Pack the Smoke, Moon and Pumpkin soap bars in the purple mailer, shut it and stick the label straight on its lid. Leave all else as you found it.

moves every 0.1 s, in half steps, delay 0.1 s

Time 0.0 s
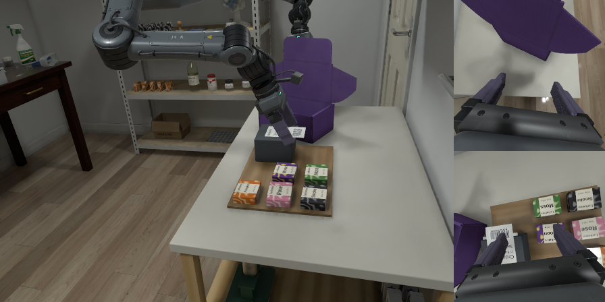C526 R535600474543590497475508403094e431531472 L564587597490584446410516542094e541516700

hold
L481504505
L451510515
L424516524
L405520529
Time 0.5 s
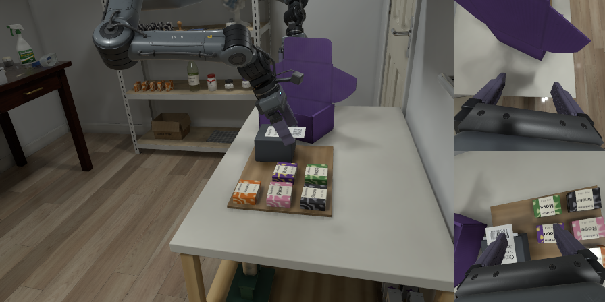C526 R535600474543590497475508403094e431531472 L555589600490584447410516542094e537517705

L397522530
L395522532
L397522530
L397522530
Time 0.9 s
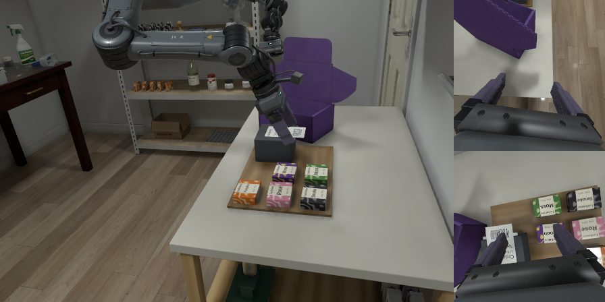C526 R535600474543590497475508403094e431531472 L532594607490584447410516541094e527518715

L397522530
L397522532
L409518528
L428514522
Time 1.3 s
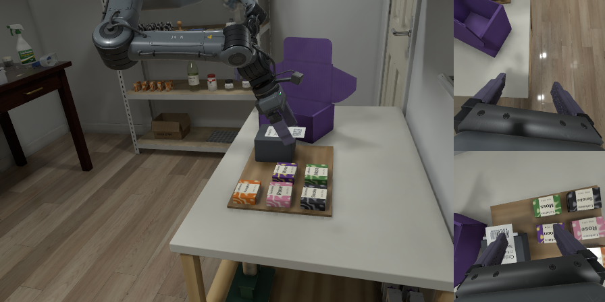C526 R535600474543590497475508403094e431531472 L510599613490584446410516541094e518517723

L458508512
L483504504
hold
hold
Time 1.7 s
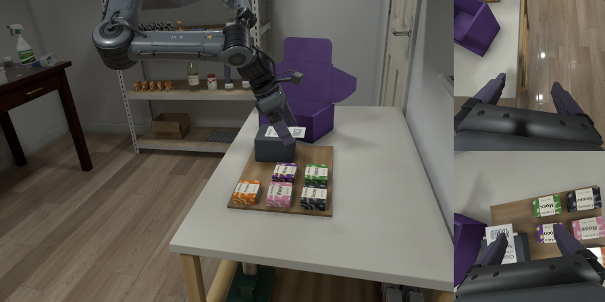C526 R535600474543590497475508403094e431531472 L505600615490584446410516541094e515517725

hold
B501497498
B502490492
B504480483
B506469475
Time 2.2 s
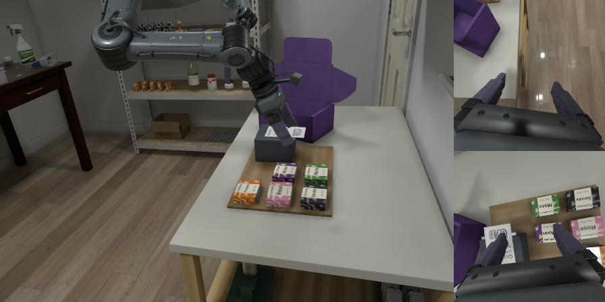C526 R533601470543590496474509404094e427531468 L505600612489584447411516543094e518517719

B508460468
B509453461
B510446455
B510441452
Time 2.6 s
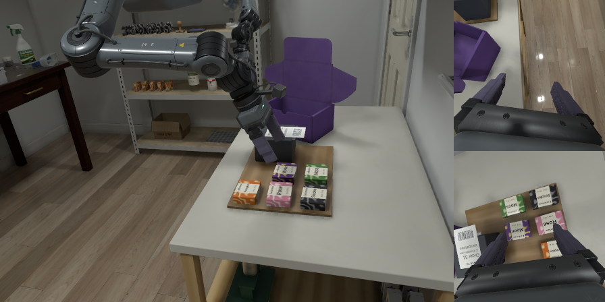C526 R516600443542590492464508407094e409531451 L503600587484584448416516552094e528517689

L498500498 B511437449
B511435447
B511434446
B511436447
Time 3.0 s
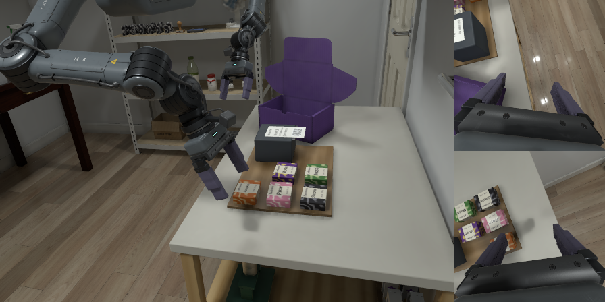C526 R485600406540590485449508414094e380531431 L495600550476584451426516565094e536517647

B511438449
B510443453
B509449458
B508456464
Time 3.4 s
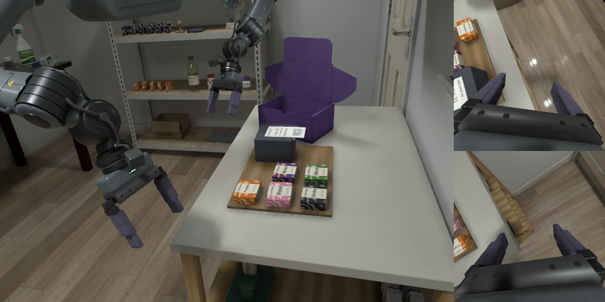C526 R450600375537590479437508423094e352531417 L482600516468584455436516575094e538517608

B507464470
B505473478
B503483486
B501493494
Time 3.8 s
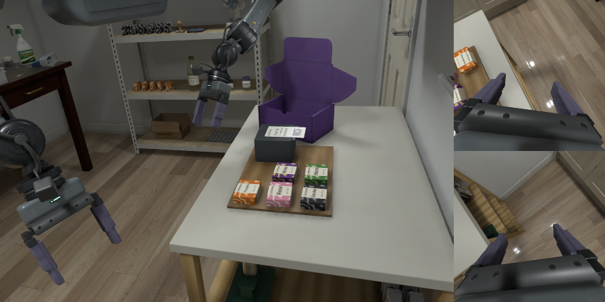C526 R429600361536590476431508428094e337531411 L473600499465584458443516580094e536517588

hold
hold
hold
hold
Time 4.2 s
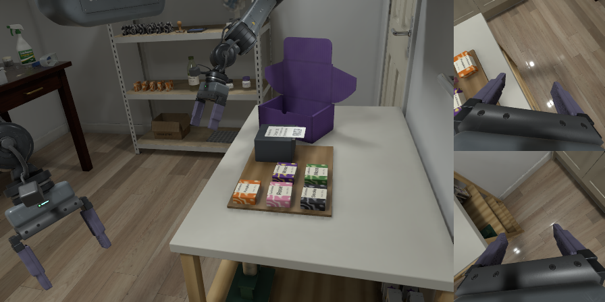C526 R428600361535590476430509429094e337531411 L473600498465584459443516581094e536517588

hold
hold
L510500503504492501460
L519500509508482501460
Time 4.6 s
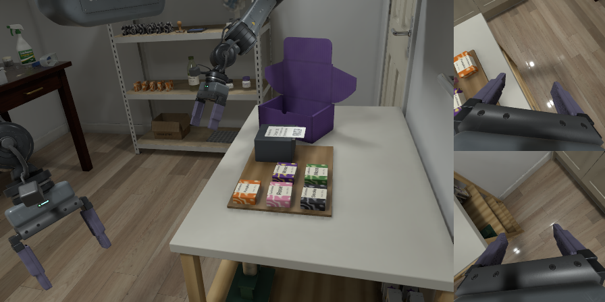C526 R428600361535590476430508429094e337531411 L473600498465584459443515580094e537517588

L530500514512472502460
L542498518516464504460
L557498524520456505466
L572498530520450503500
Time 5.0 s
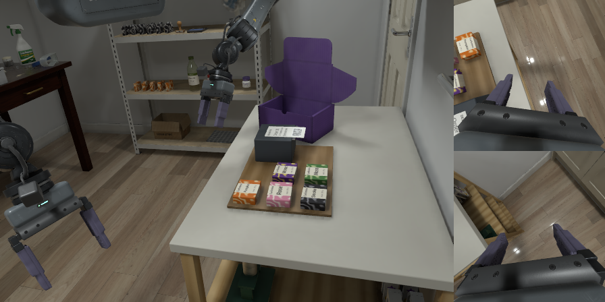C526 R428600361535590476430508429094e337531411 L481600502472587460425506566054e537511592

L582498534520444503500
L589498539518442503500
L595496540516440500500
L597496542514440500500
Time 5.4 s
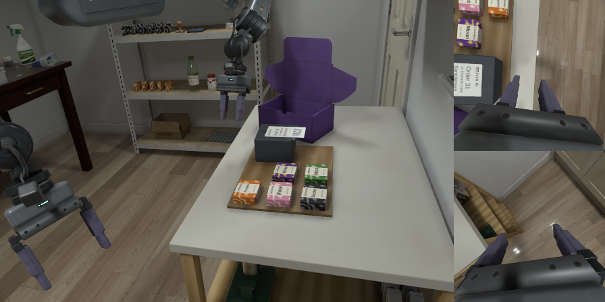C526 R428600361535590476430508429094e337531411 L499599510487593465404497529040e537500598

L597496542512440502500
L595496542510438499500
L593496539508438497500
L589496539505438497500
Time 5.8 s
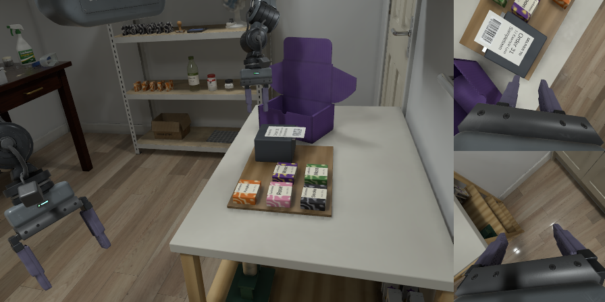C526 R428600361535590476430508429094e337531411 L521598519502595470402497482040e535491603

L582496536503442496500
L568498532500446498500
L553498524499454496500
L540498518499462496500
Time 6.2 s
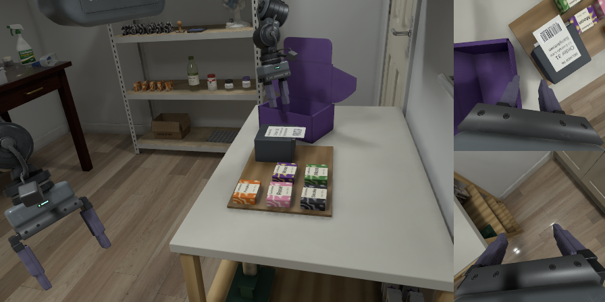C526 R428600361535590476430508429094e337531411 L538597526516596475418499442040e534486605

L529498512500472498500
L521498507500480498500
hold
hold
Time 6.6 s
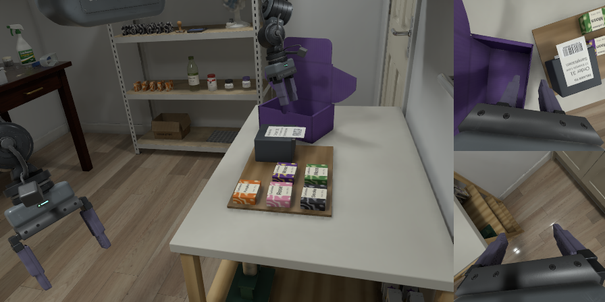C526 R428600361535590476430508429094e337531411 L543597528522595479431500428040e534485605

L500500502500500500500
hold
L500504500
L503522494
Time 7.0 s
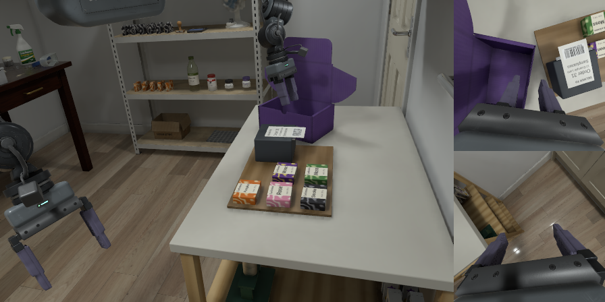C526 R428600361535590476430508429094e337531411 L543597528522595479431500427040e534486605

L507540491
L510544489
L512542490
L509540491
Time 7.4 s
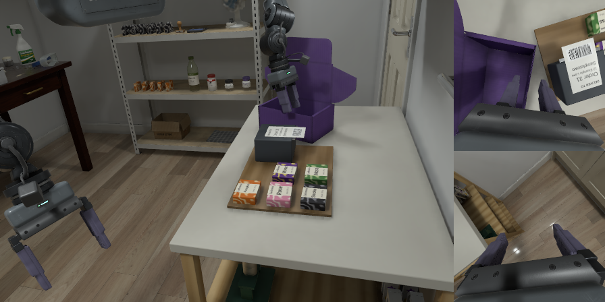C526 R428600361535590476430508429094e337531411 L545605526522595479431500428040e536493602

L507534493
L505520497
hold
L500500500
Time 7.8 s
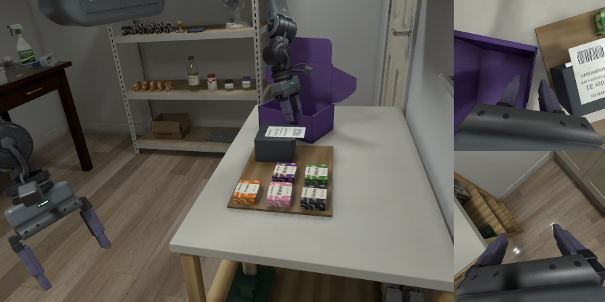C526 R428600361535590476430508429094e337531411 L546611525522595479431500428040e536497600

L500498500500500500470
hold
hold
hold
hold
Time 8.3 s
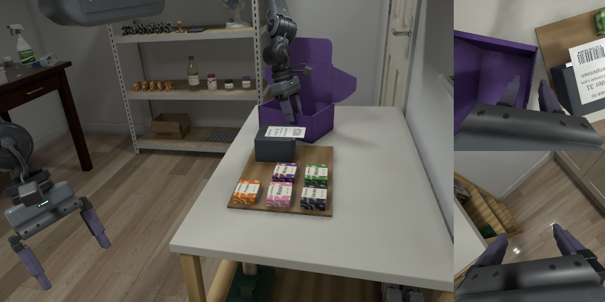C526 R428600361535590476430508429094e337531411 L546611525522595479431500428032e536497600

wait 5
L500500500500500500497
hold
hold
hold
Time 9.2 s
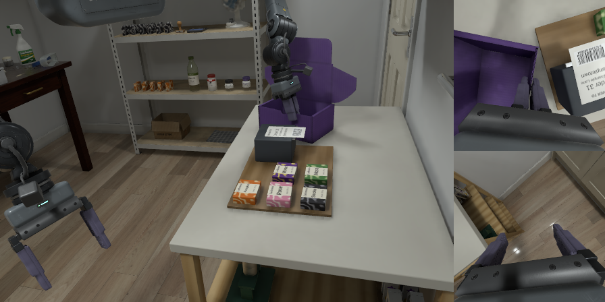C526 R428600361535590476430508429094e337531411 L547611525522595479431500428010e536497600

hold
L500502500500500500497
hold
hold
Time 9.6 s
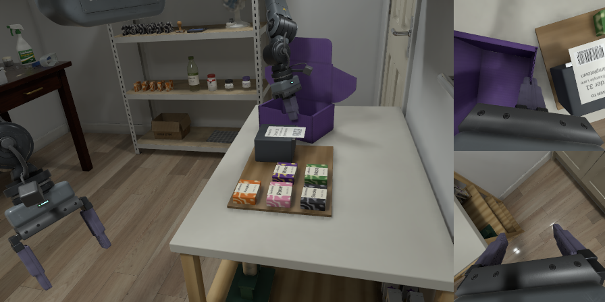C526 R428600361535590476430508429094e337531411 L547611525522595479431500428003e536496600

L496504501500504500500
L492502503500512500500
L485502508500524500506
L478502513500532500500
L475502519500540500500
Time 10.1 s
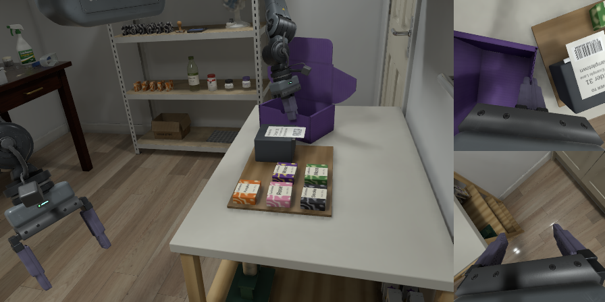C526 R428600361535590476430508429094e337531411 L544611526520595476423500437003e535494602

L473502522500544500500
L474502525500546500500
L476502527502546500500
L478502527502544500500
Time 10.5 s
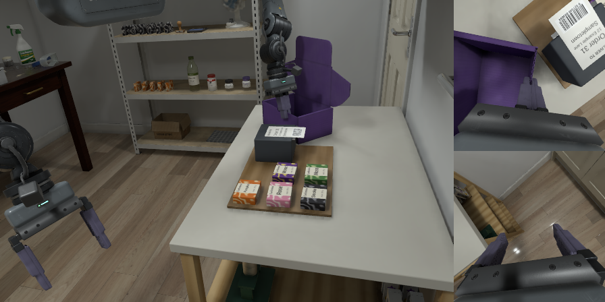C526 R428600361535590476430508429094e337531411 L539611531511595470406500465003e534489605

L482502526502538502500
L487502520502530502500
L490502517502522500500
L492502511502514500537
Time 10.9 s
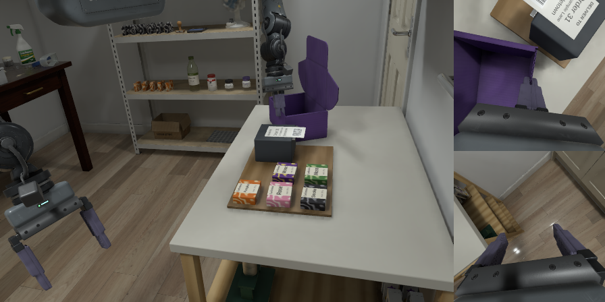C526 R428600361535590476430508429094e337531411 L536611536503595468400500491003e533485606

hold
hold
hold
hold
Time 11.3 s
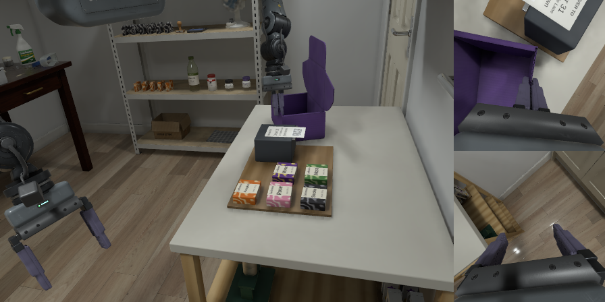C526 R428600361535590476430508429094e337531411 L535611537501595469400500495021e533485606

hold
hold
hold
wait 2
L501474508
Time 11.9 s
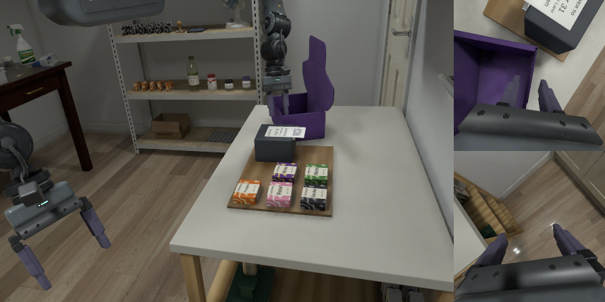C526 R428600361535590476430508429094e337531411 L535611537501595469400500495040e533485606

L501448510500500500535
L502440488500504500500
L503448452498508500500
L506466418498510500500
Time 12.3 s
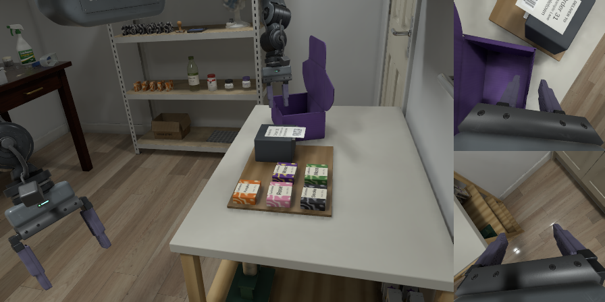C526 R428600361535590476430508429094e337531411 L535600535501595469400500497041e532478607

L508484400498512502500
L507494394498512502500
L509498396500510500500
L509500396500508500500e531576436
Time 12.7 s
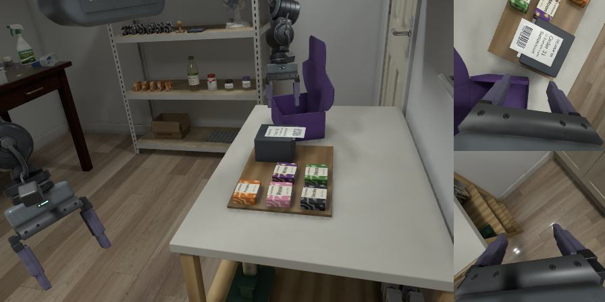C526 R428600361535590476430508429094e337531411 L536597514498595468400499506075e537495599

L507502394498508500500
L509504394498510500500
L507506396498510500500
L507506394498508500500
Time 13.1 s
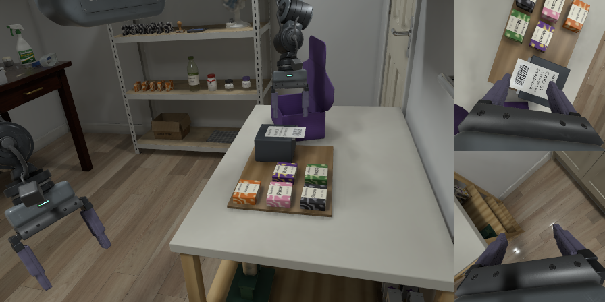C526 R428600361535590476430508429094e337531411 L538598491495594467401499513075e543509582

L509508396498508500500
L509508396498508500500
L509508396498508500500
L507508396498508500500
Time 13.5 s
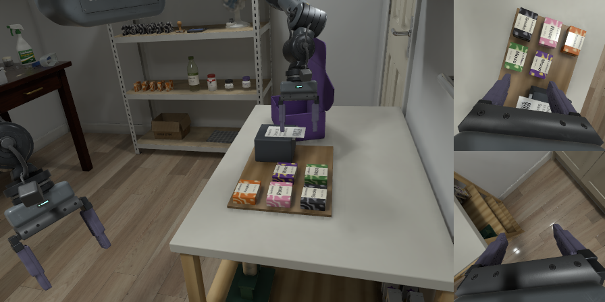C526 R428600361535590476430508429094e337531411 L540599467493594466402499519075e545519561

L507508396498510500500
L508508398498510500500
L508508402498510500500
L505504420496510499500
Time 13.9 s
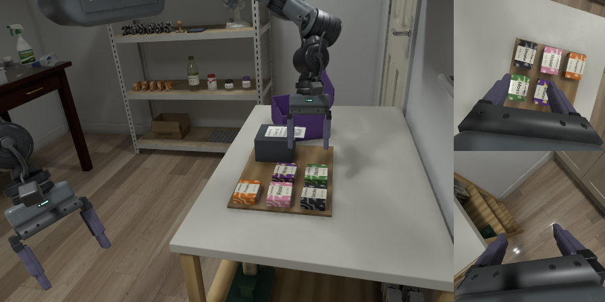C526 R428600361535590476430508429094e337531411 L541601445490593465403499526075e543522538

L504502442496508499500
L504502470
L501500490
hold
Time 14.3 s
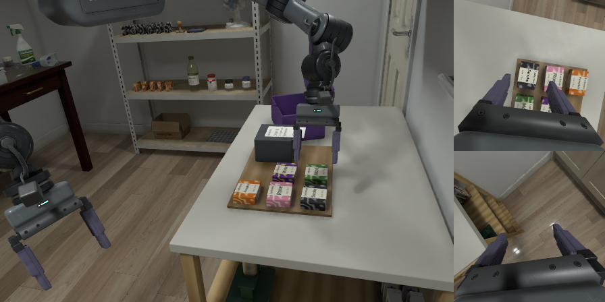C526 R428600361535590476430508429094e337531411 L542602434488593464405500531075e541522530

hold
hold
hold
L499526496
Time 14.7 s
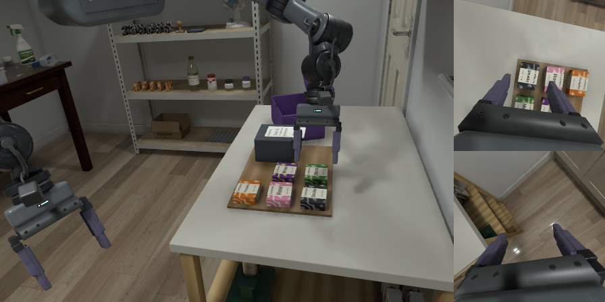C526 R428600361535590476430508429094e337531411 L542602434488593464405500531075e541522530

L497552492
L493564489
L495562489
L497554492
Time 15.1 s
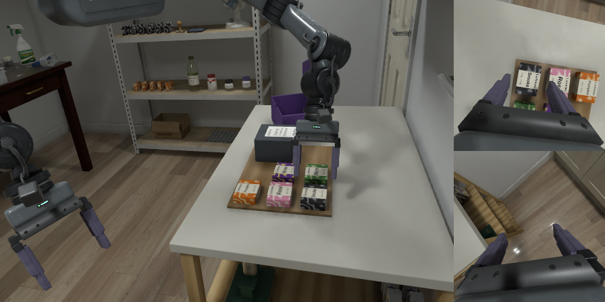C526 R428600361535590476430508429094e337531411 L541614432488593464405500531075e537526526

L499544496
L498540498
L500536498
L500522498
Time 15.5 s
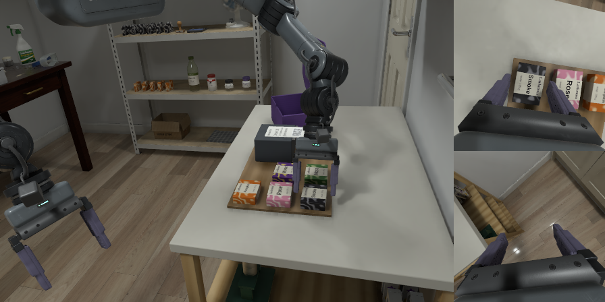C526 R428600361535590476430508429094e337531411 L541624431488593464405500531075e533529522

hold
hold
L500500500500500500496
hold
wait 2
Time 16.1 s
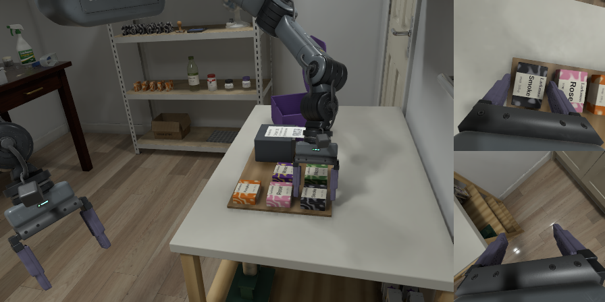C526 R428600361535590476430508429094e337531411 L541625431488593464405500531075e533529522

hold
L500498500500500500496
hold
L500500500500500498496
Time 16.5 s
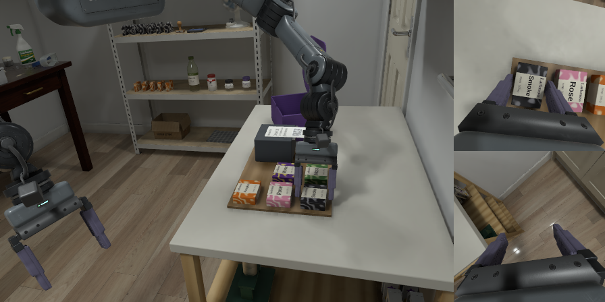C526 R428600361535590476430508429094e337531411 L541624431488593464405500531067e533529522

hold
L500500500500500500496
hold
L502500500500500500496
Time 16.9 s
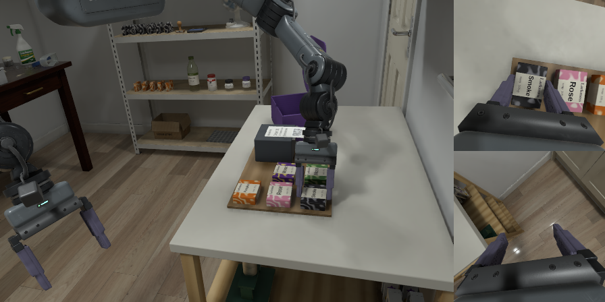C526 R428600361535590476430508429094e337531411 L541624431489593464405500531059e533529522

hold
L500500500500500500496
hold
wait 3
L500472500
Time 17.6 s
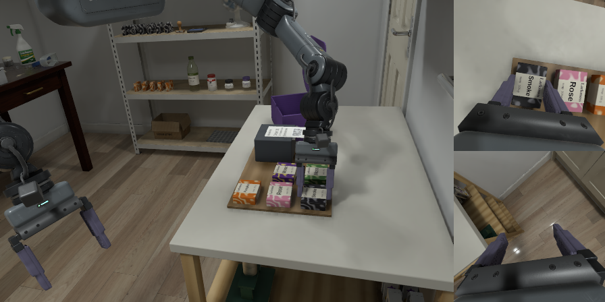C526 R428600361535590476430508429094e337531411 L541624431489593464405500531057e533529522

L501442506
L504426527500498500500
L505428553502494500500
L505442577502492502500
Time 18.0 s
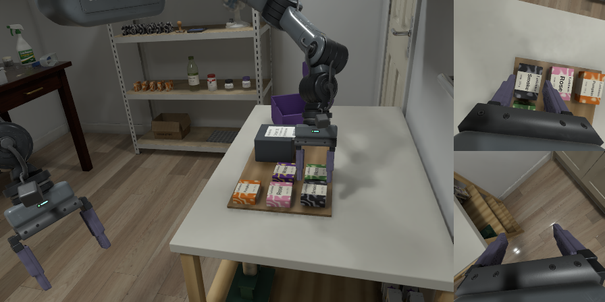C526 R428600361535590476430508429094e337531411 L541610437490593464404501528054e540525532

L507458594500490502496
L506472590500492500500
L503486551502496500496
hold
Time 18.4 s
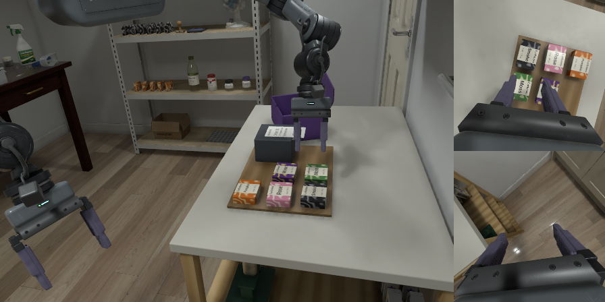C526 R428601361535590476430509429094e337531411 L543603454492593464403500523049e544521550

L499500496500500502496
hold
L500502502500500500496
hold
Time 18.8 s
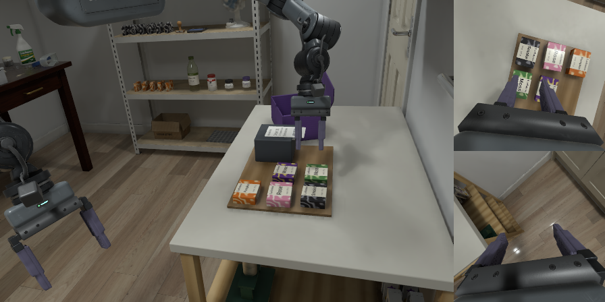C526 R428600361535590476430508429094e337531411 L543603453491593464403500523041e544521550

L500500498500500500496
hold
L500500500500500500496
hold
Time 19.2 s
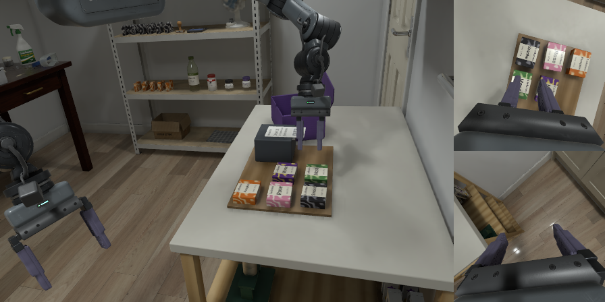C526 R428600361535590476430508429094e337531411 L543603453491593464403500523033e544521550

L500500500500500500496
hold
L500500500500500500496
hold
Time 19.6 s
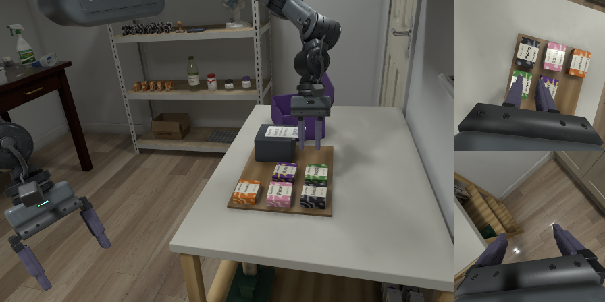C526 R428600361535590476430508429094e337531411 L543603453491593464403500523025e544521550

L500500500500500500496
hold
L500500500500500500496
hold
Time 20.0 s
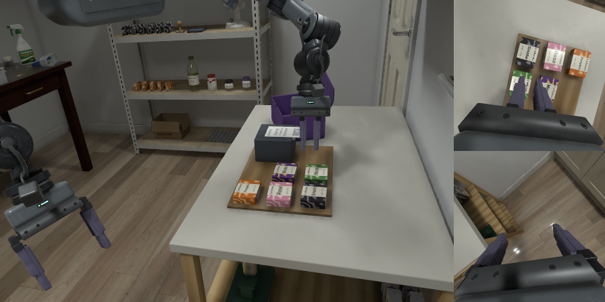C526 R428600361535590476430508429094e337531411 L543603453491593464403500523017e544521550

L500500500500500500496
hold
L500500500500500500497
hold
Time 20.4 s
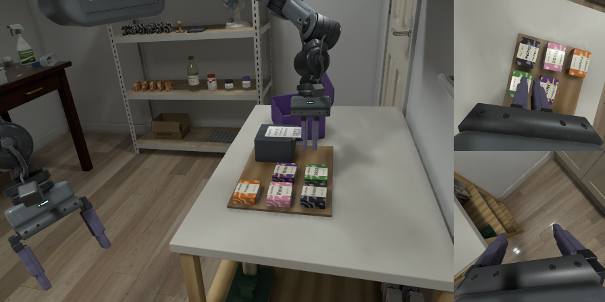C526 R428600361535590476430508429094e337531411 L543603453491593464403500523009e544521550

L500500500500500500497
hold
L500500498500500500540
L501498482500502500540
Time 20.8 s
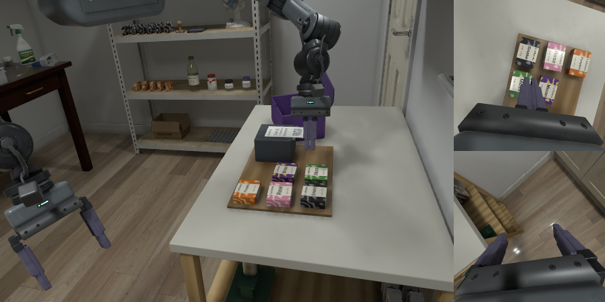C526 R428600361535590476430508429094e337531411 L543603453491593464403500523003e544521550

L499496462500506500540
L500496443500508500540
L501496437500508500540
L500494445500508500539
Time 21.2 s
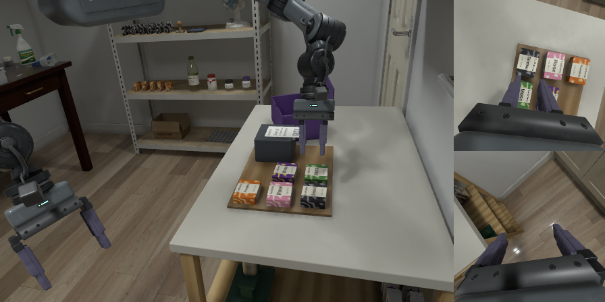C526 R428600361535590476430508429094e337531411 L543603442489593464404500528050e543522539

L500496458500506500500
L501498476
hold
hold
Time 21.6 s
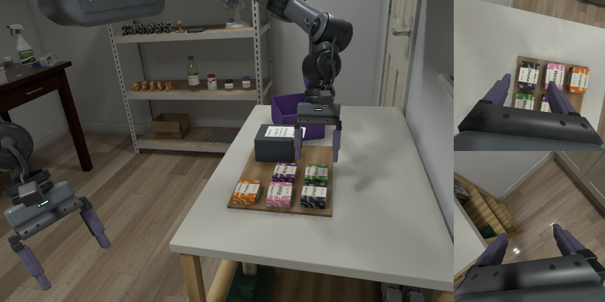C526 R428600361535590476430508429094e337531411 L543602436488593465405499531075e542521532

hold
L497526495
L495552489500502500500
L494566487
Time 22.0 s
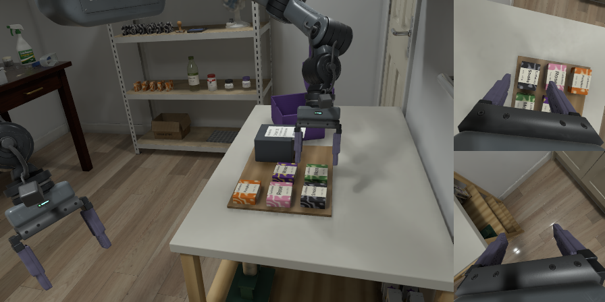C526 R428600361535590476430508429094e337531411 L542608435488593465405499531075e540523530

L496564485
L497556492
L497546495
L500540498
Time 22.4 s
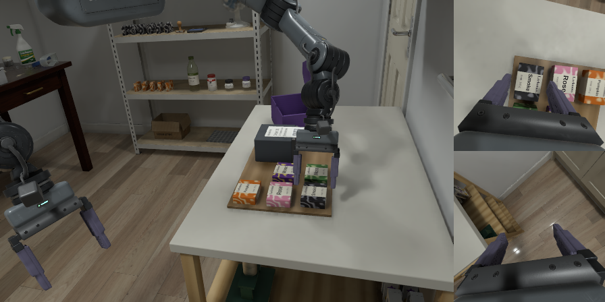C526 R428600361535590476430508429094e337531411 L541620433488593465405499531075e536527525

L500536498
L500522498
hold
hold
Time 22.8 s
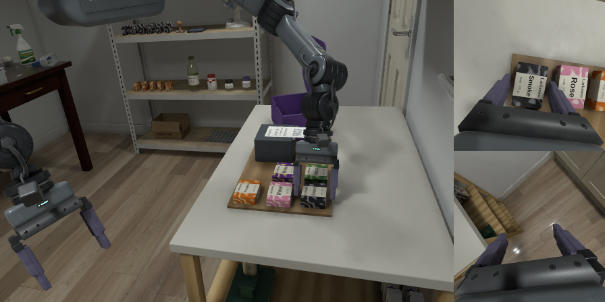C526 R428600361535590476430508429094e337531411 L541625433488593465405499531075e534529523

L502500500500500498496
L500500500
hold
hold
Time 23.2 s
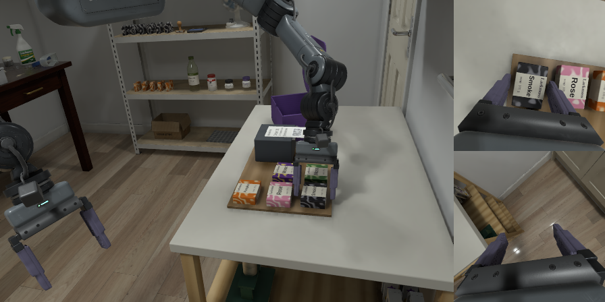C526 R428600361535590476430508429094e337531411 L541625433489593465405500531072e534529523

L500500500500500502496
L500500500500500502496
L500498500500500500496
L500498500500500498496
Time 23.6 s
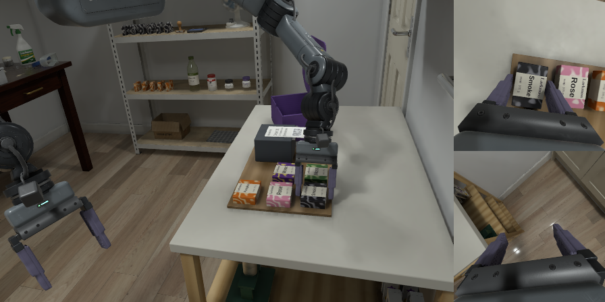C526 R428600361535590476430508429094e337531411 L541625433488593465405500531064e534529523

L500500500500500500496
L500502500500500500496
L500500500500500500496
L500500500500500500496
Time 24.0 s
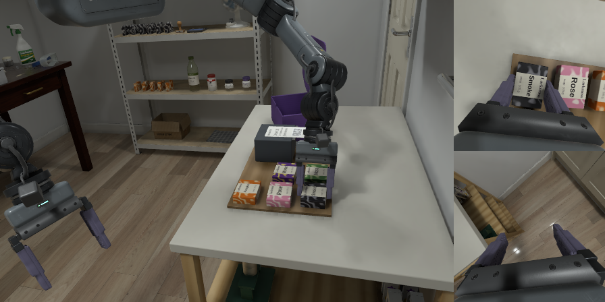C526 R428600361535590476430508429094e337531411 L541625433488593465405500531057e534529523

L500500500500500500496
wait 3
L500470500
L501440504
L505428525500496500500
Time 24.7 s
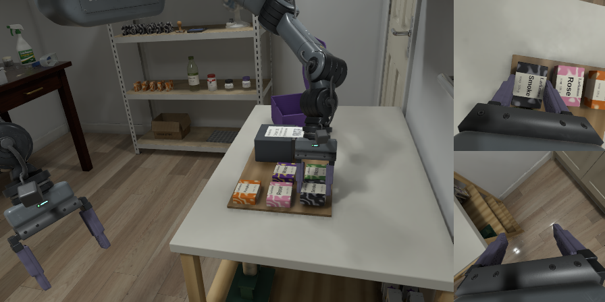C526 R428600361535590476430508429094e337531411 L541619433489593465405500531057e536527526

L505430551500494500500
L505442577500492500500
L507454592500490502500
L506466600500490502500
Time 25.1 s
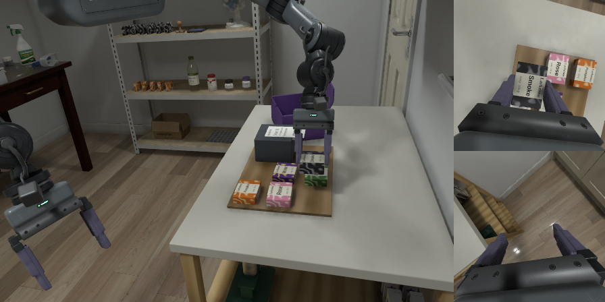C526 R428600361535590476430508429094e337531411 L543606448491593464403500525057e543522545

L508474602500492500500
L508480604502492500500
L508484604502492502500
L508488604500492502500
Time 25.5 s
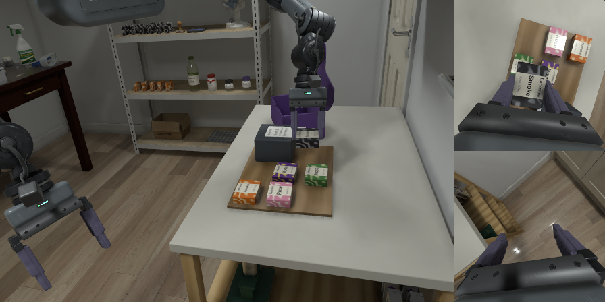C526 R428600361535590476430509429094e337531411 L544601471493593464402500519057e545516568

L507490606500492500500
L507492606500492500500
L508494604500492500500
L508496604500492500500
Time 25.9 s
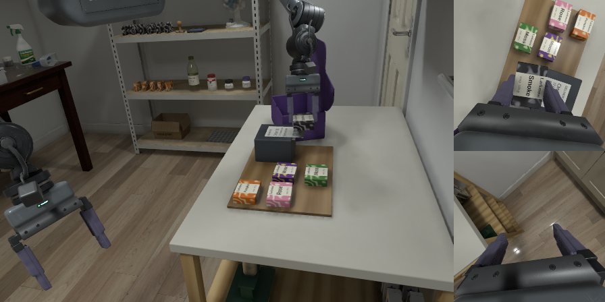C526 R428600361535590476430509429094e337531411 L546599495496593463401500512057e542504588

L509498606500492500500
L507498608500492500500
L507498606500492500500
L509498606500490500500
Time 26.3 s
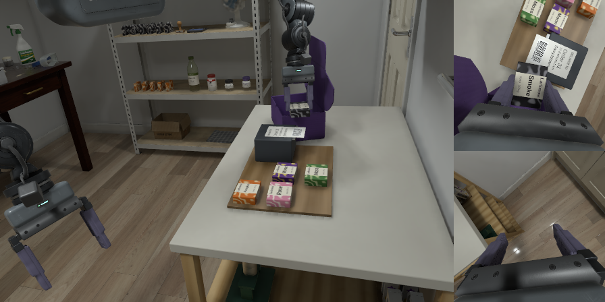C526 R428600361535590476430509429094e337531411 L548598518498593463400500506057e536489603

L509498606500490502500
L508498604498490500500
L508498600498490500500
L506496584500490500500
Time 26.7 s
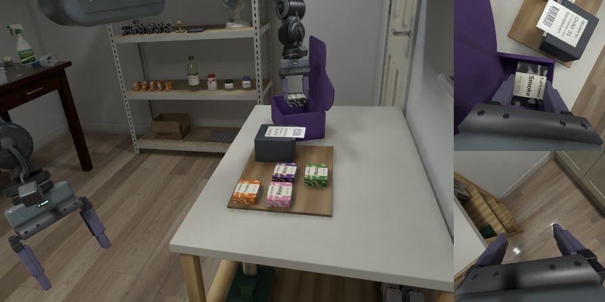C526 R428600361535590476430508429094e337531411 L550598541501593462400500498057e530473609

L505494561500492500500
L504496531
hold
L500500500
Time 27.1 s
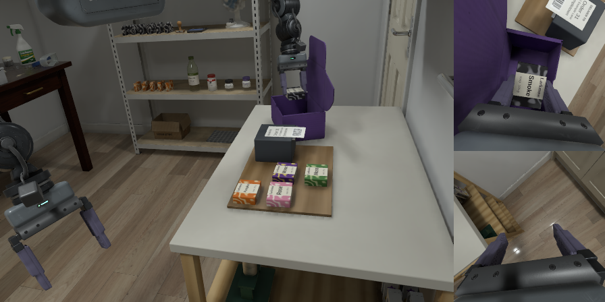C526 R428600361535590476430508429094e337531411 L551597550502593462400500495057e528469610

hold
L500504500
L501524494
L500546488
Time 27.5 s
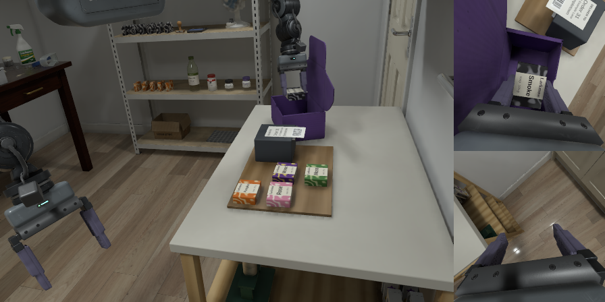C526 R428600361535590476430508429094e337531411 L551599549502593462400500495057e529471610

L499562490
L501570496
L500572498
L500568500
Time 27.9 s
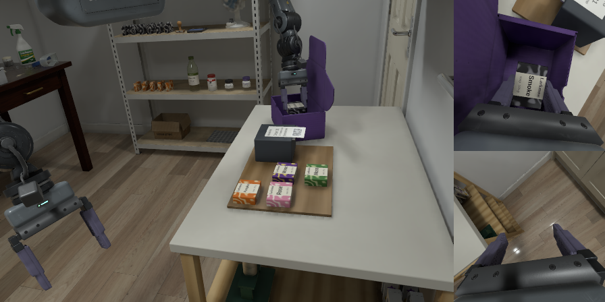C526 R428600361535590476430508429094e337531411 L551614548502593462400500495057e532484607

L500554500
L500540500
L500528502
L500522502500500500518
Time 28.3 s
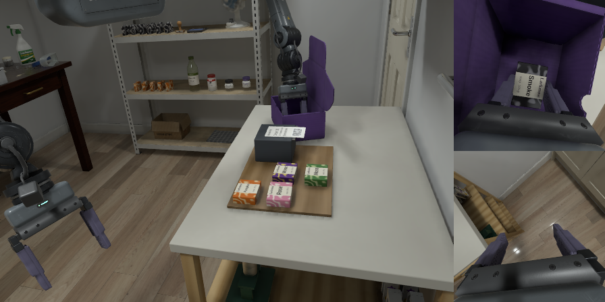C526 R428600361535590476430508429094e337531411 L551624548502593462400500495057e534492604

L500512500
hold
hold
hold
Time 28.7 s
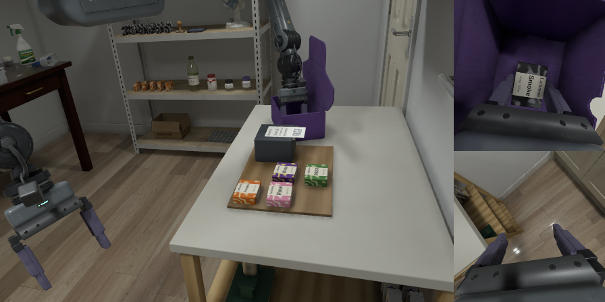C526 R428600361535590476430508429094e337531411 L551626548502593462400500495075e534493604

hold
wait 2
L500472500
L500440500
L504414503
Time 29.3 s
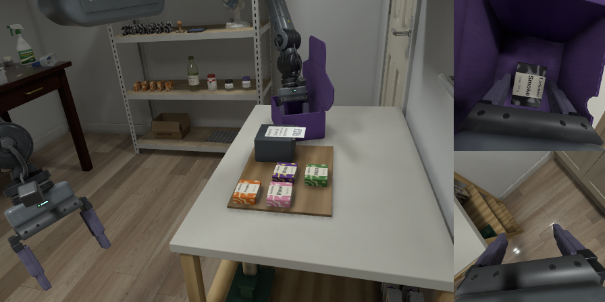C526 R428600361535590476430508429094e337531411 L551621547502593462400500495075e533488606

L499404496
L492414471502504500500
L484434441502510500500
L477460416502514500500
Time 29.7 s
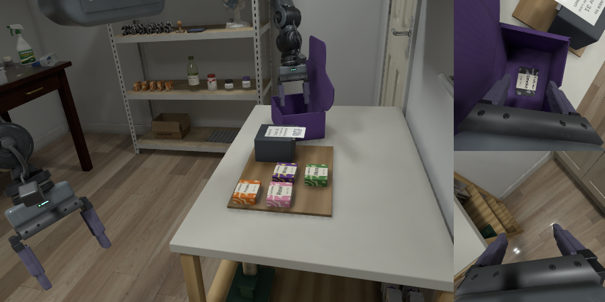C526 R428601361535590476430508429094e337531411 L550603543501593463400500497075e531475608

L475480402502514500500
L475492393502512500500
L475498393500512500500
L472502395500512500500
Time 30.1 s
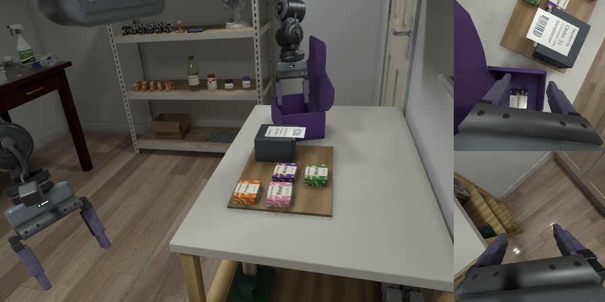C526 R428600361535590476430508429094e337531411 L544598522498593464400500507075e535488603

L472504397502512500500
L474506395502512500500e528578431
L475506393500510500500e525574421
L474508395500512500500e522568414
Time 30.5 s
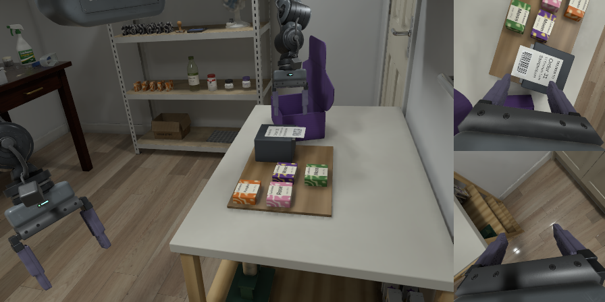C526 R428600361535590476430508429094e337531411 L538599499495594465401500516075e541506589

L474510397502512500500
L474508397502512500500
L474506401500512500500
L479506418500512500500
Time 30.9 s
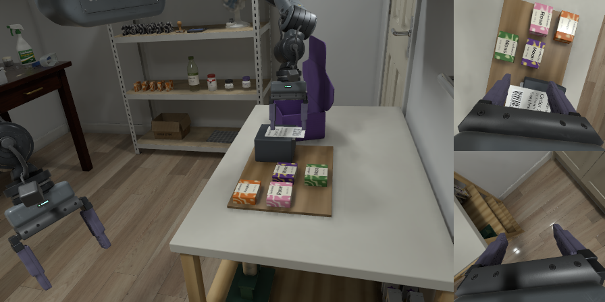C526 R428600361535590476430508429094e337531411 L532601476491594467403500525075e544518568

L486504441500510498500
L492500469500506498500
L497500490500502500500
hold
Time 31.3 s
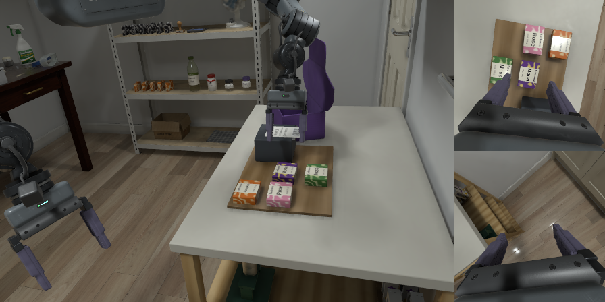C526 R428600361535590476430508429094e337531411 L529602465490594468405500531075e544521559

hold
L499526496
L495552491
L493564491
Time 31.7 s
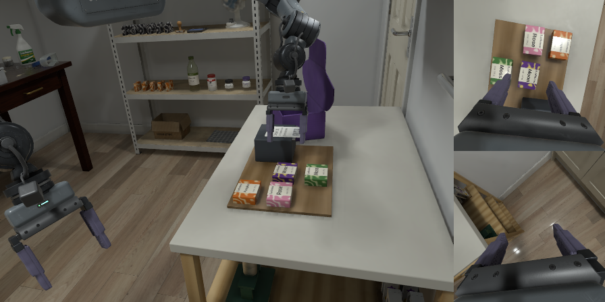C526 R428600361535590476430508429094e337531411 L529606464489594468405500531075e542524558

L495564489
L499556492
L499546496
L500542498
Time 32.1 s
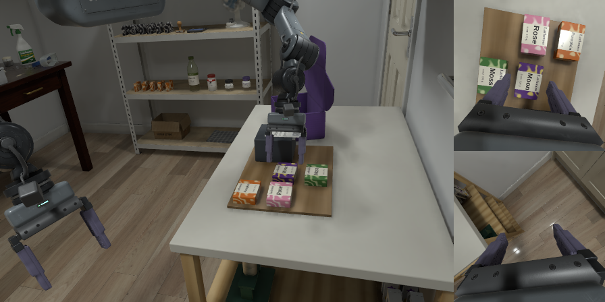C526 R428600361535590476430508429094e337531411 L528619462489594467405500531075e539529555

L498536498
L498520498
L500506500
hold
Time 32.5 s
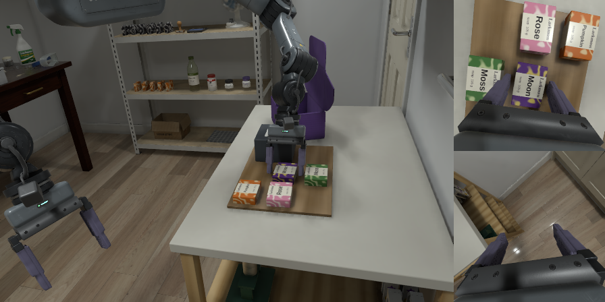C526 R428600361535590476430508429094e337531411 L528625462489594467405500531075e538531554

L500500502500500500496
hold
L500500500
hold
L500500500500500500496
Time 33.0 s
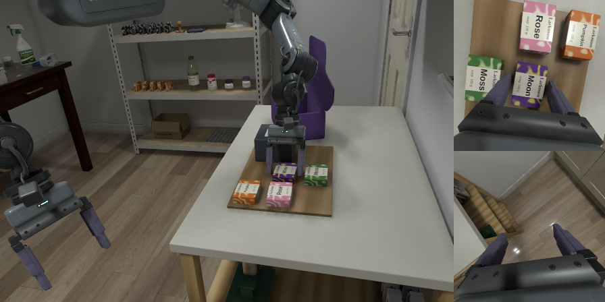C526 R428600361535590476430508429094e337531411 L528625462489594467405500531071e538531554

L500500500
L500500500500500500496
hold
L500500500500500500496
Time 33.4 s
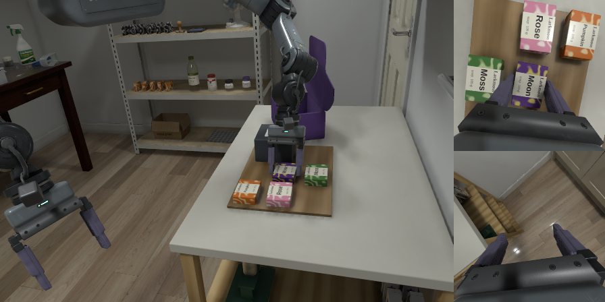C526 R428600361535590476430508429094e337531411 L528625462489594467405500531063e538531554

hold
L500500500500500500496
hold
L500500500500500500496
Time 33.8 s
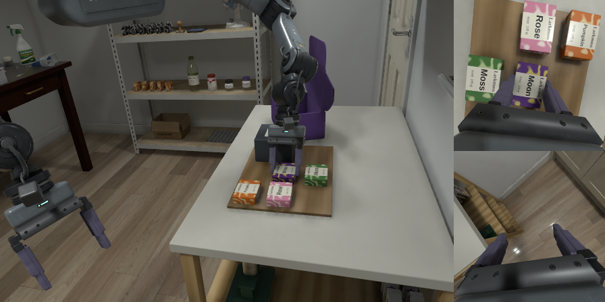C526 R428600361535590476430508429094e337531411 L528625462490594467405500531057e538531554

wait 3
L500472500
L500442502
L505422509500498500500
L507414521500496500500
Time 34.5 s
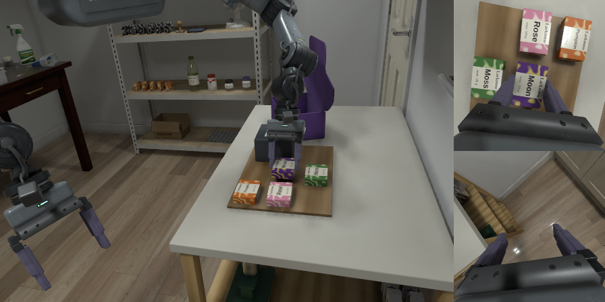C526 R428600361535590476430508429094e337531411 L528617462490594467405500531057e541527557

L511414538502494500500
L515416553502492500500
L517426567500490502500
L520438575500490502500
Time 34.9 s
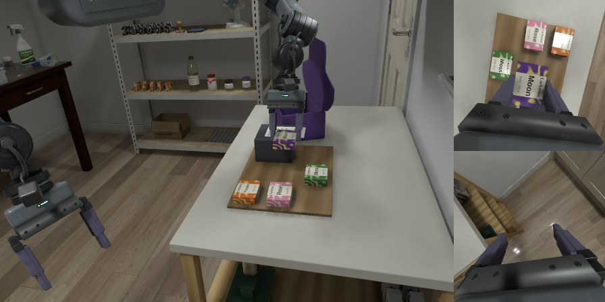C526 R428600361535590476430508429094e337531411 L531598472492594467403500526057e544516569

L520454586500490500500
L523468592502490500500
L525482596500490500500
L525492598500490500500
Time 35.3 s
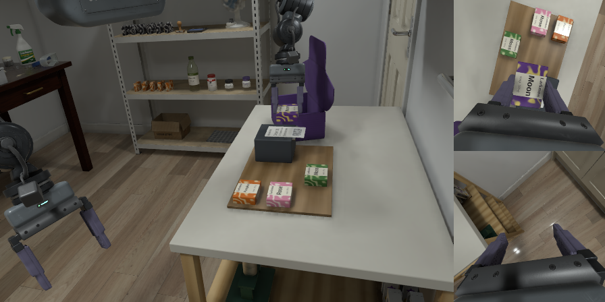C526 R428600361535590476430508429094e337531411 L536589491494594467402500518057e542503588

L525504598500490500500
L525512598500492500500
L525516598500492500500
L525520598500490500500
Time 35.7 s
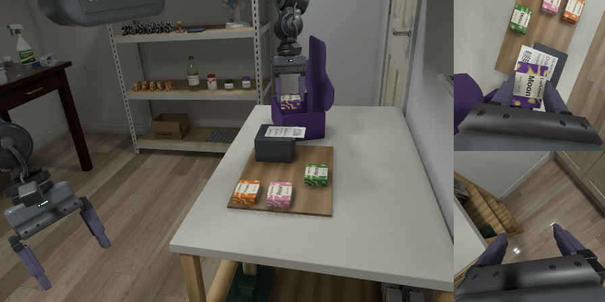C526 R428600361535590476430508429094e337531411 L541590513497594467401500511057e536487603

L525524596500488500500
L525524596500488500500
L525522594500488500500
L523520592500488500500
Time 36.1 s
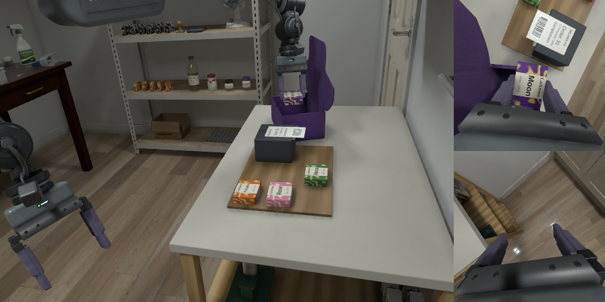C526 R428600361535590476430508429094e337531411 L547595534499594466400500502057e530475609

L520512575500490500500
L514502557498492500500
L508500529
L503500508500498500500
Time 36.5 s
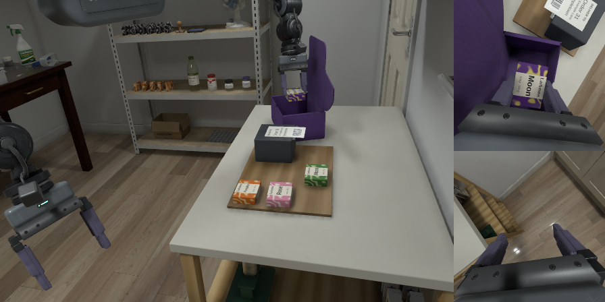C526 R428600361535590476430508429094e337531411 L551597549502594466400500495057e528469610

L500500500
hold
L500504500
L501526494
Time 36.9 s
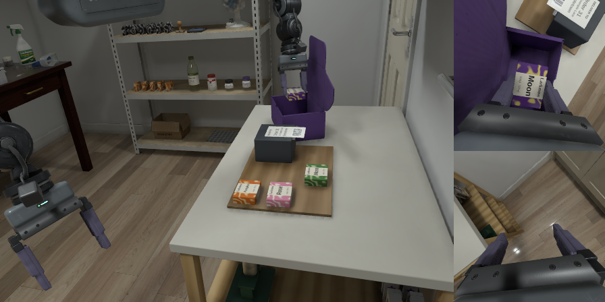C526 R428600361535590476430508429094e337531411 L551597550502594466400500495057e528469610

L500550488
L499568490
L499574496
L500564500
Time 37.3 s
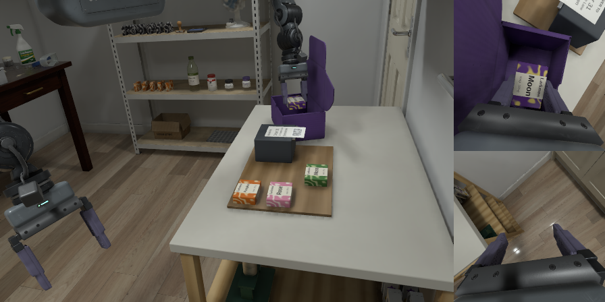C526 R428600361535590476430508429094e337531411 L551609548501594466400500495057e532481607

L500548500
L500534502
L500524500500500500518
L502514500
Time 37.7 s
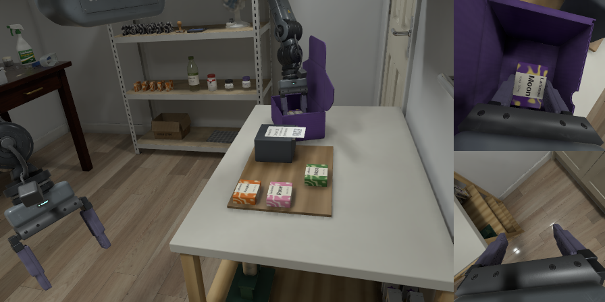C526 R428600361535590476430508429094e337531411 L551619548502594466400500495057e533488605

L500504500
hold
hold
hold
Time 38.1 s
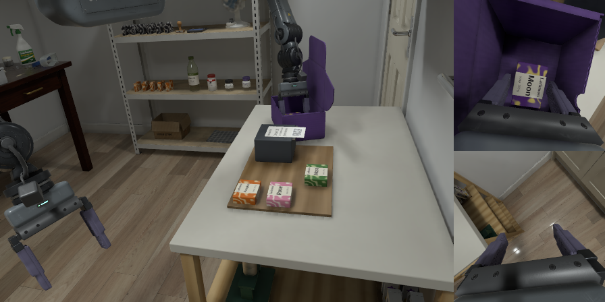C526 R428600361535590476430508429094e337531411 L551621548502594466400500495075e533489605

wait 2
L500472500
L500442500500500500519
L501418496500498500500
L494412483502494500500
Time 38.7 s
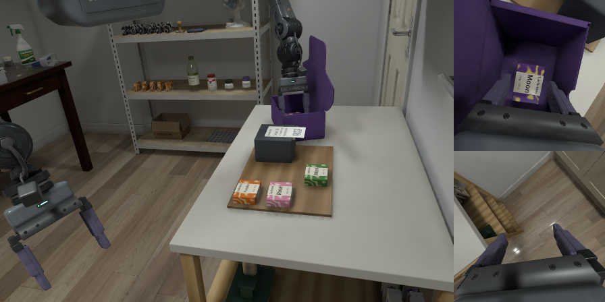C526 R428600361535590476430508429094e337531411 L551612548502594466400500494075e532480608

L478434455504480503500
L464464426504468503500
L456484411504466503500
L454490409504468503500
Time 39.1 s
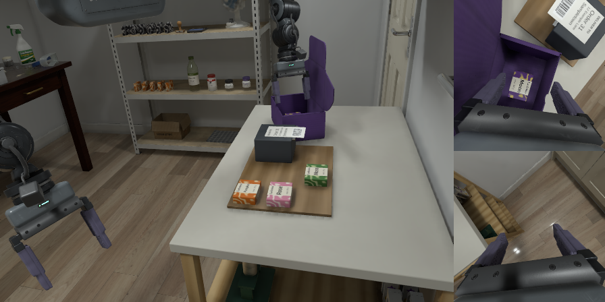C526 R428600361535590476430508429094e337531411 L545600536506595469403499477094e532479607

L456494409504470501500
L456496409504470501500
L455498407502472500500e530588442
L454500409502474500500
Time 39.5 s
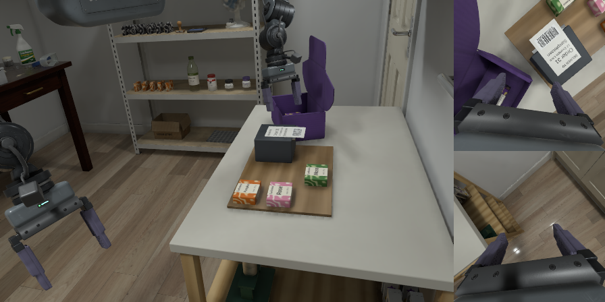C526 R428600361535590476430508429094e337531411 L535598516512596474411499455094e538497598

L456502409502474500500
L454504409500472500500
L454506409500472500500
L454506409502474498500
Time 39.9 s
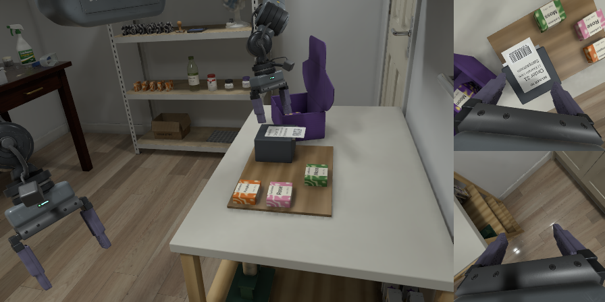C526 R428600361535590476430508429094e337531411 L525599496517596477421499438094e542517576

L454504409502474498500e507552350
L452506408500472500500e508516342
L456506409500472498500e503494337
L454506411500472498500e493474333
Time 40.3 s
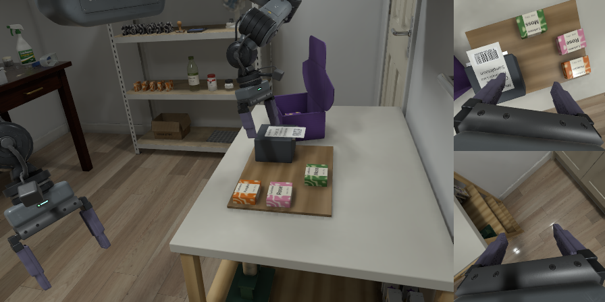C526 R428600361535590476430508429094e337531411 L515600476522596481435500424094e543523542

L454506411498470498500e482458338
L456506411498468498500e465456348
L455504415498466498500e449458360
L457502421499468496500e441458375
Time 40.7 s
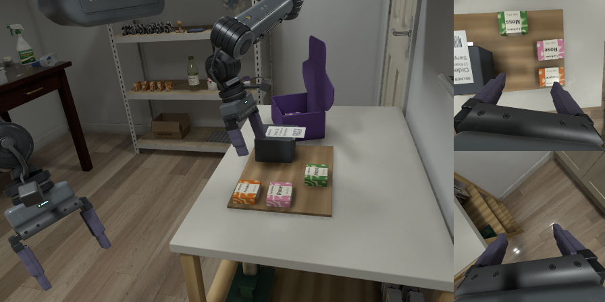C526 R428600361535590476430508429094e337531411 L505601456528595486455501411094e535514508

L467502437497474495500e447466406
L478500456496480497500e460476440
L491500481498488500500e480486471
hold
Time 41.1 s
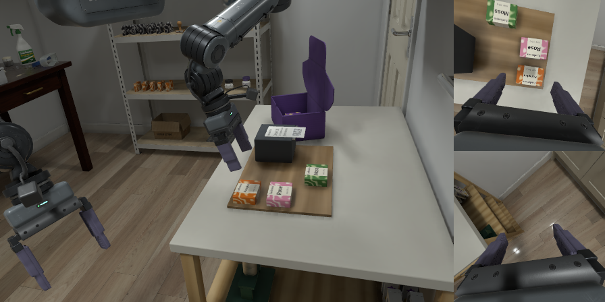C526 R428600361535590476430508429094e337531411 L498602444533594490472500404094e526508494

hold
hold
L504526499e496502497
L508552499e492514499
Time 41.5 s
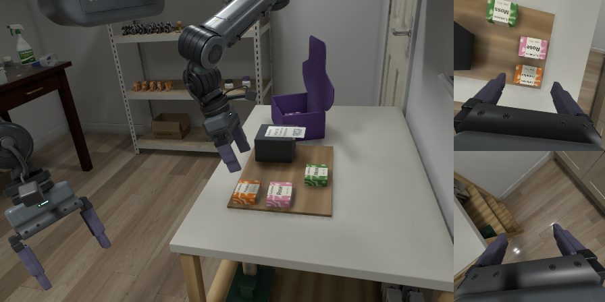C526 R428600361535590476430508429094e337531411 L499602444533594490472500404094e526508493

L510564499
L512564500
L508556499500500500500
L506546501
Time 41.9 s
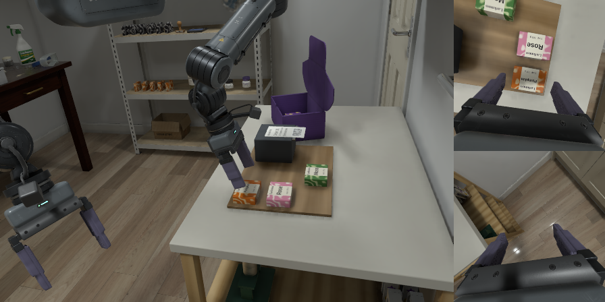C526 R428600361535590476430508429094e337531411 L501616444533594490472500404094e524514494

L502540498
L502536500
L500522500
hold
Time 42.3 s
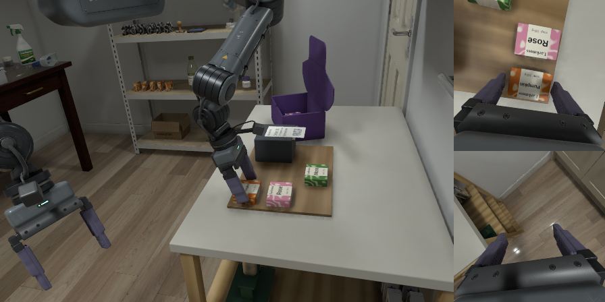C526 R428600361535590476430508429094e337531411 L502625444533594491472500404094e522518495

hold
L502500500500500500496
hold
L500500500
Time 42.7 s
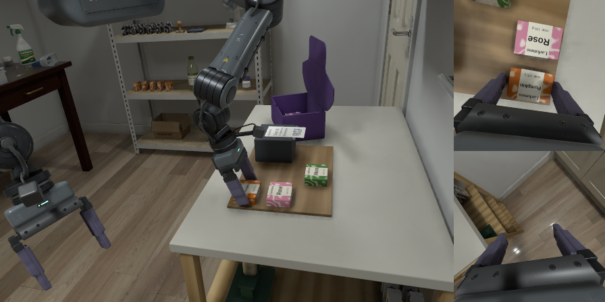C526 R428600361535590476430508429094e337531411 L502625443533594490472500404094e522518495

hold
L500500500500500500496
L500500500
L500500500500500500496
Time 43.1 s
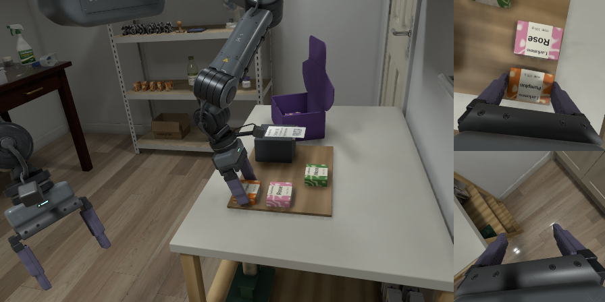C526 R428600361535590476430508429094e337531411 L502625443533594490472500404086e522518495

hold
L500500500500500500496
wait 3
L500470500
L501440504
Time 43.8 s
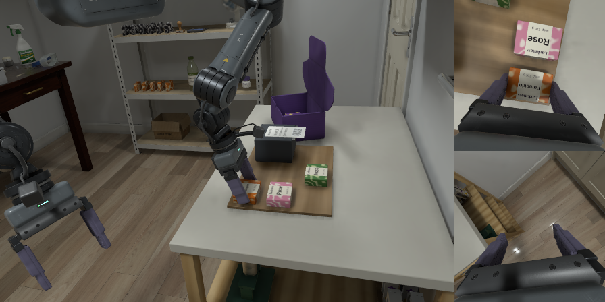C526 R428600361535590476430508429094e337531411 L501623444533594490472500404082e522517495

L511426522500498500500e535454509
L522426544500494500500e543432510
L531436565502492500500e548422517
L537446582502490500500e549422527
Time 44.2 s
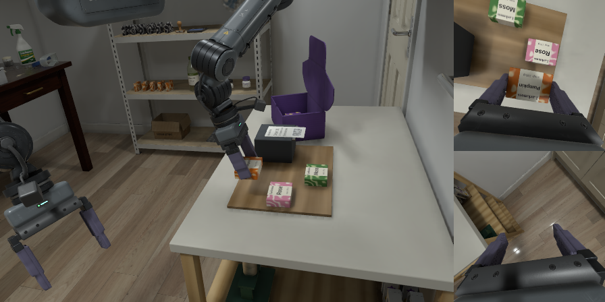C526 R428600361535590476430508429094e337531411 L506607452533594491476499403082e532504497

L539456592502490500500e549430539
L543460595502492500500e552444558
L543466595502492500500
L543470595500492500500
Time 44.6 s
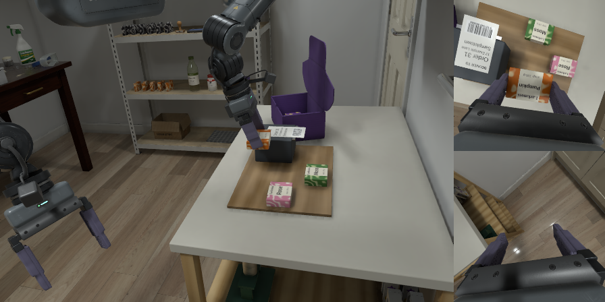C526 R428600361535590476430509429094e337531411 L515598472533594494482500402082e543492510

L543474597500492500500
L543478595500492500500
L543482595502492500500
L543484597502492500500
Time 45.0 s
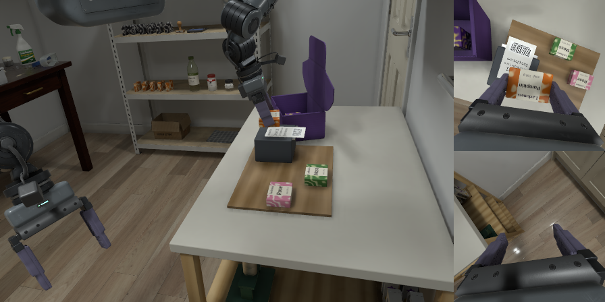C526 R428600361535590476430509429094e337531411 L524593493533594496488500401082e552487532

L545486597500492500500
L545490597500492500500
L543496599500492500500e485510665
L543500597500492500500e465522679
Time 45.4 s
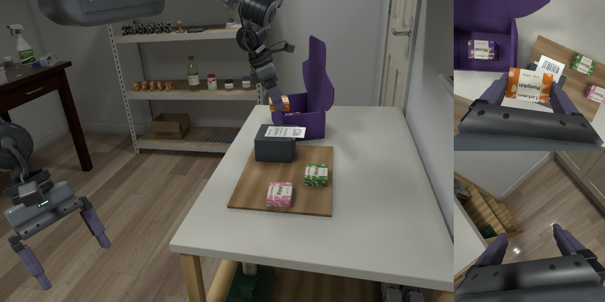C526 R428600361535590476430509429094e337531411 L534591515533594498494500400082e553486564

L544504601500492498500e445512672
L545508599500492498500e434500656
L543516597500490500500
L542522591500490500500
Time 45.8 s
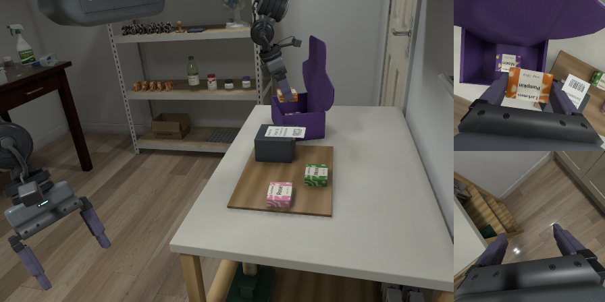C526 R428600361535590476430509429094e337531411 L544593536534594500501500400082e539487598

L534524573500492498500
L525522554500494498500
L512512526
hold
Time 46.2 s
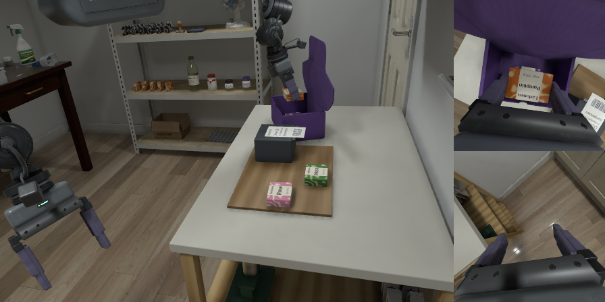C526 R428600361535590476430508429094e337531411 L550597548534594502505500400082e530486609

hold
hold
hold
L506520501
L510542501
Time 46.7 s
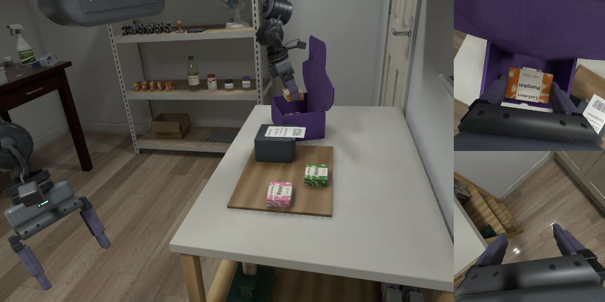C526 R428600361535590476430508429094e337531411 L550598548534594502505500400082e531486608

L508554499
L504556499
L502546500
L500532500
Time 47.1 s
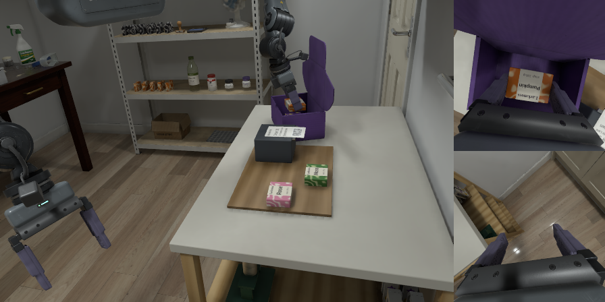C526 R428600361535590476430508429094e337531411 L551610548534594502505500400082e537489601

L500524502
L500520500500502500510
L500512500500502500507
hold
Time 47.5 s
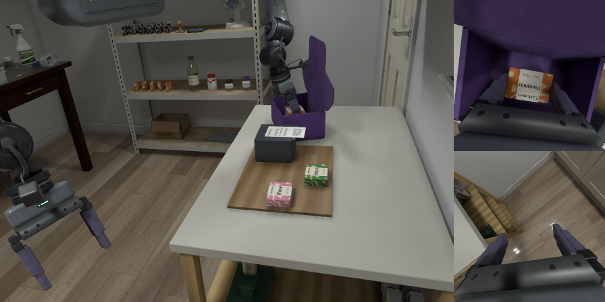C526 R428600361535590476430508429094e337531411 L552615548534594502504500400082e538491598

hold
hold
hold
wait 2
L500470500
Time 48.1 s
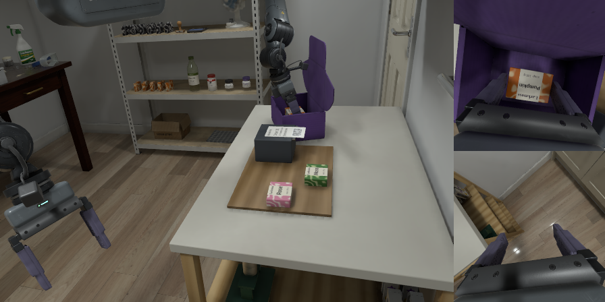C526 R428600361535590476430508429094e337531411 L551615548534594502504500400089e538491599

L496440501
L474432511
L450438523
L441446548e434464569
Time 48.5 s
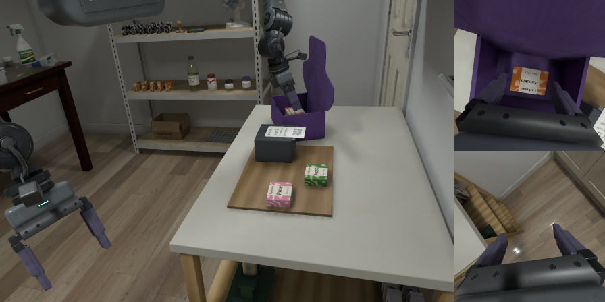C526 R428600361535590476430508429094e337531411 L547603550534594501504500400089e530486609

L448456571e414454579
L471460589
L500462589
L520472572
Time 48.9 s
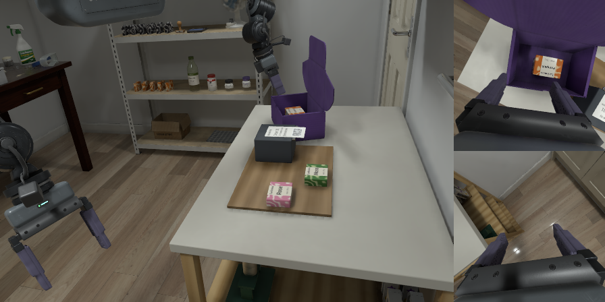C526 R428600361535590476430509429094e337531411 L539593566534594502505500400089e509474625

L530482549e451480521
L520492527
hold
L500500500500498500500
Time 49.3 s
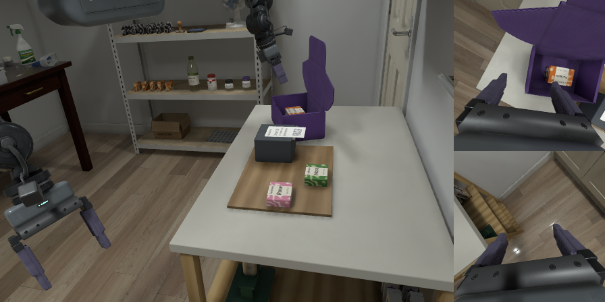C526 R428600361535590476430508429094e337531411 L544590575534594502504500400089e502471628

hold
hold
hold
B498505503
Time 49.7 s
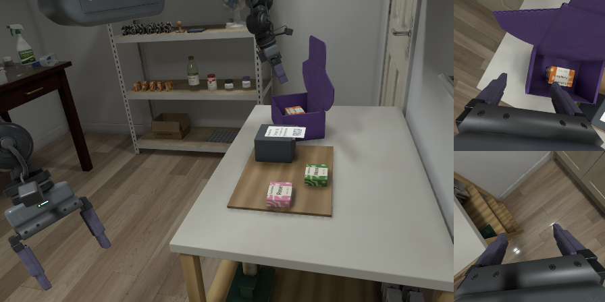C526 R428600361535590476430508429094e337531411 L544590575534594502505500400089e502472628

B494515507
B489526513
B485535518
B481543522
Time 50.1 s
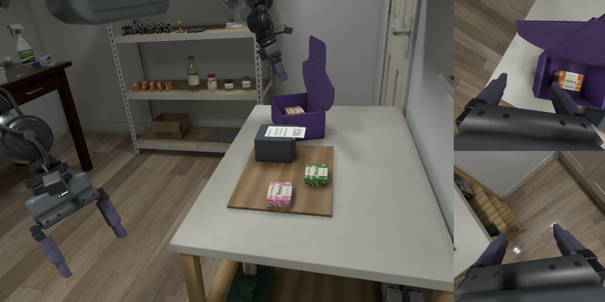C526 R438600371536590477433508426094e345531419 L546590590534594503509500400089e502472641

B478550525
B475555528
B474558529
B474559530
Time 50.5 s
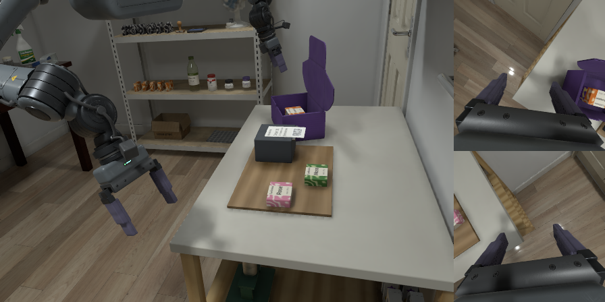C526 R460600398538590480439508421094e363531437 L549590624534594506517500401089e501472672

B474559530
B474556529
B476552527
B479547524
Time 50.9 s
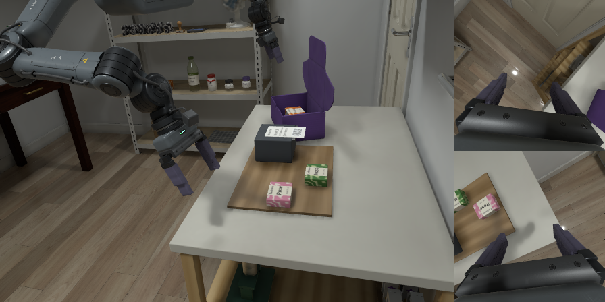C526 R480601428539590484447508416094e381531458 L549590662533594509526500403089e497472704

B483540520
B487531516
B491521511
B495511506
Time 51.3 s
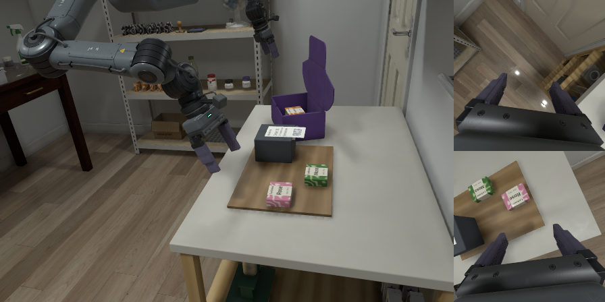C526 R491601446540590486451508413094e390531471 L548590683533594511531500405089e494472723

hold
hold
hold
hold
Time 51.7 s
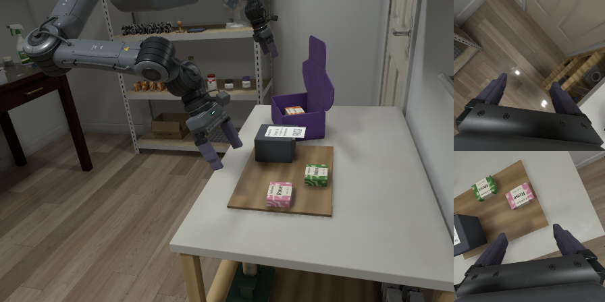C526 R491600446540590486451508413094e390531471 L547590683533594511531500405089e493472723

hold
hold
hold
R514494512500490502466 L503496482500508500471
R533488527499480504500 L508492459500516500500
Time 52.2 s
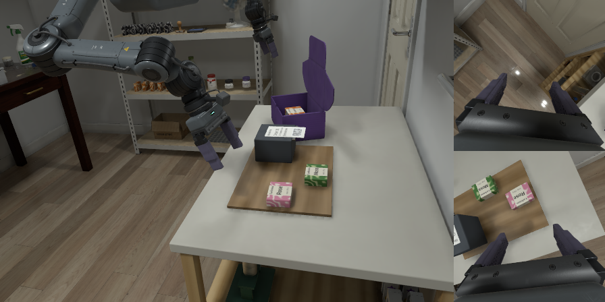C526 R492600447540591486452508413094e391531471 L547590683533594510530500405089e494472723

R553482542497470504500 L513490435498522502500
R567478556497464506500 L515488419498528502500
R576474563497462506500 L515484407498530500500
R580470564499464504500 L518482402500528500500
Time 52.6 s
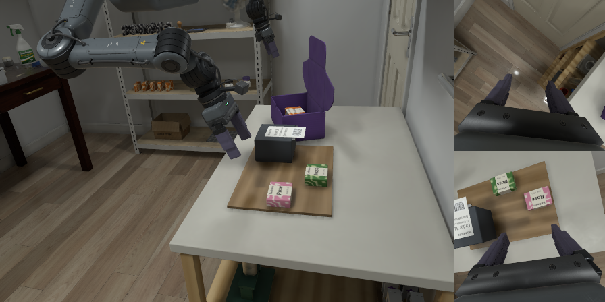C526 R504596457539592494474505404073e406534469 L550587668533594503512499401060e504475722

R580472564500466502500e587486484 L518482402500526500500
R580472564500466502500e587464474 L518484402498524498500
R576470563498468502500e586458476 L516484401498524498500
R578472565500468502500e589458484 L516484401498524500500
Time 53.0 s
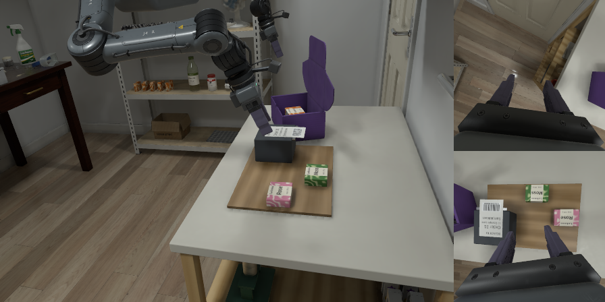C526 R522590471538593504500504400060e425529465 L553583646534594496492499400060e523482714

R580472566500468500500e590462494 L518482404498524498500
R580470564500468498500e589462502 L518482404500524498500
R578472565500468498500e587468512 L516484403500524498500
R578470563500468498500e589462517 L516484401499524496500
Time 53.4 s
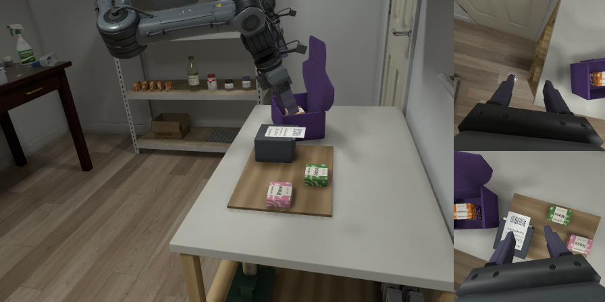C526 R539584485536593512524503403060e445520466 L557579624534593489474498404060e542488700

R578472565500466498500e587464524 L516484403499526496500
R578470563499464496500 L516482403499526496500
R572472561499464494500 L515484409499526494500e550500430
R565476554501464494500 L513486419499526494500
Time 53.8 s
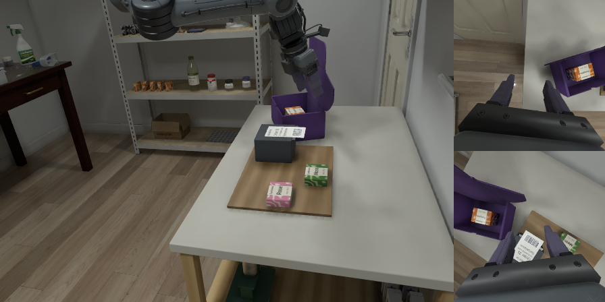C526 R557577499534592521549502413060e464513472 L560576603534592481455499411060e554491683

R547484541501472496500 L511488439499522496500
R530488529501480496500 L506492460499516496500
R514494514 L501496480500508498500
L499500494500504500500
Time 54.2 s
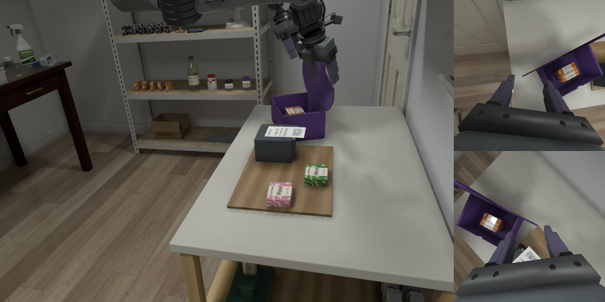C526 R566574507532591528565500424060e472510478 L562574591535591476443500418060e558491676

R500500500500500500500
hold
hold
hold
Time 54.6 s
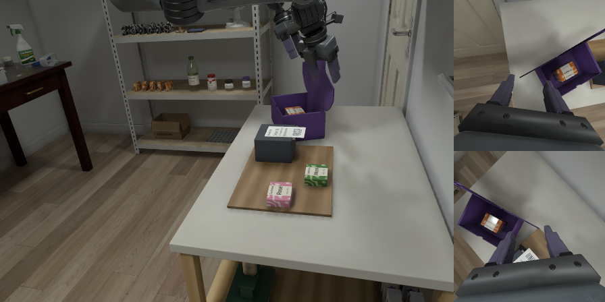C526 R566574507532591528565500424060e472510478 L562574591534591476442500419060e558491677

R500500498
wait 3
R507522507 L509522495
R514544516 L516544488500498500500
R509548521500506500500 L510548487500492500500
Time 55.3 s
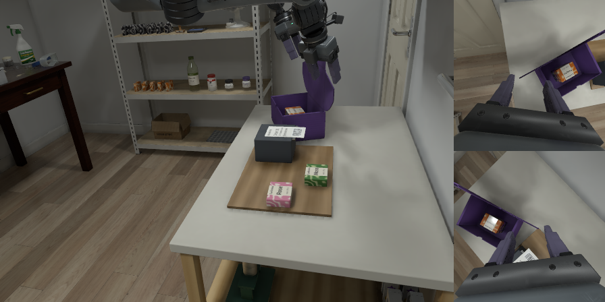C526 R567577508532591528565500424060e474511480 L563577590534591476442500418060e558493675

R499538520500514500500 L500538484500486500500
R482524516500522500500 L482522483500476500500
R470508512500530500500 L470508484500470500500
R465502517500532500500 L467500477498468500500e526500413
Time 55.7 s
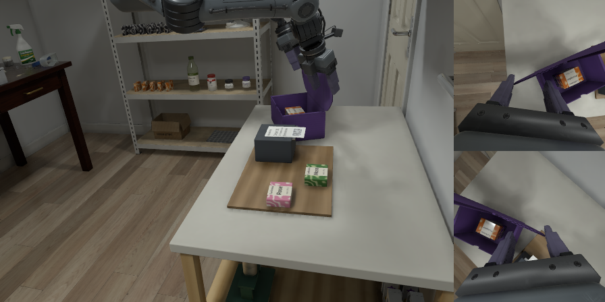C526 R566584512535591523555500416061e469517479 L562584587537591481454500411060e561498664

R469500522500532498500 L471500474498468500500e526486401
R472498526502532498500 L478498471498468500500e519482396
R474500527504532501500 L478498471498466500500e513482397
R476502527502532500500 L480498471498466500500e505468392
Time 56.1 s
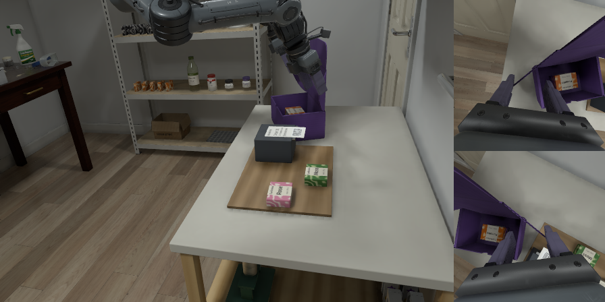C526 R559584515541591513532499405061e463522477 L556584582541591491478500403060e566494642

R480500529502532500472 L484498469500468498472e501456391
R481498534502532500500 L488496468500468498500e492458398
R485496534500530500500 L489496466500468500500e488462411
R486500530500524502500 L492496471500474500500e484472429
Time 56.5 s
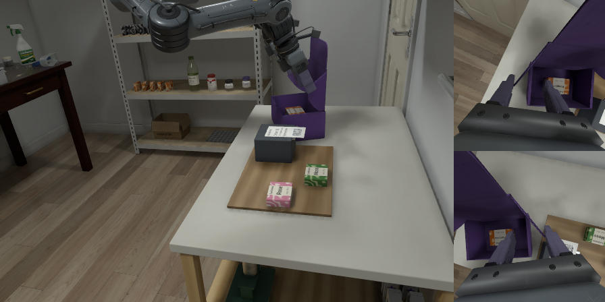C526 R555584522543590503508500400059e463526480 L552584576542591501502500400049e564486620

R490498525500518500500 L493496475500482500500e489482452
R496498514500510500500
L499498496500498500500
hold
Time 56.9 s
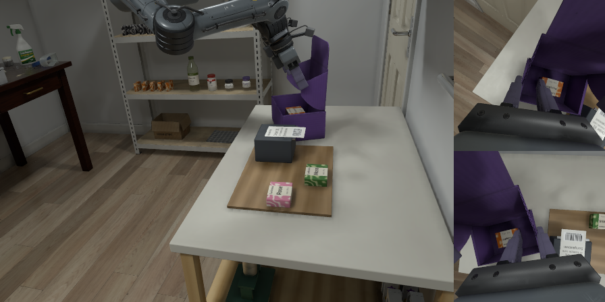C526 R553583526542591498496500400033e465527483 L551583572542591506514500401032e562484614

R500500500500500500477 L500500498500500500477
hold
L500500500
hold
hold
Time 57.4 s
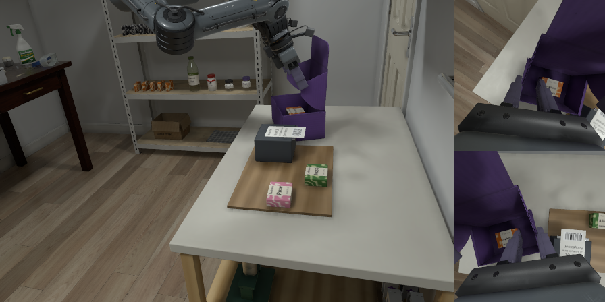C526 R553583526542591498496499400019e465527483 L551583572542591506514500401020e562484614

hold
hold
hold
R502500500502500500497 L500500500500500500497
hold
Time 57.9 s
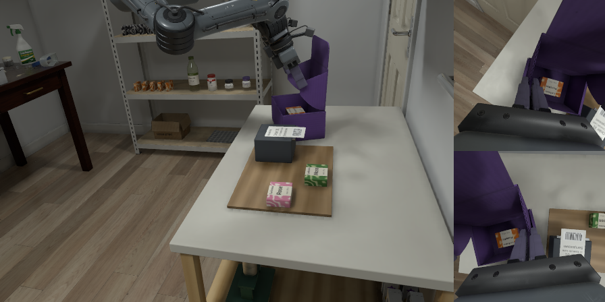C526 R553583526542591498496500400004e465527483 L551583572542591506514500401003e562484614

R500500500500500500497 L500500500500500500497
hold
R494506499501500494500 L494506499499498494500e491498477
R484516498500500486500 L484516500500498486506e480494441
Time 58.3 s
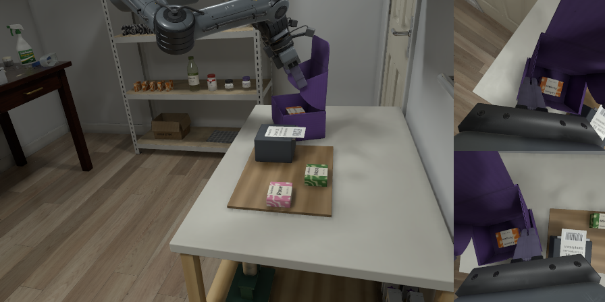C526 R553583526543590499497500400002e463528482 L551583571542590506513500401002e562483612

R472526496501500482500 L472528498501500482500
R468536498503500480506 L468536499501500480500
R468544498503502478500 L468544499503500480500
R470548498501502478500 L470548500503500480500
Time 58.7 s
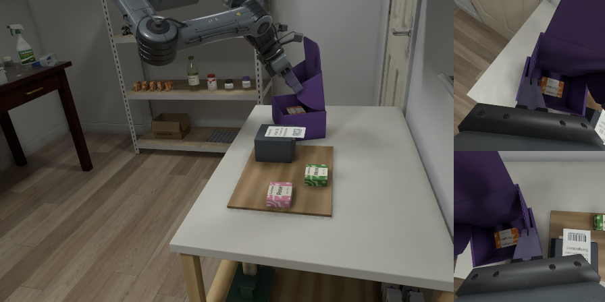C526 R548588526557582500497502400002e446533475 L546588571557582506514498401003e551484590

R476544499501500482500 L478542501501500478500e411516399
R482538497502500486500 L484536500501500480500e418522420
R490526499501500490500 L492526499502500488500e446520454
R496514499 L496512501501500496500e480506483
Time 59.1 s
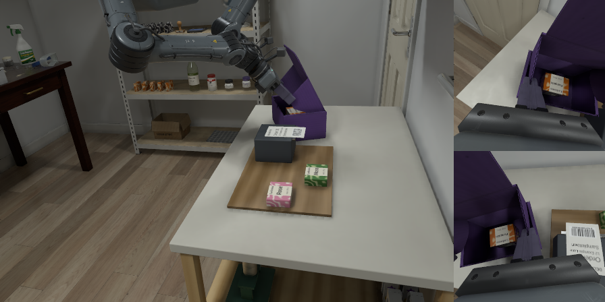C526 R543596525569572500497503400003e437534472 L541597571569572507513497401003e534489573

R500506500500502500500 Le498498498
L502502500
hold
hold
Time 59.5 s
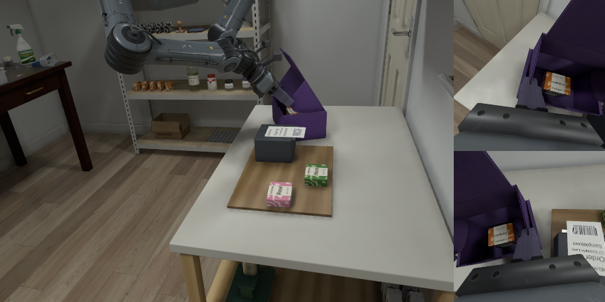C526 R543597525570571500497503400002e436534472 L541597571570571507513497401002e533489573

hold
R500502500500500502516
hold
hold
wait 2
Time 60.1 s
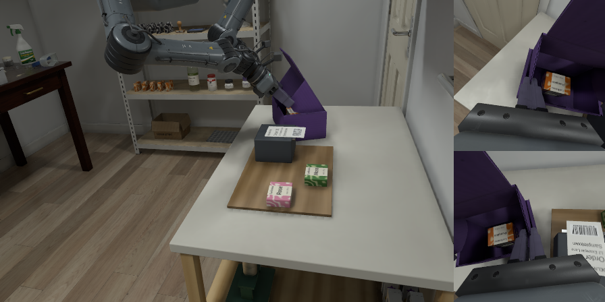C526 R543597525570572500497503400019e436534472 L541597571570571507513497401002e533489573

hold
R492488501
R475466503502500502500
R467448507505500509540e490482482
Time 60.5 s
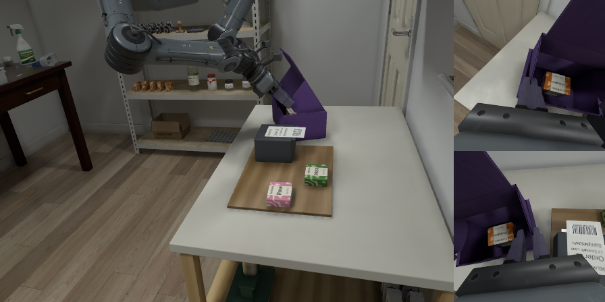C526 R542595525569572500497503400019e435533470 L541597571570571507513497401002e533489573

R468444512510502518540e523468483
R474442514514502526540e555454485
R471434516520502533539e576438491
R467424520520504541500e590424492
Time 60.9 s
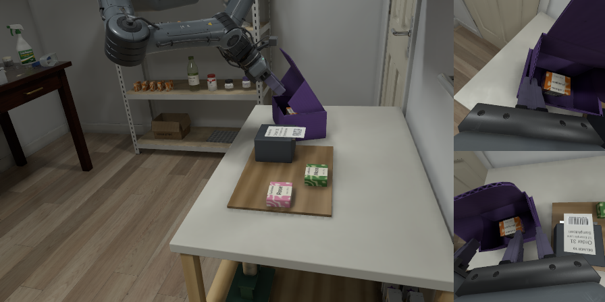C526 R535583529559581507495512401043e443524467 L541597571570571507513497401002e533489573

R463418521522504545500e588406492
R463418521524504548500e572392490
R468422526522504547500e567388499
R483428534522504547500e563400511
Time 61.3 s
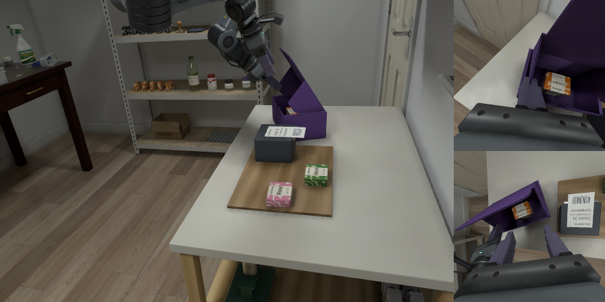C526 R527565533531593521487526404060e459502465 L541597571570571507513497401002e533489573

R510450546518504543500e572418532
R535474555515504538500e583432554
R548488559513502534500e587444569
R549494553510502530500e577450573
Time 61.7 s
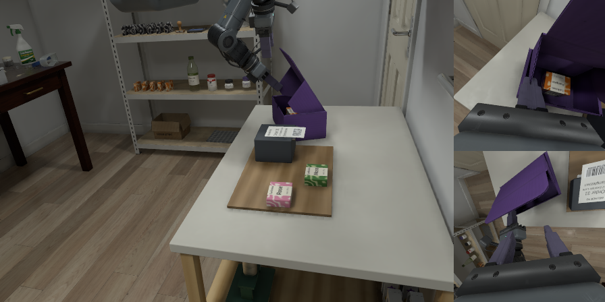C526 R531556544503595532475532409060e476487476 L541597571570571507513497401002e533489573

R537508540507502521500e556462558
R521526521504502513500e533478535
R509536507e516492516
R502538502e505506505 L500502500500500502516
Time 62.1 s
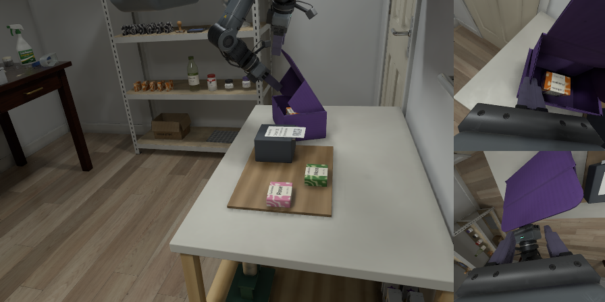C526 R538560551490592537469532411060e485481485 L541597571570571507513497401002e533489573

R500526500e502504500
Re502506498
hold
hold
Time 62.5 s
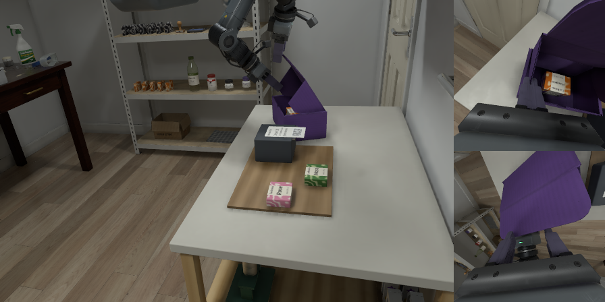C526 R538564551490592537469533411060e485482485 L541598571569572507513497401009e533489573

hold
hold
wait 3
L500498498
hold
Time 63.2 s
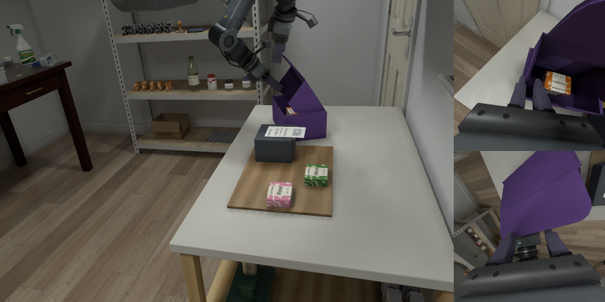C526 R538564551490592537469533411060e485482485 L541598571569572507513497401018e534489573

hold
L482476497e478476483
L471450502e473448476
Re502500500 L492434525499504506500e511424508
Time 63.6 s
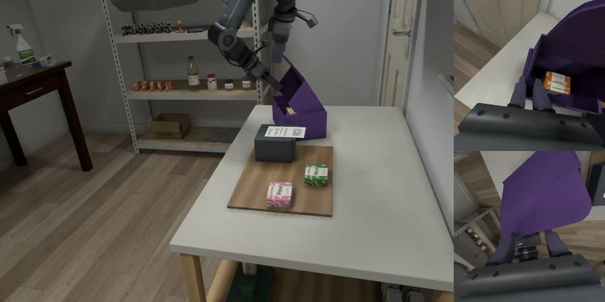C526 R538564551490592537469533411060e485482485 L538594571569572507513497401018e531483570

L529426555496508512500
L559426571496512516500
L569436568495514520540
L567464540493516521540e582404651
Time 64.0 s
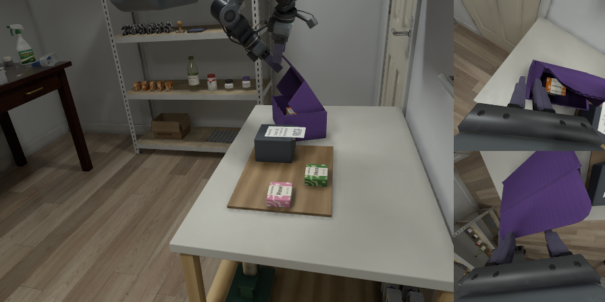C526 R538564551490592537469533411060e485482485 L546578582562578500506495400018e548462590

L564490505491518523540e565432659
L562500487491518523540e560470674
L568504479489520523540e552504687
L575512472488524527540e535526681
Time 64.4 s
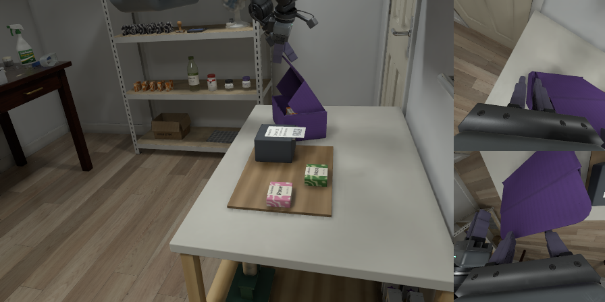C526 R538564551490592537469533411060e485482485 L560575583547587487495489401018e561454627

L580518465486526530540e520550656
L568526445483530534540e514572613
L549536424481534538540e514592561
L521542408477534535540e512596514
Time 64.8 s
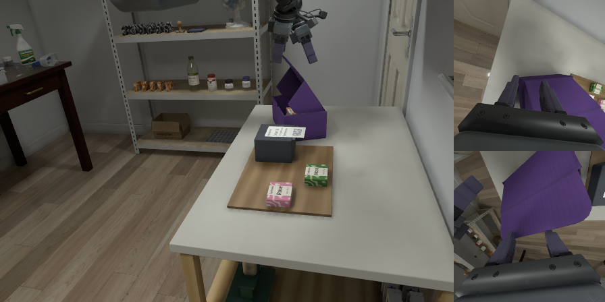C526 R538564551490592537469533411060e485482485 L576580573522593470479475406058e565468651

L496544402475532533529e510596483
L479544402477532531500e510594461
L479540406480528529500
R494508499 L479540422484522526500
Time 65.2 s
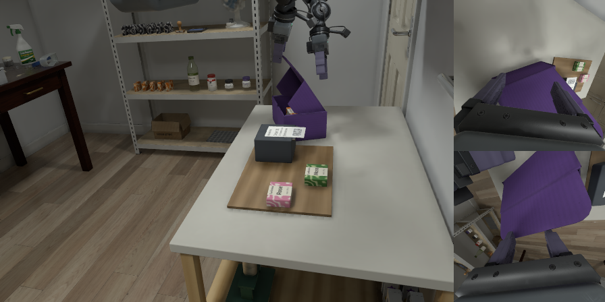C526 R538564551490592537469533411060e485482485 L575588552490588453466453419094e566486644

R486516498 L480538443487518518500
R474528498 L480538469492510511500
R464538497 L484538488
R466538497 L484534498
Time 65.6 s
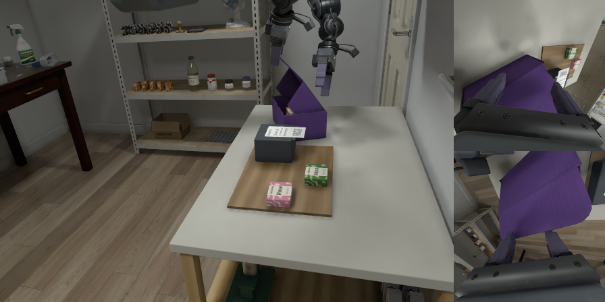C526 R534567551490592537469533411060e482485482 L571596542475582448464442427094e565495635

R474532498498498500500 L486526500
R478534499498494498500 L490514501
R478544499501488494500 L496506501
R480554501501484492500
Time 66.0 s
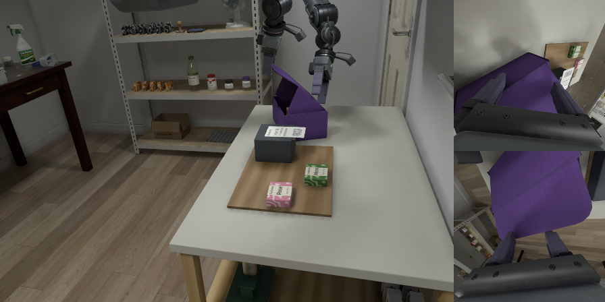C526 R528575550490592537472533410060e479490479 L570601541475582448464443426094e565497635

R490558503501482492500
R501560504502484488500
R511560506500486484500
R520558505499488480500
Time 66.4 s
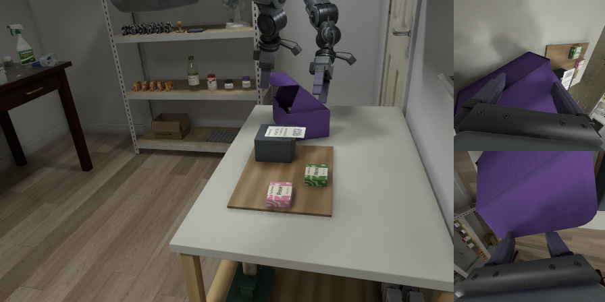C526 R526587550493592539482537409062e478497478 L571601542476582449463443426094e565497635

R532552504497492475500
R544542504498500473500 L494500499500500502500
R548532503499508476500
R540518502500510484500 L494504499506504499500
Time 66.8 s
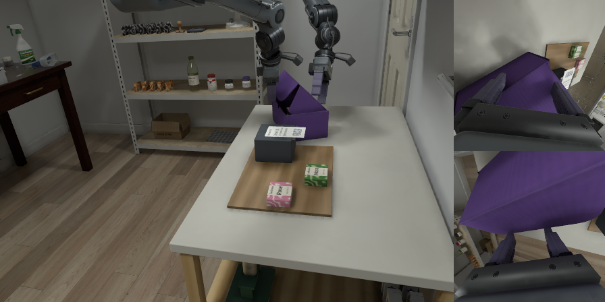C526 R533597551508592538491539408060e477503479 L569601542476582449463443427094e565497634

R526510502499506490500 L490506499513508496500
L488508498515512494500
L488510498517512492500
R494500499 L488512500519510493500
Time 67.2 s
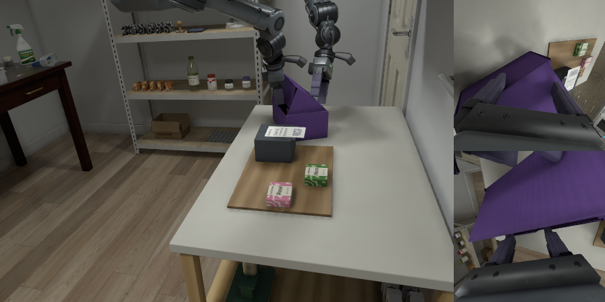C526 R538599551515591538491539409060e476504480 L569602541476587457456450425094e565494628

R488500498 L488512500517508492500
R490500499 L490512501513506494500
R496500501 L492510503
L494508503504500499500
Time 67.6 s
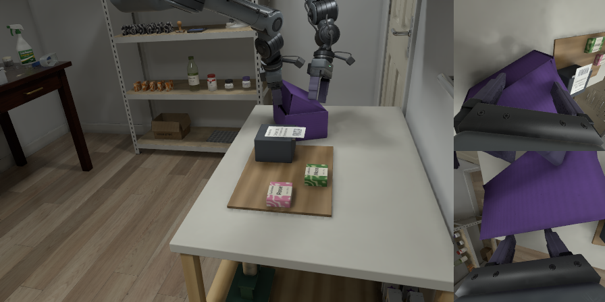C526 R536599551515591538491539408060e476504479 L568603541478591466450460423094e564492622

hold
hold
R492498501 L492510503508500497500
R482496499 L492512503513502494500
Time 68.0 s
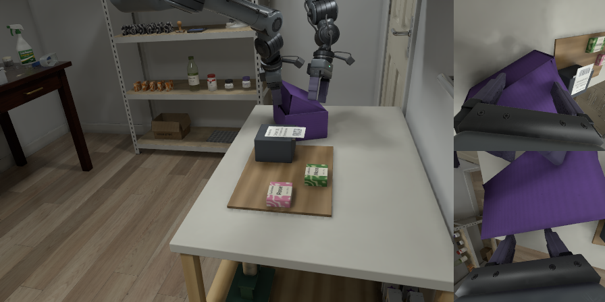C526 R535599551515591538491539408060e475504478 L568603541479592467450461423094e564492622

R474496498 L490514503518504490500
R470498498 L492516503520504489500e489506460
R470498500 L492516503518502490500
R474494498 L493516505515502492500
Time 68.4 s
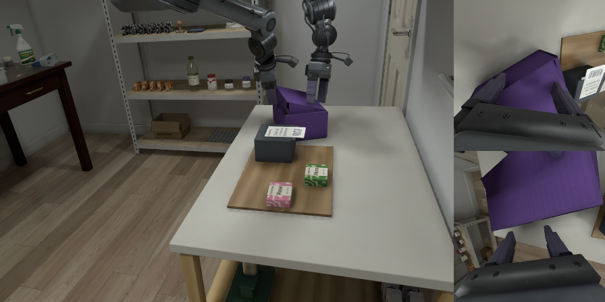C526 R530598550516591538491539409060e472504475 L567604541485597478445474421094e562492615

R480490501 L494516503511500493500
R484486500 L495518503
R486482500e495484491 L495522503
R486482498 L495522503
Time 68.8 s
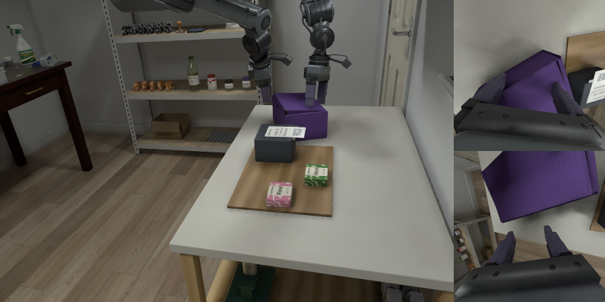C526 R526595550516591538490539409060e470502473 L567607541488598483444479420094e561493611

R490488501 L495518503
R494496501
R496490499 L497496504
R494480499 L497478504502500500500
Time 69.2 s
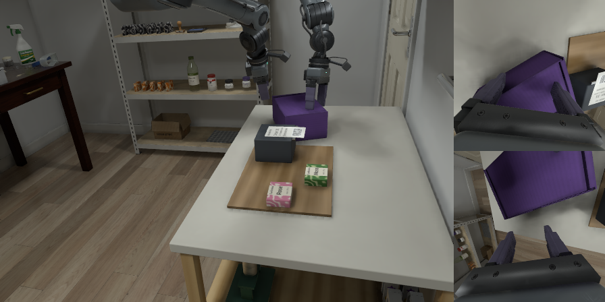C526 R525593550516591538490539409060e469500472 L567608542488598482444479420094e561493612

R492470499 L500460502
R492464501 L504448501
R492468499 L506452501
R492476499 L504464501
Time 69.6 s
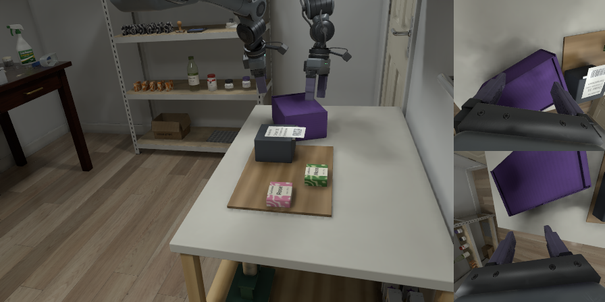C526 R523586550516591538491539409060e468497470 L567598542488598483444479420094e562487614

R496486499 L500480500
hold
L500500500
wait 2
L510500516
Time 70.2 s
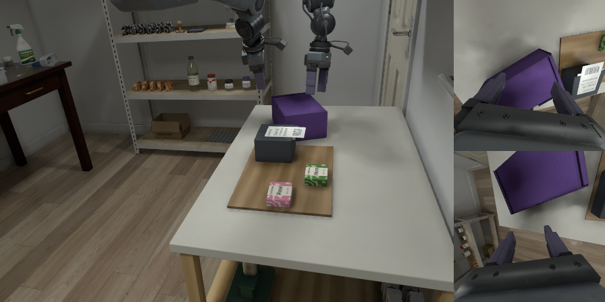C526 R523584550516591538491539409060e468496469 L567595542488598483444479420094e563485615

L523500538
L531500551
L530500549
L518500531
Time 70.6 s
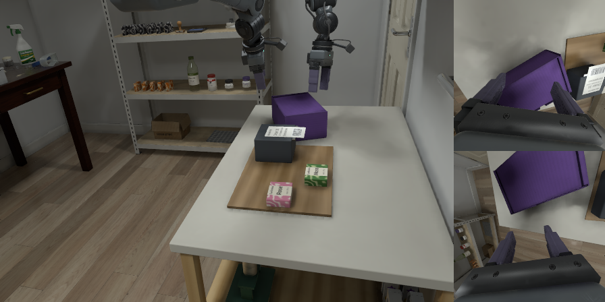C526 R523584550516591538491539409060e468496469 L572595550488598483444479420094e565484622

R500500500
L502500500
hold
hold
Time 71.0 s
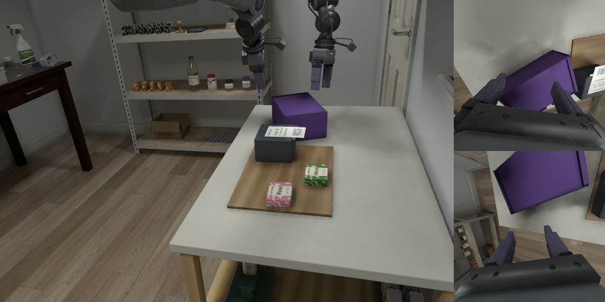C526 R523584550516591538490539409060e468496469 L574595552488598483444479420094e565484624

B500497505
B500491516
B501483530
B501476544
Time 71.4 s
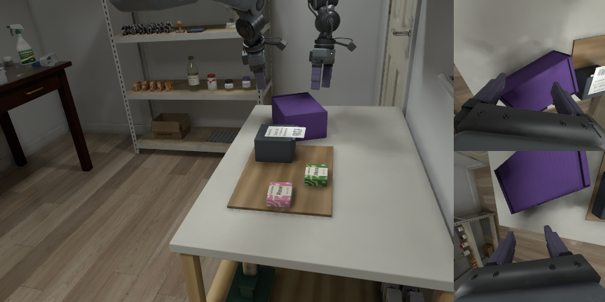C526 R523584551514591538494539408060e472496467 L574595555489598483447479418094e561484626

B502470556
B502465564
B502462569
B503461571
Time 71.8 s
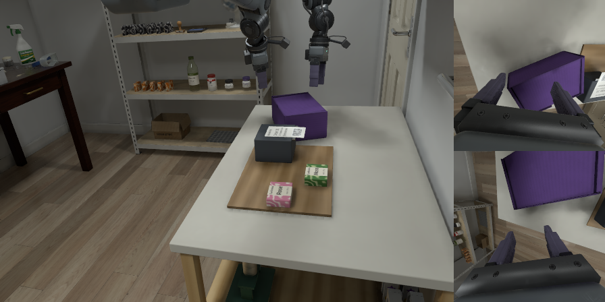C526 R523584553507591540510539409060e488496462 L572595566492598481462479410094e546484635

B503462571
B502464567
L500500500 B502468560
B502473550
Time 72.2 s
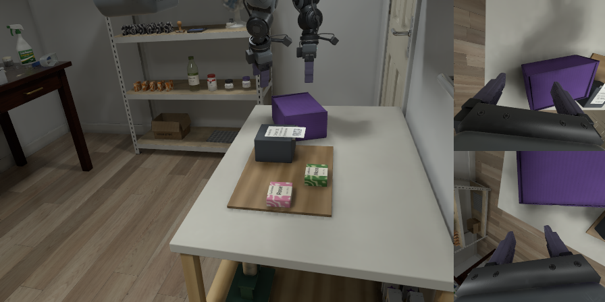C526 R522584557499591541529539413060e507496461 L568595580496598479482479404094e529484642

B501479539
B500487525
B500494510
hold
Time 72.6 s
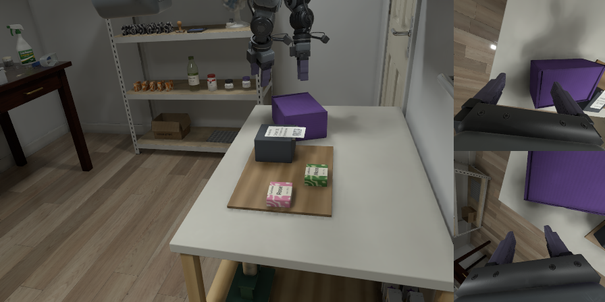C526 R521584558494591540538539416060e514496461 L564595586498598479492479403094e521484643

hold
hold
hold
hold
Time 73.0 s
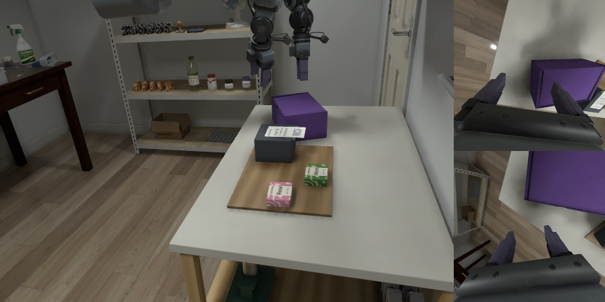C526 R521584558495591540538539416060e514496461 L565595586498598479492479403094e521484643

R510504475510494499500
R519506448518488501500
R527508421524486501500
R533508410526484500500
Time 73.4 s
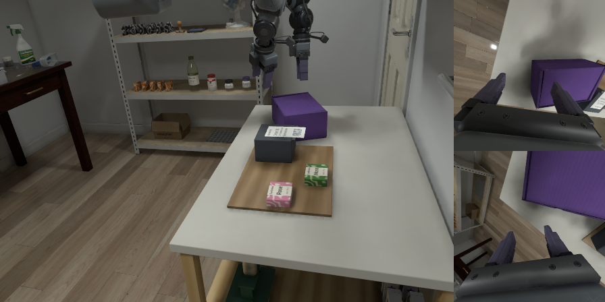C526 R524585551492587548542547422060e508497448 L565595585498598479492479403094e521484643

R534510404526484500500
R534510402526486500500
R536510402525486497500
R536510402525488497500
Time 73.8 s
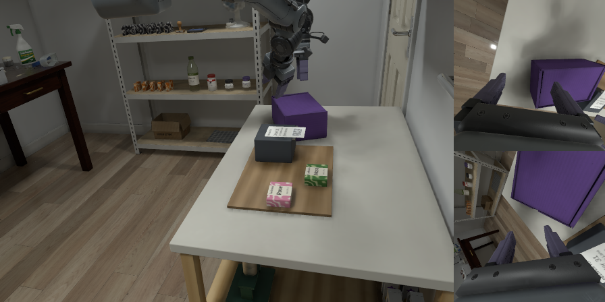C526 R532587529486576563551560438060e496498434 L565595586498598479492479403094e521484643

R536510404525488497500e481496479
R534514402523488497500
R536516402523490497500
R534520404525490497500
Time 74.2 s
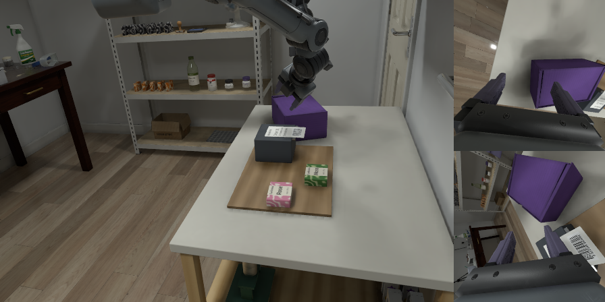C526 R539589507481564574557569455060e493498431 L565595586498598479492479403094e521484643

R533524408527488496500
R532526414529488494500
R526526431525492495500
R517524450519494497500
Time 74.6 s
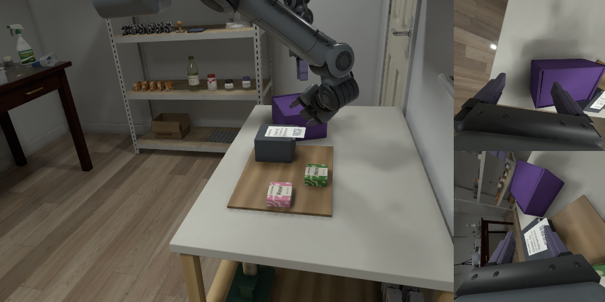C526 R546595487477548584563574475060e499505440 L565595586498598479492479403094e521484643

R510514475510496497500
hold
R500500500
hold
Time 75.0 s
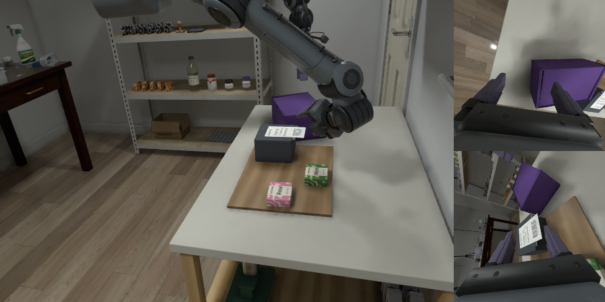C526 R548597483475543587564574481060e501509444 L565595586498598479492479403094e521484643

R500500500
hold
R498506512
R494516531500502500500
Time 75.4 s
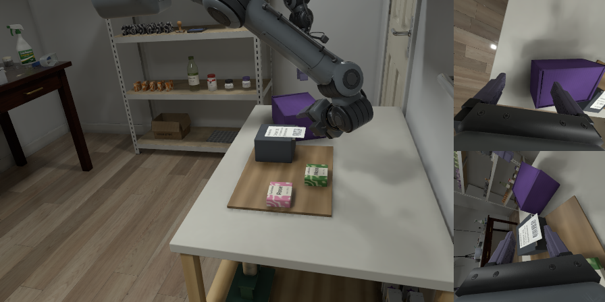C526 R548597483476543587564574481060e501510444 L565595585498598479492479403094e521484643

R490522543
R490520539
R491518535
R491516533
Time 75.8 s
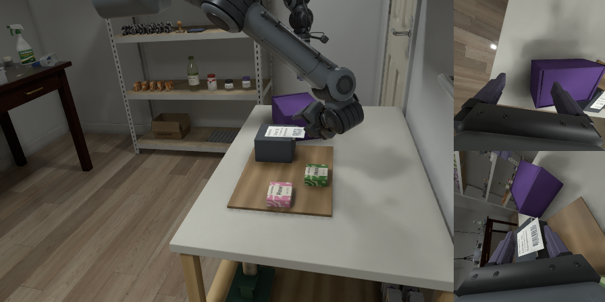C526 R546602492476543587564574481060e500512444 L565595586498598479492479403094e521484643

R492512525
hold
R500502500
hold
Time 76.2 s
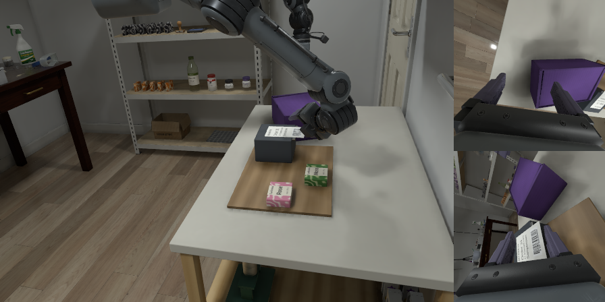C526 R545604495476543587564574481060e499513444 L565595586498598479492479403094e521484643

R500500500500500500460
R500500500500500500460
R500500500500500500460
R500500500500500500460
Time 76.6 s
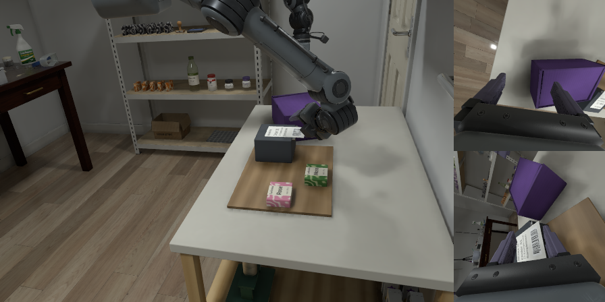C526 R545603495477543587565574480042e499513444 L565595586498598479492479403094e521484643

R496500501500500502460
R490504503500500502473
hold
hold
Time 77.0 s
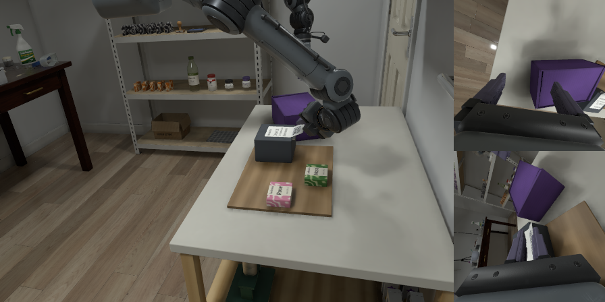C526 R547602495477544587565573480002e500513444 L565595585498598479492479403094e521484643

hold
hold
R487514504
hold
hold
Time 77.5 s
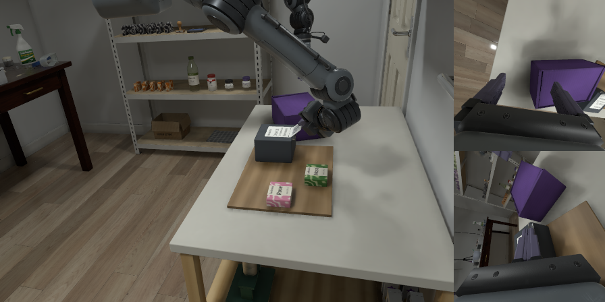C526 R546602495477543587564574481000e500513444 L565595585498598479491479403094e521484643

R483498506
R477482507
R470466510
R479452505500500500500
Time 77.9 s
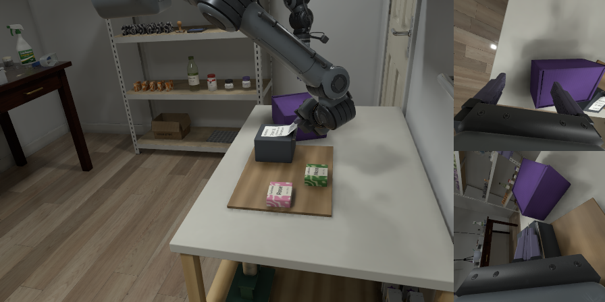C526 R542598496477543587564574480000e497509439 L564595586498598479492479403094e521484643

R481448505
R477448507
R477446507
R481442505
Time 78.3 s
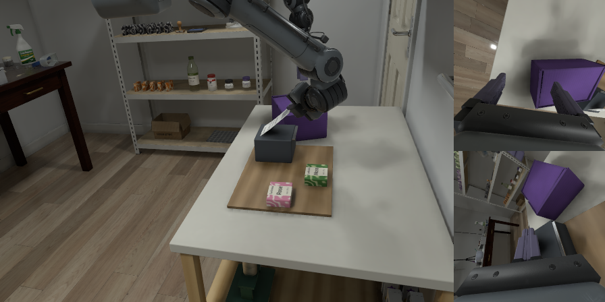C526 R538587498477543587564574480000e491501430 L565595586498598479492479403094e521484643

R483446504
R485456504
R492474503
hold
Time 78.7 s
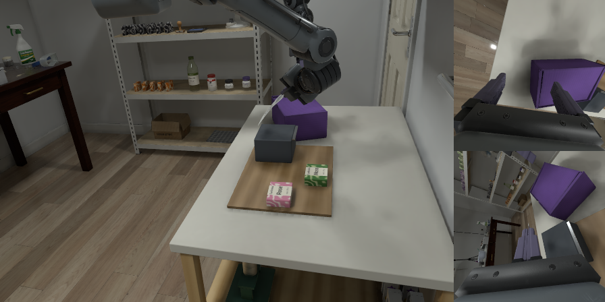C526 R535577498477543587564574480000e486496425 L565595586498598479492479403094e521484643

hold
hold
hold
hold
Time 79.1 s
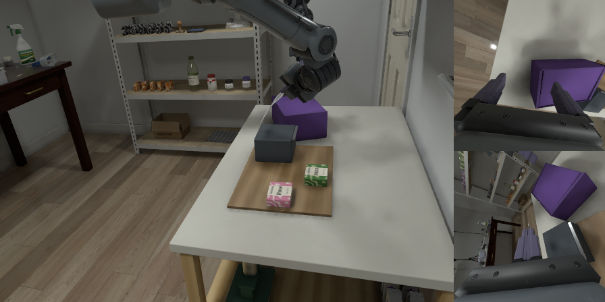C526 R535577498477543587564574480000e487496425 L565595586498598479492479403094e521484643

R498500502
hold
hold
hold
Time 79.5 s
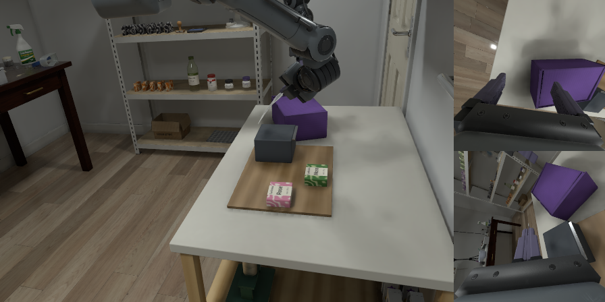C526 R534577499476543587564574481000e486496425 L565595586498598479492479403094e521484643

R507502511498510500500 L496498497499494504460
R512502526494522501500 L491494495499486508460
R516498543492534501500 L485492490500480514460
R524494558492544499500 L482488487499474518500
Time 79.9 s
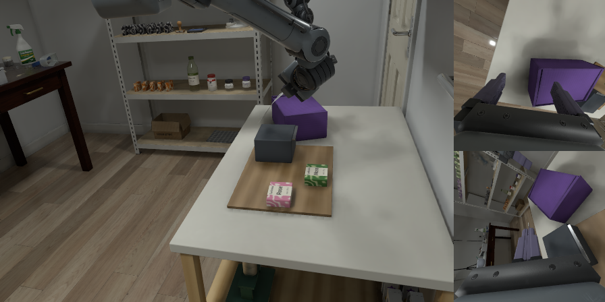C526 R537577504489546588560574468000e481498422 L563594585494598479502479402094e521484642

R532490575494552499500 L476482483499470520500
R539488592494560499500 L468480481501466522460
R542488601496564497500 L467478477503464525460
R540488601501564496500 L467476475505464525460
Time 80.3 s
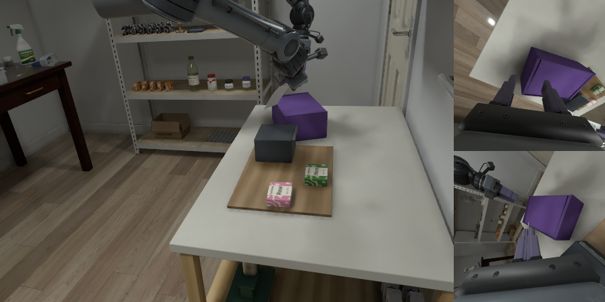C526 R545575523527550582541571443000e476505420 L557590580484596476530482406054e521485642

R539492596503562496500 L471476478505466525460
R538500588505560497500e535562549 L473480480505468525460
R530508573507554495500e532568557 L476484484505470523462
R521512553507546495500e520568555 L480486487505476519500
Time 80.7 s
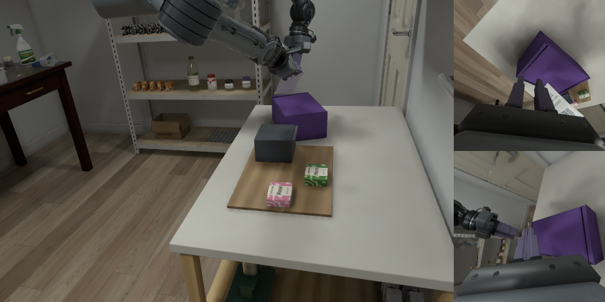C526 R553575542561547565515573433000e482518430 L551585576473593475555493417009e522487641

R513516534505534495500e510556546 L485492490504482513500
R509514521503524496500 L493494493503488508500
R503508510502512498500 L496496497501494506500
hold
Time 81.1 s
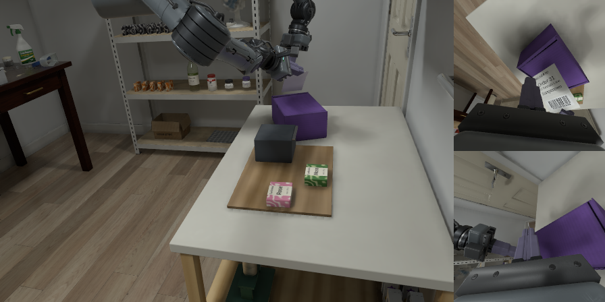C526 R555577547573543553504574433000e484527438 L548584574468591474563500422000e522487640

hold
hold
hold
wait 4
R501520494500502498500 L500506502
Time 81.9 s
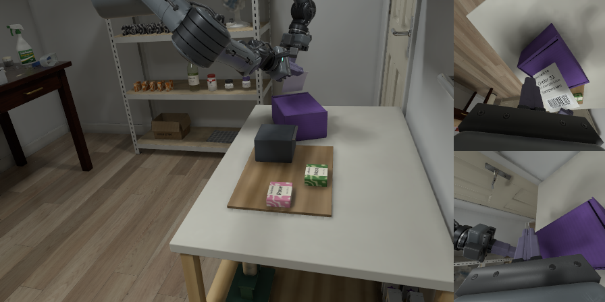C526 R555577547573543553505574433000e483527438 L548584574468591474563500422000e522487640

R500540486499504496500 L498512502
R499544480490502497500 L497518494
R501538476484500498500 L500522484
R504538474478500499500 L504528468
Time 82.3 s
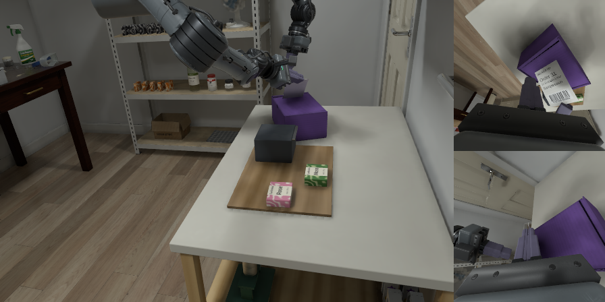C526 R555585544574544550505571430000e482529438 L548587573468591474563500422000e523489638

R501542478476500499500 L504532458
R500538486480500497500 L503532452
R499534490484500498500 L505530450
R501528492490500501500 L505524452
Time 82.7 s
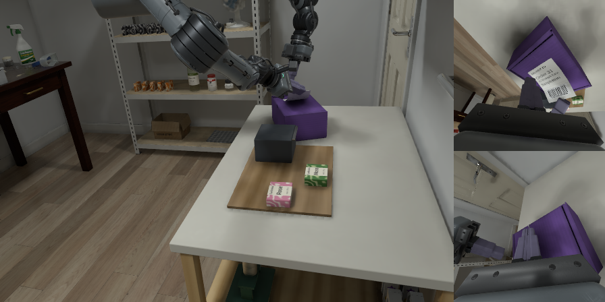C526 R555594540575550543506559420000e482531440 L549593564468591474563500422000e524495627

R501522494494500501500 L504520458
R501512496 L501510476
hold
L500500500
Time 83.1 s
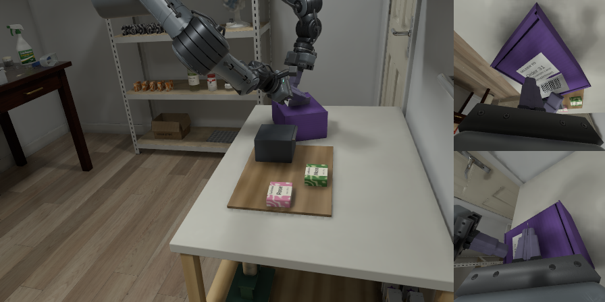C526 R555597539575552541506556417000e482531441 L549597557468591474563500422000e524497621

hold
L501502496
L502512484
L502522470
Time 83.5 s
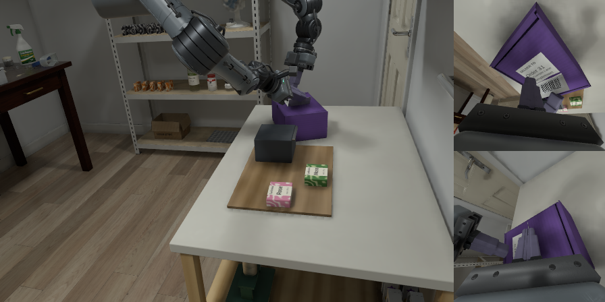C526 R556597539575552541506556418000e482531441 L550597556468591474563500422000e524498619

L500524470
L501522478
R498502500 L502522488
R498504500500500500510 L501518492
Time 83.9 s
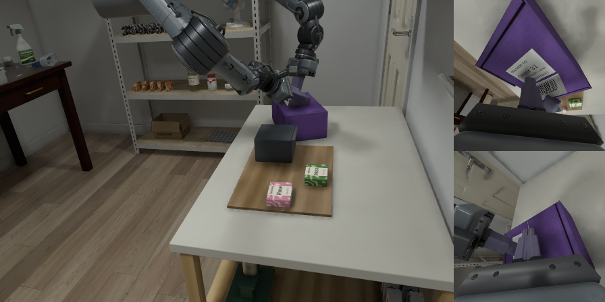C526 R556597539575552541506556418000e482531441 L550602551468591474563500422000e523501612

R498504500500500500509 L500510498
L500504500
hold
hold
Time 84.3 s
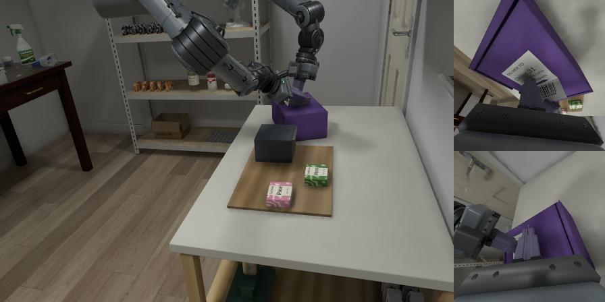C526 R555597538576551541507557418000e482532441 L550604550468591474563500422000e523502611

hold
R500498502
hold
hold
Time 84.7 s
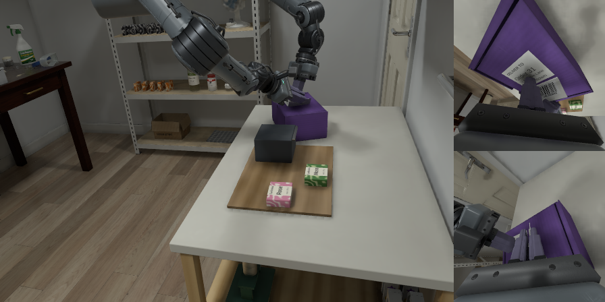C526 R555598538575552541506556418008e482532441 L550604550468591474563500422000e523502611

hold
hold
R501484492498500502492
R502472488
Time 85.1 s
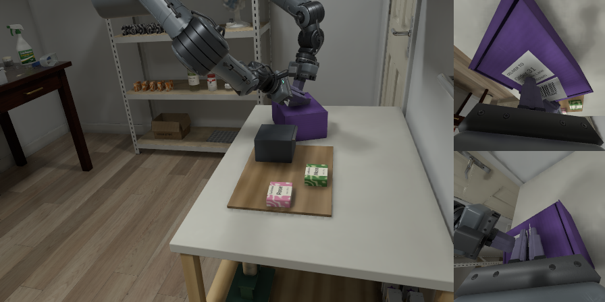C526 R555597539575552541506556417008e482531440 L550604550468591474563500422000e523502611

R501488506496500501500 L499504504
R498516532494498503500e520510527 L499504508
R497528538e520516533 L498504514
R498532526 L499506518
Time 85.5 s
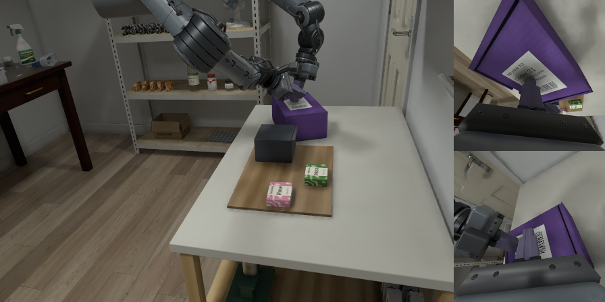C526 R555596542574554540506553416000e485532443 L550604551468591474563500422000e523502613

R498530516 L498506516
R497526508 L496506518
R499516490 L496506526
R501506476 L496506532
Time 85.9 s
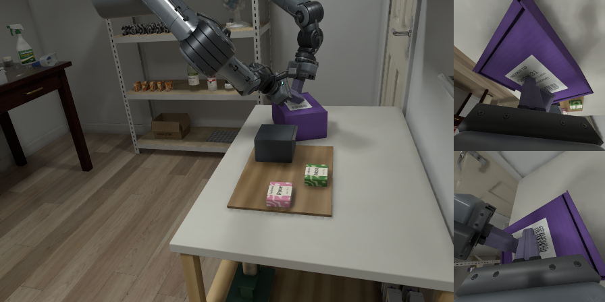C526 R555602544574554540506553416000e485534446 L550604553468591473563499422000e523502616

R503504466 L495506536
R501504466 L495506536e501490524
R499504478 L495506523
R500504488 L496506514
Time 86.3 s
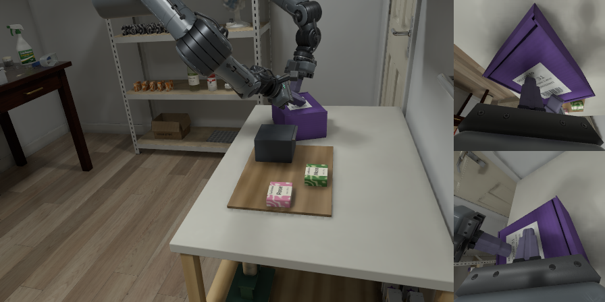C526 R556602539574554540506554416000e483532443 L550604559468591473563499422000e524500621

hold
hold
R500476488 L497478510
R501448480498500500540 L496450518504500501540
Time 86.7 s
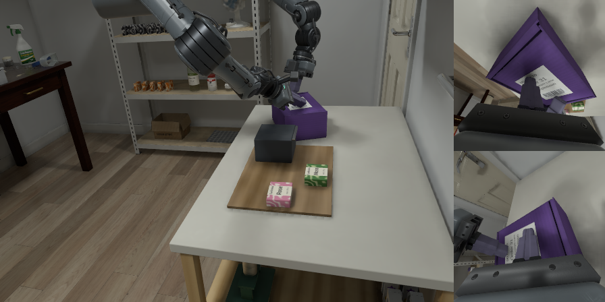C526 R556602538574554540506554416000e483531441 L549604560468591474563499422000e524499622

R504430468498500500540 L499426524502500500540
R506424456500500500540 L499418536500500500540
R505422450500500500540 L498414546500500500540
R503424448500500500540 L495416548500500500540
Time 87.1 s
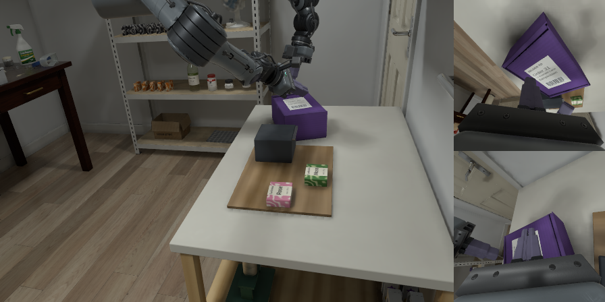C526 R556587530574554540506553416016e480521431 L549588567469591474563500423002e523488634

R504438456500500500540e484448459 L496430540500500500540
R502456470500500500540 L496450528500500502540
R502476484500500500540 L498474514500500502540
R501494496500500500527 L499494504500500502540
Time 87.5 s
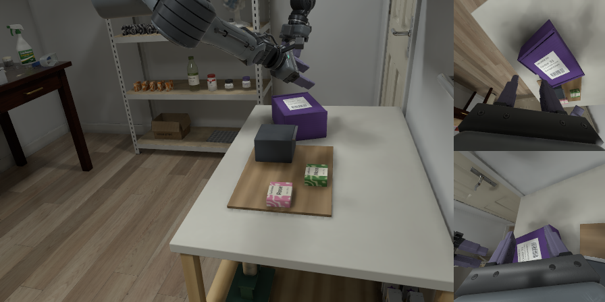C526 R557574521574554539506553415074e477513424 L548574574469591474563500423059e521482642

R500500500 L500500500500502500527
hold
L500500500500500500500
hold
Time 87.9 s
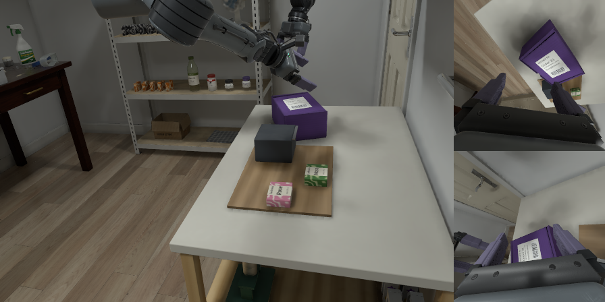C526 R557574521574554539506553415094e477513424 L548574574469591474563500422094e522482642

hold
hold
hold
hold
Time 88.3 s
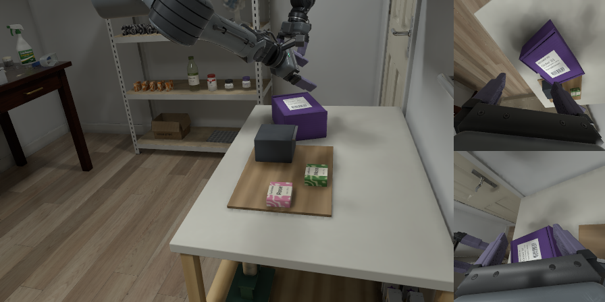C526 R557574521574554539506553415094e477513424 L548574574468591474563500422094e522482642

hold
hold
hold
hold
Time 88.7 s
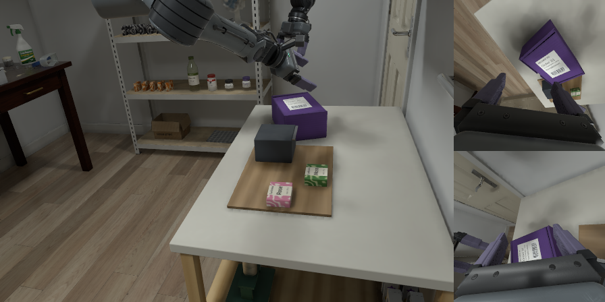C526 R557574521574554539506553415094e477513424 L548574574468591474563500422094e522482642

done
